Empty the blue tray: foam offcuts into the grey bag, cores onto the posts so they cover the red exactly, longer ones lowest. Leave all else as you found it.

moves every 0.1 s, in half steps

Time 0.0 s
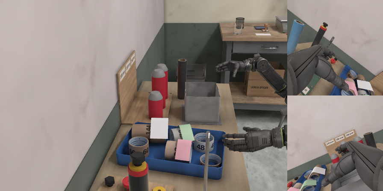C524 R596637623432530433426474563081t513490603i518589604m503590605r489590602l476588586e698681639 L569637473445526579582501557081t513510603i518411604m503411605r489410602l476412586e667679446

R502498499 L502498499
R502496499 L503496501
R502488499e500490500 L503488501e500490500
R503478501e502478499 L503478501e501478502
R503466501e502466499 L502466499e501466502
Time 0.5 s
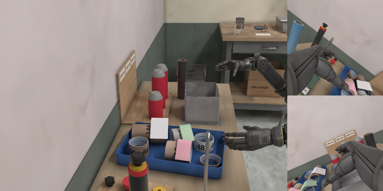C524 R596635623432530433426475563081t513490603i518589604m503590605r489590602l476588586e698680639 L569635473445526579582501557081t513510603i518411604m503411605r489410602l476412586e667677446

R503456501e500456500 L502456499e500456500
R502444499e496450502 L502444499e495450496
R502438499e494446506 L503436501e492444493
R502442499e496446505 L503440501e495446496
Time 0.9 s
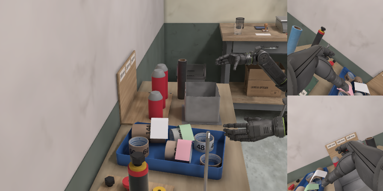C524 R596626623432530433426475563081t513490603i518589604m503590605r489590602l476588586e697671639 L569626473445526579582501557081t513510603i518411604m503411605r489410602l476412586e666669445

R503446501e498448501 L502446499e499450498
R503450501e500450500 L502450499e501450502
R503448501e500450500 L502448499e500450500
R502448499e500450500 L503448501e500450500
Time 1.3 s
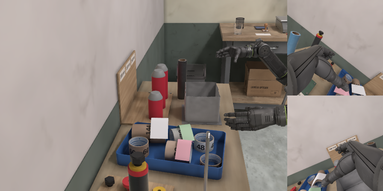C524 R596616623432530433426475563081t513490603i518589604m503590605r489590602l476588586e697662640 L569617473445526579582501557081t513510603i518411604m503411605r489410602l476412586e666660445

R502450499e500450500 L503450501e501450502
R502448499e500450500 L503448501e500450500
R503450501e502450499 L502450499e501450502
R503448501e500450500 L502448499e500450500
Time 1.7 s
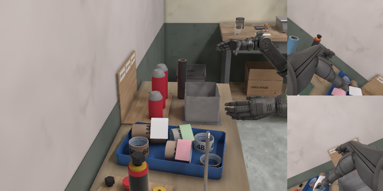C524 R596607623432530433426475563081t513490603i518589604m503590605r489590602l476588586e697653640 L569608473445526579582501557081t513510603i518411604m503411605r489410602l476412586e666651445

R503452501e502450499 L502450499e501450502
R502450499e500450500 L503450501e501450502
R502450499e500450500 L503450501e501450502
R502448499e500450500 L503450501e501450502
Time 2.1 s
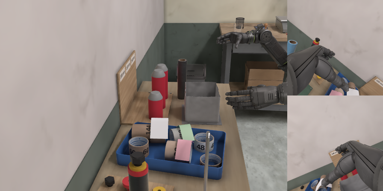C524 R596598623432530433426475563081t513490603i518589604m503590605r489590602l476588586e697644640 L569599473445526579582501557081t513510603i518411604m503411605r489410602l476412586e666642445

R503448501e500450500 L502448499e500448500
R503448501e500450500 L502448499e500448500
R503448501e500450500 L502446499e499448498
R502450499e500450500 L503448501e500450500
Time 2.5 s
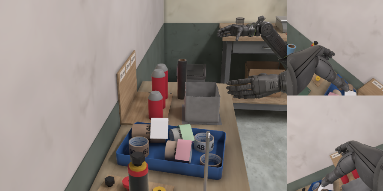C524 R596589623432530433426475563081t513490603i518589604m503590605r489590602l476588586e697635640 L569590473445526579582501557081t513510603i518411604m503411605r489410602l476412586e666633445

R502450499e502450499 L503450501e501450502
R502454499e504452495 L503456501e506452506
R503464501e508456493 L502464499e509456509
R503476501e506470494 L502476499e507470505
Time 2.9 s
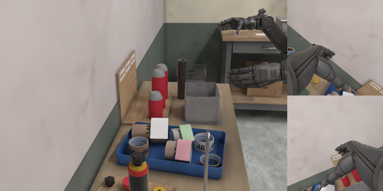C524 R596581623432530433426475563081t513490603i518589604m503590605r489590602l476588586e697627639 L569582473445526579582501557081t513510603i518411604m503411605r489410602l476412586e667624446

Re504486498
hold
R502496499
hold
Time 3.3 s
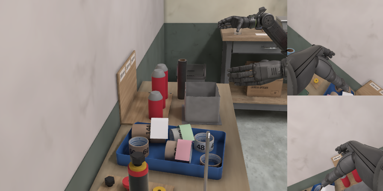C524 R596580623432530433426475563081t513490603i518589604m503590605r489590602l476588586e698625639 L569581473445526579582501557081t513510603i518411604m503411605r489410602l476412586e667622446

hold
L504496500
hold
Rt500497499i500504498m500502499
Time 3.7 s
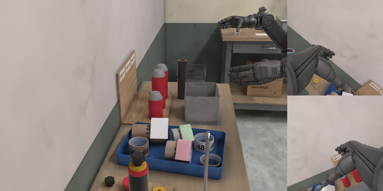C524 R596580623432530433426475563081t513490603i518589604m503590605r489590602l476588586e698625639 L569580473445526579582501557081t513510603i518411604m503411605r489410602l476412586e667622446

Rt500490495i500512494m500508496r500505498l500502499
Rt499484491i500516491m500512493r500509495l499508495
Rt498484488i500517489m500517488r500516489l499511491
Rt500489490i500513489r500516488l498515486
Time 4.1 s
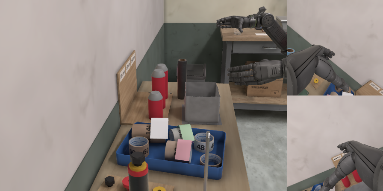C524 R596580623432530433426475563081t511473593i518604597m503605596r489603594l476596580e698625639 L569580473445526579582501557081t513510603i518411604m503411605r489410602l476412586e667622446

Ri500506494m500509493
Ri500504495r500506495
Rr500502498l499503496
Ri500502498 L500498500
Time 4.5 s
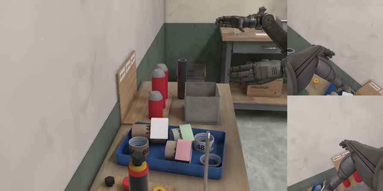C524 R596580623432530433426475563081t512469589i518610590m503611591r489611588l474605570e698625639 L569580473445526579582501557081t513510603i518411604m503411605r489410602l476412586e667622446

Rl500501499 L495494496500506500500
L487492489502508499500
L476500477
L469510469
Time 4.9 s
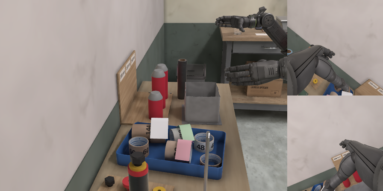C524 R596580623432530433426475563081t512469589i518610590m503611591r489611587l474605570e698625639 L566580471448526582584500554081t513510603i518411604m503411605r489410602l476412586e665621444

L482518476500496500500
L498520488500492500500
L507514496
hold
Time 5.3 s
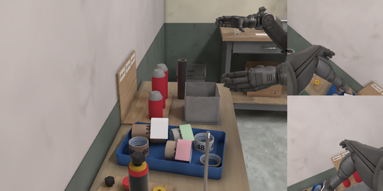C524 R596580623432530433426475563081t512469589i518610590m503611591r489611587l474605569e698625639 L565583468446526580583500556081t513510603i518411604m503411605r489410602l476412586e665622445

hold
hold
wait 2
L504498500
hold
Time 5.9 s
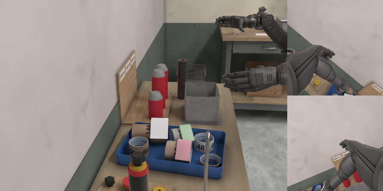C524 R596580623432530433426475563081t512469589i518610590m503611591r489611587l474605569e698625639 L565583468445526580583500556081t513510603i518411604m503411605r489410602l476412586e666622445

hold
hold
L504498498
B504505503
B511514507
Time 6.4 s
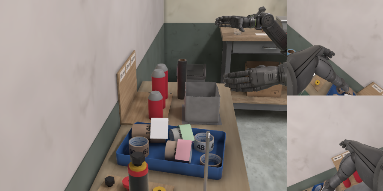C524 R595580622433530432426474562081t512469589i518610590m503611591r489611587l474605569e697625638 L565583467445526579582501557081t513510603i518411604m503411605r489410602l476412586e665622445

B519523511
L489506492500500500500 B525531515
B530539519
B535544522
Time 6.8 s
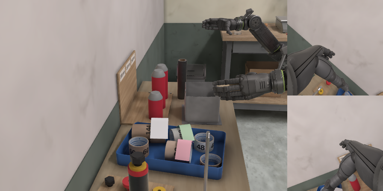C524 R574580607436530429423475559081t512469589i518610590m503611591r489611587l474605569e678625630 L552583451441526576579501561081t513510603i518411604m503411605r489410602l476412586e655622435

B538548524
B539551525
B540552525
B539550525
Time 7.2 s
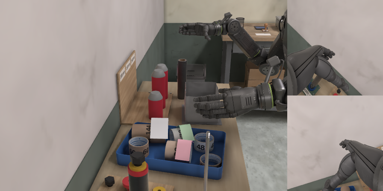C524 R545580583442530425419475553081t512469589i518610590m503611591r489611587l474605569e648625614 L534583425435526572574501567081t513510603i518411604m503411605r489410602l476412586e640622418

B537547524
B534543521
B529537518
B523530515
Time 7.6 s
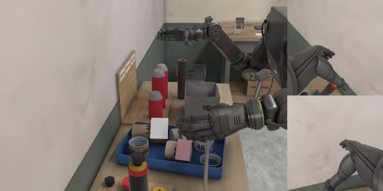C524 R522580561447530421416475547081t512469589i518610590m503611591r489611587l474605569e622625598 L522584403431526568570501571081t513510603i518411604m503411605r489410602l476412586e627622402

B517522511
B511513507
L506496506
hold
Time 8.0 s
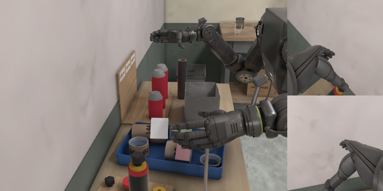C524 R517580555448530420415475546081t512469589i518610590m503611591r489611587l474605569e614625593 L519583397430526566569501572081t513510603i518411604m503411605r489410602l476412586e623622397

hold
hold
hold
hold
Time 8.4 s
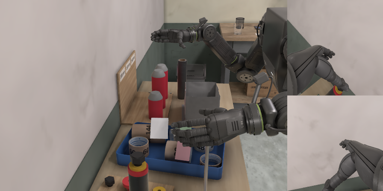C524 R517580556448530420415475546081t512469589i518610590m503611591r489611587l474605569e614625593 L520583398430526566569501572081t513510603i518411604m503411605r489410602l476412586e623622397

R501500497
R504506498505498502500
R504514495513494502500e504498503
R502526492523490504500e506496506
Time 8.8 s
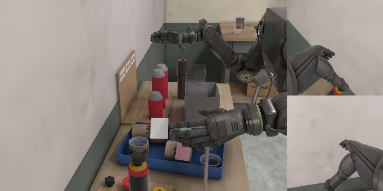C524 R517582555449533421414472543081t512469589i518610590m503611591r489611587l474605569e614625593 L520583398430526566569501572081t513510603i518411604m503411605r489410602l476412586e623622397

R501536486532486505500e507494508
R501548481542482506500e508492511
R503560480548476508500e509490513
R507570480554472511500e513490516
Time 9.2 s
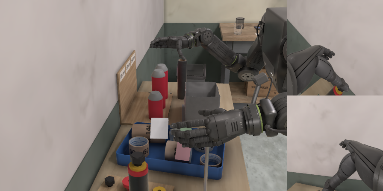C524 R517590552455549425412461527081t512469589i518610590m503611591r489611587l474605569e615624594 L520583398430526566569501572081t513510603i518411604m503411605r489410602l476412586e623622397

R509578479561468515500e514488517
R513586482565464519500e515486519
R514592483567460523500e517484518
R517598486567456527500e518482520
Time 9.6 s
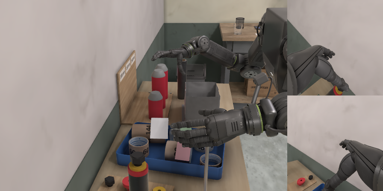C524 R520608549464573442417446485081t512469589i518610590m503611591r489611587l474605569e618621597 L520583398430526566569501572081t513510603i518411604m503411605r489410602l476412586e623622397

R520600491567454532500e518480520
R523604496567452534500
R526602502566450537500
R528600505562450539500e517478523
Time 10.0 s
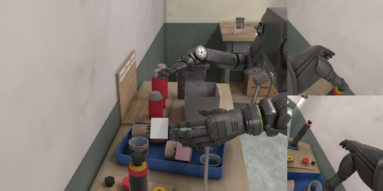C524 R523626549461584462440446441081t512469589i518610590m503611591r489611587l474605569e622618601 L520583398430526566569501572081t513510603i518411604m503411605r489410602l476412586e623622397

R529598507559452541500e517476523
R531596511555452543500e516476521
R531592515553454542500e515476519
R533586518550456541500e514478517
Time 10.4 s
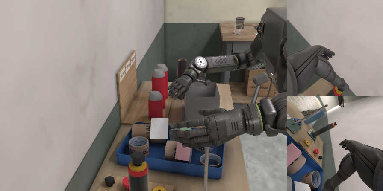C524 R528644551448582477475459412081t512469589i518610590m503611591r489611587l474605569e625614604 L520583398430526566569501572081t513510603i518411604m503411605r489410602l476412586e623622397

R532578521544460540500e512478518
R532570521541464537500e511480517
R531564519536466533500e510480515
R529556520532470530500e509482513
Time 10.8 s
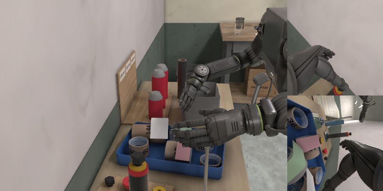C524 R533656555434573482503479402081t512469589i518610590m503611591r489611587l474605569e627611607 L520583398430526566569501572081t513510603i518411604m503411605r489410602l476412586e623622397

R526546518528474526500e508486510
R523538517523480522500e508486510
R518530513519484517500e504488507
R515522510514488513500e503492505
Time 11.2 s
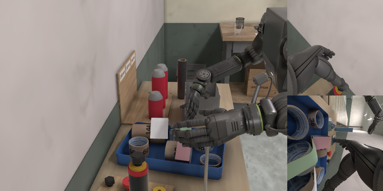C524 R536662558427566483517494402081t512469589i518610590m503611591r489611587l474605569e628608609 L520583398430526566569501572081t513510603i518411604m503411605r489410602l476412586e623622397

R510512506508492507500e502496504
Re499498503
R501500502501498502500
hold
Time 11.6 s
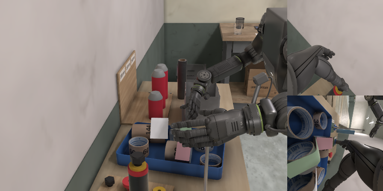C524 R537663559426565483520497402081t512469589i518610590m503611591r489611587l474605569e628608609 L520583398430526566569501572081t513510603i518411604m503411605r489410602l476412586e623622397

hold
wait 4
R504498500
hold
hold
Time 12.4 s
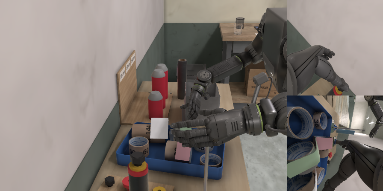C524 R537663559426565483520497402081t512469589i518610590m503611591r489611587l474605569e629608609 L520583398430526566569501572081t513510603i518411604m503411605r489410602l476412586e623622397

hold
R502506499t500502503i500496503m500496503r500497503l501497503
R502514499t500508507i500491507m500491507r500492507l502493508
R503522501t500511509i500487509m500487509r500488509l502491510
R503526501t500509507i500488509m500488509r500488509l501492508
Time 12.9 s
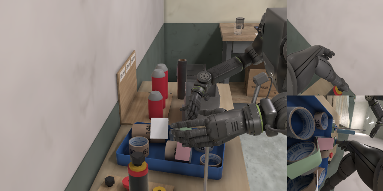C524 R537665559426565483520497402081t512476595i518602596m503603597r489604594l476599577e629609608 L520583398430526566569501572081t513510603i518411604m503411605r489410602l476412586e623622397

R504526500t500506504i500489507m500489507r500488507l501490508
R504528498t500504502i500494503m500495503r500494503l500495504
R504528500t500505502i500495502m500496502r500495502l500496503
R504528500t500506503i500498501r500498501
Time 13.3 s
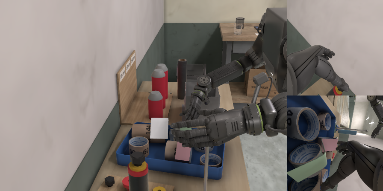C524 R538671558426565482520497402081t512483600i518592603m503593604r489593600l476591584e629612606 L520583398430526566569501572081t513510603i518411604m503411605r489410602l476412586e623622397

R504526500t500501500i500497502m500497501
R504528500t500495497i500500501m500499500
R504528500498500501500t500502501
R503528501t500507502i500498500m500499500
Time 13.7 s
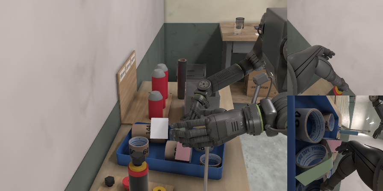C524 R538676558426565482520496402081t512483600i517589604m503591604r489592601l476590585e629615603 L520583398430526566569501572081t513510603i518411604m503411605r489410602l476412586e623622397

R502530499t501500500i500501499m500501500
R502532499t500501501
R502536499t500500501m500501500
R503538501t500502501
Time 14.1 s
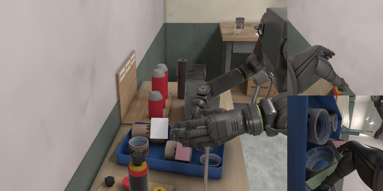C524 R538681558426564482520496402081t512487602i517587605m503592604r489592601l476590585e629619600 L520583398430526566569501572081t513510603i518411604m503411605r489410602l476412586e623622397

R503536501e491514484
R503528501t500503501i500501500m500497501r500498501l500497502
R500510500t500505502i500498501m500498501r500493501l500494504
R500494500t501511503i500494501m500497500r500493501
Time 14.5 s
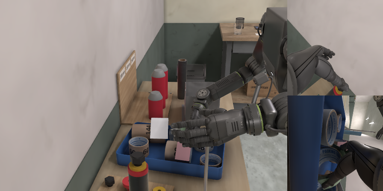C524 R538686558425564482520496402081t511487602i517588605m503590605r490589602l476587586e628621597 L520583398430526566569501572081t513510603i518411604m503411605r489410602l476412586e623622397

R500484500t502518504i500491502m500496500r500495500
R500482500t502519504i500489502m500495500r500496500l500497501
R500484500t501517504i500488503m500495501r500496500l500497501
R500486500t501514502i501487502m500496500r500496500l500497501
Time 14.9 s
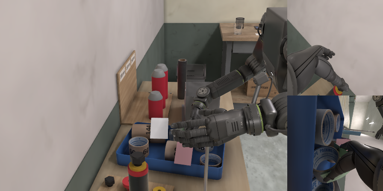C524 R538683558426564482520496402073t512500606i517586605m503584605r490582602l476582589e628619599 L520583398430526566569501572081t513510603i518411604m503411605r489410602l476412586e623622397

R501488502m500497500
R501488502i501490501r500498500
R501490502t502509500i500490501m500498500r500498500l500498501
R501490502t502509500i500491501m500498500r500498500
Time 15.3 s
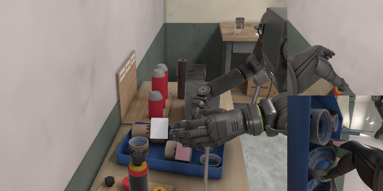C524 R538681558426564482520496402063t511505606i517579606m503581605r490579602l476580590e629618600 L520583398430526566569501572081t513510603i518411604m503411605r489410602l476412586e623622397

R500492500t502508500i500492500m500498500r500498500
R500492500t502508500i500493500m500497500r500497500l500498501
R502492499i500494500
R502492499t502507499i500494500m500497500r500497500l501497501
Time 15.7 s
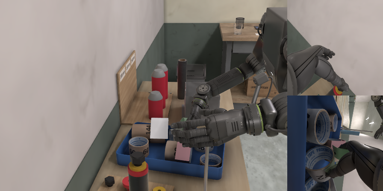C524 R538680558426564482520496402054t511510606i517574606m503578605r490576602l476577591e629618601 L520583398430526566569501572081t513510603i518411604m503411605r489410602l476412586e623622397

R500494500t502506499i500494500m500497500r500497500
R501494502t501506499i500494500m500497500r500497500l500497501
R501490502t501508498i500492499m500495499r500495500l500495501
R503488501t501510498i501490499m500492500r500492500l500492500
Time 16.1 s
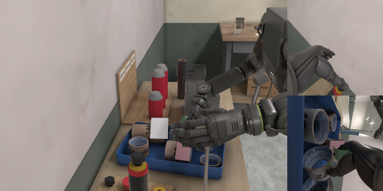C524 R538679559426564482520496402043t512516605i517568606m504574605r490572602l477573592e629617601 L520583398430526566569501572081t513510603i518411604m503411605r489410602l476412586e623622397

R502488499t501511497i501489498m500490499r500490500l500490500
R502488499t501509498i500491499m500491500r500491500l500491500
R500488500t501508498i500492499m500492499r500492500l500493500
R500486500i500494500m500494500r500494500l500494500
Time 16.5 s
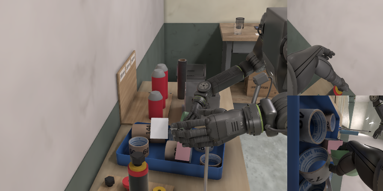C524 R538677558426564482520496402019t514528602i517556604m504563605r490560602l477562592e629616602 L520583398430526566569501572081t513510603i518411604m503411605r489410602l476412586e623622397

R500480500t500505499i500495500m500495500r500494500l500495500
R502472499t500504500i500496500m500496500r500495500l500495500
R502458499t500502501m500497500r500495500l500496500
R502444499t500498501m500498500r500496500l500496500e501464531
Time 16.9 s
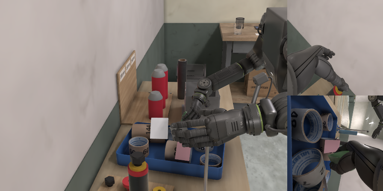C524 R538672558426564482520496402009t514532602i517550604m504557604r490553602l477555592e630613605 L520583398430526566569501572081t513510603i518411604m503411605r489410602l476412586e623622397

R500442500t499497501m500498500r500496500l500496500
R500452500t499496501
R500470500t499496501i500501501
Rm500500501l500499500
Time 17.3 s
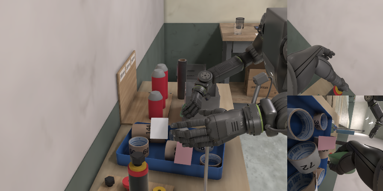C524 R538664558426565482520496402012t513528603i518550604m504555604r490550602l477552592e630607609 L520583398430526566569501572081t513510603i518411604m503411605r489410602l476412586e623622397

Rt500497501r500499500
Rl500499500
hold
Rm500499500r500499500l500499500
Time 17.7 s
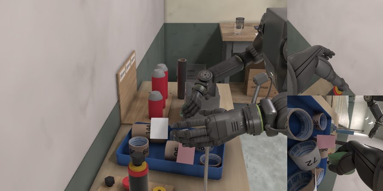C524 R538663558426564482520496402015t513525604i518551605m504556605r490549602l477551592e630607609 L520583398430526566569501572081t513510603i518411604m503411605r489410602l476412586e623622397

hold
hold
R503498501
R502488504
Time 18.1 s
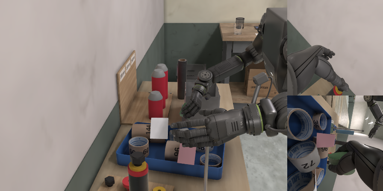C524 R538663558426564482520496402015t513525604i518551605m504555605r490548602l477550592e630607609 L520583398430526566569501572081t513510603i518411604m503411605r489410602l476412586e623622397

R500474512
R499456535500502500500
R497444561
R500440587499504498500
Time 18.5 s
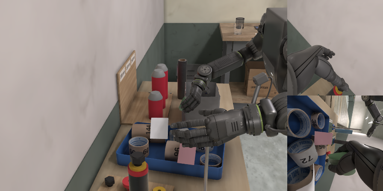C524 R538657564426565483519496402015t513525604i518551605m504555605r490548602l477550592e631602613 L520583398430526566569501572081t513510603i518411604m503411605r489410602l476412586e623622397

R503440606498506496500e515434531
R511446617500508496500
R518452620500510496500
R527456620500512496500e534454511
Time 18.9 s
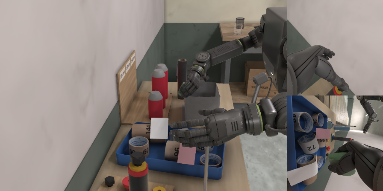C524 R539647584427566485515495401015t513525604i518551605m504555605r490548602l477550592e634591617 L520583398430526566569501572081t513510603i518411604m503411605r489410602l476412586e623622397

R536462620499516494500e543474499
R546468618498518492500
R554476616500520491500
R562486614500522491500
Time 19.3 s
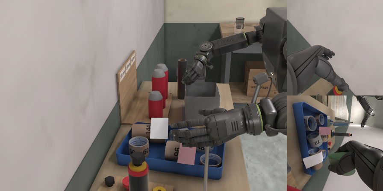C524 R546641605428569492505493400015t513525604i518551605m504555605r490548602l477550592e642587617 L520583398430526566569501572081t513510603i518411604m503411605r489410602l476412586e623622397

R569496610501524490500
R577514604500526488500
R580534596500528488500t500499500i500501500m500501500
R576560581500532488500t500486502i500514502m499513501r499513502l497513501
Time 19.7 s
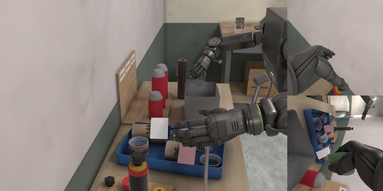C524 R558642624432573502490493401015t513525604i518551605m504555605r490548602l477550592e650589613 L520583398430526566569501572081t513510603i518411604m503411605r489410602l476412586e623622397

R570582566502534487500t500463498i501538497m499536497r499541499l494534495
R558602548503536485500t498454491i500549489m500543492r500554490l498544486
R544614531503538485500t498463487m500536488l501536482e510536476
R527612517504536486500t498480489i500520490r501519491l503519487e503536480
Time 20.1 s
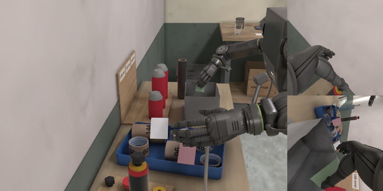C524 R569659634440578516469496405081t511480599i518599598m503598599r489599596l473594581e653595609 L520583398430526566569501572081t513510603i518411604m503411605r489410602l476412586e623622397

R517602507502534487500t501492494m500509495r500508495l502508493e498534483
R508576502501526490500i500503498l501503496
R504550500502518492500r500502498
R502526499
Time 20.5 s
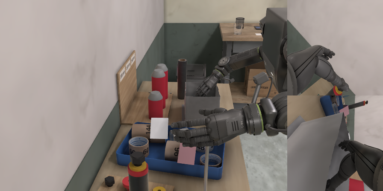C524 R571674636449582527453499412081t512473593i518606593m503607594r489607591l475601575e652601606 L520583398430526566569501572081t513510603i518411604m503411605r489410602l476412586e623622397

R501510497
hold
hold
hold
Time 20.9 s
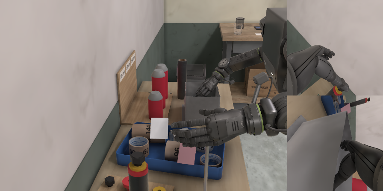C524 R571675636450582528452500412081t512473593i518606593m503607594r489607591l476601575e652601606 L520583398430526566569501572081t513510603i518411604m503411605r489410602l476412586e623622397

R500486500499500503500t500502502i500496502m500497502r500498502l501497503
R496470497t500507505i500491506m500491506r500492506l501492507
R484446491497498504500t500512507i500488508m500488508r500488508l500490509
R465426482498496505500t501510506i500490507m500488508r500488508l500495504
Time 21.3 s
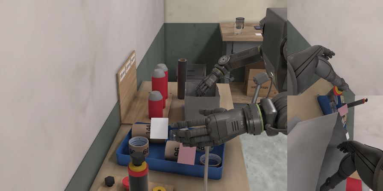C524 R570669635449581527452499412081t512481598i518596600m503597601r489598598l476591584e654599606 L520583398430526566569501572081t513510603i518411604m503411605r489410602l476412586e623622397

R441418466498492508500i500496503m500495503r500495503l500497502e496462523
R420424453498492508500t500504502i500496502m500496502r500496502
R406440440498490508500t500502502i500498501m500499500
R399456432499490507500t500497498i500495502m500497501r500498501
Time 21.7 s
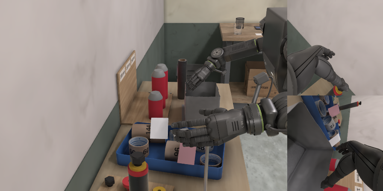C524 R556657626444579523457496410081t513486602i518592603m503592604r490592601l477590585e651593611 L520583398430526566569501572081t513510603i518411604m503411605r489410602l476412586e623622397

R397472424499488507500t500497499i500499501m500499501e439488531
R399484419498488505500t500502501
R403496414498486505500t500504502
R405504410499486507500
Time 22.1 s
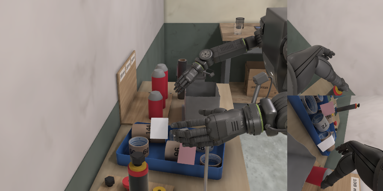C524 R538655612440578519464494407081t513487602i518591604m503591605r490592601l477589585e639592616 L520583398430526566569501572081t513510603i518411604m503411605r489410602l476412586e623622397

R410514406499484507500
R414520401501484506500
R421528397501482506500
R426534394503482505500
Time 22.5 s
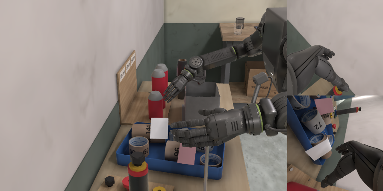C524 R523659594436575513473494404081t513488603i518591604m503591605r490592601l477589585e627601614 L520583398430526566569501572081t513510603i518411604m503411605r489410602l476412586e623622397

R433540391503480505500
R441544388503480505500
R453546393504480503500
R464546406504482503500e447542458
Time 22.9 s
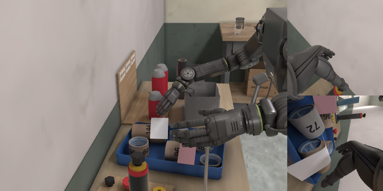C524 R512667575433574507485495401081t513488603i518591604m503591605r490592601l477589585e615613605 L519583398430526566569501572081t513510603i518411604m503411605r489410602l476412586e623622397

R479536427504486503500
R489526451
R496514477501496502500
hold
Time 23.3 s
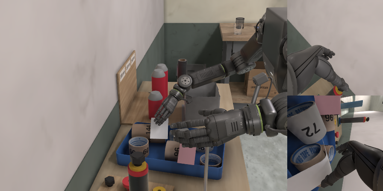C524 R510671567432573505490497401081t513488603i518591604m503591605r490592601l477589585e610617601 L520583398430526566569501572081t513510603i518411604m503411605r489410602l476412586e623622397

R502500499
R502498499
hold
R502500499
R503510501
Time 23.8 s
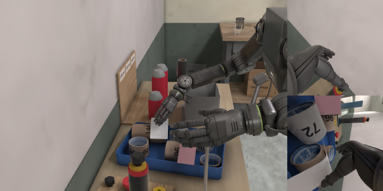C524 R510671567432573504490497401081t513488603i518591604m503591605r490592601l477589585e610617601 L519583398430526566569501572081t513510603i518411604m503411605r489410602l476412586e623622397

R503524501
R503544501
R502558499
R502558499
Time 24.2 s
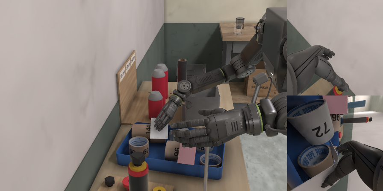C524 R510679567432573504490496401081t513488603i518591604m503591605r490592601l477589585e609620597 L520583398430526566569501572081t513510603i518411604m503411605r489410602l476412586e623622397

R502550499
R503538501
R504528500t500503501i500497501m500497500r500498501l500498501
R504510500t500504501i500496501m500498500r500493501l500495503
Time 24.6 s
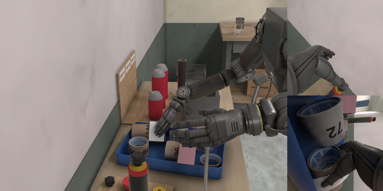C524 R510686566432573504490496401081t513489603i518589604m503590605r490590602l477588585e608624592 L519583398430526566569501572081t513510603i518411604m503411605r489410602l476412586e623622397

R503492501t500510503i500494502m500497501
R501482502t500515503i500492502m500496501l500497502
R502480504t500515503
R501482502t500516502i500489502m500493500r500495500l500496502
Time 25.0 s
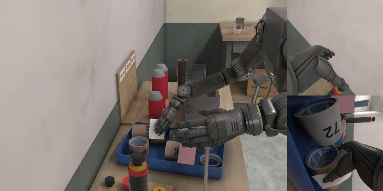C524 R510684567432573504490496401076t512497605i518586605m503586606r490585602l477584588e608623594 L520583398430526566569501572081t513510603i518411604m503411605r489410602l476412586e623622397

R502486504t501514502r500494500l500495502
R501488502t501513502i500489502m500495500l500496502
R502488504t501514501i499488502m500497500r500497500l500498501
R504488503
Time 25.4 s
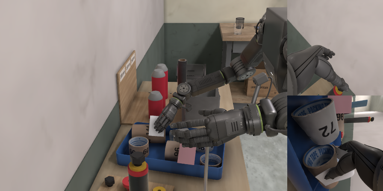C524 R510681567432573504490497401062t512505606i517580606m503580605r490579602l477580590e608622595 L520583398430526566569501572081t513510603i518411604m503411605r489410602l476412586e623622397

R504490503t501509500i500492501r500498500l500498501
R501492502t501507500i500493500m500498500r500498500
R501494502t501506500i500494500r500498500l500498501
R501494502i500495500m500498500r500498500
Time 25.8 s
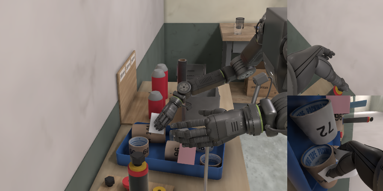C524 R510680568432573504490496401054t512510606i517575606m503578605r490576602l477578591e609621596 L520583398430526566569501572081t513510603i518411604m503411605r489410602l476412586e623622397

R502494504t501506499i500495500m500497500r500498500l500498501
R502492504r500498500
R504492503t501505499i500495500m500497500r500497500l500498501
R503490501t501507498i500492499m500495499r500494500l500495500
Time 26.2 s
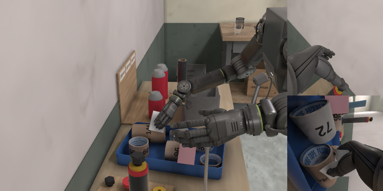C524 R510679568432573504490496401045t512515605i517572606m503574605r490573602l477575592e609621597 L520583398430526566569501572081t513510603i518411604m503411605r489410602l476412586e623622397

R503488501t501510497i500489498m500491499r500491500l500491500
R500486500t501510497i500489498m500491499r500491500l500491500
R500486500t501509498i500491499m500491500r500491500l500492500
R502486499t501507499i500493500m500493500r500493500l500493500
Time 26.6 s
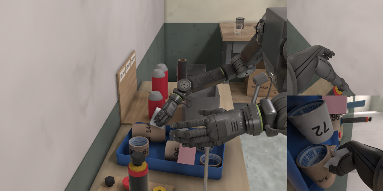C524 R510677568432573504490496401022t513526602i517559604m503563605r490562602l477563592e609620598 L520583398430526566569501572081t513510603i518411604m503411605r489410602l476412586e623622397

R503486501t501506499i500494500m500494500r500494500l500494500
R503482501t500505499i500494499m500495499r500494500l500495500
R503474501t500505499i500495499m500495499r500495500l500495500
R502456499t500502500m500496500r500495500l500495500
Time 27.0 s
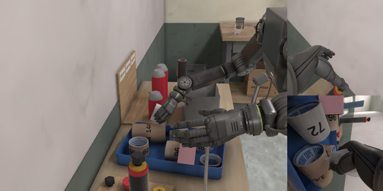C524 R510673568432573504490496401010t514532601i517552604m503557604r490555602l477557592e610619599 L520583398430526566569501572081t513510603i518411604m503411605r489410602l476412586e623622397

R502442499t500498501i501500501m500498501e503470530
R503442501t499496502r500497500l500497500
R503452501t499496502r500497500l500497500
R501470502t500497501m500499500
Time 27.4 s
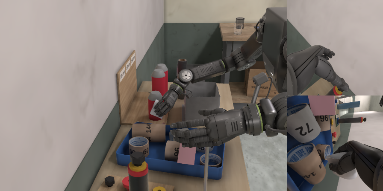C524 R510664568432573505490497401013t513528603i518553605m503555605r490551602l476552592e611614604 L520583398430526566569501572081t513510603i518411604m503411605r489410602l476412586e623622397

R502484499r500498500l500498500
Rt500498500
R502498499
Rt500498501
R503498501
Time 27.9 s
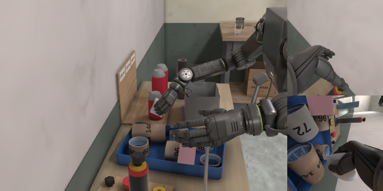C524 R510663568432573504490497401016t513525604i518553605m503555605r490550602l476551592e611613605 L520583398430526566569501572081t513510603i518411604m503411605r489410602l476412586e623622397

R503486501i500501501
R504472507r500499500
R509450525l500499500
R519436547i500499500
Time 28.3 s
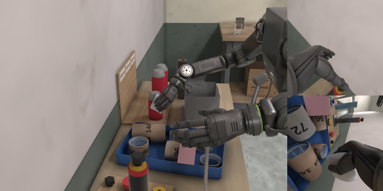C524 R511657571432573504490497401017t513525604i518554606m503555605r490549602l476550592e611611607 L519583398430526566569501572081t513510603i518411604m503411605r489410602l476412586e623622397

R530434572497500499500m500499501r500499500
R540440594
R550452607497502499500i500499500m500499500
R554460612497502499500t500501500r500499500l500499500
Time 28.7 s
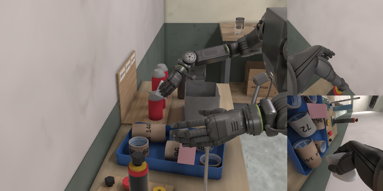C524 R518647587432573504489495401016t513525604i518553605m503553605r490548602l476550592e619601614 L520583398430526566569501572081t513510603i518411604m503411605r489410602l476412586e623622397

R560468611497502499500
R565472610496504497500
R572476607i500499500m500499500e552442520
R575478605498506496500
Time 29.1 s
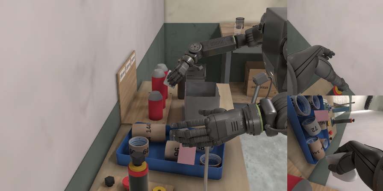C524 R529642607433574503487493401014t513526604i518552606m503553605r490547602l476549592e628592618 L520583398430526566569501572081t513510603i518411604m503411605r489410602l476412586e623622397

R582482599498506496500
R589484595498508496500t500501500r500499500l500499500
R596490589498510496500
R602498583500512496500
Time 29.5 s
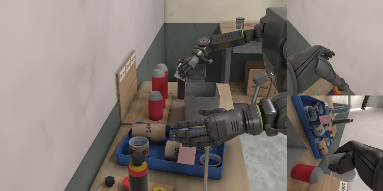C524 R544640623434575505483492402013t513526604i518551606m503552605r490547602l476548592e639587618 L520583398430526566569501572081t513510603i518411604m503411605r489410602l476412586e623622397

R607514574501514493500i500499500e565512473
R609532561501516493500i499500500e563516470
R600560546502518492500t499487502i500514501m500513502r499515503l497513501e555522468
R590584531502520492500t499465499i500538497m500538498r498542499l496536496e544528469
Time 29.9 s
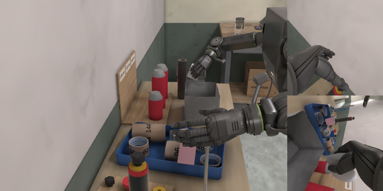C524 R562646634438578511473493404028t513519606i518560606m503560606r489555604l474556593e650590613 L520583398430526566569501572081t513510603i518411604m503411605r489410602l476412586e623622397

R569606517504524491500t499452490i500550488m500549490r500554490l499548484
R548616508504526491500t498461487i500536488l501535484
R530614500503526489500t498477489i500520490l502518487
R514602497506524490500t501491494m500507496r500509494l501508492e495538482
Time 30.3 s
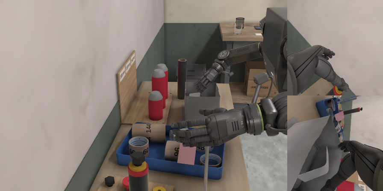C524 R571666636445580522459496409081t511474595i518604594m503604596r489603594l474599577e653597608 L520583398430526566569501572081t513510603i518411604m503411605r489410602l476412586e623622397

R507578496504518491500m500504498r500505497e492526489
R503552496503514494500e494516494
R501526497m500501499
hold
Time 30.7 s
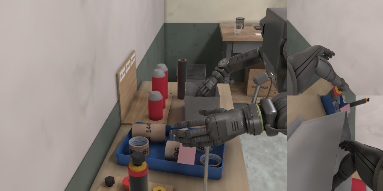C524 R571675636450582528452500412081t513473593i518606593m503607594r489607591l475602573e652601606 L520583398430526566569501572081t513510603i518411604m503411605r489410602l476412586e623622397

hold
hold
R500486500t500503502i500496503m500497502r500496502
R493472499t500507505i500490507m500492506r500491506l502496505
R475450500t500512507i500486509m500488508r500488508l502492508
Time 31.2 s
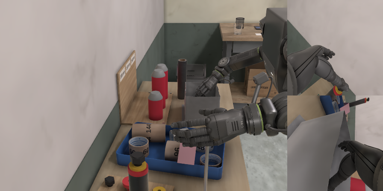C524 R571673636450582528451500413081t513475595i518602597m503603597r489603594l475602574e653600606 L520583398430526566569501572081t513510603i518411604m503411605r489410602l476412586e623622397

R452432499500498500500i500491506m500488508r500489507l501491508
R425424496t500506503i500493503m500495503r500496503l500491508e468456538
R403426489503496501500t500503502m500496502r500496502l500495504e451456543
R389434481t500503502i500498501l500497503e435458544
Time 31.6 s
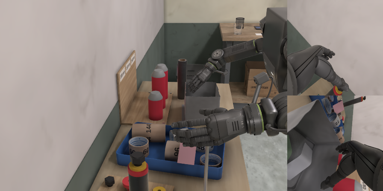C524 R559661635450582528453500412081t513485601i518591603m503593603r489594600l476591584e648593612 L520583398430526566569501572081t513510603i518411604m503411605r489410602l476412586e623622397

R384442472501496502500t500498499i500498501e428466539
R387446459501496502500t500493496i500500501e426464536
R392448448501494502500t500501501
R400450434503494501500t500506502i500499500m500499500
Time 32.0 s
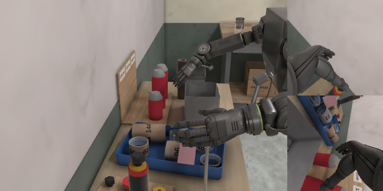C524 R539652629449582527455501411081t513482600i518591604m503591604r489592601l476588586e635587619 L520583398430526566569501572081t513510603i518411604m503411605r489410602l476412586e623622397

R409454422503494501500t500513504i500496501m500498500
R421458406501494502500t500502501i500501500m500500501
R435460394502492504500
R453464380502492504500m500501500
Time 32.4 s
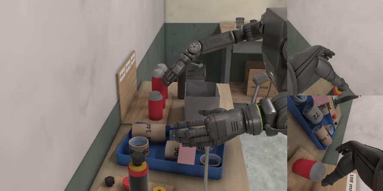C524 R524644613448581527458503409081t513489603i518591604m503591605r489592601l476588586e625586620 L520583398430526566569501572081t513510603i518411604m503411605r489410602l476412586e623622397

R469470373502490504500
R485476369502490504500
R499478368500492504500
R512484368500492504500
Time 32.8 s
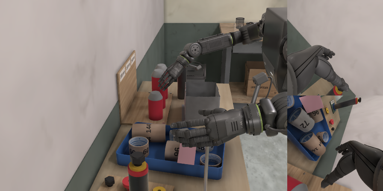C524 R520640591445580526462504407081t513488603i518591604m503591604r489592601l476588585e621589620 L520583398430526566569501572081t513510603i518411604m503411605r489410602l476412586e623622397

R521488368500492504500
R531494369501492506500
R537500372501492506500
R543508374501492506500
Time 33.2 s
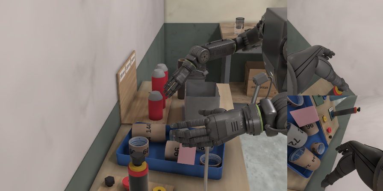C524 R525638568441577524467504406081t513488603i518591604m503591604r489592601l476588585e620597616 L520583398430526566569501572081t513510603i518411604m503411605r489410602l476412586e623622397

R546514377502492508500
R548522380502494508500
R550532384500494509500e522590428
R550546388500494512500e534590420
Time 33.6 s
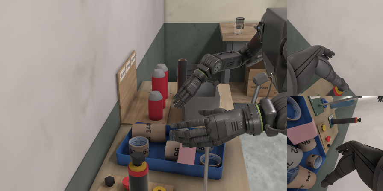C524 R533642546437574522470503405081t513488603i518591604m503591604r489592601l476588585e622612606 L520583398430526566569501572081t513510603i518411604m503411605r489410602l476412586e623622397

R549558393500496512500e544582414
R540576407498496513500e550568416
R530592422498498513500e552554419
R516604446497498515500e543540433
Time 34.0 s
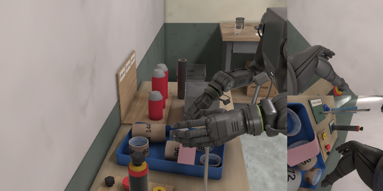C524 R540655529431570520472500404081t513488603i518591604m503591604r489592601l476588585e631625591 L520583398430526566569501572081t513510603i518411604m503411605r489410602l476412586e623622397

R503602469497498515500e530528447
R495582487497498511500
R494556497497498506500
R496528502
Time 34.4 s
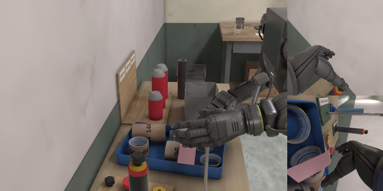C524 R540670524426565518473496404081t513488603i518591604m503591604r489592601l476588585e635629584 L520583398430526566569501572081t513510603i518411604m503411605r489410602l476412586e623622397

hold
R501502502
hold
hold
R499510503501500502500
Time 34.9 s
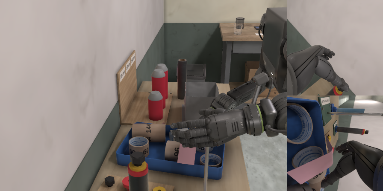C524 R539671524426565518473496404081t513488603i518591604m503591604r489592601l476588585e634629584 L520583398430526566569501572081t513510603i518411604m503411605r489410602l476412586e623622397

R496524505
R492546507
R491560505
R493560504
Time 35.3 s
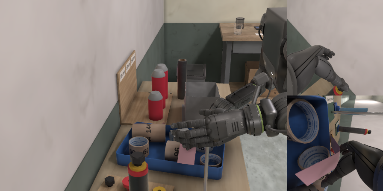C524 R538678525425564518473496404081t513488603i518591604m503591604r489592601l476588585e634631582 L520583398430526566569501572081t513510603i518411604m503411605r489410602l476412586e623622397

R496550502
R501538502
R503528501t500503501i500497501m500497501r500499501l500499501
R503510501t500506502i500496501m500499500r500493501l500496502
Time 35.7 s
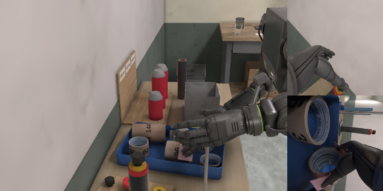C524 R537686525425564518473496404081t512488603i518590604m503591605r489591601l476588586e633632579 L520583398430526566569501572081t513510603i518411604m503411605r489410602l476412586e623622397

R501494502t500511503i500494502m500498500
R501484502t501517504i500492503m500497501
R500482500
R500484500t501516503i500489503m500495501r500497500l500498501
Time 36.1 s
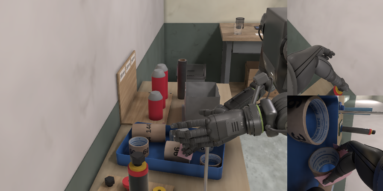C524 R538684525425564518473496404080t511495605i518587605m503587606r489585602l476584588e633632580 L520583398430526566569501572081t513510603i518411604m503411605r489410602l476412586e623622397

R501486497m500495500
R501488497i500493502r500497500
R499490498t502512502i500494501l500498501
R500490500i500494501m500499500r500498500
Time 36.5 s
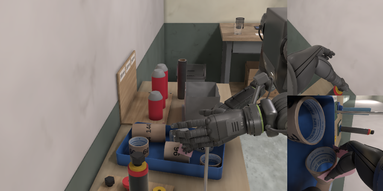C524 R537682524425564518473496404067t511503606i517582606m503583606r490582602l476582589e633631580 L520583398430526566569501572081t513510603i518411604m503411605r489410602l476412586e623622397

R500492500
R500492500t502507500m500499500
R499492498m500499500
R499492498i500496500r500499500
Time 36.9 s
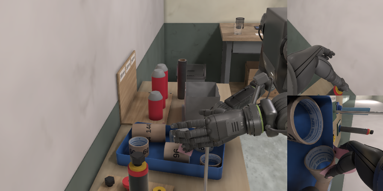C524 R537680524425564518473496404058t512510607i517579607m503582606r490580602l476581589e633631581 L520583398430526566569501572081t513510603i518411604m503411605r489410602l476412586e623622397

R499492498t501503500i500496500m500498500l500499501
R502492499t501503500i500496500r500498500l500498501
R502492499t501503499m500498500
R500492500t501503499r500498500
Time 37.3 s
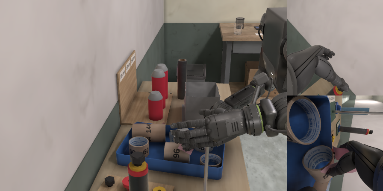C524 R537679524425564518473496404052t512512607i517575607m504580606r490579602l476579590e633631581 L520583398430526566569501572081t513510603i518411604m503411605r489410602l476412586e623622397

R500490500i500498500m500498500r500498500l500499501
R501488502t500503499i500496499m500497500r500497500l500497501
R501486502t500504499i500496499m500496500r500496500l500496501
R501486502t501510497i500490498m500490499r500493500l500494501
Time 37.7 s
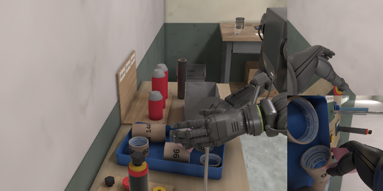C524 R537677524425564518473496404045t513516605i517570606m504577606r490575602l477574592e633631581 L520583398430526566569501572081t513510603i518411604m503411605r489410602l476412586e623622397

R501486502t501510497i500490498m500489499r500489500l500492500
R501482502t500510497i500490498m500490499r500488500l500491499
R501474502t500508498i500492499m500492499r500490500l500492498
R502458499i500494500m500494500r500493500l500495499
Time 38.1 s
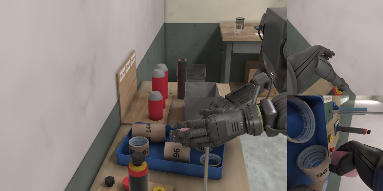C524 R537674524425564518473496404021t513528602i517558604m504564604r490562602l477563592e633630582 L520583398430526566569501572081t513510603i518411604m503411605r489410602l476412586e623622397

R502442499t500505499i500495500m500495500r500495500l500496500
R501442502i500496500m500495500r500495500l500496500
R501452502t500504500i500496500m500495500r500495500l500495500
R501472502t500500501i500498500m500497500
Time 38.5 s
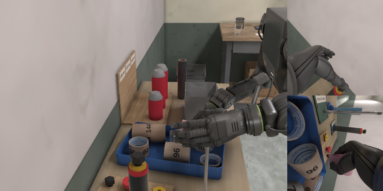C524 R537665524425564518473496404010t514533601i517553604m504557604r490555602l477557592e632629585 L520583398430526566569501572081t513510603i518411604m503411605r489410602l476412586e623622397

Rt500497501r500496500l500496500
Rt499496501m500499500r500496500l500496500
Rt499496502i501501501
Rt500497502
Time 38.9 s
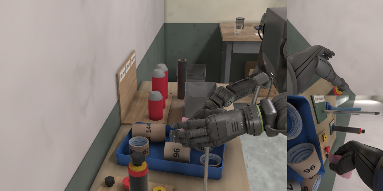C524 R537663524425564518473496404012t513529603i517552604m504556604r490551602l477553592e632629586 L520583398430526566569501572081t513510603i518411604m503411605r489410602l476412586e623622397

Rt500497501m500500501
Rt500499500m500499501r500499500l500499500
R501496502l500498500
R499488503502504499500r500499500
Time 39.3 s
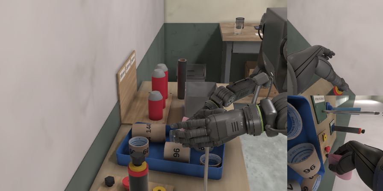C524 R537663524425564518473496404014t513527604i518553605m504555605r490550602l477551592e632629586 L520583398430526566569501572081t513510603i518411604m503411605r489410602l476412586e623622397

R495476507501510497500r500499500
R486458524503520496500e505512477
R476442543503530496500t500499501
R466434571504538495500
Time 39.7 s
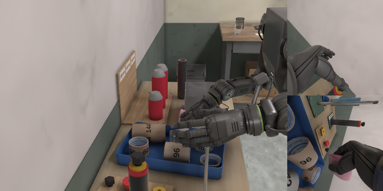C524 R534655529430565529461498408015t513526604i518553605m504555605r490549602l477550592e632630583 L520583398430526566569501572081t513510603i518411604m503411605r489410602l476412586e623622397

R461434592503542494500
R463438607502542495500t500501500i500499500m500499500r500499500
R469444618502542495500l500499500
R479450623501540497500r500499500
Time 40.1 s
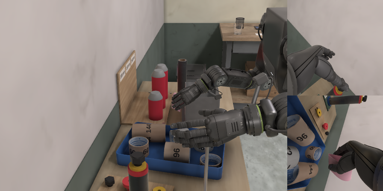C524 R528645548442567546439501421014t513526605i518552605m504554605r490548602l477550592e629631583 L520583398430526566569501572081t513510603i518411604m503411605r489410602l476412586e623622397

R489456627501538497500i500499500r500499500
R500460630501536497500t500501500m500499500
R510466631501536497500
R522472632499534498500r500499500l500499500e532470537
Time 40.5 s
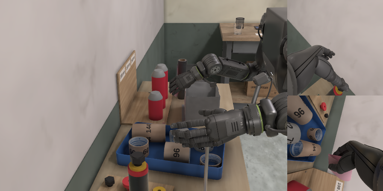C524 R528638571454569557423502436012t513527605i518551605m504553605r490547602l477549592e629626590 L520583398430526566569501572081t513510603i518411604m503411605r489410602l476412586e623622397

R530476630499530498500t500501500i500499500e544466535
R542482627499528498500
R550488625500526500500m500499500
R560498622500526500500r500499500l500499500
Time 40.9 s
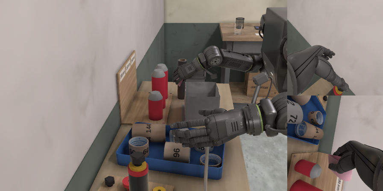C524 R535635594465570562414502449011t513528605i518551605m504552605r490547602l477548592e638619596 L520583398430526566569501572081t513510603i518411604m503411605r489410602l476412586e623622397

R565506619500524500500t500501500
R573514613500522500500i500499500
R577522608500518500500
R582536601501518502500m500499500r500499500
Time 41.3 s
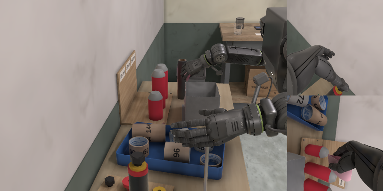C524 R548638614473570566408501460010t513529605i518550605m504552605r490546602l477547592e652612597 L520583398430526566569501572081t513510603i518411604m503411605r489410602l476412586e623622397

R584548595501516502500m499500500r500500501
R584564586500514500500t499486502i500514502m499514502r499515503l497513502
R581578577500512500500t499463499i500539497m500538498r498543499l495536496
R572596561500512500500t499450490i500551489m500548491r500554490l497549485
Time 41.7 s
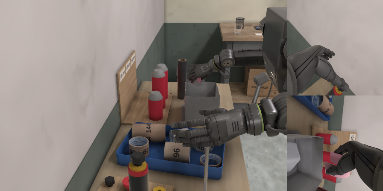C524 R562650629478571567405500468059t512505606i518576606m503577606r488574605l473572592e664607593 L520583398430526566569501572081t513510603i518411604m503411605r489410602l476412586e623622397

R561608549500510500500t498459487l499537483
R545612532500508500500t498477488i500520489l503520486
R529606520t501491494m500509495r501509494l503507493
R516584509500504500500t502497497l502504496
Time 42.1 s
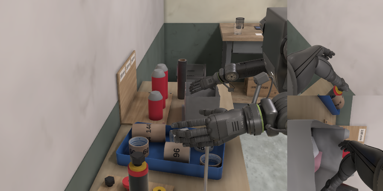C524 R570669635480570568404500472081t512473593i518605593m503605596r490605592l475601575e665610588 L520583398430526566569501572081t513510603i518411604m503411605r489410602l476412586e623622397

R506558503
R503532501
hold
R500502500
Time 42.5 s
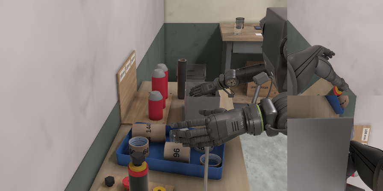C524 R570675635481571568404500473081t513472592i518606593m503607595r490607591l475603573e663614586 L520583398430526566569501572081t513510603i518411604m503411605r489410602l476412586e623622397

hold
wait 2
R499488498500498500500t500502502i500500501m501496502r500498502l501498502
R496472497498496501500t500504503i500494505m501494504r500496504l501496504
R488444491499490503500t500504503i500491507m500494504r500496504l501496504
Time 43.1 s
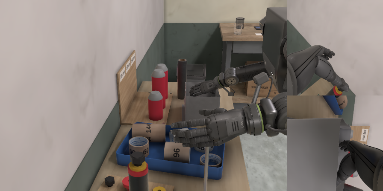C524 R570672635480571568404500471081t513475594i518603596m504602598r490604594l476600576e664612587 L520583398430526566569501572081t513510603i518411604m503411605r489410602l476412586e623622397

R475424479499486503500t500503502i500495503m500495503r500495504l501497503
R453418460496480502500t500502502i500496503m500496503r500495503l500497503e502464538
R434424442496476500500t500502502l500497503e484474541
R417442427497472499500t500503502m500499501e465486544
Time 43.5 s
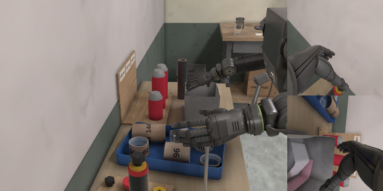C524 R561658627471572563408499460081t513478597i518597600m504598601r490599597l476596579e664606594 L520583398430526566569501572081t513510603i518411604m503411605r489410602l476412586e623622397

R410460419497470499500t500504502i500499500e448494547
R406478415497468499500t500503501i500498501m500499500
R406490412498464496500t501501501i500500499m500500499
R405500410497462495500t500500501i500501500m500500499
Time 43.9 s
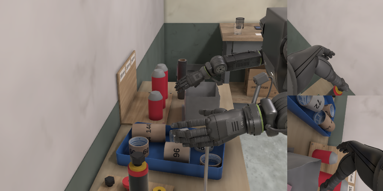C524 R544655611460573556418500442081t513481599i518596600m504597600r490599597l476596580e654606602 L520583398430526566569501572081t513510603i518411604m503411605r489410602l476412586e623622397

R408510411499458494500t499500500m500501500
R412518414501456493500t499500500
R415524416501456493500e394496535
R419526419501456490500e393502522
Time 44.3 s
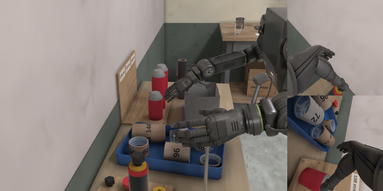C524 R528658595451574545436504423081t512481599i518597600m504598601r490599597l476595580e636605609 L520583398430526566569501572081t513510603i518411604m503411605r489410602l476412586e623622397

R424528423501454490500e397508511
R429532425502454492500e398510501
R434534429502454492500e402514492
R438534432505454493500
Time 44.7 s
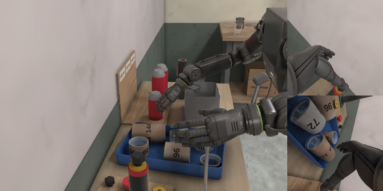C524 R515664582445577532460509409081t512481599i518597600m504598601r490599597l476595580e618608610 L520583398430526566569501572081t513510603i518411604m503411605r489410602l476412586e623622397

R439534435507456492500
R445534437507456492500
R450532443505460493500
R464526456504468495500
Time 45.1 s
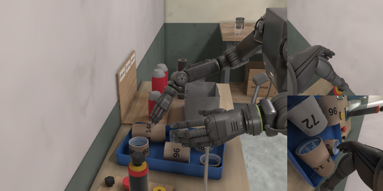C524 R505670571441578520485514402081t512481599i518597600m504598601r490599597l476595580e603612604 L519583398430526566569501572081t513510603i518411604m503411605r489410602l476412586e623622397

R477518470504478498500
R490510485504488498500
R497502495502494499500
hold
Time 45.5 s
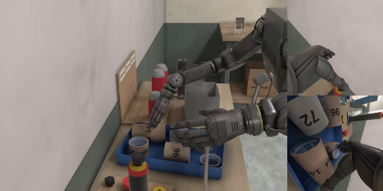C524 R503672568441579517493516402081t512481599i518597600m504598601r490599597l476595580e597613601 L520583398430526566569501572081t513510603i518411604m503411605r489410602l476412586e623622397

hold
hold
R502512499
R502526499
R503550501
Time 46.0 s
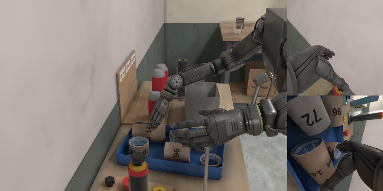C524 R503675567441579517493516402081t512481599i518597600m504598601r490599597l476595580e597614600 L520583398430526566569501572081t513510603i518411604m503411605r489410602l476412586e623622397

R503564501t500503502i500496502m500497502r500497502l500498501
R503564501t500504501i500495502m500498500r500496503l500497503
R503554501t500510503i500493503m500496502
R504540503t500502500i500499500m500498501
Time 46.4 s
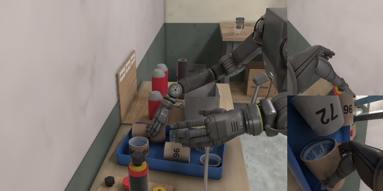C524 R503686568441579517493516401081t512488602i518591603m504595602r490595600l476593582e596618595 L519583398430526566569501572081t513510603i518411604m503411605r489410602l476412586e623622397

R504530503t501499500
R504518503
hold
hold
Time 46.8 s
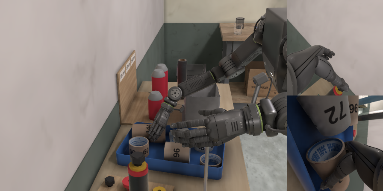C524 R503689568441579517493516402081t513485601i518593601m504594603r490595600l476592583e595619593 L520583398430526566569501572081t513510603i518411604m503411605r489410602l476412586e623622397

Rt500503502i500499501m500498502r499495502l500495503
Rt499505502i500497502m500495502r499493502l500494504
Rt500506502m500495502
Rt500503501m500494501r500496500
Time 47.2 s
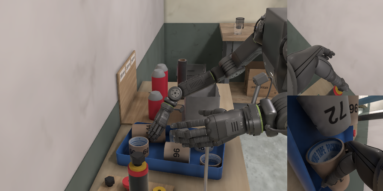C524 R503689568441579517493516402081t513489603i518592603m504590605r489588602l476587586e595619593 L520583398430526566569501572081t513510603i518411604m503411605r489410602l476412586e623622397

Rt500499500i500501500r500495500l500498501
Rm500494500r500495500
Rt500501500i500498500m500499500r500498500l500498501
Rt501508502i500494502
Rt501514503i500493502m500499500
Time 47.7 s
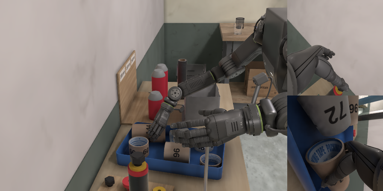C524 R503689568441579517493516402081t513490603i518590603m504587605r489584602l476584588e595619593 L520583398430526566569501572081t513510603i518411604m503411605r489410602l476412586e623622397

Rt500511503m500497501
R501498502t500513503i500491503m500492500r500497500l500498501
R501490502t500512503r500495500l500496502
R500478500r500497501
R500456500r500498501
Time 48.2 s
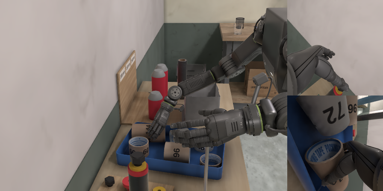C524 R503688568441579517493516402081t513492604i518587605m504585605r489581602l476581589e595619594 L519583398430526566569501572081t513510603i518411604m503411605r489410602l476412586e623622397

R502442499i500495502m500494501r500498500
R503442501t499511502i499493502m500495501r500499500l500498501
R502452499t500507501
R500470500m500498500r500499500
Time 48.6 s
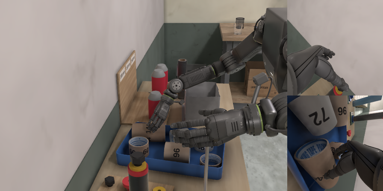C524 R503678568441579517493516402062t512504606i517580607m504578606r489580602l476579590e597615598 L520583398430526566569501572081t513510603i518411604m503411605r489410602l476412586e623622397

Rt500492498i500505499m500498500
Rt500494498i501502499m500495500r500496500l501495501
R503498501r500496500
Rt500501499i500499499m500495500r500496500l500496501
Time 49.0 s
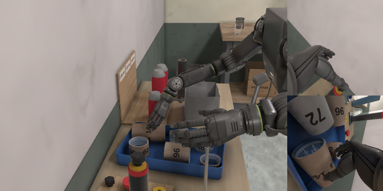C524 R503677568441579517493516402065t512500605i518581606m504574606r489576602l477574592e597615599 L519583398430526566569501572081t513510603i518411604m503411605r489410602l476412586e623622397

Rt500503499i500498499m500495499r500496500l500495500
Rt500504500i500497500m500495500r500495500l500495500
Rt500493500i500504500m500513500r500511500l500510497
Rt500487499i500509499m500521500r500517500l500516495
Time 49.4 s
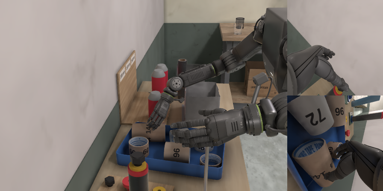C524 R503677568441579517493516402062t512501605i518581606m504572606r489575603l477572592e597615599 L520583398430526566569501572081t513510603i518411604m503411605r489410602l476412586e623622397

Rt500483495i500514495m500523496r500519497l500519492
Rt500487495i500512495m500516495r500514495l500512493
Ri500508496r500509496
Rt500496498l500503497
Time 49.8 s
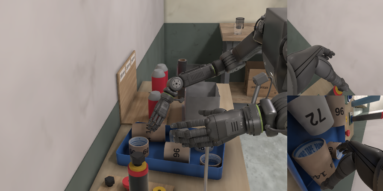C524 R503677568441579517493516402081t512484600i518596601m504596602r489596599l477590584e597615599 L520583398430526566569501572081t513510603i518411604m503411605r489410602l476412586e623622397

hold
hold
R500508500504500498500t500499499i500501499
R500518500509502495500l499503498
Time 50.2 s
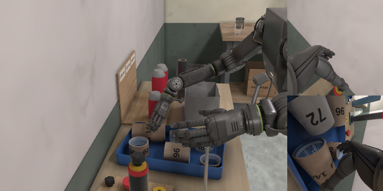C524 R503678568441579518493517402081t513482599i518597600m504597601r489597598l477591584e597615599 L520583398430526566569501572081t513510603i518411604m503411605r489410602l476412586e623622397

R499532498517502489500t500499500
R499542498521504484500t500502502i500497502m500497502r500497502l499501499
R499544498517504486500t500502501i500499501m500499501
R502542504511502492500t500507503i500496502m500497501
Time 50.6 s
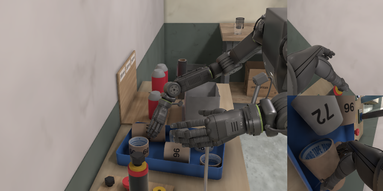C524 R503685568448581528493528404081t513483600i518596601m504596602r489595600l477592583e593616595 L519583398430526566569501572081t513510603i518411604m503411605r489410602l476412586e623622397

R503536505t500503501i500499500m500499500
R504528507t500501501i500498501m500499501
R503516505t500499500
hold
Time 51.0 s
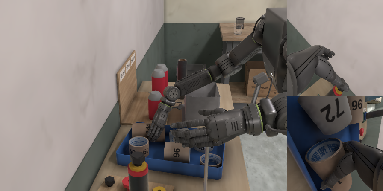C524 R503690569449581529493529405081t512485601i518594602m504595603r489594600l476592582e591618593 L520583398430526566569501572081t513510603i518411604m503411605r489410602l476412586e623622397

hold
R502500499t500503501i500498501m500496501r500496502l500497502
Rt500505502i500496502m500494502r500494502l500495504
Ri500496502m500494502r500494502
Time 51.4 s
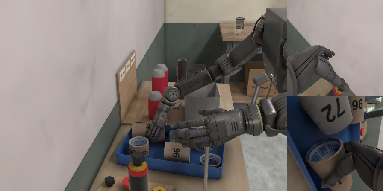C524 R503690569449581529493529405081t512488602i518591603m504590605r489590602l476589585e591618593 L520583398430526566569501572081t513510603i518411604m503411605r489410602l476412586e623622397

Rt500502501i500496502m500496501r500495501l500497502
Rt500499499i500501499m500495500r500495500l500497502
Rm500495500r500496500
Ri500501499m500499500r500496500
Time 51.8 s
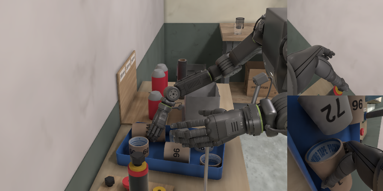C524 R503690569449581529493529405081t512487602i518591603m504586605r489584602l476586587e591618593 L520583398430526566569501572081t513510603i518411604m503411605r489410602l476412586e623622397

Rt500506502i500498501r500499500l500498501
Rt500510503i500495502m500498500
Rt500514504i500493503m500497501r500501500
R503498501t501512503m500496501r500499500
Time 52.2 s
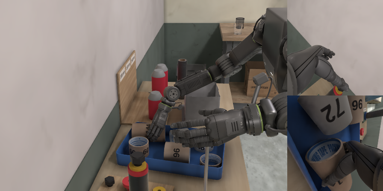C524 R503690569449581529493529405081t512490603i518589604m504586605r489584602l476584588e591618593 L520583398430526566569501572081t513510603i518411604m503411605r489410602l476412586e623622397

R508496498m500495501r501500500
R511492496t501511502
R513484495
R511472496t500510502
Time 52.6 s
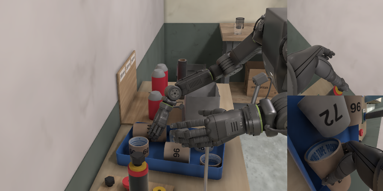C524 R505688568449581529493529405081t513493604i518589604m504586606r490584602l476584588e593617594 L519583398430526566569501572081t513510603i518411604m503411605r489410602l476412586e623622397

R509456495t499512503i500490503m500491500r499498500l500499501
R509444495t499513503i500490503m500489500r499494500l500495502
R508446498
R508458498t501507501m500498500r500495500l500496502
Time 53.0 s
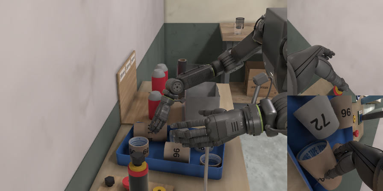C524 R506679568449581529493529405059t512505607i518578607m504575606r489579602l477577591e595615598 L520583398430526566569501572081t513510603i518411604m503411605r489410602l476412586e623622397

R504476500t501505500i500498500
Rt500490498i500507498m500498500l500498501
Rt500492498i500505498m500495500r500495500l500495501
Rt500494498i500502498
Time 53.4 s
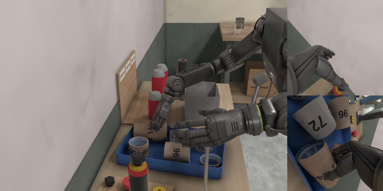C524 R506677568449581529493529405064t513500605i518582606m504572606r489574602l477573592e595614599 L520583398430526566569501572081t513510603i518411604m503411605r489410602l476412586e623622397

Rt500500499i500498499m500495499r500495500l500496500
Rt500503500i500496500m500495500r500495500l500497500
Rt500504500i500495500m500495500r500495500l500496500
Rt500504500i500495500m500495500r500495500l500496500
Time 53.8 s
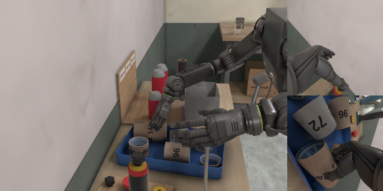C524 R506677568449581529493529405056t513503605i518577605m504566605r489568602l477568592e595614599 L520583398430526566569501572081t513510603i518411604m503411605r489410602l476412586e623622397

Rt500503500i500495500m500495500r500495500l500496500
Rt500504500i500495500m500495500r500495500l500496500
Rt500504500i500495500m500495500r500495500l500496500
Rt500504500i500495500m500495500r500495500l500496500
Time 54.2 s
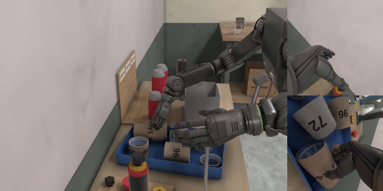C524 R506677568449581529493529405045t513508605i518570605m504560605r489562602l477563592e595614599 L520583398430526566569501572081t513510603i518411604m503411605r489410602l476412586e623622397

Rt500504500i500495500m500495500r500495500l500496500
Rt500505500i500495500m500495500r500495500l500496500
Rt500505500i500495500m500495500r500495500l500496500
Rt500506500i500495500m500495500r500495500l500495500
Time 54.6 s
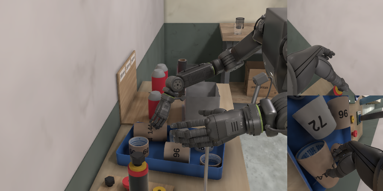C524 R506677568449581529493529405033t513513605i518564605m504554605r489556602l477558592e595614599 L520583398430526566569501572081t513510603i518411604m503411605r489410602l476412586e623622397

Rt500506500i500495500m500495500r500495500l500495500
Rt500506500i500495500m500495500r500495500l500494500
Rt500506500i500495500m500495500r500495500l500494500
Rt500506500i500495500m500494500r500495500l500494500
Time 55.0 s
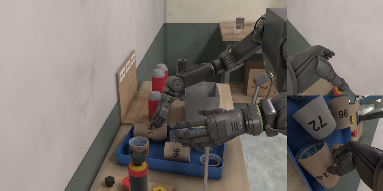C524 R506677568449581529493529405020t513520605i517558605m504548606r489549602l477551592e595614599 L520583398430526566569501572081t513510603i518411604m503411605r489410602l476412586e623622397

Rt500506500i500495500m500494500r500495500l500494500
Rt500506500i500495500m500495500r500494500l500494500
Rt500506500i500495500r500495500
Rt500506500i500495500
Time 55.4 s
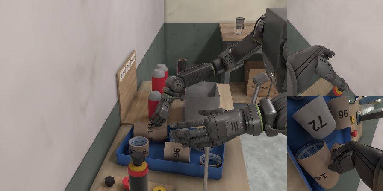C524 R506677568449581529493529405007t513527605i517552605m504542606r489543602l476544592e595614599 L520583398430526566569501572081t513510603i518411604m503411605r489410602l476412586e623622397

Rt500506500i500495500
Rt500507500i500495500
Rt500500499i500499500m500507500r500507500l500504500
R503498501t500492500i500506500m500512500r500510500l500512500
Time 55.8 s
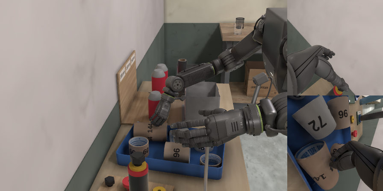C524 R506677568449581529493529405002t513532605i517548606m504545606r489546602l476546592e595614599 L520583398430526566569501572081t513510603i518411604m503411605r489410602l476412586e623622397

R503496501501502497500t500486500i500515499m500512499r500518501l500515500
R502494499503502496500t500483500i500517500m500518500r500518500l500516500
R500492500503504494500t500482500i500517500m500519500r500519499l501517500
R500490500504504491500t500482499i500516500m500517500r500514500l500516499
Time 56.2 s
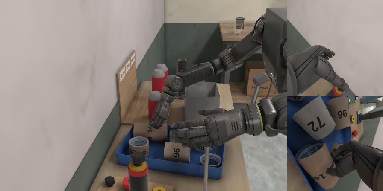C524 R506676568452582531492531405043t513512605i517568606m504567606r489568602l477568593e595614599 L520583398430526566569501572081t513510603i518411604m503411605r489410602l476412586e623622397

R500486500506504490500t500482500i500517500m500518500r500516500l500518496
R500486500505506488500t500482499i500517499m500519500r500517500l500515494
R497486499505506488500t500482496i500516496m500519497r500519497l500514493
R496488500505506488500t500484494i500514494m500516495r500515496l500513492
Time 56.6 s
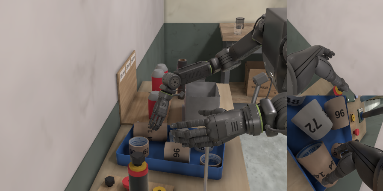C524 R506674568459584535491535407081t513489603i517589603m504590604r489590601l477586587e592613598 L520583398430526566569501572081t513510603i518411604m503411605r489410602l476412586e623622397

R494488501505506488500i500510495r500511495
R493490504503506489500
R491490505503506489500m500502499
R489492506502504487500l500501499
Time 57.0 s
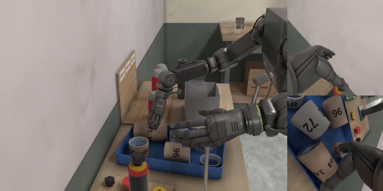C524 R504673569466586538491538408081t513481599i518597599m504597601r489598597l476595581e588612597 L520583398430526566569501572081t513510603i518411604m503411605r489410602l476412586e623622397

R489492504502504487500
R489492504502504487500
R490492503503506489500
R492494502501506490500
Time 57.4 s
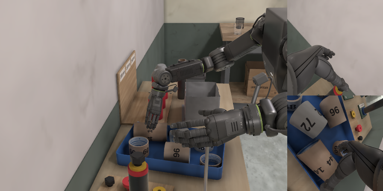C524 R502672569474587541491540409081t513481599i518597599m504598601r489598597l477593582e583611595 L519583398430526566569501572081t513510603i518411604m503411605r489410602l476412586e623622397

R493494504502504492500
R495496503501502493500
R497496504
R499498503501502497500
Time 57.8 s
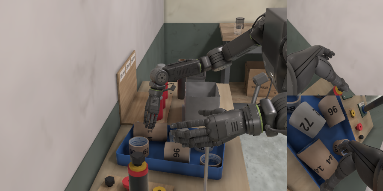C524 R501671570478588541491540409081t513481599i518597599m504598601r489598597l477593582e580610593 L520583398430526566569501572081t513510603i518411604m503411605r489410602l476412586e623622397

R501498502
hold
hold
R501508502
R501520502
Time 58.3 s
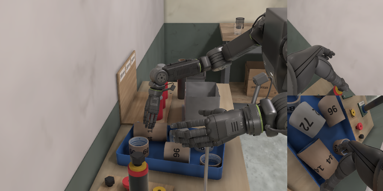C524 R501671570478588542491541409081t513481599i518597599m504598601r489598597l477593582e580610593 L520583398430526566569501572081t513510603i518411604m503411605r489410602l476412586e623622397

R501542502
R502560499498502501500
R503568501
R502564504t500503502i500497502m500497502r500498501l500499501
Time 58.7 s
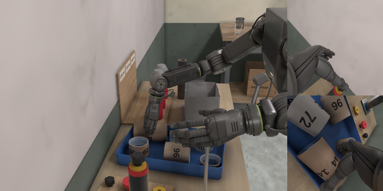C524 R501681570479588541490540409081t513481599i518597599m504598601r489598597l477593582e579613589 L520583398430526566569501572081t513510603i518411604m503411605r489410602l476412586e623622397

R503552505t500504501i500499500m500499500r500497502
R504542507t500508503i500496502m500498501r500497502
R503530510t500500499i500499500m499500500
R502524508t500502501i500498501m500499501
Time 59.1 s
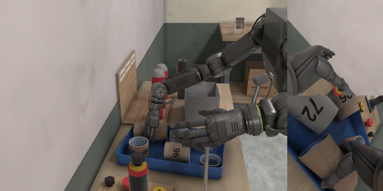C524 R501689571479589541490540409081t513487601i517594601m503596602r489595599l477592583e578615585 L520583398430526566569501572081t513510603i518411604m503411605r489410602l476412586e623622397

Rt500506502i500496502m500498501
Rt500509503i500495502m500497501
R503500501t500496499i500501500m500499501
Rt500497499i500502499r500495503l500495503
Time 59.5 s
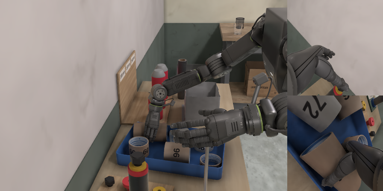C524 R501691571479588541490540409081t512490602i517591602m503594603r489595599l477592583e578615584 L520583398430526566569501572081t513510603i518411604m503411605r489410602l476412586e623622397

Rt500503501i500499500m500499500
Rt500511503i500495502m500497501r500495502l500496503
hold
hold
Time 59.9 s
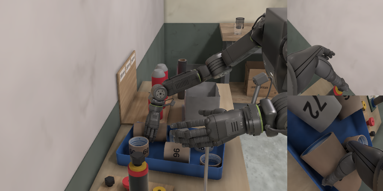C524 R501691571479588541490540409081t512492603i517591602m503592604r489589602l477587586e578615584 L520583398430526566569501572081t513510603i518411604m503411605r489410602l476412586e623622397

Ri500494502m500498501r500498500
hold
Rt501507501m500498500r500497501
Rt501508502l500499501
R502492499
R503482496
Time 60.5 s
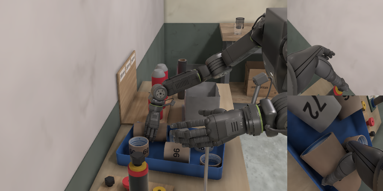C524 R501691571479588541490540409081t513492603i517590603m503589604r489588602l477585587e578615585 L519583398430526566569501572081t513510603i518411604m503411605r489410602l476412586e623622397

R504464495t500514503i500489504m500493501r500499500l500496502
R505450493
R507432492
R508426493
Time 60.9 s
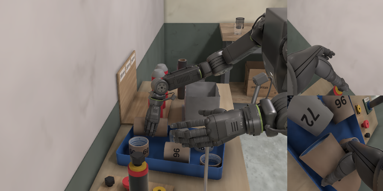C524 R502681570478588542490540409081t513490603i518590604m503587605r489588602l477582589e580614589 L520583398430526566569501572081t513510603i518411604m503411605r489410602l476412586e623622397

R506434494
R504454495
R504474498
hold
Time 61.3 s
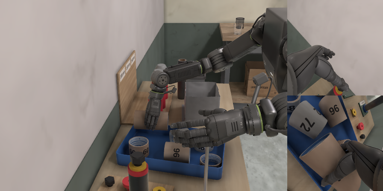C524 R502674569478588542490540409081t513490603i518590604m503587605r489588602l477582589e581611592 L520583398430526566569501572081t513510603i518411604m503411605r489410602l476412586e623622397

Rt499516504i500491503m500497501r500499500
hold
hold
R503486501499504503500i500492502m500496500r500498500
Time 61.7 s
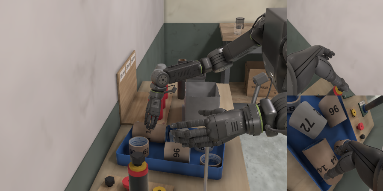C524 R502673569479588542490540409066t512504607i518581607m503584606r489587602l477581589e581611592 L520583398430526566569501572081t513510603i518411604m503411605r489410602l476412586e623622397

R504472500499508507500t501504501l499500500
R513452500497514515500t500491498i500505499r500498500l500498501
R515458499496512514500t500492498i500502499m500495500r500495500l500495502
R513474500496508509500t500494498i500501499r500495500l500495502
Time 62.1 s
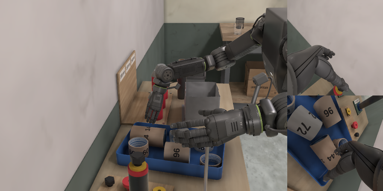C524 R504667569475587542481538409069t513499606i518582606m503580605r489582602l477577591e585610596 L520583398430526566569501572081t513510603i518411604m503411605r489410602l476412586e623622397

Ri500498499m500495500r500495500l500495501
Rt500500499i500498499m500495500r500495500l500495500
Rt500502500i500497500m500495500r500495500l500496500
Rt500503500i500495500m500495500r500495500l500496500
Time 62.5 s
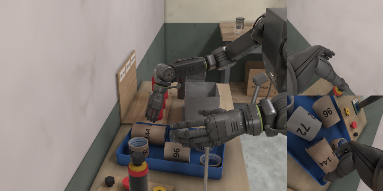C524 R504666569475588541480537409064t513499605i518578605m503574605r490576602l477571592e586610597 L519583398430526566569501572081t513510603i518411604m503411605r489410602l476412586e623622397

Rt500504500i500495500m500495500r500495500l500495500
Ri500496500m500495500r500495500
Rt500503500i500496500m500495500r500495500l499496500
Rt500503500i500495500m500495500r500495500l499495500
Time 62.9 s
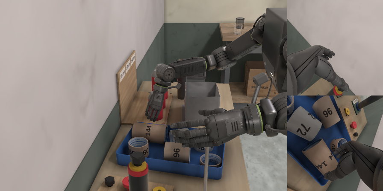C524 R504666569475588541480537409054t513503605i518572605m503568605r490570602l477565592e586610597 L520583398430526566569501572081t513510603i518411604m503411605r489410602l476412586e623622397

Rt500503500m500495500r500495500l500495500
Rt500503500i500495500m500495500r500495500l500495500
Rt500503500i500495500m500495500r500495500l500495500
Rt500503500i500495500m500495500r500495500l500495500
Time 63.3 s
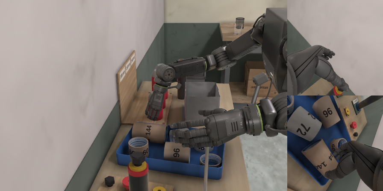C524 R504666569475588541480537409044t513507605i517566605m504562605r490564602l477558592e586610597 L520583398430526566569501572081t513510603i518411604m503411605r489410602l476412586e623622397

Rt500504500i500495500m500495500r500495500l500495500
Rt500504500i500495500m500495500r500495500l500495500
Rt500505500i500495500m500495500r500495500l500495500
Rt500505500i500495500m500495500r500495500l500495500
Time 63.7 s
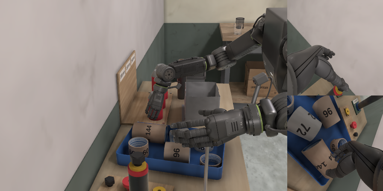C524 R504666569475588541480537409033t513512605i517560605m504555605r490557602l477552592e586610597 L520583398430526566569501572081t513510603i518411604m503411605r489410602l476412586e623622397

Rt500506500i500495500m500494500r500495500l500495500
Rt500507500i500494500m500494500r500495500l500495500
Rt500507500i500494500m500494500r500495500l500495500
Rt500507500i500494500m500494500r500495500l500496500
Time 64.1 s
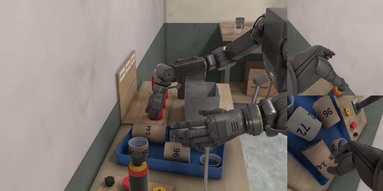C524 R504666569475588541480537409018t513520605i517553606m504548606r490551602l477546592e586610597 L520583398430526566569501572081t513510603i518411604m503411605r489410602l476412586e623622397

Rt500507500i500494500m500494500r500495500l500497500
Rt500507500i500494500m500495500r500495500
Rt500507500i500494500r500495500
Rt500507500i500494500r500495500
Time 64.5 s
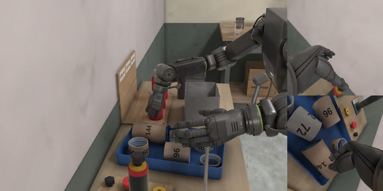C524 R504666569475588541480537409004t513528605i517546606m504542606r490545602l477544592e586610597 L520583398430526566569501572081t513510603i518411604m503411605r489410602l476412586e623622397

R507498496t500498500i500507500m500511500r500508500l500512500
R513498486499500503500t500490499i500514499m500518500r500515500l500514500
R524500469497500506500t500484500i500518500m500520500r500518500l500517500
R539502447492498511500t500482500i500519500m500518500r500517500l500518500
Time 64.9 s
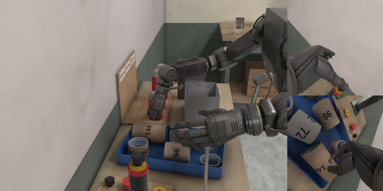C524 R507666565473587540479536409030t513518605i518560606m503561606r489560603l477560592e588611598 L519583398430526566569501572081t513510603i518411604m503411605r489410602l476412586e623622397

R555504426490498515500t500482500i500518500m500517500r500518500l499518500
R567508411487496518500t500482499i500518499m500518499r500516500l500516498
R574512402484496520500t500482499i500516499m500518499r500518499l501513496
R575514400481496519500t500482497i500517497m500518498r500519498l501513493
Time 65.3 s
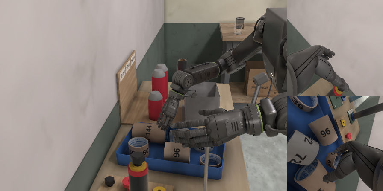C524 R518668550462587533478526406076t513495604i518583605m503584605r489583602l477581589e597615598 L520583398430526566569501572081t513510603i518411604m503411605r489410602l476412586e623622397

R575518400479496520500t500484495i500516495m500516496r500517496l500514492
R573522401478496521500t500490495r500511496
R571524404477496520500i500505497l499507495
R565524414478496519500l500503497
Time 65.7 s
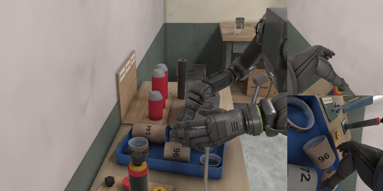C524 R530672532451585520477510403081t513483599i518596601m503597602r489597598l477592583e608622595 L520583398430526566569501572081t513510603i518411604m503411605r489410602l476412586e623622397

R551520431481496515500l500502498
R538516452485496510500
R521510472489498506500
R512506489
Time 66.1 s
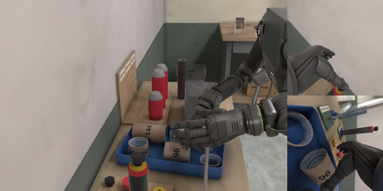C524 R536674523446583512479500402081t513482599i518596600m503597601r489597598l477592583e616626592 L520583398430526566569501572081t513510603i518411604m503411605r489410602l476412586e623622397

hold
hold
hold
R501512502
R501526502
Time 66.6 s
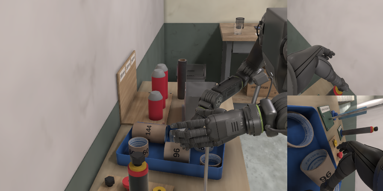C524 R536676523446583512479500402081t513482599i518596600m503597601r489597598l477592583e616626591 L520583398430526566569501572081t513510603i518411604m503411605r489410602l476412586e623622397

R501548502501498502500
R501564502t500501501m500499500r500498501l499501499
R501564502t500504502i500497501m500498500
R503554501t500502501i500498501m500498501
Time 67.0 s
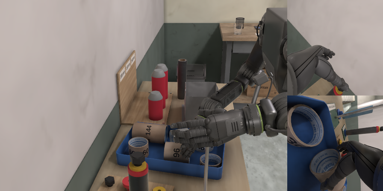C524 R536686523445583512480500402081t513484600i518595601m503596601r489596599l477591583e616628589 L520583398430526566569501572081t513510603i518411604m503411605r489410602l476412586e623622397

R503540501t500503501
R503530501t500507502i500497501m500498500
R503518501t500498499i500501499m500501500
Rt500497499i500501500m500501500
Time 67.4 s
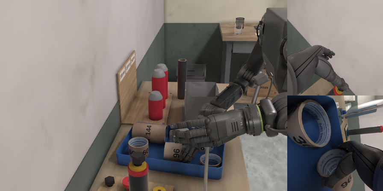C524 R536691523445583512480500402081t513488601i518593601m503594602r489596599l477591584e616629587 L520583398430526566569501572081t513510603i518411604m503411605r489410602l476412586e623622397

hold
R501500502t500501501m500498501r500497502l500495503
Rt500504503i500495503m500495503r500495503l500493504
Ri500494503r500495503
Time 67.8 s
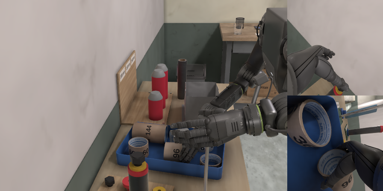C524 R536692523445583512480500402081t512486602i518593602m503592604r489592601l478583588e616629587 L520583398430526566569501572081t513510603i518411604m503411605r489410602l476412586e623622397

Rt500504502m500495502r500494501l499496502
Rt500499499i500499500m500494501r500494500l499495502
Rr500495500l499495502
Rt500507502i500498501m500501500r500499500l500506497
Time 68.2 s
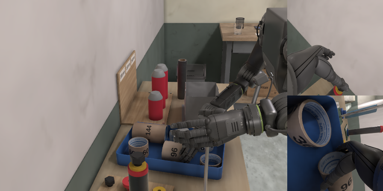C524 R536691523445583512480500402081t513483600i518591603m503588605r489586602l477577591e616629587 L520583398430526566569501572081t513510603i518411604m503411605r489410602l476412586e623622397

Rt499515505i500496501m500501500r500498500l500508496
Rt499519506i500494502m500499500r500499500
Rt500514504m500496500r501497501l499503498
Rt501510503i499497501m501493501r501494502
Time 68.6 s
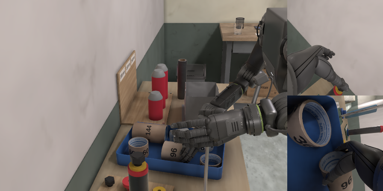C524 R536691523445583512480500402081t512493604i518587605m503592605r488589601l477582589e616629587 L520583398430526566569501572081t513510603i518411604m503411605r489410602l476412586e623622397

Ri499499500
Rt500506501
Rr502495501
hold
hold
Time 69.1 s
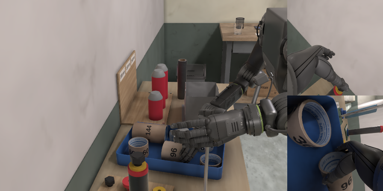C524 R536691523445583512480500402081t513493604i518587605m503590605r489588602l477582589e616629587 L520583398430526566569501572081t513510603i518411604m503411605r489410602l476412586e623622397

R496494502496502493500t498511502i499494502m501489500l500499501
R493486504494502485500
R484474504488504474500
R480466504485508465500e451482518
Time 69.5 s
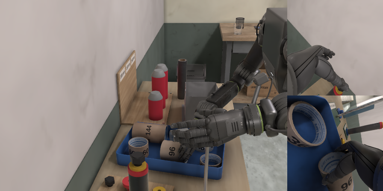C524 R535689524454588509478498403081t513493604i518584606m503589605r489587602l477581590e612627589 L520583398430526566569501572081t513510603i518411604m503411605r489410602l476412586e623622397

R478464501482510459500i499498501m501491501r501496501l500501500
R479464500481512460500
R485466497481512460500
R489468497479514461500m501490501l500499500
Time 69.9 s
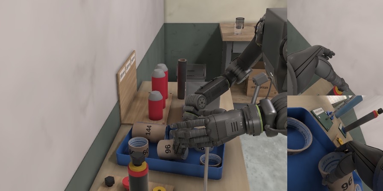C524 R532683523478598501470494405081t512493604i518584606m503589605r489587602l477580590e603624591 L519583398430526566569501572081t513510603i518411604m503411605r489410602l476412586e623622397

R493472495479516461500
R494474494477518462500
R498478492476518465500
R499480494477520467500
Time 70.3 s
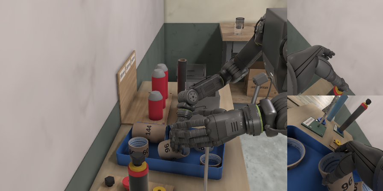C524 R531679521500599489458490410081t512492604i518584606m503588605r489587602l477579590e598623590 L519583398430526566569501572081t513510603i518411604m503411605r489410602l476412586e623622397

R501486493477522467500i498499500l499502499
R502488492476524468500
R502490492475524470500
R503492494473526471500
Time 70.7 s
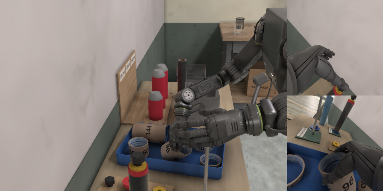C524 R532677519517595473443487419081t512492604i517583606m503588605r489587602l477579590e598624589 L520583398430526566569501572081t513510603i518411604m503411605r489410602l476412586e623622397

R503494496474528473500
R504498498473530476500
R504500500474530478500
R504502503473532480500
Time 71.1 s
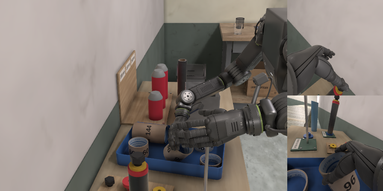C524 R532676518524586455427485433081t512492604i517583606m503588605r490587602l477580590e601626588 L520583398430526566569501572081t513510603i518411604m503411605r489410602l476412586e623622397

R505504504474534482500
R506506506473534483500
R507508508473534485500t498511502i501500500r501495501l500499500
R508510511474536487500
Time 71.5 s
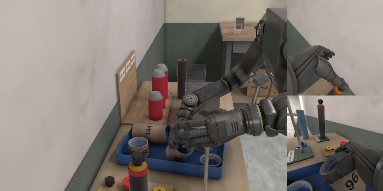C524 R533676518521575437414483452080t513492604i517583606m504588605r490587602l478581589e607628587 L520583398430526566569501572081t513510603i518411604m503411605r489410602l476412586e623622397

R509512513475538488500
R513514516475538491500t496511502i500498500m500492500r500497501l498498501
R516514516475538491500
R517516518476538493500
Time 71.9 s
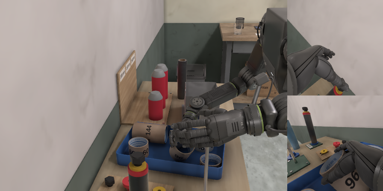C524 R534676521508563423404482476080t514492604i519582606m504588605r491586602l478582589e616630585 L520583398430526566569501572081t513510603i518411604m503411605r489410602l476412586e623622397

R516518516478534494500
R514518513484526495500t497508502m500494501r500498500l499498501
R511516508491516496500t499503500i499500500m500498500r500499500l500499501
Rt500499500m500500501r500501500l499500500
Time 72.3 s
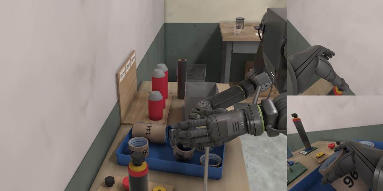C524 R535677523496556417402482492081t515492604i521584605m505590604r491587602l479583588e624632581 L520583398430526566569501572081t513510603i518411604m503411605r489410602l476412586e623622397

Ri498500500m500500501l500501500
Rt499498499i497500500m500501500r500502500
R504508498499500498500t499499499i497500500m500501499r500502500l500502499
Rt499496498i497504498m500504497r500506498l500504498
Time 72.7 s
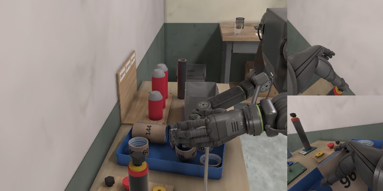C524 R535678523496556417402483493081t515489603i520586605m504592604r491590602l478584588e625632581 L520583398430526566569501572081t513510603i518411604m503411605r489410602l476412586e623622397

Rt498491495i497511495m499509494r500509495l499510494
Rt498491495i498512494r499507496l499507495
Rt499496497i499507496m499503498r499503498l499504497
Rt499499499i500501499m500498501l499503498
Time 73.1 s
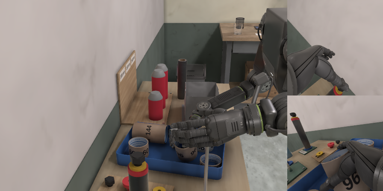C524 R535679522497555417402483493081t513480598i517597599m503599599r490597598l477592583e625633581 L520583398430526566569501572081t513510603i518411604m503411605r489410602l476412586e623622397

Rm500497502
Rt500501501
Rm500501500
Rt500505502i500498501m500499500
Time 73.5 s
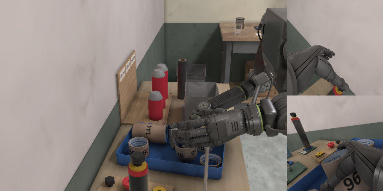C524 R535678522497555417402483493081t513481599i518596600m503598601r490597598l477594581e625633581 L520583398430526566569501572081t513510603i518411604m503411605r489410602l476412586e623622397

Rt500501500i500501499m499500500
Rt500504501i500500501m500498501
Rt500499500m500500501
Rt500502501i500499500
Rt500506502i500497501m500498501
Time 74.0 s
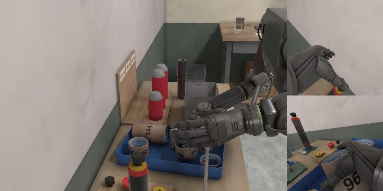C524 R535678522497556417402483493081t513484600i517596600m503597602r490597598l477594581e625633581 L520583398430526566569501572081t513510603i518411604m503411605r489410602l476412586e623622397

Rt500506502
Rt500502501
Rt500498500i500501500m500500499
Rt500497499
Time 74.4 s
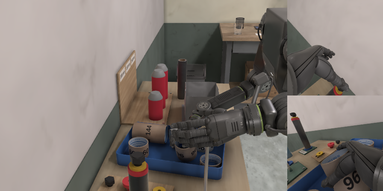C524 R535678522497556417402483493081t513488602i517594601m503595602r490597598l477594581e625633581 L520583398430526566569501572081t513510603i518411604m503411605r489410602l476412586e623622397

Rt500497499
Rm500501500
R501498502t500498499
R501498506501500497500m500501500
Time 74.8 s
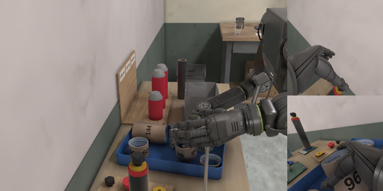C524 R535678522497555417402483493081t513485601i517595601m503596601r490597598l477594581e625633581 L520583398430526566569501572081t513510603i518411604m503411605r489410602l476412586e623622397

R502496512503500496500t500498499i500501499m500501500
R505496522503498494500t500498499l500501499
R506496531506498490500t500498499
R507496537507498487500
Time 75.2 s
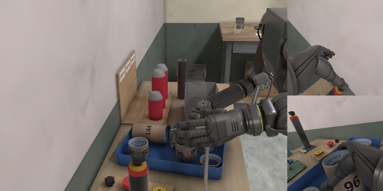C524 R536678526499557418401487492081t513483599i518596600m503597601r490597598l477594581e625631584 L520583398430526566569501572081t513510603i518411604m503411605r489410602l476412586e623622397

R509496541508498486500
R511498542508498486500l499502499
R510500540508498486500
R508500532508498489500
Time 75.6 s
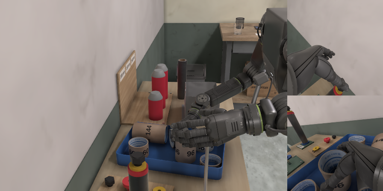C524 R537678533505561421401496490081t513482599i518596600m503597601r490597598l476595581e623626592 L520583398430526566569501572081t513510603i518411604m503411605r489410602l476412586e623622397

R507500521505498493500
hold
hold
hold
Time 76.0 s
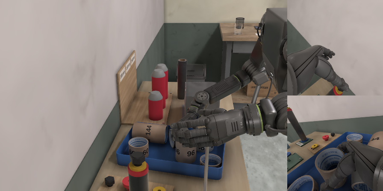C524 R538678536508563423401500489081t513482599i518596600m503597601r490597598l476595580e623624594 L520583398430526566569501572081t513510603i518411604m503411605r489410602l476412586e623622397

R498500492497502499500
R494500485495502498500t500502501i500498501m500498501r500498501l500498502
R491500480493502499500t500504501i500499500m500499500
R491500480493502499500t500501501i500499501m500499501r500499501
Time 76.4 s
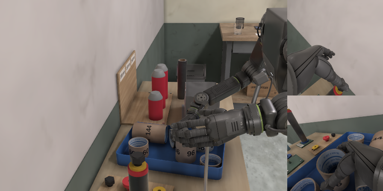C524 R537678533508560421400500490081t513485600i517595600m503596602r490596599l476594582e622626592 L520583398430526566569501572081t513510603i518411604m503411605r489410602l476412586e623622397

Rt500502501m500499500
R499500494t500505502i500498501m500498500
Rt500499500i500499500m500499500
Rt500500501i500497502m500499502r500496502l500494504
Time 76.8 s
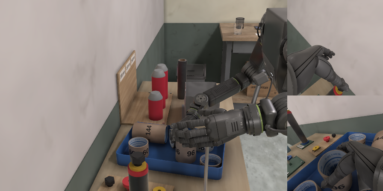C524 R536678532507559420400500491081t513486601i517594601m503594602r490596599l476593582e622626591 L520583398430526566569501572081t513510603i518411604m503411605r489410602l476412586e623622397

R500500500498500501500t500502502i500497502m500497503r500494503l500492505
Rt500505503i500496503m500496503r500494502
Rt500507503i500495503m500494502r500495501
Rt500502500i500499500m500494500r500496500
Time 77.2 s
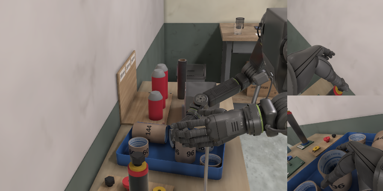C524 R536678531507559420400500491081t513487602i518593603m503590605r490588602l476585587e622627591 L520583398430526566569501572081t513510603i518411604m503411605r489410602l476412586e623622397

R503500501t500504501i500496501m500499500r500496500
Rt500509503i499495502m500499500l500499501
Rt500511504m500499501
hold
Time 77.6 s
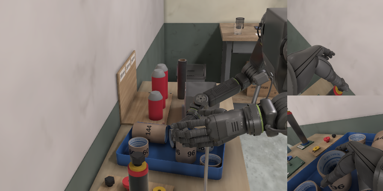C524 R536678532507559419400500491081t514488603i519591603m503589605r490586602l476585587e622627591 L520583398430526566569501572081t513510603i518411604m503411605r489410602l476412586e623622397

Rt499510503r500498501
R500500500r500497501
R500494500t497509502
R503486501
R503474501
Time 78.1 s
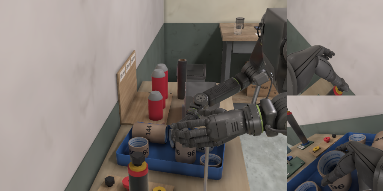C524 R536677531507559420400500491081t512491604i518591604m503589606r489586602l476584588e622626591 L520583398430526566569501572081t513510603i518411604m503411605r489410602l476412586e623622397

R503466501t500508502i499495501m501496500
R501466502t501511503i499494502m501492500r501496501l500498501
R502470499
Rt500512503
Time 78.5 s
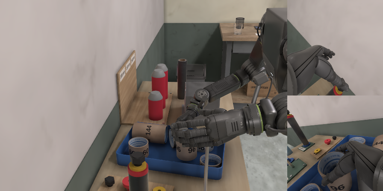C524 R536672532507559420400500491081t513491604i518588605m503588605r489586602l476583588e622624595 L520583398430526566569501572081t513510603i518411604m503411605r489410602l476412586e623622397

Ri499496501
Ri499500500
hold
hold
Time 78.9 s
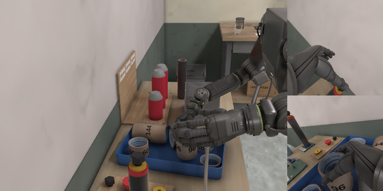C524 R536671531507559420400500491081t513492604i517584606m503589605r489586602l477583589e622624595 L520583398430526566569501572081t513510603i518411604m503411605r489410602l476412586e623622397

R501486502500502500500e497490511
R496468502498504501500e499484519
R488440507496508502500t498510502i500501500m500491501
R478418510494512501500
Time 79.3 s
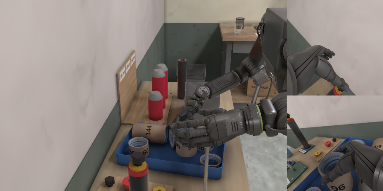C524 R535666532505558419400500493081t513493604i517585606m503589605r489586602l476583589e622621598 L520583398430526566569501572081t513510603i518411604m503411605r489410602l476412586e623622397

R467398518492516502500
R458386523492518502500
R450382530492520502500
R447382532491520500500
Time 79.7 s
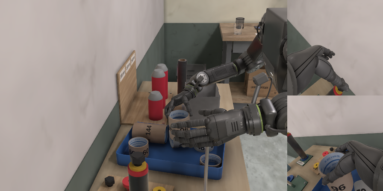C524 R528647536496555417400499504081t512493604i518585606m503589605r489586602l476583589e620616603 L520583398430526566569501572081t513510603i518411604m503411605r489410602l476412586e623622397

R446382534491522500500
R444384535492522502500
R445384537492522502500
R445386537494520501500
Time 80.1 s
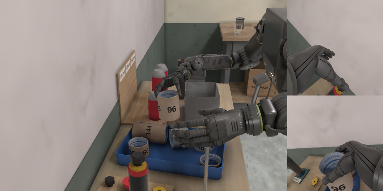C524 R517626542485551415402499517081t512493604i518585606m503589605r489586602l476583589e615613605 L520583398430526566569501572081t513510603i518411604m503411605r489410602l476412586e623622397

R448392538493518499500
R453404535496516500500
R465426528496512500500
R478450519498510501500
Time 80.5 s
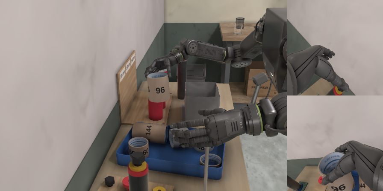C524 R508609548476549416404500527081t512493604i518585606m503589605r489586602l476583589e607611606 L519583398430526566569501572081t513510603i518411604m503411605r489410602l476412586e623622397

R490472510t499509502m501491501r501495501
hold
hold
hold
hold
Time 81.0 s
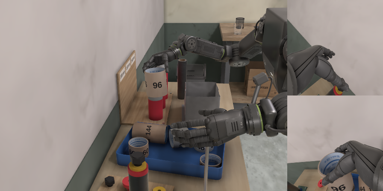C524 R506606549474548416404500530081t512492604i518585606m503588605r490586602l476583589e606610606 L520583398430526566569501572081t513510603i518411604m503411605r489410602l476412586e623622397

B500497501
B499491501
B499484502
B498477503
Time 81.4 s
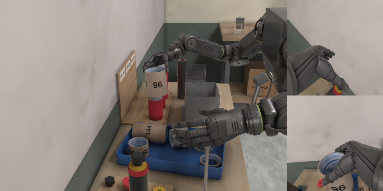C524 R506606551474549416404500529081t512492604i518585606m503588605r490586602l476583589e606610609 L520584400430526566569501573081t513510603i518411604m503411605r489410602l476412586e624622400

B498471505
B497465505
B497459506
B497454507
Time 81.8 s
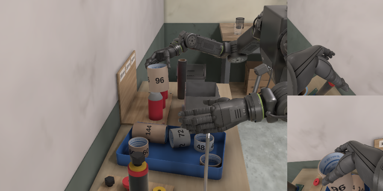C524 R509606564476548416404500528081t512492604i518585606m503588605r490586602l476583589e608610624 L525583414429526565568501574081t513510603i518411604m503411605r489410602l476412586e629622415

B497450508
B496446508
B496441509
B496438510
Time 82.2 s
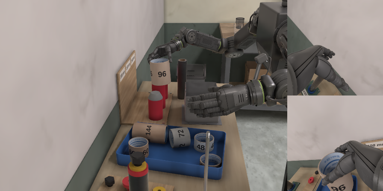C524 R512606584478548415403500525081t512492604i518585606m503588605r490586602l476583589e609610646 L533583434427526563566501575081t513510603i518411604m503411605r489410602l476412586e636622438

B496435510
B495433510
B495431510
B495431510
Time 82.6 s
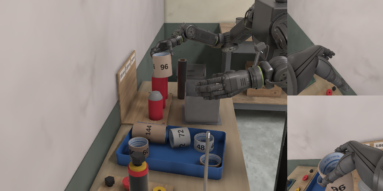C524 R516606609481548415402500522081t512492604i518585606m503588605r490586602l476583589e611610674 L541583460425526561563501577081t513510603i518411604m503411605r489410602l476412586e644622466

B495431510
Rt500510502m500492501r500496501 B495431511
B496431511
B496433510
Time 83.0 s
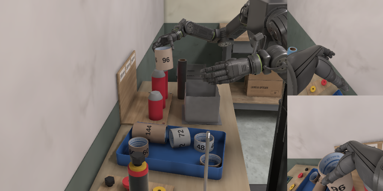C524 R519606636483548414402500519081t513492604i518585606m503588605r489585603l476583589e612610703 L549583487423526558561501579081t513510603i518411604m503411605r489410602l476412586e651622497

Rt500509502i500497501m501494501r500498500 B495436509
B495439509
B496442509
Rm501492501r501496501 B497445509
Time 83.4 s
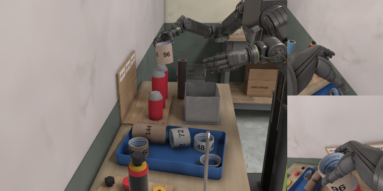C524 R521606659486548414401500516081t513492604i518583606m503588605r489586602l476583589e612610729 L555583511421526556558501581081t513510603i518411604m503411605r489410602l476412586e657622524

B497450508
B497455507
B497460506
B497466505
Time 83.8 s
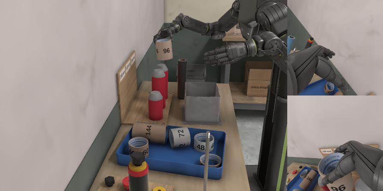C524 R521606677488548413401500514081t513492604i518582606m503588606r489585603l476583589e611610748 L558583530420526554557501582081t513510603i518411604m503411605r489410602l476412586e661622544

B498472504
B498479503
B499485502
B499491501
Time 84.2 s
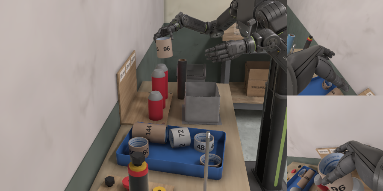C524 R522606686488548413401500513081t513492604i518582606m503588606r489585603l476583589e611610758 L560583539420526554556501583081t513510603i518411604m503411605r489410602l476412586e663622554

R502498495
hold
hold
hold
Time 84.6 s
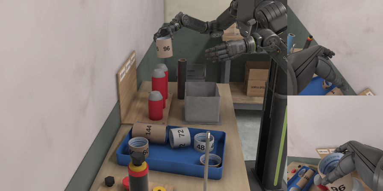C524 R522606685489548413401500513081t513492604i518582606m503588606r489585603l476583589e611610759 L561583539420526554556501583081t513510603i518411604m503411605r489410602l476412586e663622555

hold
hold
R501506506499500503500
R500516509500500504500
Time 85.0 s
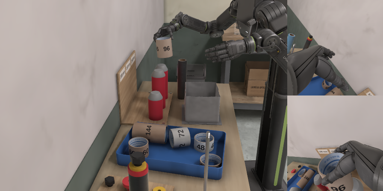C524 R522606686488548413401500513081t513492604i518582606m503588606r489585603l476583589e611611758 L561583539420526554556501583081t513510603i518411604m503411605r489410602l476412586e663622555

R497532520502502512500
R494544526505500518500
R491552530507492517500t498510502i499500500m501493500r501497500
R489552529508484510500
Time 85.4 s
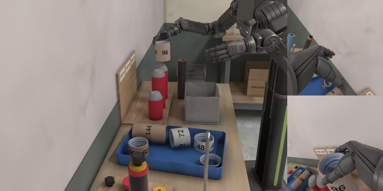C524 R520613689485549414401491512081t513492604i518582606m503588606r489585603l476583589e614611760 L561583539420526554556501583081t513510603i518411604m503411605r489410602l476412586e663622555

R488538525505484502500
R493522515505486497500
hold
hold
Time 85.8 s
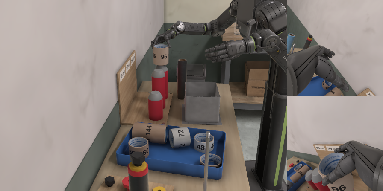C524 R519619693493552415400491502081t512492604i517583606m503588605r490586602l476583589e613609760 L560583539420526554556501583081t513510603i518411604m503411605r489410602l476412586e663622555

hold
hold
hold
R502508499
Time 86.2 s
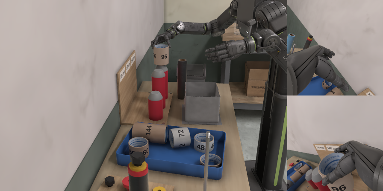C524 R519619693493552415400491502081t512492604i517583606m503588605r490586602l476583589e613609760 L561583539420526554556501583081t513510603i518411604m503411605r489410602l476412586e663622555

R502520499499500498500t500509502m501493501r500496501
R502534499497500499500
R502544499497500499500
R502550499
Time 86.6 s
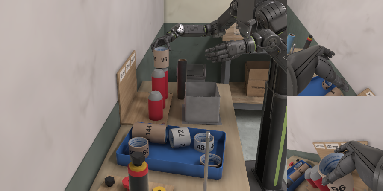C524 R519624692494551414400491502081t512492604i517583606m503588605r489585602l476583589e613611759 L561583539420526554556501583081t513510603i518411604m503411605r489410602l476412586e663622555

R502552499
R503558501
R503566501
R504578500
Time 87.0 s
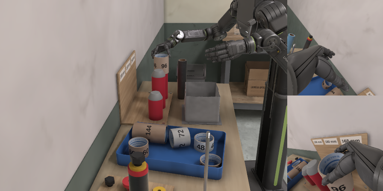C524 R519635692494551414400491502081t513492604i517583606m503588605r489585602l476583589e615616756 L561583539420526554556501583081t513510603i518411604m503411605r489410602l476412586e663622555

R503590501
R502598499
R503602501
R503600501
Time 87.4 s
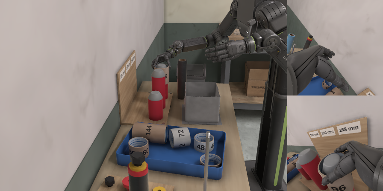C524 R519651692494551414400491502081t513492604i517583606m503588605r489585602l476583589e616623748 L561583539420526554556501583081t513510603i518411604m503411605r489410602l476412586e663622555

R503600501
R504594500
R505586497i498492502m500495500r501499500
R505564497
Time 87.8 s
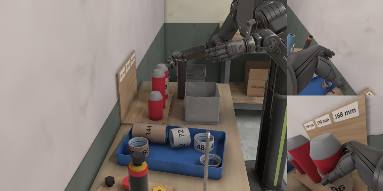C524 R518668693494550414400491502081t513491604i517588605m503587606r490585603l476583589e615629738 L560583539420526554556501583081t513510603i518411604m503411605r489410602l476412586e663622555

R505542497t499507502i500495502m500496501
R506524499t500502500i500499500m500499500r500499500
Rt500499500i500501500m501500500r499500500
Rt500499500i501500500m500501500r500501500l500501499
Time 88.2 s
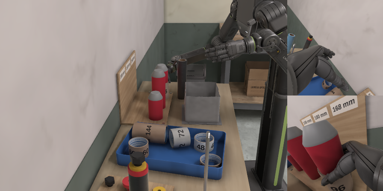C524 R518674693494550414400491502081t513490603i516590604m503588605r490586602l476583589e614630734 L560583539420526554556501583081t513510603i518411604m503411605r489410602l476412586e663622555

Rt500498500i500501500m500502500r500502500l500502499
R504498498t500498499i500501499m500503499r500503500l500503499
Rt500495498i500506497m500505497r500506498l500506497
Rt500493496i501507495m500507496r500508497l501505497
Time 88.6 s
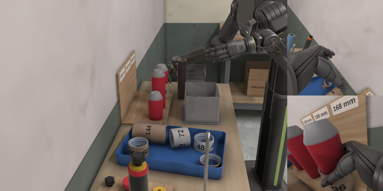C524 R519674692494551414400491502081t513488602i516593602m503592604r489589602l477586587e614630734 L561583539420526554556501583081t513510603i518411604m503411605r489410602l476412586e663622555

Rt500495497i501505496m500504497l500505497
Ri501500499m500501499l500503498
Rt501500499i500498501l500503498
Rt501500500i500498502r500501499l500503498
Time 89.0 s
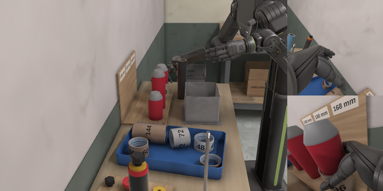C524 R519674692494551414400491502081t514483600i517596599m503595602r489596599l477591584e614630734 L561583539420526554556501583081t513510603i518411604m503411605r489410602l476412586e663622555

hold
hold
Rt498500500
hold
R501498502
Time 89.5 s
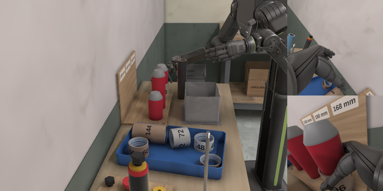C524 R519674692494551414400491502081t513483600i517595601m503595602r489596599l477593582e614630734 L561583539420526554556501583081t513510603i518411604m503411605r489410602l476412586e663622555

R499492507502500504500
R500482516502498508500
R497464531507494517500
R494444544510492526500
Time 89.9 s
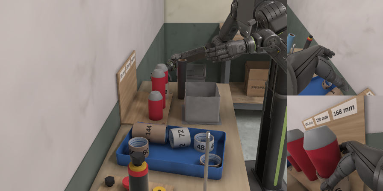C524 R518670696492553415401485500081t512483600i517595601m503595602r489596599l477593582e614630736 L561583539420526554556501583081t513510603i518411604m503411605r489410602l476412586e663622555

R494420551516488537500e509484536
R497402552519486547500m500501500l500501499e513482541
R503386535525482555500
R514378513530478559500l499501499
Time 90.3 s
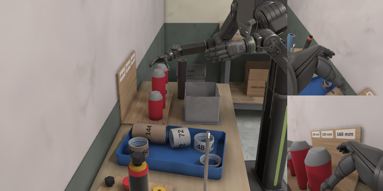C524 R517653704483560422410458487081t512483600i517595601m503596602r489596599l477592583e617627743 L561583539420526554556501583081t513510603i518411604m503411605r489410602l476412586e663622555

R524384482534476561500l499502498
R530396459535474560500i500501500l499503498
R534412441539474559500
R537424430542472557500
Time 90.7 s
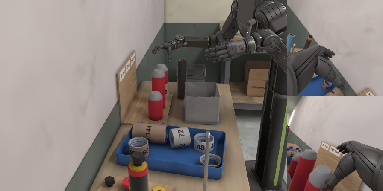C524 R521637698472567431430437466081t512483600i517596601m503596602r489596599l476594581e621625746 L561583539420526554556501583081t513510603i518411604m503411605r489410602l476412586e663622555

R538438424543470554500l500500499
R538446420546470550500l500499500
R536456421549470548500
R535460422552468545500t500499499i500500499m500501499r500501500l500501500
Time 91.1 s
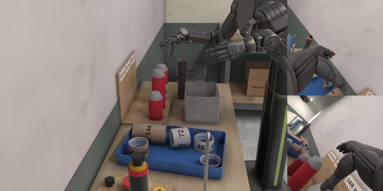C524 R527627684459575448465434433081t512483600i517596601m503596602r489596599l476594581e620624748 L561583539420526554556501583081t513510603i518411604m503411605r489410602l476412586e663622555

R535466422554468541500
R533470423556468536500t500499500
R531474424558468532500
R530478426560466526500
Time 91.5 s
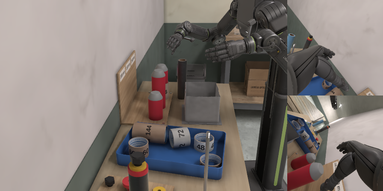C524 R532622672451579464490453412081t512482599i517596600m503597601r489597598l476595581e611620750 L561583539420526554556501583081t513510603i518411604m503411605r489410602l476412586e663622555

R527482433557468521500
R523484442552472515500
R518488458540480510500
R514492472526486506500
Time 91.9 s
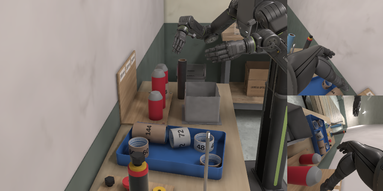C524 R536620661446583483511486402081t512482599i517596600m503597601r489597598l476595581e598616745 L561583539420526554556501583081t513510603i518411604m503411605r489410602l476412586e663622555

R508496486513494502500
hold
R503498501502500499500
hold
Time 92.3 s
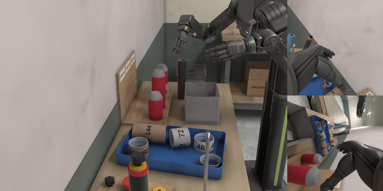C524 R537619660446583485512490401081t512482599i517596600m503597601r489597598l476595581e595615743 L561583539420526554556501583081t513510603i518411604m503411605r489410602l476412586e663622555

hold
hold
B501504500
B502512500
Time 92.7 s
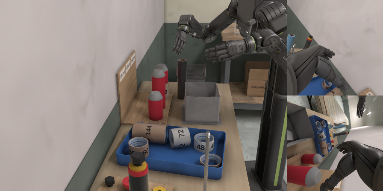C524 R537619660446583485513490401081t512482599i517596600m503597601r489597598l476595581e594615743 L561583539420526554556501583081t513510603i518411604m503411605r489410602l476412586e663622554

B504521500
B506528500
B508536500
B509543500
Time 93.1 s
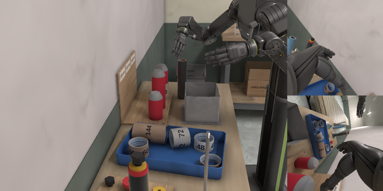C524 R534619646446583485513490401081t512482599i517596600m503597601r489597598l476595581e592615731 L558583525420526554556501583081t513510603i518411604m503411605r489410602l476412586e660622543

B510549500
B511553500
B512557500
B513560500
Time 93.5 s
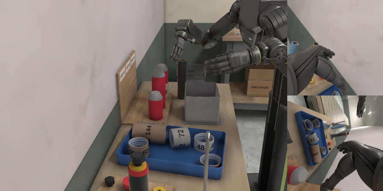C524 R529619622446583485512490401081t512482599i517596600m503597601r489597598l476595581e588615708 L553583501420526554556501583081t513510603i518411604m503411605r489410602l476412586e656622520

B514563500
B514563500
B513563500
B512561500
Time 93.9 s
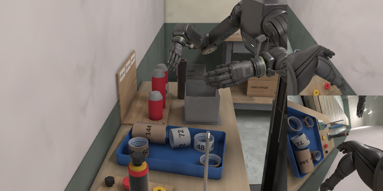C524 R523619593447583485512490401081t512482599i517596600m503597601r489597598l476595581e582615680 L547583472420526554556501583081t513510603i518411604m503411605r489410602l476412586e650622492

B512559500
B512555500
B511550500
B509545500
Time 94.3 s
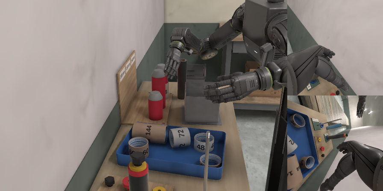C524 R519619570446583485512491401081t512482599i517596600m503597601r489597598l476595581e578615656 L543584449420526554556501583081t513510603i518411604m503411605r489410602l476412586e646622468

B508538500
B507531500
B505523500
B503515500
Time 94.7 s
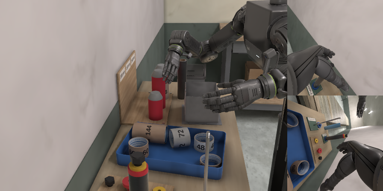C524 R517619557446583485512491401081t512482599i517596600m503597601r489597598l476595581e575615642 L540583436420526554556501583081t513510603i518411604m503411605r489410602l476412586e643622454

B501507500
hold
hold
hold
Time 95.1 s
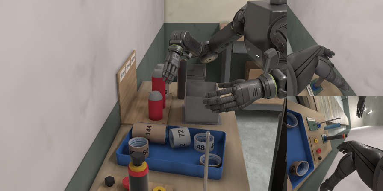C524 R517619557446583485512490401081t512482599i517596600m503597601r489597598l476595581e575615640 L541583436420526554556501583081t513510603i518411604m503411605r489410602l476412586e643622452

hold
hold
hold
hold
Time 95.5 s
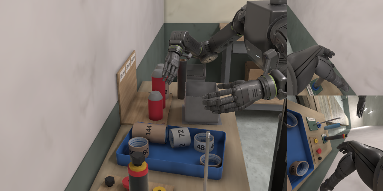C524 R516619557446583485512490401081t512482599i517596600m503597601r489597598l476595581e574615640 L540583435420526554556501583081t513510603i518411604m503411605r489410602l476412586e643622452

hold
R510508497503500501500
R519518489508500502500
R534540479513500502500
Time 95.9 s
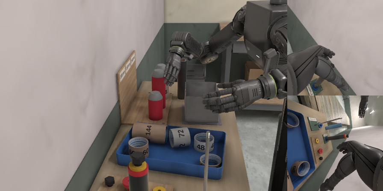C524 R518622556446583488513493401081t512482599i517596600m503597601r489597598l476595581e575615640 L540583436420526554556501583081t513510603i518411604m503411605r489410602l476412586e643622452

R548562471518502504500
R559586470520500503500
R563602474517498502500
R563614486513498502500
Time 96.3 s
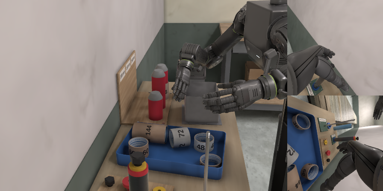C524 R528637551444583497513505401081t512482599i517596600m503597601r489597598l476595581e579621637 L540583435420526554556501583081t513510603i518411604m503411605r489410602l476412586e643622452

R558620498510498501500
R551622511505496502500
R543622520504496503500
R533616532
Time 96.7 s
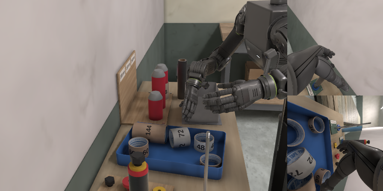C524 R536659553443582499514508401081t512482599i517596600m503597601r489597598l476595581e591625639 L540583436420526554556501583081t513510603i518411604m503411605r489410602l476412586e643622452

R525604537501498502500
R516578534
R508552527
R504526516
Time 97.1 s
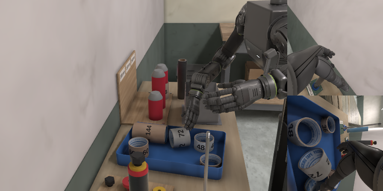C524 R539672558443582498515508401081t512482599i517596600m503597601r489597598l476595581e598625643 L540583436420526554556501583081t513510603i518411604m503411605r489410602l476412586e643622452

hold
R501502502
hold
hold
R503512501500498500500
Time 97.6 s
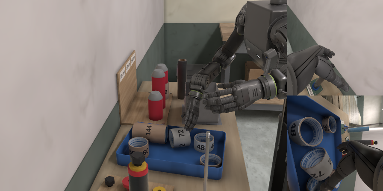C524 R539673558443582499515509401081t512482599i517596600m503597601r489597598l476595581e598625643 L540583436420526554556501583081t513510603i518411604m503411605r489410602l476412586e643622452

R501528502
R501552502500496500500e502510487
R501568502500496500500t500502500i500498501m500498501r500498501l500498501e500512484
R501568502502496499500t500505501i500499500m500499500e500510484
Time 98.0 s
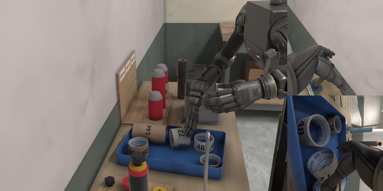C524 R538681558443582497517509402081t512482600i517596600m503597601r489597599l477594581e598626642 L540583436420526554556501583081t513510603i518411604m503411605r489410602l476412586e642622452

R501556502t500502501i500499501m500499501e497508486
R501542502t500502501e498506488
R502532504t500505502i500498501m500499500e500506491
R501520502t500499500i500499501m500499501
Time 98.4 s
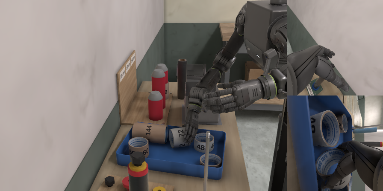C524 R538690559443582497518509402081t512487601i517594601m503595602r489596599l477593582e598627639 L540583436420526554556501583081t513510603i518411604m503411605r489410602l476412586e643622452

hold
Ri500501500
Rt500502501i500496502m500498501r500496502l500497503
Rt500505503i500493504m500495503r500494503l500495504
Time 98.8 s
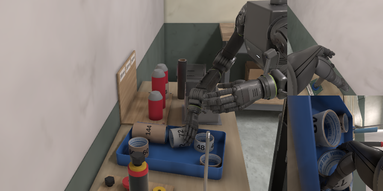C524 R538691558443582497518509402081t512485601i517593602m503594603r489593601l476592583e598627639 L540583436420526554556501583081t513510603i518411604m503411605r489410602l476412586e643622452

Rm500495502r500494502
Rt501500499i500499500m500495501r500495501l500495503
Rm500495501r500495500l500496502
Rr500495500
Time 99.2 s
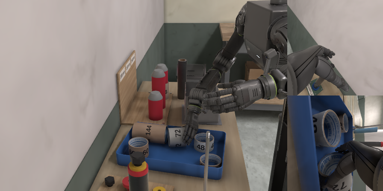C524 R538691558443582497518509402081t513486601i517588605m503588605r489586602l477585587e598627639 L540583436420526554556501583081t513510603i518411604m503411605r489410602l476412586e643622452

Rt500498499m500494500r500495500l499500500
Rt500497499r500494500l500501499
Rm500495500r500494500
Rt499500500i501500500m500499500r500498500
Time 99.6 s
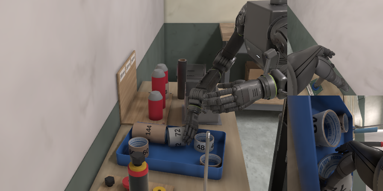C524 R538691558443582497518509402081t513483600i517588605m503582605r490580602l477585587e598627639 L540583436420526554556501583081t513510603i518411604m503411605r489410602l476412586e643622452

Rt500505502i500497501m500499500l500496503
Rt500510503i500495501m500498500
Rt500510503i500496501r500498500
Rt499508502i500497500m500495500r500496501l500497501
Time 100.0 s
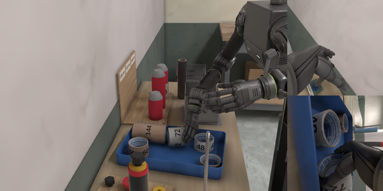C524 R538691559443582498518509402081t514488602i518581607m503584605r489582602l477581589e598627639 L540583436420526554556501583081t513510603i518411604m503411605r489410602l476412586e643622452

R503500501499500498500i500499500m500493500
R503496501499502494500
R502492499499504485500t498505501i499503499
R502484495498510476500m501493501
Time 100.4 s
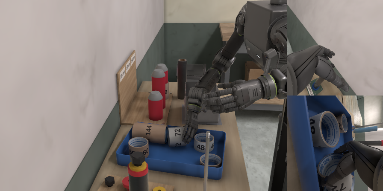C524 R539690558448586498517508402080t514489602i518579607m502584605r489582602l477580589e597627639 L540583436420526554556501583081t513510603i518411604m503411605r489410602l476412586e643622452

R501478490498516467500
R500476487499522464500
R500478487496526463500
R499480485494528464500t496504501m502492500r501496500
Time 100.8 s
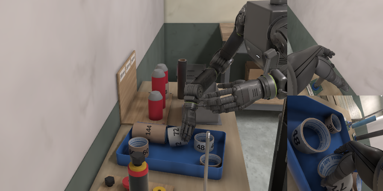C524 R539687556468595502505504400080t514489602i517579607m503584606r489582602l477580589e593628636 L540583436420526554556501583081t513510603i518411604m503411605r489410602l476412586e643622452

R498482488493532467500
R495484487494532469500
R496486489493534470500r501495501
R494488489490534474500
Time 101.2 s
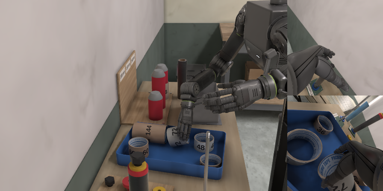C524 R539684554488599503485501401081t512488602i517579607m504584605r489582602l477580589e592629632 L540583436420526554556501583081t513510603i518411604m503411605r489410602l476412586e643622452

R495488491488536474500
R495490491487536475500
R494492494487536475500
R494492497486536478500t499505501i500504499m500493500r501496501
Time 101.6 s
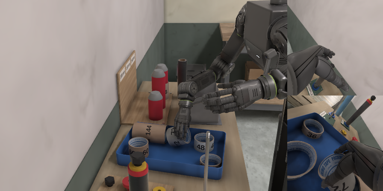C524 R538683552503600497463498407081t512488602i517579607m504584605r490582602l477580589e594631629 L540583436420526554556501583081t513510603i518411604m503411605r489410602l476412586e643622452

R494492497486538478500t499504500i500501499m500494500r500497500
R495494498484538479500
R494494501482538480500
R495492503481538483500
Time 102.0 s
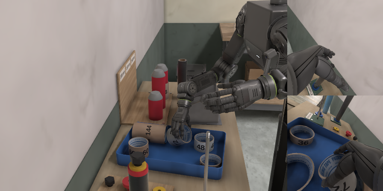C524 R537682551514598485442496419079t513488602i517577608m503584605r489582602l477580589e597633628 L540583436420526554556501583081t513510603i518411604m503411605r489410602l476412586e643622452

R495490503480538484500r501496501
R496488505480538484500
R497488506478536485500
R499486507477536487500
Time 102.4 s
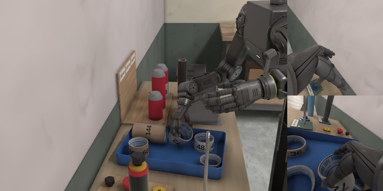C524 R536680551519593468425493435079t513488602i517577608m503584605r490582602l477580589e602634627 L540583436420526554556501583081t513510603i518411604m503411605r489410602l476412586e643622452

R500484509475538488500t500504501
R501480511475538488500
R502480512474536489500e552508487
R504476511473536492500e555508488
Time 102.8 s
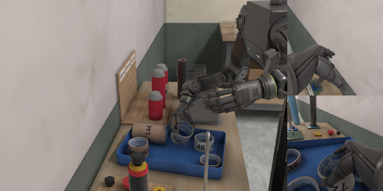C524 R536676552516585450411491455079t514488602i517577608m503584605r490582602l477580589e610636626 L540583436420526554556501583081t513510603i518411604m503411605r489410602l476412586e643622452

R505474513471534493500e555506488
R506472515469534494500e555502493
R509468516468532495500
R510462518466530496500
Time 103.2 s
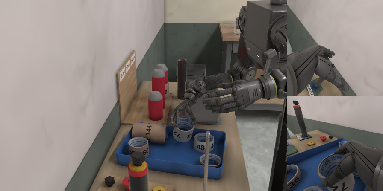C524 R536670554507574433404488477079t514488602i517577607m503584605r490582602l477580589e620636624 L540583436420526554556501583081t513510603i518411604m503411605r489410602l476412586e642622452

R509458520464526497500
R502448524465520499500
R492436527469516501500
R477420529479512500500t497504501r500497500
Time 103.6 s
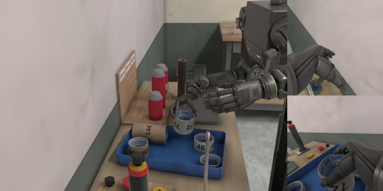C524 R536660557498559419401486491079t514488602i517577607m503584605r490582602l477580589e626635626 L541583436420526554556501583081t513510603i518411604m503411605r489410602l476412586e643622452

R462406530489512501500
R452398529496510502500
R447396529498510501500
R448396531500510500500
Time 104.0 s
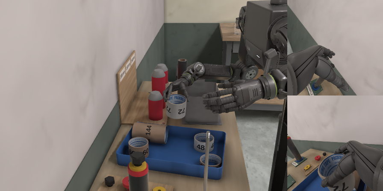C524 R527642562493557418401485498080t513488602i517577607m503584605r489582602l477580589e622635626 L541583436420526554556501583081t513510603i518411604m503411605r489410602l476412586e643622452

R448394531500512500500
R448394531500512500500
R448396531500510500500
R453402530500510500500e425496496
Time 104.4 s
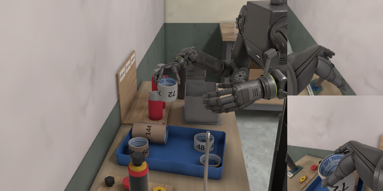C524 R517624568488557419401486505080t513488602i517577607m503584605r489582602l477580589e611636626 L540583436420526554556501583081t513510603i518411604m503411605r489410602l476412586e643622452

R458412528500508500500
R468432520498508501500
R480454513
R490476508
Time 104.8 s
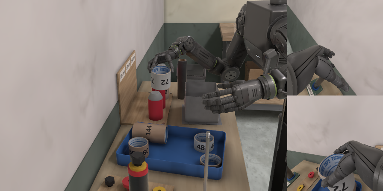C524 R511613571485556419401486509080t513488602i517577607m503584605r489582602l477580589e600635625 L540583436420526554556501583081t513510603i518411604m503411605r489410602l476412586e643622452

hold
R502496504501500502500
hold
hold
R503500501t499504501
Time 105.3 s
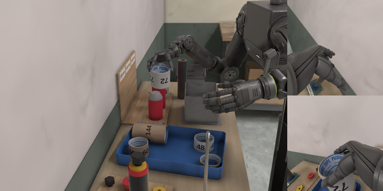C524 R511612571484557419401485509080t513488602i517578607m503584605r489582602l477580589e599634626 L540583436420526554556501583081t513510603i518411604m503411605r489410602l476412586e643622452

B499495500
B498487500
B496478500
B494470500
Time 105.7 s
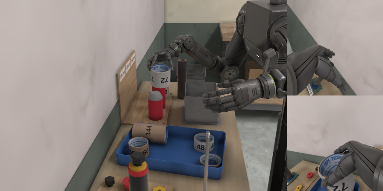C524 R512612575484557419401485509080t513488602i517578607m503584605r489582602l477580589e600634631 L541584440420526554556501583081t513510603i518411604m503411605r489410602l476412586e643622457

B492461500
B491454501
B490448501
B489443500
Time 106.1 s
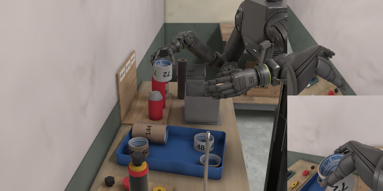C524 R516612595484557419401485509080t513488602i517578607m503584605r489582602l477580589e604634650 L545583460420526554556501583081t513510603i518411604m503411605r489410602l476412586e647622476

B488438500
B488435501
B487433501
B487432500
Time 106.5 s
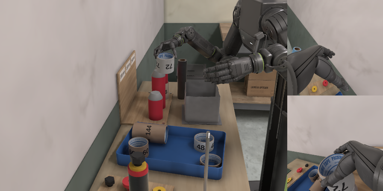C524 R520612623485557419401485509080t513488602i517578607m503584605r489582602l477580589e609634678 L550583488420526553556501583081t513510603i518411604m503411605r489410602l476412586e652622504

B487432500
B488434501
B488437501
B489441500
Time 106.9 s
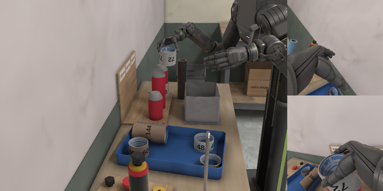C524 R525612653485557419401485508080t513488602i517578607m503584605r489582602l477580589e613634707 L555583517419526553555501583081t513510603i518411604m503411605r489410602l476412586e657622533

B490447500
B491453500
B492459500
B493467500
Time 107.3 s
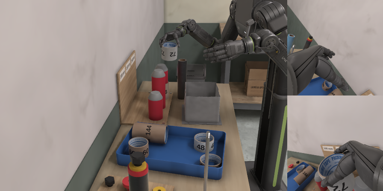C524 R529612674485556419401485508080t513488602i517578607m503584605r489582602l477580589e617634729 L559583539419526553555501583081t513510603i518411604m503411605r489410602l476412586e661622555

B495476501
B497485501
B499493500
hold
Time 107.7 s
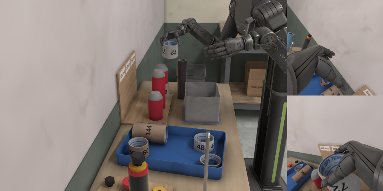C524 R531612682485556419401485508080t513488602i517578607m503584605r489582602l477580589e618634736 L561583547419526553555501583081t513510603i518411604m503411605r489410602l476412586e663622562

hold
hold
hold
hold
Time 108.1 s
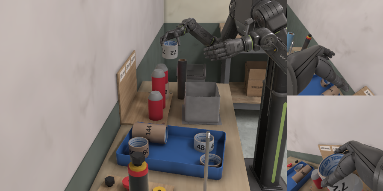C524 R530612680485557419401485508080t513488602i517578607m503584605r489582602l477580589e618634736 L560583545419526553555501583081t513510603i518411604m503411605r489410602l476412586e662622562

R499508507498500501500
R492520511496500505500
R478540523489502506500
R467554536485502506500
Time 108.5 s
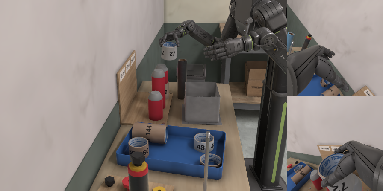C524 R528615682484554418402484509080t513488602i517578607m503584605r489582602l477580589e620635736 L560583546419526553555501583081t513510603i518411604m503411605r489410602l476412586e662622562

R456558549482502501500
R450552555482500496500
R455536547485500493500
R468520533489500492500
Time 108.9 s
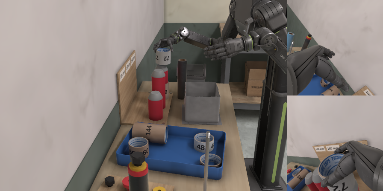C524 R520624690485545412401486510080t513488602i517578607m503584605r489582602l477580589e619633739 L560583546419526553555501583081t513510603i518411604m503411605r489410602l476412586e662622562

R485508518
hold
hold
hold
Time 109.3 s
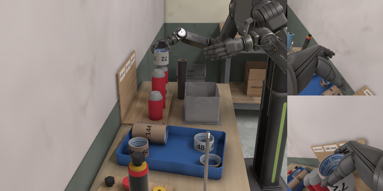C524 R518625692485544411401488511080t513488602i517578607m503584605r489582602l477580589e618633739 L560583546419526553555501583081t513510603i518411604m503411605r489410602l476412586e662622562

hold
R503508501
R503518501
R502534499502500499500
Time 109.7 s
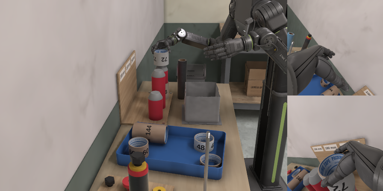C524 R518627692485544411401489511080t513488602i517578607m503584605r489582602l477580589e618633739 L560583546419526553555501583081t513510603i518411604m503411605r489410602l476412586e662622562

R502544499
R502552499
R503554501
R503562501
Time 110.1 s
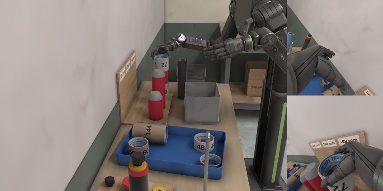C524 R518636692486544412401489510080t513488602i517578607m503584605r489582602l477580589e620634738 L560583546419526553555501583081t513510603i518411604m503411605r489410602l476412586e662622562

R503568501
R503574501
R503574501
R503562501
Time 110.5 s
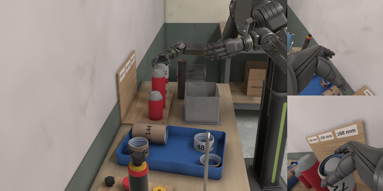C524 R518648692486544411401489510080t513488602i517578607m503584605r489582602l477580589e621635735 L560583546419526553555501583081t513510603i518411604m503411605r489410602l476412586e662622562

R503542501t499503501m500495501l500499501
R503522501t500501500i500501500m500498500r500499500l500500501
Rt500500499m500501500r500501500l500501500
R503502501t500499499i500501500r500502500
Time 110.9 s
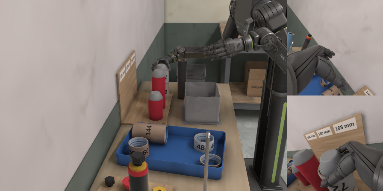C524 R518654692486544411401489510081t514488602i517579607m503585605r489583602l477579590e621636733 L560583546419526553555501583081t513510603i518411604m503411605r489410602l476412586e662622562

Rt500498499i500502500m500502500r500502500l500503499
Rt500497499i500503499m500503500r500503500l500503498
Rt500495497i500510496m500507498r500506500l500505497
Rt500497499i500514494m500509497r500511497l500506497
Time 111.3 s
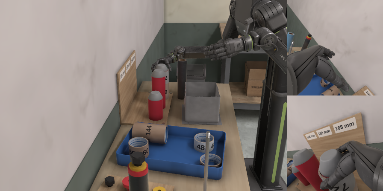C524 R518654692486544412401489510081t513484600i517582606m503589605r489587602l477582589e621636733 L560583546419526553555501583081t513510603i518411604m503411605r489410602l476412586e662622562

Rt499500500i500516493m500507497l500507496
Rt500501501i501510495l499511493
Rt500501500
hold
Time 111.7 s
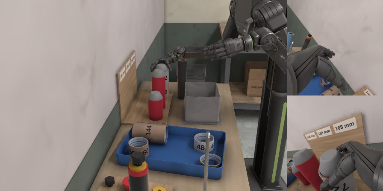C524 R518654692486544412401489510081t513483600i518593603m503596602r489596599l477592583e621636733 L560583546419526553555501583081t513510603i518411604m503411605r489410602l476412586e662622562

Ri500504498l500502499
hold
hold
R501486502501500502500i500503498
R503470501
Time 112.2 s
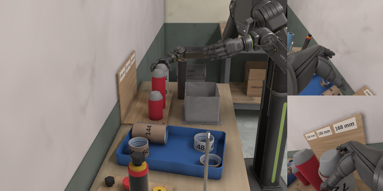C524 R518654692486544412401489510081t513484600i518594602m503596602r489596599l477594581e621636733 L560583546419526553555501583081t513510603i518411604m503411605r489410602l476412586e662622562

R503442501504500507500
R504418498507500512500
R503394494513500520500e500496513
R505378488519500526500
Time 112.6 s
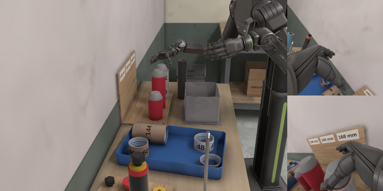C524 R518641691482547414402482510081t513484600i517593602m503596602r489596599l477594581e622635736 L560583546419526553555501583081t513510603i518411604m503411605r489410602l476412586e662622562

R504370482526500536500
R504370475532500542500t500499500i500504498r500501499
R506374465540496549500
R508382457546494550500
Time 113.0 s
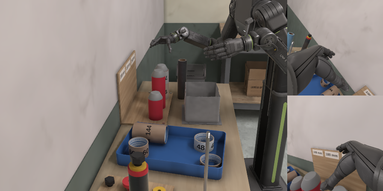C524 R518619687470558424409458504081t513483600i517595602m503596602r489597598l477594581e618634738 L560583546419526553555501583081t513510603i518411604m503411605r489410602l476412586e662622562

R513396449551490552500
R517410443555486550500
R520430437557482546500
R524450432560480543500i500501499m500501500e447478504
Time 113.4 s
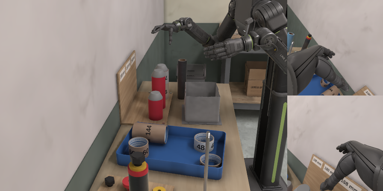C524 R520603678455568442427435479081t513483600i517595602m503596602r489597598l477594581e609631739 L560583546419526553555501583081t513510603i518411604m503411605r489410602l476412586e662622562

R532474433561476537500i500501499e453478505
R536492437562474534500i500501498m500501499e458474511
R536514446564472529500i500503498
R533530457564470525500
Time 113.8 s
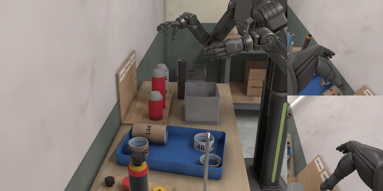C524 R524600668447575461445434448081t513483600i517593603m503597601r489597598l477594581e601626740 L560583545419526553555501583081t513510603i518411604m503411605r489410602l476412586e662622562

R527544469565466519500
R518550479565464515500t500499499i501504497l500501499
R508554489567464509500i501503497
R502552495565464506500
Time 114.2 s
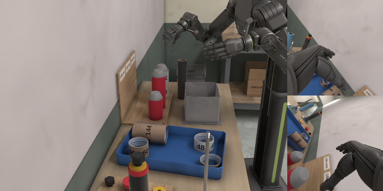C524 R528609663443580484469460414081t513482599i518595602m503597601r489597598l477594581e594619745 L560583546419526553555501583081t513510603i518411604m503411605r489410602l476412586e662622562

R496546497563464502500i500502498
R496538497556466499500r500501500
R497528499542472498500
R498518501528482496500
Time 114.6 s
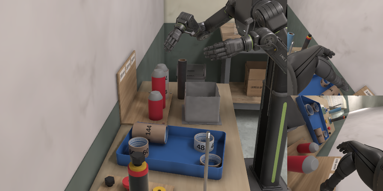C524 R527617663443582501489493401081t513482599i518597600m503597601r489598598l477595580e585611745 L560583546419526553555501583081t513510603i518411604m503411605r489410602l476412586e663622562

R501508502514490497500
R501502502506496499500
hold
hold
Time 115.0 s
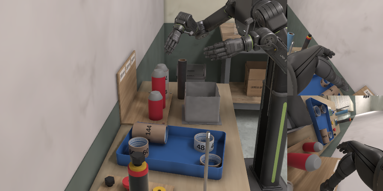C524 R527618663444583504493500400081t513482599i518597600m503597601r489598598l477595580e583609745 L560583546419526553555501583081t513510603i518411604m503411605r489410602l476412586e663622562

hold
B500501500
B500505499
B501511498
B502517497
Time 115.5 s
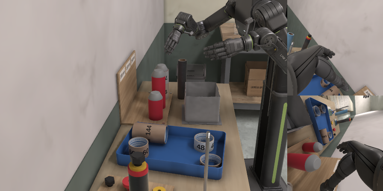C524 R527618662444583504493500400081t513482599i518597600m503597601r489598598l477595580e583609743 L560583545420526553556501583081t513510603i518411604m503411605r489410602l476412586e662622560

B502523497
B502528496
B502533495
B503538494
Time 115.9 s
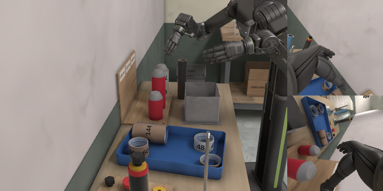C524 R526618651444583505492500400081t513482599i518597600m503597601r489598598l477595580e583609732 L558583533420526554557501582081t513510603i518411604m503411605r489410602l476412586e660622548

B503543493
B503547492
B504550492
B504554492
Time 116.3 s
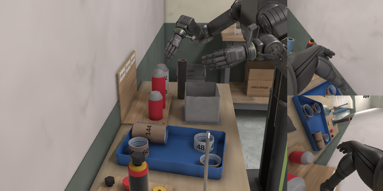C524 R525618634444583506489500401081t513482599i518597600m503597601r489598598l477595580e584609713 L554583515422526556558501581081t513510603i518411604m503411605r489410602l476412586e657622528

B504557491
B505560490
B505562490
B505564490
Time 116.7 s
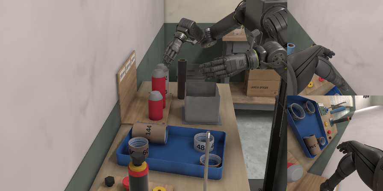C524 R522618611445583508486500401081t513482599i518597600m503597601r489598598l477595580e584609689 L548583492423526558561501579081t513510603i518411604m503411605r489410602l476412586e651622502

B505565490
B506566489
B505566489
B505565489
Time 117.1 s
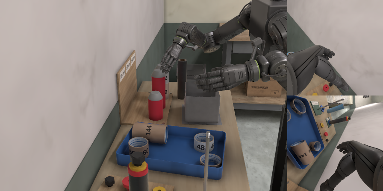C524 R519618586445583509483500401081t513482599i518597600m503597601r489598598l477595580e583609662 L541583466425526561563501577081t513510603i518411604m503411605r489410602l476412586e644622473

B505564490
B505563490
B505562490
B505560491
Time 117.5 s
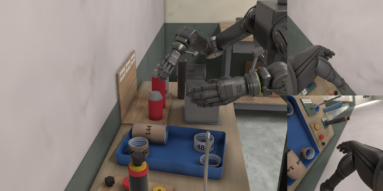C524 R515618563445583511480500402081t513482599i518597600m503597601r489598598l477595580e581609637 L533583442427526563566501575081t513510603i518411604m503411605r489410602l476412586e637622446

B504557491
B504553491
B504549492
B504546493
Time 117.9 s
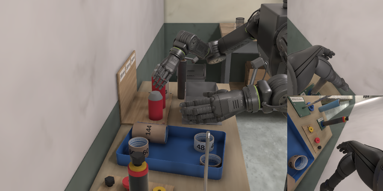C524 R511618542446583513478500403081t513482599i518597600m503597601r489598598l477595580e579609615 L526583421429526565568501574081t513510603i518411604m503411605r489410602l476412586e629622423

B503542494
B503537494
B502531495
B502526496
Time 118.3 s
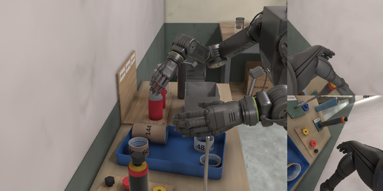C524 R508618528446583514476500403081t513482599i518597600m503597601r489598598l477595580e577609600 L520583407430526567569501572081t513510603i518411604m503411605r489410602l476412586e624622406

B501521497
B501516497
B501510498
hold
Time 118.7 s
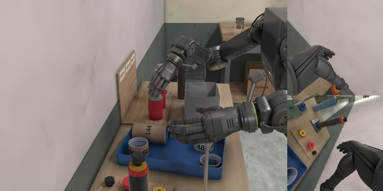C524 R506618522446583514475500403081t513482599i518597600m503597601r489598598l477595580e577609593 L518583401431526567570501572081t513510603i518411604m503411605r489410602l476412586e622622399

hold
hold
hold
hold
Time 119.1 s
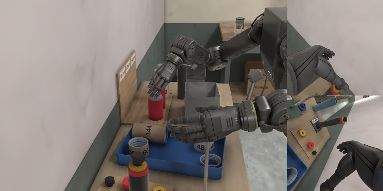C524 R507618523446583514475500403081t513482599i518597600m503597601r489598598l477595580e576609593 L518583402430526567570501572081t513510603i518411604m503411605r489410602l476412586e622622399

hold
hold
hold
hold
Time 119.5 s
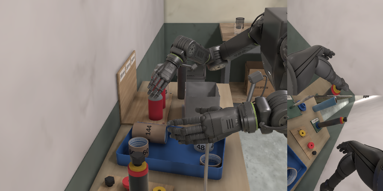C524 R506618523446583514475500403081t513482599i518597600m503597601r489598598l477595580e576609593 L518583401430526567570501572081t513510603i518411604m503411605r489410602l476412586e622622399

R505508509
R507520517502500499500
R509544534504502500500
R513564548504502500500
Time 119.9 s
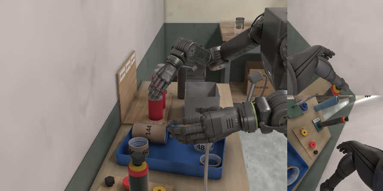C524 R507622525446583515475501403081t513482599i518597600m503597601r489598598l477595580e579610595 L518583401430526567570501572081t513510603i518411604m503411605r489410602l476412586e622622399

R514582563506504499500
R516592571506504499500
R519598576506504499500
R517600577506502499500
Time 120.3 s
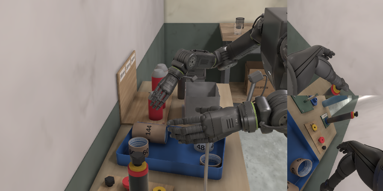C524 R509637537447583519473505404081t513482599i518597600m503597601r489598598l477595580e590612601 L518583401431526567570501572081t513510603i518411604m503411605r489410602l476412586e622622399

R517600577506502499500
R517600577
R518598579504502498500
R520596578504502498500
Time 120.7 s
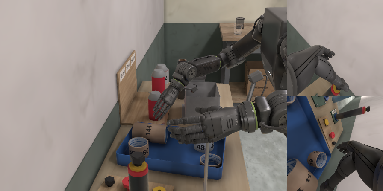C524 R512655551448583522472507404081t513482599i518597600m503597601r489598598l477595580e600611606 L518583401431526567570501572081t513510603i518411604m503411605r489410602l476412586e622622399

R517590573504502500500
R515582565504502500500
R512562551
R509540534
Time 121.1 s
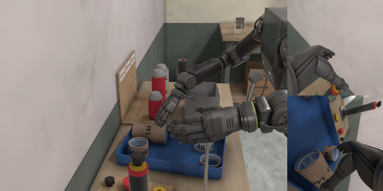C524 R514670563449582524471510405081t513482599i518597600m503597601r489598598l477595580e604611608 L518583402431526567570501572081t513510603i518411604m503411605r489410602l476412586e622622399

R507520517
R504508507
hold
hold
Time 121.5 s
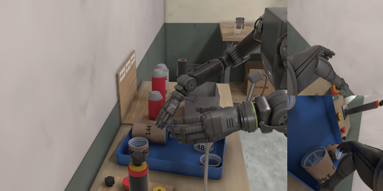C524 R515673565449582524471510405081t513482599i518597600m503597601r489598598l477595580e605610608 L518583402430526567570501572081t513510603i518411604m503411605r489410602l476412586e622622399

hold
R502512499
R502528499
R502552499
R500568500498500501500t500502501i500498501m500498501r500498501l500498502
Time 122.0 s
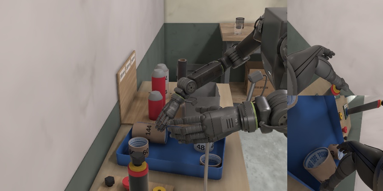C524 R514678565449582524471510405081t513482599i518597600m503597601r489598598l477595580e604612607 L518583402430526567570501572081t513510603i518411604m503411605r489410602l476412586e622622399

R500568500t500503501m500499500
R500558500t500501501m500499501
R500542500t500502501
R502532499t500506502i500497501m500498500
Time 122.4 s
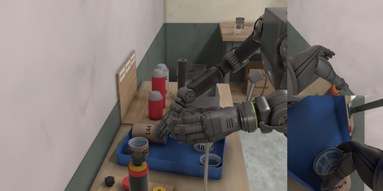C524 R514688565449583523471509405081t513484600i518595601m503596602r489596599l477593582e602615603 L518583402430526567570501572081t513510603i518411604m503411605r489410602l476412586e622622399

R502518499t499500500i500499500m500499500
R502508499t500503501i500498501m500498500
Rt500498500i500502500m500501500
Rt500504501i500499500m500500501r500495503l500496503
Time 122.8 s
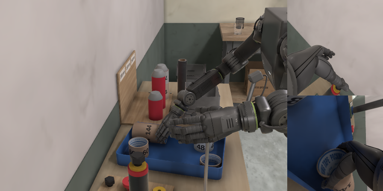C524 R514691565448582524471509405081t513487601i518594601m503594602r489596599l477593582e601616602 L518583401430526567570501572081t513510603i518411604m503411605r489410602l476412586e622622399

Rt500509502i500496501m500498501r500494503l500495503
Rt500511503i500494502m500496501l500496503
hold
hold
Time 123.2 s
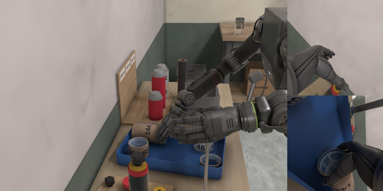C524 R514691565448582524471509405081t512492603i518592602m503591603r489590602l477588586e601616602 L518583401430526567570501572081t513510603i518411604m503411605r489410602l476412586e622622399

Ri500495502r500499500
hold
Ri500494502r500499500
Rt501506502m500499501r500499500l500499501
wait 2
R506496499498500496500
R514488497498500492500
R524476489494502485500t501510503i499491504m500494502r500496500l500499501
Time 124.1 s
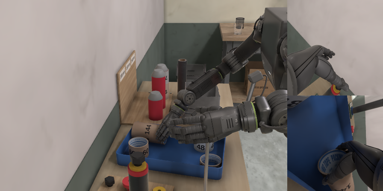C524 R515691564450584523471509405081t513493604i518591602m503591604r489589602l477587586e601616603 L518583402430526567570501572081t513510603i518411604m503411605r489410602l476412586e622622399

R533466482491506475500t500511503i499490504m500493502r500494500l500496502
R537458471489514467500t500512503i499489504r500498501
R534454466487520464500r501498501
R524454460485524465500i499498501m501492501r501497501
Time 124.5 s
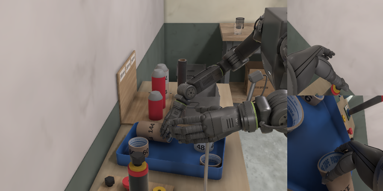C524 R521684560467592521466509406080t514494605i518584606m502591605r489588602l477581589e602614605 L518583402430526567570501572081t513510603i518411604m503411605r489410602l476412586e622622399

R515456460484526466500
R507460462483528468500t498509502i499501500m502490501r501497501
R501464465484530470500
R494466469483532473500
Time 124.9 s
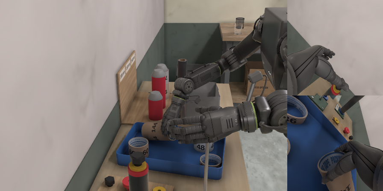C524 R523677553490598515452508413081t514494605i518584606m503591605r489588602l477581589e600614603 L518583401430526567570501572081t513510603i518411604m503411605r489410602l476412586e622622399

R489468472481534474500
R485472476479534475500
R482476480479534478500t497509502i499501500
R479478486480536479500
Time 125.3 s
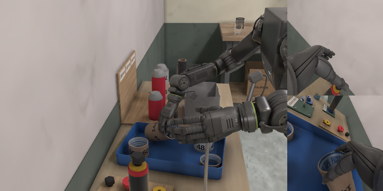C524 R522673548508600504436508423081t513494605i518584606m503591605r489588602l477581589e596616601 L518583401430526567570501572081t513510603i518411604m503411605r489410602l476412586e622622399

R477478492479536482500
R477480496477536483500
R477482499477536483500
R477484504476538486500
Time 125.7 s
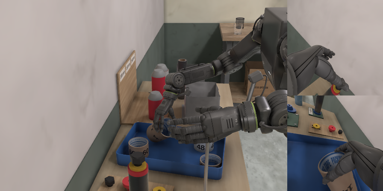C524 R517669546518597487421507438080t512494605i518584606m503591605r489588602l477581589e594617598 L518583401430526567570501572081t513510603i518411604m503411605r489410602l476412586e622622399

R475486509477538487500
R478488514476538490500
R480488518475538491500
R484490520475538491500
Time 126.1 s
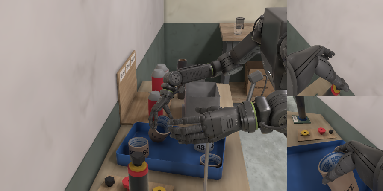C524 R513667547520593469410505458081t512494605i518584606m503591605r489588602l477582589e594618598 L518583401430526567570501572081t513510603i518411604m503411605r489410602l476412586e622622399

R486492524476538493500t500509502i499502499m501489501r500495501
R488494527475538496500
R491496530475538496500
R496498534474538498500
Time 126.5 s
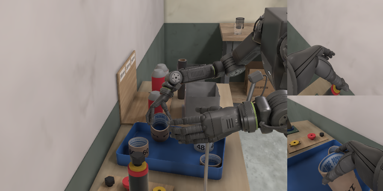C524 R510665551514586450402504479080t513494604i517582606m503591605r489587602l477582589e598619598 L518583401430526567570501572081t513510603i518411604m503411605r489410602l476412586e622622399

R501498536474538498500
R507498537473540501500
R509496536474540503500
R512490534475538504500
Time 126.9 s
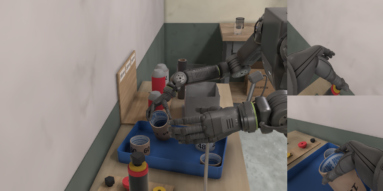C524 R510664557501576435400503503080t513494605i517582606m503590605r489587602l477582589e605621599 L518583401431526567570501572081t513510603i518411604m503411605r489410602l476412586e622622399

R516486534475538504500
R520480532474538507500
R523474530475538509500
R526466527475536509500
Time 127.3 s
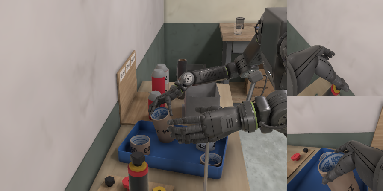C524 R512661563482565426403502526080t513494605i517582606m503590605r489587602l477582589e616621600 L518583402431526567570501572081t513510603i518411604m503411605r489410602l476412586e622622399

R524458523478534510500
R512446518484528509500
R499436514491524505500
R492444511498516501500
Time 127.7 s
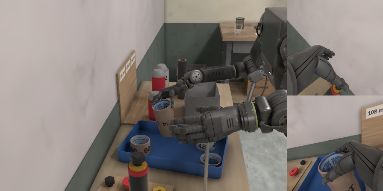C524 R514652566465556425410501543080t513494605i517582606m503590605r489587602l477582589e624622599 L518583402430526567570501572081t513510603i518411604m503411605r489410602l476412586e622622399

R493460508500510500500t498509502i501504499
R497478504
hold
Ri500496501m501491501r501498501
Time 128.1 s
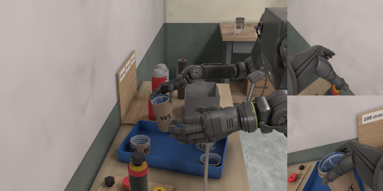C524 R512647567462556427412501547081t512493604i518586605m503590605r489587602l477582589e624623598 L518583402430526567570501572081t513510603i518411604m503411605r489410602l476412586e622622399

hold
hold
R503500501500502500500i499500500
R503498501
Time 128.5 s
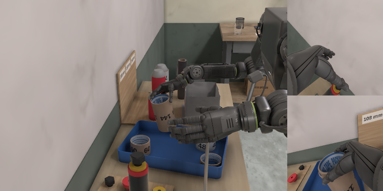C524 R512647567461556427412501547080t512494604i518582607m503590605r489587603l477582589e625623598 L518583402430526567570501572081t513510603i518411604m503411605r489410602l476412586e622622399

R503490501500502500500
R501478502500504500500
R500460509498512501500
R500442521497518499500
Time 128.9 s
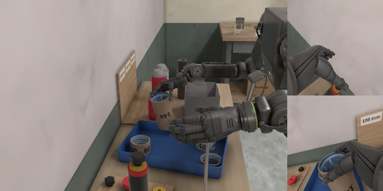C524 R512643568459556428413501550080t512494604i518582606m503590605r489587603l477582589e625624597 L518583402430526567570501572081t513510603i518411604m503411605r489410602l476412586e622622399

R499426539497526499500
R497416557498532501500
R495412571496538502500
R497414582496542502500
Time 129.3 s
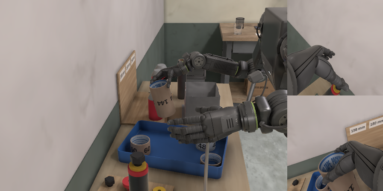C524 R511630577447555436424502565080t512494605i517582606m503590605r489587603l477582589e625626594 L518583401430526567570501572081t513510603i518411604m503411605r489410602l476412586e622622399

R497422586496544502500t500509502m500490501
R498430588497544504500
R498438588497544504500
R498442588498544505500
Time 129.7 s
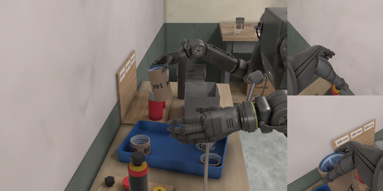C524 R510617593431553451444503583080t512494605i517582606m503590605r489587603l477582589e621627592 L518583402430526567570501572081t513510603i518411604m503411605r489410602l476412586e622622399

R500448587500544504500
R501454586501544506500
R502460583501544506500
R502464583501544506500
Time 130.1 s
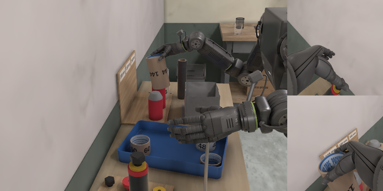C524 R509608609418550471468502595080t513494605i517582606m503590605r489587603l477582589e615628590 L518583402430526567570501572081t513510603i518411604m503411605r489410602l476412586e622622399

R503468580503544505500
R505472579506544506500
R506476577506544506500e463500491
R505480575506544506500e461498492
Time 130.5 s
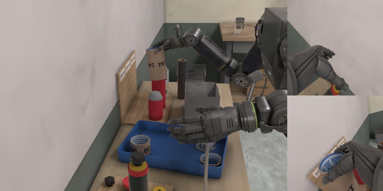C524 R509603624412548495494499600080t513494605i517582606m503590605r489587603l477582589e608629588 L518583402430526567570501572081t513510603i518411604m503411605r489410602l476412586e622622399

R506484574507544505500
R507488571508544507500i501500500r500498501
R509492570510544506500
R510496568512542505500i500499500m501491501
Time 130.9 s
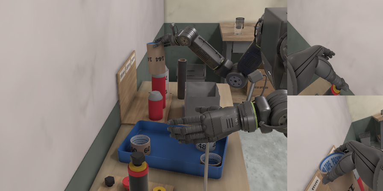C524 R510601638413544521521495598080t513494605i518582606m503590605r489588603l477582589e601628586 L518583402430526567570501572081t513510603i518411604m503411605r489410602l476412586e622622399

R510500565511542503500e464492492
R511506562513542502500
R512508560512542500500
R513512552512538500500
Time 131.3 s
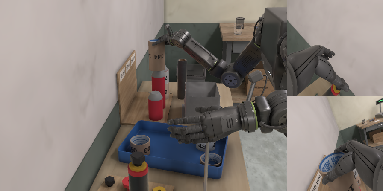C524 R512601649419541542542490590079t513494605i518581607m503590605r489588603l477582589e595627585 L518583402430526567570501572081t513510603i518411604m503411605r489410602l476412586e622622399

R509512538509528500500
R508510523506518499500
R506506511504510500500
hold
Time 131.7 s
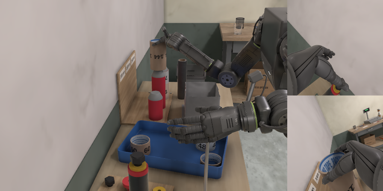C524 R513603656427538557557485581079t513494605i518581606m503590605r489588603l477582589e592626584 L518583402430526567570501572081t513510603i518411604m503411605r489410602l476412586e622622399

hold
hold
R500508500
R500518500
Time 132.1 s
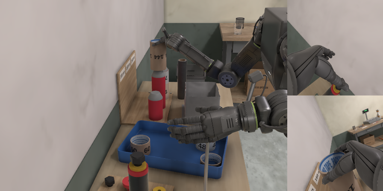C524 R513604656428537558557485581079t513494605i518581606m503590605r489588603l477582589e592627583 L518583402430526567570501572081t513510603i518411604m503411605r489410602l476412586e622622399

R500534500
R502546499
R502552499e515510494
R502556499e516508496
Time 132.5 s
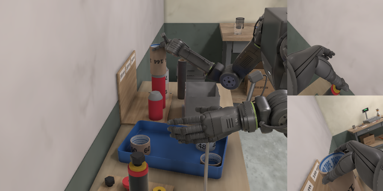C524 R513611656428537558557485581079t513494605i518581606m503590605r489588603l477582589e594628582 L518583402430526567570501572081t513510603i518411604m503411605r489410602l476412586e622622399

R503562501
R503572501499500498500
R502584499
R504596498
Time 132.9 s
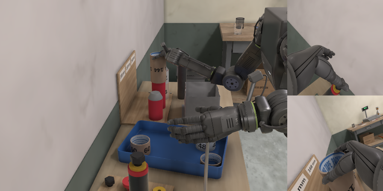C524 R513624657428538558557485581079t513494605i518581606m503590605r489588603l477582589e596630580 L518583402430526567570501572081t513510603i518411604m503411605r489410602l476412586e622622399

R504602498
R504604498e505506493
R502606499e501502497
R503604501
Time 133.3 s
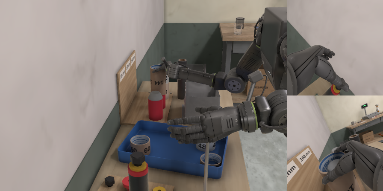C524 R513643656428538558557485581079t513494605i518581606m503590605r489588603l477582589e598631578 L518583402430526567570501572081t513510603i518411604m503411605r489410602l476412586e622622399

R503596501
R504586500
R504566498
R501546497t499507501i498493502m501494501r501500500
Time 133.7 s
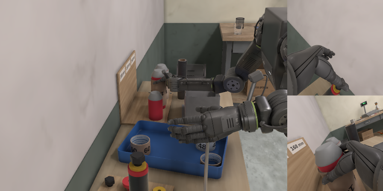C524 R514657657428538559557485580081t513493604i519588604m503590605r489587603l477582589e596630578 L518583402430526567570501572081t513510603i518411604m503411605r489410602l476412586e622622399

R499524498t499503500i500496501m500499500r500501500l500501500
R499510498t499500500i501498501m499501500
Rt500499500i501499501m499502499r499502499
Rt500498500i500499501m500502499r500503499l500502499
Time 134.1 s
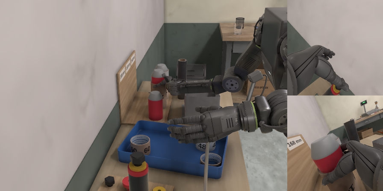C524 R514662657428538558557485581081t512492604i519591604m503591605r489588603l477582589e595630578 L518583402430526567570501572081t513510603i518411604m503411605r489410602l476412586e622622399

Rt501498500i500498501m500503498r500503498l500502499
Rt500494498i500503498m500506497r500506496l500505497
Rt500493496i500506496m500506496r500507496l500509494
Ri499507495m501502498r500505498
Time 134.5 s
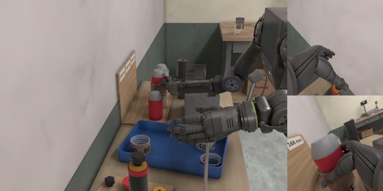C524 R514662657428538558557485581081t512486602i519593602m503597602r489594599l477588585e595630578 L518583402430526567570501572081t513510603i518411604m503411605r489410602l476412586e622622399

Rt500497498i499506495m501499500r501501500l499506496
Ri499505495r501500500
Ri500499499m500499501
Ri500498501
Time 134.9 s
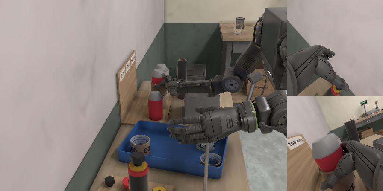C524 R513662656428538558557485581081t513484600i517598598m504596602r490596599l476594581e594630578 L518583401430526567570501572081t513510603i518411604m503411605r489410602l476412586e622622399

Ri500497502
Ri500498502
hold
hold
hold
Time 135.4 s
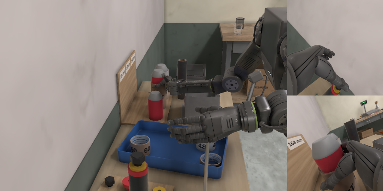C524 R513661656428538558557485581081t513483600i517595601m503596602r490596599l476594581e594630578 L518583402430526567570501572081t513510603i518411604m503411605r489410602l476412586e622622399

R505488497500498500500
R514476492500496500500
R533460477499490498500
R549450457501486497500
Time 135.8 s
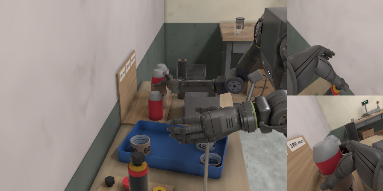C524 R515658655427539556555485582081t513483600i517595601m503596602r490596599l476594581e599632577 L518583402430526567570501572081t513510603i518411604m503411605r489410602l476412586e622622399

R554454427503480496500
R546466402502476495500e604526466
R527486383502470495500e593518465
R509502374501468493500e577512465
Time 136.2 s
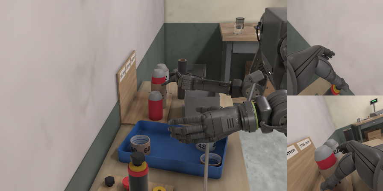C524 R523652639421541546543483589081t513483600i517595601m503596602r490596599l476594581e617637571 L518583401430526567570501572081t513510603i518411604m503411605r489410602l476412586e622622399

R492514372501464493500e558508468
R481520374501462493500e545506473
R473524376501460493500e532504480
R468526379499458494500e522502486
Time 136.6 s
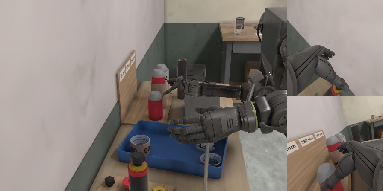C524 R520655616415545528521481596081t513483600i517595601m503596602r490596599l476594581e626638566 L518583401430526567570501572081t513510603i518411604m503411605r489410602l476412586e622622399

R462528380498456492500e512500493
R456530383498456492500t500499499i500501499m500501499e503500501
R454534386497454490500e493498508
R450534388497454490500e484498513
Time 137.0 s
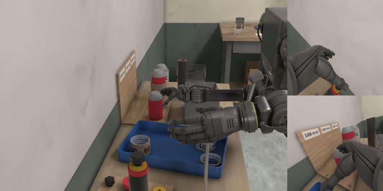C524 R513660595413549505495481598081t513483599i517596600m503596601r490596599l476594581e627639566 L518583401430526567570501572081t513510603i518411604m503411605r489410602l476412586e622622399

R448534392496454489500
R446534393496454489500r500501499l500501499
R443534396495454487500
R442534397492454486500e444492531
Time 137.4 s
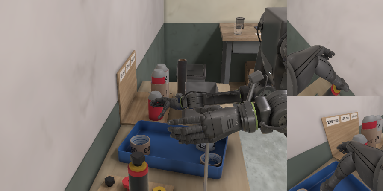C524 R504666575419555481468485593081t513483599i518596600m503597601r490597598l476594581e621638567 L518583401430526567570501572081t513510603i518411604m503411605r489410602l476412586e622622399

R439534397491456484500e431488533
R438536399492458481500e421484530
R440534407492462481500e417482523
R447530420493468483500e418480517
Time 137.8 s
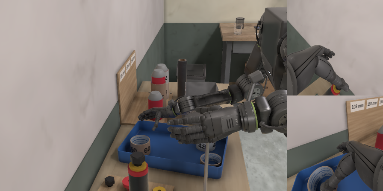C524 R493673555432561459444493583081t513483599i518596600m503597601r490597598l476595580e608636571 L518583401430526567570501572081t513510603i518411604m503411605r489410602l476412586e622622399

R461524441494476485500e435482510
R474516462496484489500e453484505
R488508482e472490504
R494502494e486494503
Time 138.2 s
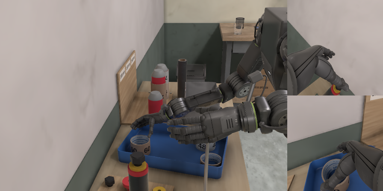C524 R487676547442564450435500576081t513483599i518596600m503597601r490597598l476595580e599634572 L518583401430526567570501572081t513510603i518411604m503411605r489410602l476412586e622622399

Re495498503
hold
hold
hold
R503506501
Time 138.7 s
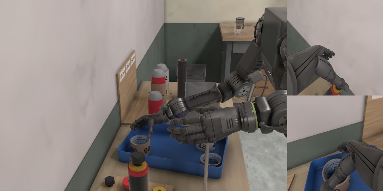C524 R487676546442564450435500576081t513483599i518596600m503597601r490597598l476595580e598633573 L518583401430526567570501572081t513510603i518411604m503411605r489410602l476412586e622622399

R503516501
R503532501500498500500
R504542503t500502502i500498502m500498502r500498502l500497502
R504544503t500503501i500499500m500499500r500497502
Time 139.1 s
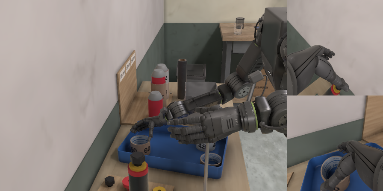C524 R487681546442564450434500575081t513483600i517596600m503596602r490597598l476594581e598634570 L518583401430526567570501572081t513510603i518411604m503411605r489410602l476412586e622622399

R503538501t500508503i500495502m500498501
R503530501t500500499i500498501m500499500
R503524501t500502501i500497502m500498501
Rt500504501i500496501
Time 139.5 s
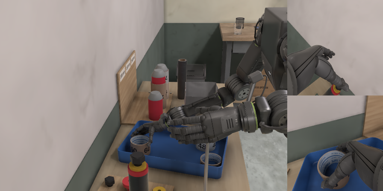C524 R487687546443564449434500575081t513486601i517593602m503594602r490594600l476592582e597635567 L518583401430526567570501572081t513510603i518411604m503411605r489410602l476412586e622622399

R503506501t500499500i500501499m500500501
hold
Rt500498500i500500501m500498501r500497502l500497503
Rt500502502i500497502m500494502r500495502l500495504
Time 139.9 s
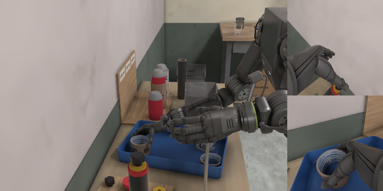C524 R488688546443564449434500575081t512486601i517593602m503594603r490594600l476592583e597635566 L518583401430526567570501572081t513510603i518411604m503411605r489410602l476412586e622622399

Rt500503502i500495503r500495502
Rt500504502i500498501m500496502r500495501l500496503
Rt500501500m500496500r500495500l500497502
Rm500495500r500495500
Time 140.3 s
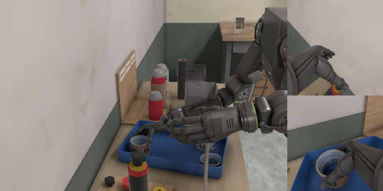C524 R488688546443564450434500575081t512486602i518592603m504588605r490587602l476586587e597635566 L518583401430526567570501572081t513510603i518411604m503411605r489410602l476412586e622622399

Rr500495500
Rt500506502i500496501m500501500r500498500l500498501
Rt500511504i500494502m500500501
Rt500512504r500499500
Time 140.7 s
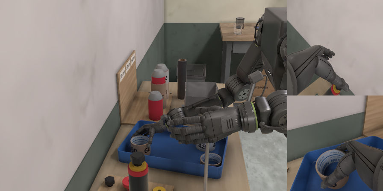C524 R488688546443564450434500575081t513487602i518589604m504587605r490584602l477584588e597635566 L518583401430526567570501572081t513510603i518411604m503411605r489410602l476412586e622622399

R501498502t500510503m500497501r500497501
R501490502i499495502m500496500
R501478502t499509502
R501456502t499507502i499494502r500497500
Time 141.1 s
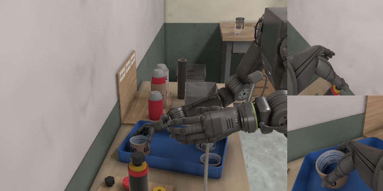C524 R487687546443565450434500575081t513490603i518590604m503587605r489584602l476583588e597635567 L518583401430526567570501572081t513510603i518411604m503411605r489410602l476412586e622622399

R503442501
R503440501
R503452501t500507502i499498501e504492528
R503470501e499494519
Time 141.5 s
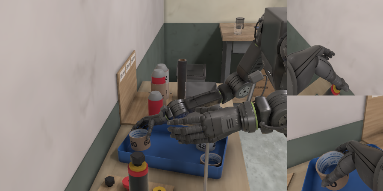C524 R488677546443565450434500575081t512489603i518589604m503587605r489583602l476583588e599634572 L518583401430526567570501572081t513510603i518411604m503411605r489410602l476412586e622622399

hold
hold
Rt500507502m500495501r501497501l500499500
R501498502
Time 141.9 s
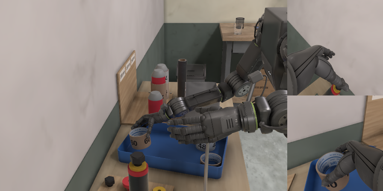C524 R488676546443565450434500575081t512490603i517587605m503587605r489583602l477583588e599633573 L518583401430526567570501572081t513510603i518411604m503411605r489410602l476412586e622622399

hold
hold
R501498502t499507502m501495500r501499500
hold
R501498502
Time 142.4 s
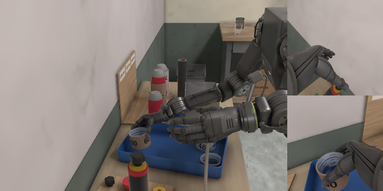C524 R487676547443564449434500575081t512490603i517587605m503587606r490583602l477582588e599633573 L518583401430526567570501572081t513510603i518411604m503411605r489410602l476412586e622622399

hold
hold
R505492509502502504500
R511484519505506509500
R517470536509512516500i500501500r500498500
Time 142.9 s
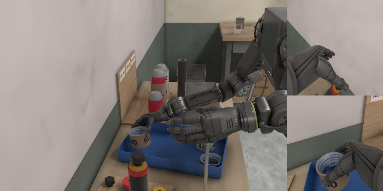C524 R488675548441564451435498576081t512490603i517587605m503587605r490583602l477582588e600634573 L518583401430526567570501572081t513510603i518411604m503411605r489410602l476412586e622622399

R526458552512518523500
R531446570513526525500e558518484
R535440581514534522500e557516483
R537438589511540517500e548512483
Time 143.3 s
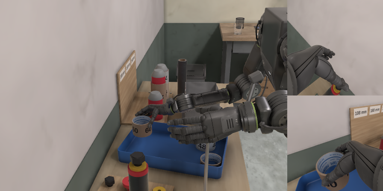C524 R492666559427559465447484584081t512490603i518588605m503587605r490583602l477582588e609637571 L518583401430526567570501572081t513510603i518411604m503411605r489410602l476412586e622622399

R536438592508542511500t498506502i500499501m500494501r500497501e538508482
R536438594505546509500e526506486
R536440599501546506500t499506501i500496501r500498500
R536442603497546504500
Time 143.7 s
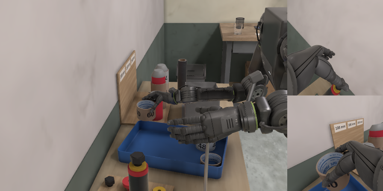C524 R498655577417555488472479594081t511489603i518585606m503587606r489583602l477582588e615638569 L518583401430526567570501572081t513510603i518411604m503411605r489410602l476412586e622622399

R536446608495546503500t500507502i500501500m501494500
R535450613494544501500i500505498r501497501e495498507
R534456616491540500500e492494518
R532464621491536500500e490490528
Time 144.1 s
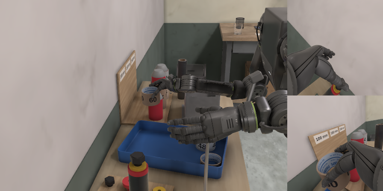C524 R503646597416554508497482598081t512490603i518584606m503588605r489583602l477582588e615637571 L518583401430526567570501572081t513510603i518411604m503411605r489410602l476412586e622622399

R531472624491530500500i499502499r500498500e493488533
R529488619493524499500e495488537
R525500607496518500500e497488536
R516510580497512499500t499506502m501492501r501497501l500499501
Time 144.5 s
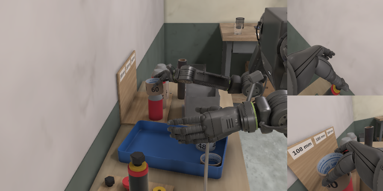C524 R508644618419555518513487598081t512491603i517583606m503587605r489583602l477582588e614635577 L518583401431526567570501572081t513510603i518411604m503411605r489410602l476412586e622622399

R511512553
R505508527t500508502i500502499m501492500l500498501
Rr500499500
R504500503
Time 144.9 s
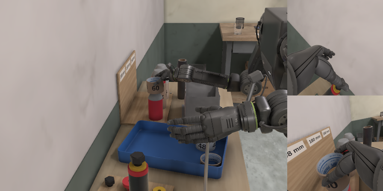C524 R509645625419556520515487598081t512490603i518582606m503586605r490582603l477580589e614634579 L518583402430526567570501572081t513510603i518411604m503411605r489410602l476412586e622622399

hold
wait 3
R504500498
hold
hold
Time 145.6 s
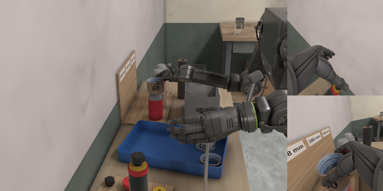C524 R509646625419556520515487598081t512490603i518582606m503586605r489582603l477580589e614634579 L518583401430526567570501572081t513510603i518411604m503411605r489410602l476412586e622622399

R502498499
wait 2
R503506501502500504500
R503516501502500508500
R503532501504500511500
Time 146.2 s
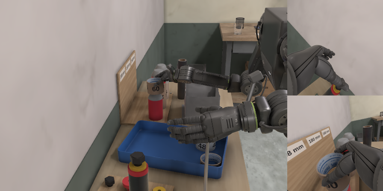C524 R509646625419555520516487598081t512490603i518582606m503586605r489582603l477580589e615635578 L518583402430526567570501572081t513510603i518411604m503411605r489410602l476412586e622622399

R503544501505500513500
R504554498e500508479
R504556498e499504485
R504562498e492504486
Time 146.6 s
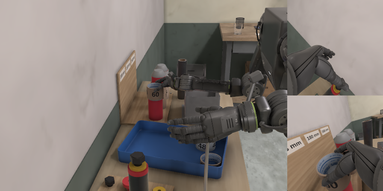C524 R509655625415549521516486598081t512490603i518582606m503586605r489582603l477580589e615636574 L518583401430526567570501572081t513510603i518411604m503411605r489410602l476412586e622622399

R503572501e487504484
R503584501e481504481
R503594501e473502483
R502594499e468500488
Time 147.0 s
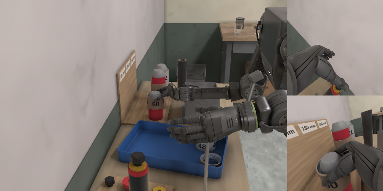C524 R509670625415548521516486598081t512490603i518582606m503586605r489582603l477580589e612637571 L518583401430526567570501572081t513510603i518411604m503411605r489410602l476412586e622622399

R502586499
R503568496
R499546498t499507502i499498501m500495501
R499524498t500502500i500499500m500498500
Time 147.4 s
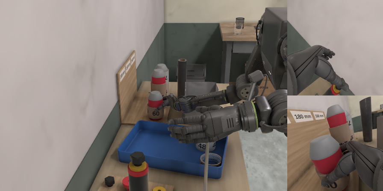C524 R509682625415548521517486598081t513490603i517586605m504586605r489582603l477580589e607636571 L518583402430526567570501572081t513510603i518411604m503411605r489410602l476412586e622622399

R499510498t500499500i501501500m500501500r500501500
Rt500498499i501502500m500501500r500502500
Rt500498499i501502499m500502500r500503500l500501500
Rt500498498i500501499m500502500r500503500l500502499
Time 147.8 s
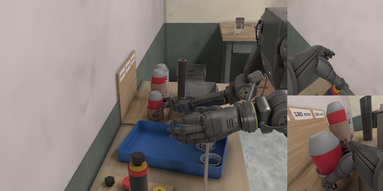C524 R509684625415549521516486598081t513488603i518589604m503587605r489583603l477580589e606636571 L518583401430526567570501572081t513510603i518411604m503411605r489410602l476412586e622622399

Rt500494497i500507497m500507498r500507499l500505497
Rt500496498i500509495m500507497r500510496l500507496
Ri500509494m500506497r500509496
Ri500502498l500509494
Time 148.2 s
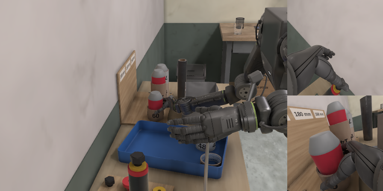C524 R509684625415549521516486598081t513483600i518597601m503595603r489594600l477586587e606636571 L518583401430526567570501572081t513510603i518411604m503411605r489410602l476412586e622622399

Ri500499500
Ri500498501
Rl499503498
R503500501
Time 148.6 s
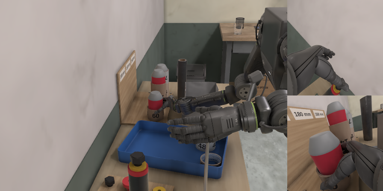C524 R509684625415549521516486598081t513484600i518595601m503596602r489596599l478590584e606636571 L518583401430526567570501572081t513510603i518411604m503411605r489410602l476412586e622622399

hold
Rl499502498
R503498501500502500500l499503498
R504490500497504499500l499502498
R506478499494508497500l499502498
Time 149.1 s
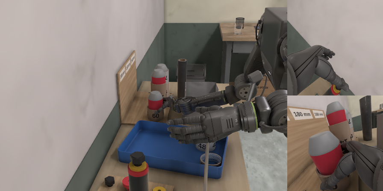C524 R509683625416549522517486597081t513484600i518595601m503596602r489596599l477592583e606636570 L518583401430526567570501572081t513510603i518411604m503411605r489410602l476412586e622622399

R514456497485516493500l500501499
R522434495478520489500i500501500r500501500e528508485
R534412491472516486500e540506499
R540396485470508482500e547502515
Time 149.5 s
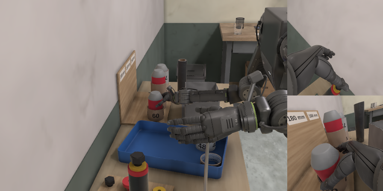C524 R513673624421557525527496596081t513484600i518596601m503596602r489597599l476593582e611638568 L518583401430526567570501572081t513510603i518411604m503411605r489410602l476412586e622622399

R547388477473492480500e557498530
R552388469478476480500t500499499l500501500e566490546
R559396461483460482500e581480561
R563404452489448483500
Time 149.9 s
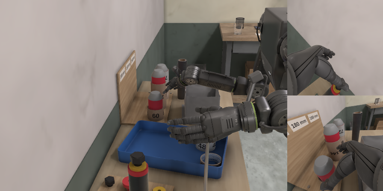C524 R522655619427568508517507598081t513483599i518596601m503596602r489597599l476594581e622636575 L518583401431526567570501572081t513510603i518411604m503411605r489410602l476412586e622622399

R569416442496438484500i500500499
R571432429499430485500m500501499l500501499
R570454420502426487500
R568474415504424491500e607422567
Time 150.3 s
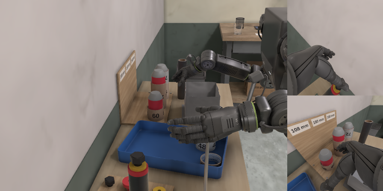C524 R534642606437575479479509597081t513483599i518596600m503597601r489597599l477593582e640628587 L518583402430526567570501572081t513510603i518411604m503411605r489410602l476412586e622622399

R562496414506424494500l499502498
R559514413506422494500
R553532414505424497500
R550546411506424499500l499503498
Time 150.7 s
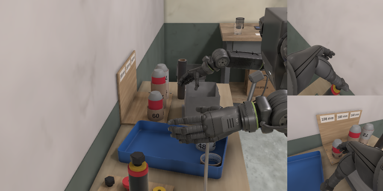C524 R545644590455578457437506578081t513483599i518596600m503597601r489597599l477593582e655614596 L518583401430526567570501572081t513510603i518411604m503411605r489410602l476412586e622622399

R545558412505426502500
R542568411505426502500t500499500i500501500r500501499
R540578414505430502500
R537586418504436503500
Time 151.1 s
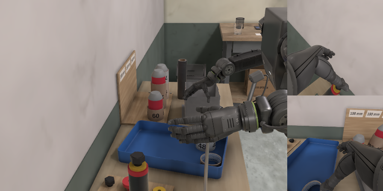C524 R553655574477580444410503542081t513482599i518597600m503597601r489597598l476595580e655602606 L519583401430526567570501572081t513510603i518411604m503411605r489410602l476412586e622622399

R533590423504444503500
R530594426504454503500l500499500
R527590433504464503500
R521582443502472504500
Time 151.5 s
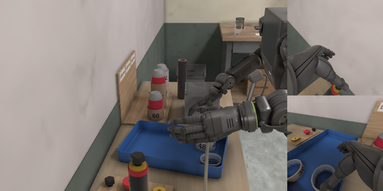C524 R559671560492581441401501514081t513482599i518597600m503597601r489598598l476594581e646602611 L518583402430526567570501572081t513510603i518411604m503411605r489410602l476412586e622622399

R515564460501482502500
R509546475
R505526488500496500500
hold
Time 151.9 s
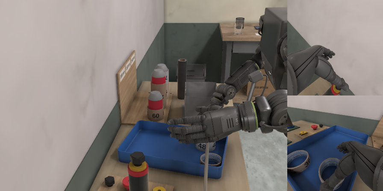C524 R561680554496581441400500505081t513482599i518597600m503597601r489598598l476594580e642607610 L518583402430526567570501572081t513510603i518411604m503411605r489410602l476412586e622622399

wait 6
R501500502
hold
hold
R500500500
hold
hold
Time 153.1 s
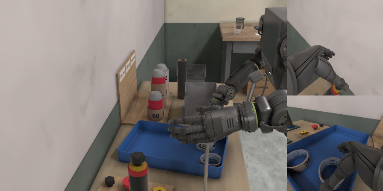C524 R561680554497581441400500505081t513482599i518597600m503597601r489598598l476594580e641606610 L518583402430526567570501572081t513510603i518411604m503411605r489410602l476412586e622622399

R500506500
R500516500
R500528500
R500538500502500499500t500503501i500497501m500498501r500498502l500498502
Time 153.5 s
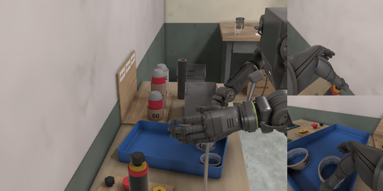C524 R561684554497581441400500505081t513482599i518597600m503597601r489598598l476594580e640607610 L518583402430526567570501572081t513510603i518411604m503411605r489410602l476412586e622622399

R500538500t500504501m500499500
R500534500t500502501i500498501m500498501r500498501
R503528501t500501501m500501500
R503522501t500505502i500498501m500499500
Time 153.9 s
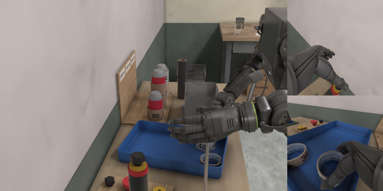C524 R561690554497581442400500505081t513485601i518594601m503596602r489595599l476592582e637610609 L518583402430526567570501572081t513510603i518411604m503411605r489410602l476412586e622622399

R501514502t500506502i500497501m500498500
Rt499500500i500500501m500499501
Rt500496499i500501500
Rt500498500i500499500m500500501r500498501l500497502
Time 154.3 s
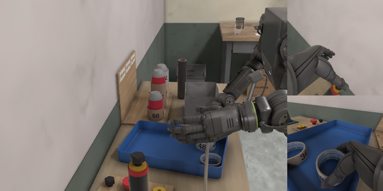C524 R561691554497581442400500505081t513486601i518593602m503595602r489595599l476592582e636611608 L518583402430526567570501572081t513510603i518411604m503411605r489410602l476412586e622622399

Rt500503502i500493503m500495503r500495503l500495504
Rt500505502i500495502
Rt500506502i500496502m500495502r500495502l500497502
R502500499t500501500i500501499m500495500r500495501l500497502
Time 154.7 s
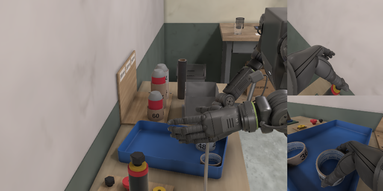C524 R561691554497581442400500505081t513489603i518591604m503589605r489589602l476587586e636611608 L518583402430526567570501572081t513510603i518411604m503411605r489410602l476412586e622622399

Ri500501500m500495500r500495500
Rt500499500m500495500r500495500
Rt500504501i500498501m500500501l500498501
Rt500510503i500495502r500499500
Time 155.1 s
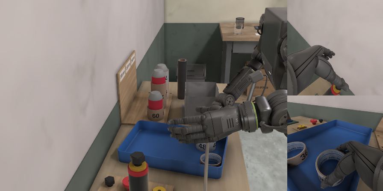C524 R561691554497581442400500505081t513488602i518591603m503587605r489584602l476585588e637611608 L518583402430526567570501572081t513510603i518411604m503411605r489410602l476412586e622622399

Ri500496501
Rt500511503i499492503m500493500r500496500l500496502
R500494500
R500484500r500499500
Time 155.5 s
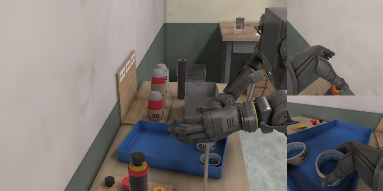C524 R561690554497581442400500505081t513489603i518589604m503586605r489582602l476581589e637611608 L518583402430526567570501572081t513510603i518411604m503411605r489410602l476412586e622622399

R500470500i499494502m500496500r500499500
R502458499
R502446499
R502438499
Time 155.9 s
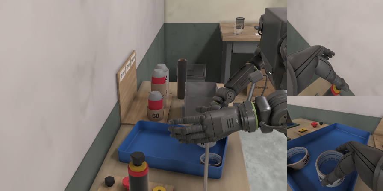C524 R561683554497581442400500505081t513490603i518588605m503586605r489583602l476580590e640608609 L518583402430526567570501572081t513510603i518411604m503411605r489410602l476412586e622622399

R500446500
R500460500
R500478500t499509502i499496501m501495500r501498500
hold
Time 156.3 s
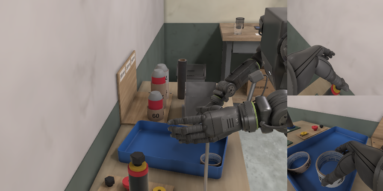C524 R561676554497581442400500505081t513491604i518585605m503586605r489582602l476580590e643605610 L518583402430526567570501572081t513510603i518411604m503411605r489410602l476412586e622622399

hold
Rt499508502i500503499m501494500r500497501
hold
R501498502
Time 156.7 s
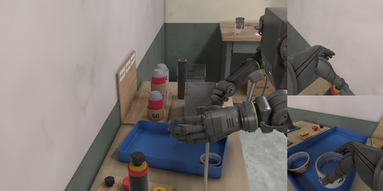C524 R561676554497581442400500505081t513492604i518584606m503586605r489582602l476580590e643605610 L518583402430526567570501572081t513510603i518411604m503411605r489410602l476412586e622622399

R498492508498504501500
R493484515499510503500
R482470533497518504500
R470456549498528505500
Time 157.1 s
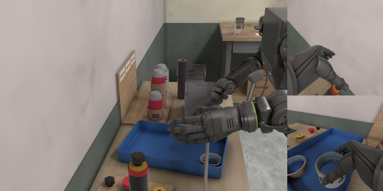C524 R559673558492580441401499512081t513492604i518584606m503586605r489582602l476580590e645605610 L518583402430526567570501572081t513510603i518411604m503411605r489410602l476412586e622622399

R460444565497536506500
R454440575498542508500
R451440581498544508500
R449442585500546509500
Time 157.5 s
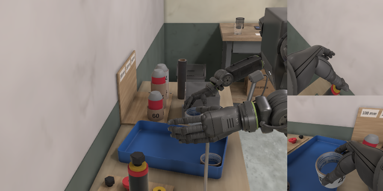C524 R550662571474579444407495536081t513492604i518585606m503586605r489582602l476580590e652606606 L518583402430526567570501572081t513510603i518411604m503411605r489410602l476412586e622622399

R446446584500546509500
R444448585500546509500e499550453
R442452586499546507500
R441456587499546507500
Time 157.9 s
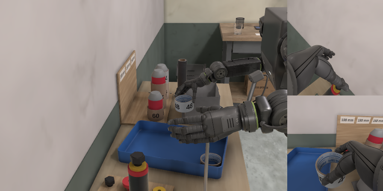C524 R539653586456577454421491560081t513492604i518585606m503586605r489582602l476580590e652614598 L518583402430526567570501572081t513510603i518411604m503411605r489410602l476412586e622622399

R439462588500546509500
R437466589500546509500
R435470590500546509500
R434476591499546507500
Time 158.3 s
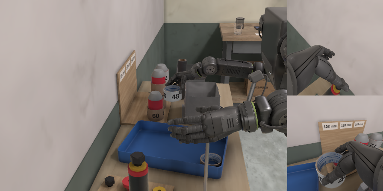C524 R527647603442575468441488580081t513492604i518585606m503586605r489582602l476580590e643624591 L518583402430526567570501572081t513510603i518411604m503411605r489410602l476412586e622622399

R430486593499546507500
R429494591500546509500
R431502583500542509500e398534464
R437508573499538507500e405524468
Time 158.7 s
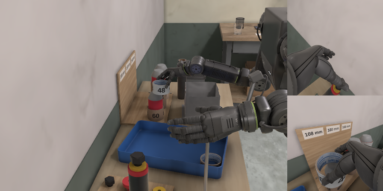C524 R515646619432571484464486592081t513492604i518585606m503586605r489582602l476580590e627632584 L518583402430526567570501572081t513510603i518411604m503411605r489410602l476412586e622622399

R453512555500530504500
R469510535500520504500t498507502i500501500m501493501r500498500
R485506518
R495500507501504502500t499507502i500497501m501494501r500499500
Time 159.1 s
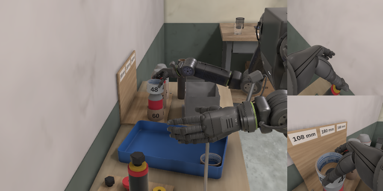C524 R509648625429570492475486596081t512491604i518586605m504587605r489582602l476580590e616634581 L518583402430526567570501572081t513510603i518411604m503411605r489410602l476412586e622622399

hold
hold
hold
Ri500501500m500493501r500498501
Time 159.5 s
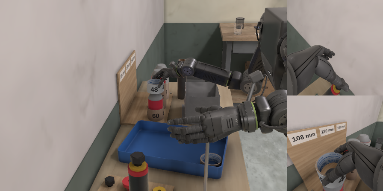C524 R509648626429570492475485596081t512492604i518583606m504587605r489583602l476580590e616634580 L518583402430526567570501572081t513510603i518411604m503411605r489410602l476412586e622622399

R502500499
hold
R504500498t500506501i500499500m500493500r500499500
hold
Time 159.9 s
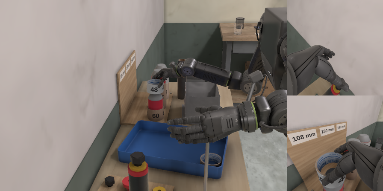C524 R509648625429570492475485596080t512492604i518582607m503586605r489582603l476580590e616634580 L518583402430526567570501572081t513510603i518411604m503411605r489410602l476412586e622622399

R502498499
R502498499t500507502i500503499
hold
hold
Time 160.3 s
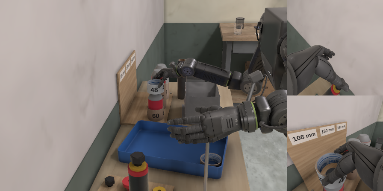C524 R509648625429570492475485596079t512491604i518580607m503586605r489582603l476580590e616634580 L518583402430526567570501572081t513510603i518411604m503411605r489410602l476412586e622622399

R503506501
R503514501499500503500
R501528502
R501538502497500504500
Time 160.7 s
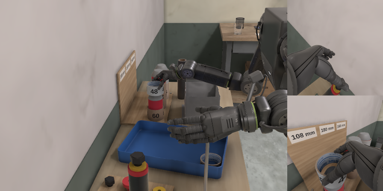C524 R509652625428569492476486596079t512491604i518580607m503586605r489582602l476580590e616634579 L518583402430526567570501572081t513510603i518411604m503411605r489410602l476412586e622622399

R501544502499500503500
R502546499
R502548499
R502550499
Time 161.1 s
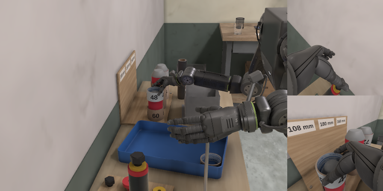C524 R508660625427568492476486596079t512491604i518580607m503586605r489582602l476580590e615635577 L518583402430526567570501572081t513510603i518411604m503411605r489410602l476412586e622622399

R503552501
R503552501
R503544501
R502530499t500505501m500495500
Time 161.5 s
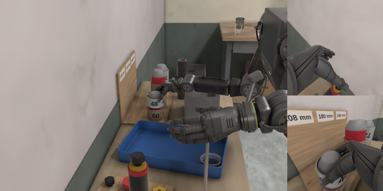C524 R509669625427568492476486596079t512491604i518580607m503586605r489582602l476580590e614636575 L518583402430526567570501572081t513510603i518411604m503411605r489410602l476412586e622622399

R502516499t500502500i500501499m500498500
Rt500499500m500501500r500501500
Rt500499500i500501500r500502500l500501499
Rt500498499i500502499m500502500r500503500l500502499
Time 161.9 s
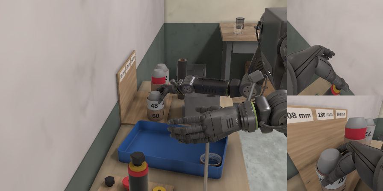C524 R509670625427568492476486596081t512490603i518581607m503587605r489584603l476580589e613636574 L518583402430526567570501572081t513510603i518411604m503411605r489410602l476412586e622622399

Rt500498499i500503499m500503500r500503500l500503499
Rt500495498i500508497m500506498r500507499l500506497
Rt500494497i500513494m500507497r500511496l500509495
Ri500517491
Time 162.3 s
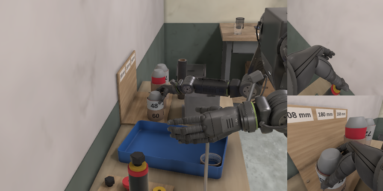C524 R509670625427568492476486596081t512485601i518589604m503594603r489593600l476588586e613636574 L518583401430526567570501572081t513510603i518411604m503411605r489410602l476412586e622622399

Ri500510494
Rt502499499i500502498m501501499l500503497
Rt502500500r501500500l500503498
hold
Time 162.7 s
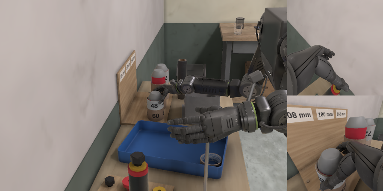C524 R509670625427568492476486596081t514483600i518595601m504596602r489596599l477592583e613636574 L518583401430526567570501572081t513510603i518411604m503411605r489410602l476412586e622622399

hold
R503500501t498500500
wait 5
R501498502
hold
hold
R503498501
hold
hold
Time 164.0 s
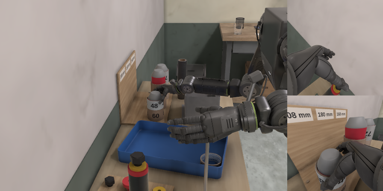C524 R509670626427568492476486596081t512483600i518595601m504596602r490596599l476594582e613636574 L518583402430526567570501572081t513510603i518411604m503411605r489410602l476412586e622622399

R504488500500496500500
R508474498500492500500
R512450489497482499500e544478560
R516430475496472497500
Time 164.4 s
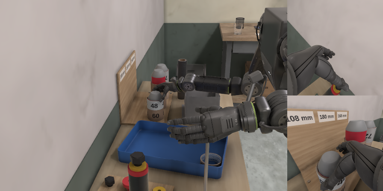C524 R509666625428569489471486595081t512483600i518595601m504596602r490596599l476594582e617635578 L518583401431526567570501572081t513510603i518411604m503411605r489410602l476412586e622622399

R521416450495460496500
R525414425495452496500i500501500r500501500
R530424404494448497500
R533438389493446495500
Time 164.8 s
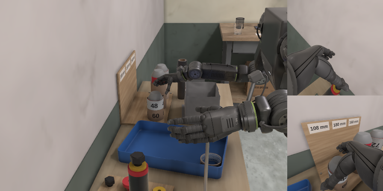C524 R514652613435570469448489585081t512483600i518596601m504596602r490597599l476594582e628626594 L518583402430526567570501572081t513510603i518411604m503411605r489410602l476412586e622622399

R536456382494446494500
R538470379495446496500
R543486378495444496500
R545496378495444496500t500499500
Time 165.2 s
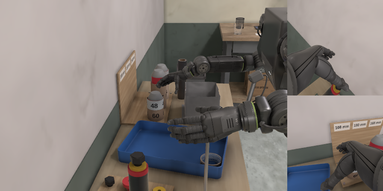C524 R521646592451571449424493564081t512484600i518596601m504596602r490597599l476594582e635616604 L518583402430526567570501572081t513510603i518411604m503411605r489410602l476412586e622622399

R547508378495444496500e500434555
R548516380495444496500e487438551
R549524382498444496500e474446544
R551532385498446496500
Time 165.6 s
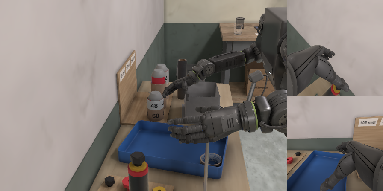C524 R530649570472571435406496535081t512482600i518596601m504596602r490597599l476594582e634606612 L518583402430526567570501572081t513510603i518411604m503411605r489410602l476412586e622622399

R552538387498444496500
R554544391498444496500t500500499i500501499m500501499r500501499l500501499
R553550393498444496500
R552554394499444498500m500501500
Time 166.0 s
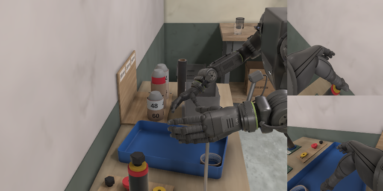C524 R540656550497571429400498502081t512483599i518596600m504597601r490597598l477593582e626603615 L518583402430526567570501572081t513510603i518411604m503411605r489410602l476412586e622622399

R552558394501442497500
R553560396501442497500
R554564398501442497500
R553566400500444500500l499502498
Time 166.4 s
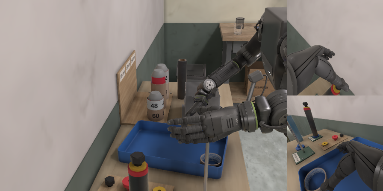C524 R550667532523571433405500468081t512483599i518597600m504597601r490598598l477593582e619612609 L518583402430526567570501572081t513510603i518411604m503411605r489410602l476412586e622622399

R550562411500448500500
R544554426500454500500
R533542448500466500500l500502498
R520528466500478500500
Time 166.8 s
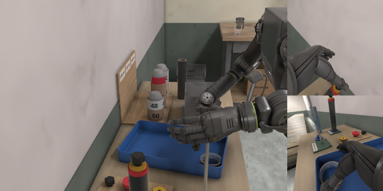C524 R558677518541570442418500442081t512483599i518597600m504597601r490598598l477593582e613621600 L518583401430526567570501572081t513510603i518411604m503411605r489410602l476412586e622622399

R512514484
hold
hold
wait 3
R501500502
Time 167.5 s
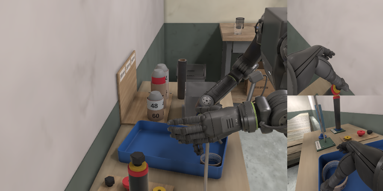C524 R560679516543570444421500439081t512483599i518597600m504597601r490598598l477593582e612622599 L518583401430526567570501572081t513510603i518411604m503411605r489410602l476412586e622622399

R501502502
hold
hold
hold
R503508501
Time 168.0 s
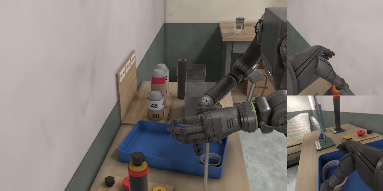C524 R560680516543570444421500439081t512483599i518597600m504597601r490598598l477593582e612622598 L518583401430526567570501572081t513510603i518411604m503411605r489410602l476412586e622622399

R503522501
R502542499
R502556499t500502501i500498501m500498501r500497502l499499500
R503556501503498501500t500503502
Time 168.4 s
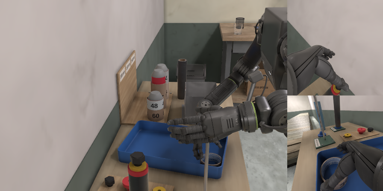C524 R560686516544570444421500439081t512483599i518596600m504597602r490597598l477593582e613625595 L518583401430526567570501572081t513510603i518411604m503411605r489410602l476412586e622622399

R501546502t500501501r500498501
R501536502t500502501m500499500
R500528500t500506502i500498501m500498501
R503518501t501500500i500499501m500499500l500501499
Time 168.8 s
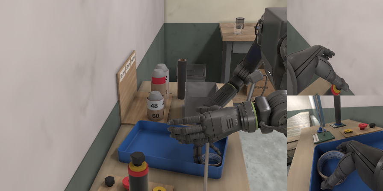C524 R560693516544571445422500438081t512486601i518594601m504595602r490595599l477590584e612628591 L518583401430526567570501572081t513510603i518411604m503411605r489410602l476412586e622622399

Rt500498499
Rt500497499m500501500l500501499
Rt500501501i500497501m500498501r500498501l499497502
Rt500504503i500495503m500496503r500495503l499495503
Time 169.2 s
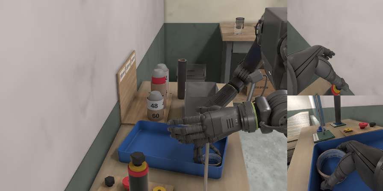C524 R560694516544571445422500438081t512485601i518593602m504594603r490595599l477588586e612628591 L518583401430526567570501572081t513510603i518411604m503411605r489410602l476412586e622622399

Rm500495502
Rt500506502m500495501r500495502l500496502
Rt500502501i499500500m500495501r500495500l500496502
Rm500495500r500495500l500495502
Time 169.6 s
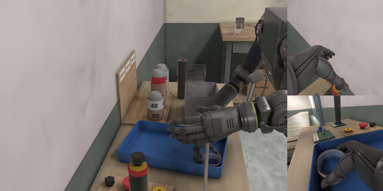C524 R560694516544571445422500438081t513488602i518592603m504589605r490588602l477581589e612628591 L518583401430526567570501572081t513510603i518411604m503411605r489410602l476412586e622622399

Rt500504501i499496501m500499500r500496500l500502499
Rt499510503i500493503m500498501
R500498500i500494502
R500492500
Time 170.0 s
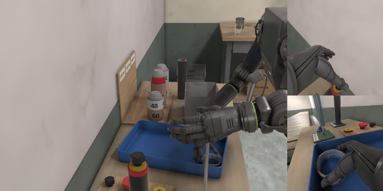C524 R560694516544571445421500438081t513489603i518590604m504588606r490585602l477583589e612628591 L518583401430526567570501572081t513510603i518411604m503411605r489410602l476412586e622622399

R500484500m500497500r500498500
R502472499
R502458499
R503444501
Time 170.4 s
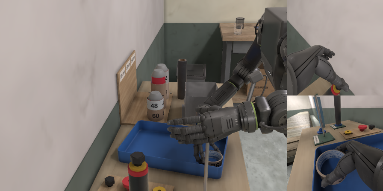C524 R560689516544571445421500438081t512489603i518590604m503588605r490584602l477583588e612626593 L518583401430526567570501572081t513510603i518411604m503411605r489410602l476412586e622622399

R501436502
R501444502
R502460499497500499500
R503478501
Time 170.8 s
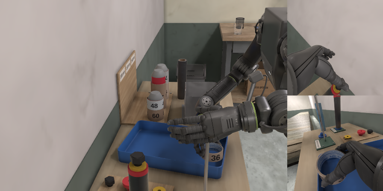C524 R560680516544571445421500438081t512489603i518590604m503588605r490584602l477583588e612623598 L518583401430526567570501572081t513510603i518411604m503411605r489410602l476412586e622622399

hold
hold
hold
R497492506500506500500
R491482516500512500500
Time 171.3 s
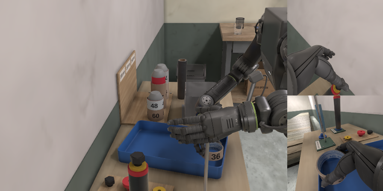C524 R560679517543571444421500439081t512489603i518590604m503588605r490584602l477583588e613622599 L518583401430526567570501572081t513510603i518411604m503411605r489410602l476412586e622622399

R482464533502522499500
R475450550501532497500
R466440567501540497500
R463436575501544497500
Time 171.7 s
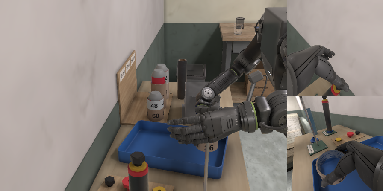C524 R555671524534571438411502454081t512489603i518590604m503588605r490584602l477583588e616617605 L518583401430526567570501572081t513510603i518411604m503411605r489410602l476412586e622622399

R461436578501546497500
R463436582502546499500t500507502i500498501r500498501
R464438584502546499500
R465440585502546499500
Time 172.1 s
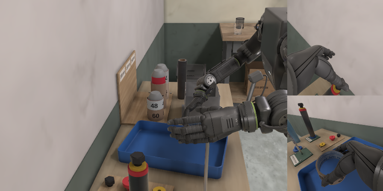C524 R547660539516572432402503481081t513492604i518589604m504587605r490583603l477583588e621606613 L518583402430526567570501572081t513510603i518411604m503411605r489410602l476412586e622622399

R464444588501546497500t500506502i499494502m500494500r500500499l500499501
R466446592499546498500m500493500r500501500l500498501
R467448593500548500500
R468450595502548499500i500498500r500499500
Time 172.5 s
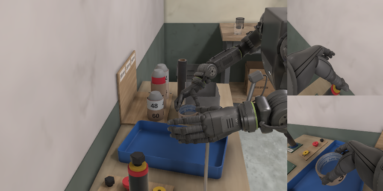C524 R540651555497572431401504509080t513493604i517583606m503587605r490584602l477581589e627597619 L518583402430526567570501572081t513510603i518411604m503411605r489410602l476412586e622622399

R469452597502548499500i500499500r500500499
R468456600502548499500
R467460602502548499500r500499500
R469462606502548499500
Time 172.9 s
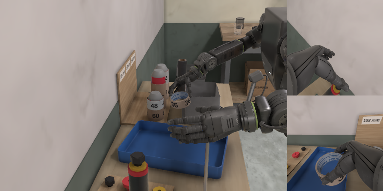C524 R533642572478573435407505538079t513493604i517582606m503586605r490584602l477581590e632593620 L518583402430526567570501572081t513510603i518411604m503411605r489410602l476412586e622622399

R470464608503548501500
R471466609503548501500
R474470610503548501500
R475474612501548502500
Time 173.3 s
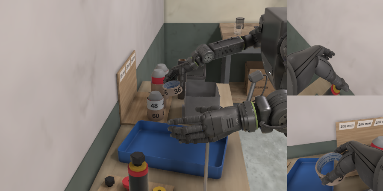C524 R527637589462573444420504559079t513493604i517582606m503586605r490583602l477581590e635593619 L518583402430526567570501572081t513510603i518411604m503411605r489410602l476412586e622622399

R475478616501548502500
R476480618503548501500
R477482620502548499500e481528490
R478488619502550499500t498505501r500499500e475526491
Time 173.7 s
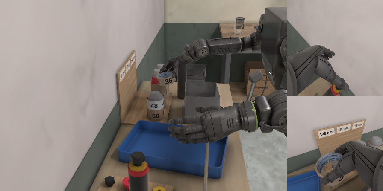C524 R521632613446573459443503582079t513493604i517582606m503586605r490583602l477581590e634598617 L518583402430526567570501572081t513510603i518411604m503411605r489410602l476412586e622622399

R479492621503550501500e467528490
R480496622503548501500e462530489
R482500626504548503500e455530488
R484504625504548503500t500507502i500499501m501493501r500498500l500499501e448530488
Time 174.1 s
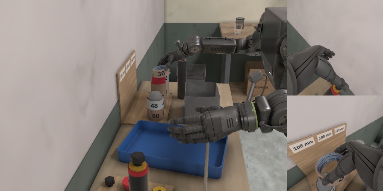C524 R517631636436573478469502595079t512492604i517582606m503586605r490582602l477581590e628602616 L518583402430526567570501572081t513510603i518411604m503411605r489410602l476412586e622622399

R488508616503546501500e446526489
R489512602503540501500
R493514575503530501500
R496514548502520499500
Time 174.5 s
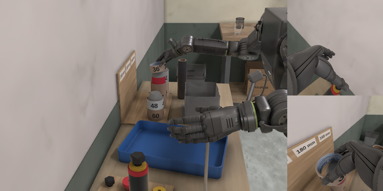C524 R514632655431572495493500600078t512492604i518580607m504586605r489582602l477579590e619606614 L518583402430526567570501572081t513510603i518411604m503411605r489410602l476412586e622622399

R499510523
hold
R503502501500502500500
hold
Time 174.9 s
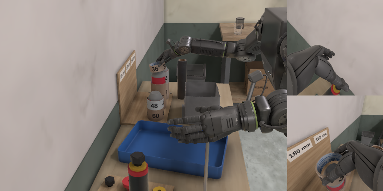C524 R513633658432573498497500600078t512492604i518580607m504586605r489582602l477579590e617607613 L518583402430526567570501572081t513510603i518411604m503411605r489410602l476412586e622622399

hold
Rt501507501m500493500r500498501
hold
hold
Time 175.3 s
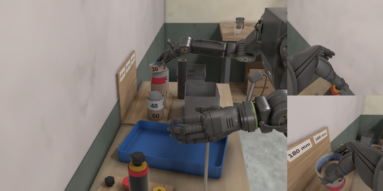C524 R514634658432573498497500600078t513493604i518580607m503586605r489581602l477579590e617607613 L518583402430526567570501572081t513510603i518411604m503411605r489410602l476412586e622622399

R503496496t500507502r499500500
hold
hold
hold
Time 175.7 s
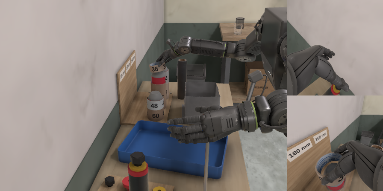C524 R514633658432573498497500600078t513492604i518580607m503586605r488582602l477579590e617607613 L518583402430526567570501572081t513510603i518411604m503411605r489410602l476412586e622622399

R504502500503500505500
R506506499507500512500
R511512499512500521500t498506502r501499500
R512516498514500526500
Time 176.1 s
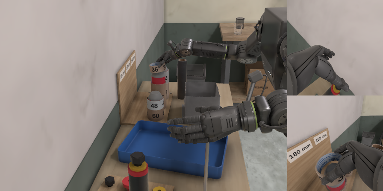C524 R514634658427569501498496600078t513492604i518580607m503586605r489582602l477579590e619609611 L518583402430526567570501572081t513510603i518411604m503411605r489410602l476412586e622622399

R514526497513500525500
R511534496512500518500
R506540499
R502544499e496520480
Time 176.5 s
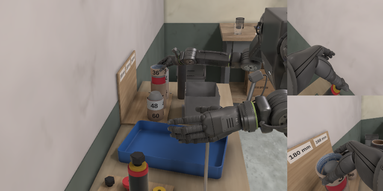C524 R515640658420559505498489599078t512492604i518580607m503586605r489581602l477579590e621617605 L518583402430526567570501572081t513510603i518411604m503411605r489410602l476412586e622622399

R502548499
R502550499
R502542499
R502532499t500505502i500501500m501495501
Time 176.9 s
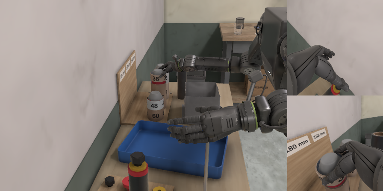C524 R515648658419559505498488599078t512492604i518580607m503586605r489581602l477579590e620620602 L518583402430526567570501572081t513510603i518411604m503411605r489410602l476412586e622622399

R502518499t500502500m500498500
Rt500499500m500501500r500501500
Rt500499500i500501500m500501500r500502500l500501499
R503498501t500499500i500502500m500502500r500503500l500502499
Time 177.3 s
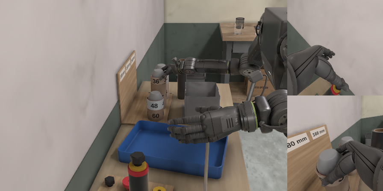C524 R515651658419559506498488599081t512490604i518581607m503587605r489582602l477579590e619621601 L518583402430526567570501572081t513510603i518411604m503411605r489410602l476412586e622622399

Rt500498499i500503499m500503500r500503500
Rt500495498i500507497m500506498r500507500l500504498
Rt500492496i500512495m500508497r500512496l500508496
Rt500494497i500512495m500506497l500509495
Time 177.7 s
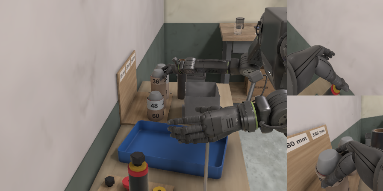C524 R515651658419559506498488599081t512486602i517585606m503593603r489591602l477585587e619621601 L518583402430526567570501572081t513510603i518411604m503411605r489410602l476412586e622622399

Rt500497498i500510495l500507495
Rl500504497
Rl499503498
Rl499504497
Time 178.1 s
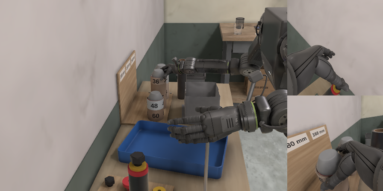C524 R515651658419559506498488599081t512483600i517592603m503596602r489596598l477591584e619621601 L518583402430526567570501572081t513510603i518411604m503411605r489410602l476412586e622622399

Rl499502498
Rl499502498
Rl499503498
Ri500503498
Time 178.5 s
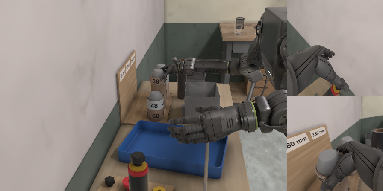C524 R515651658419559506498488599081t512483600i517592603m503596602r489596598l477593582e619621601 L518583402430526567570501572081t513510603i518411604m503411605r489410602l476412586e622622399

Ri500503498
R504498498i500503498l500500499
R511490494i500504498l500499500
R519478489
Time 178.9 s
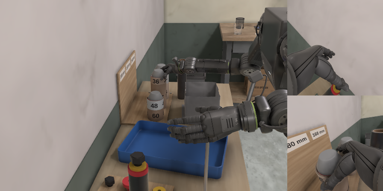C524 R516650658419559506498488599081t512483600i517592603m503596602r489596598l476593581e620621601 L518583402430526567570501572081t513510603i518411604m503411605r489410602l476412586e622622399

R538458482
R555440472l500500501
R569426460e590472515
R577418453
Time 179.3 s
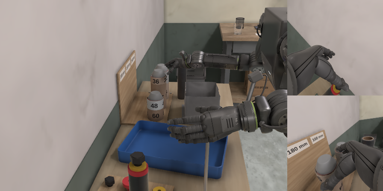C524 R526640653419559506499488599081t512483600i517592603m503596602r489596598l476594582e631618603 L518583402430526567570501572081t513510603i518411604m503411605r489410602l476412586e622622399

R575418450
R568426454
R552444462
R536462474
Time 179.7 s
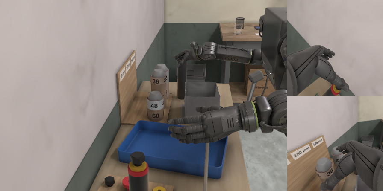C524 R537627645419559506499488599081t512483600i517592603m503596602r489596598l476593582e645613603 L518583402430526567570501572081t513510603i518411604m503411605r489410602l476412586e622622399

R517480486
hold
R502498499
hold
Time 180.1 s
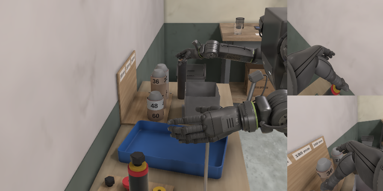C524 R539626644419559506499488599081t512483600i517592603m503596602r489596598l476593582e647613603 L518583402430526567570501572081t513510603i518411604m503411605r489410602l476412586e622622399

hold
hold
hold
hold
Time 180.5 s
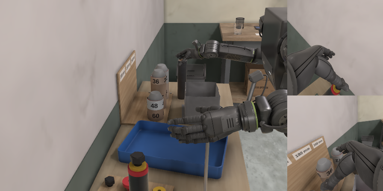C524 R539626644419559506498488599081t512483600i517592603m503596602r489596598l476593582e648612602 L518583402430526567570501572081t513510603i518411604m503411605r489410602l476412586e622622399

hold
hold
hold
hold
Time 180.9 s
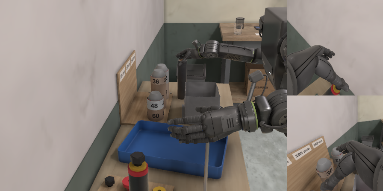C524 R539626644419559506498488599081t512483600i517592603m503596602r489596598l476593582e648612602 L518583402430526567570501572081t513510603i518411604m503411605r489410602l476412586e622622399

done
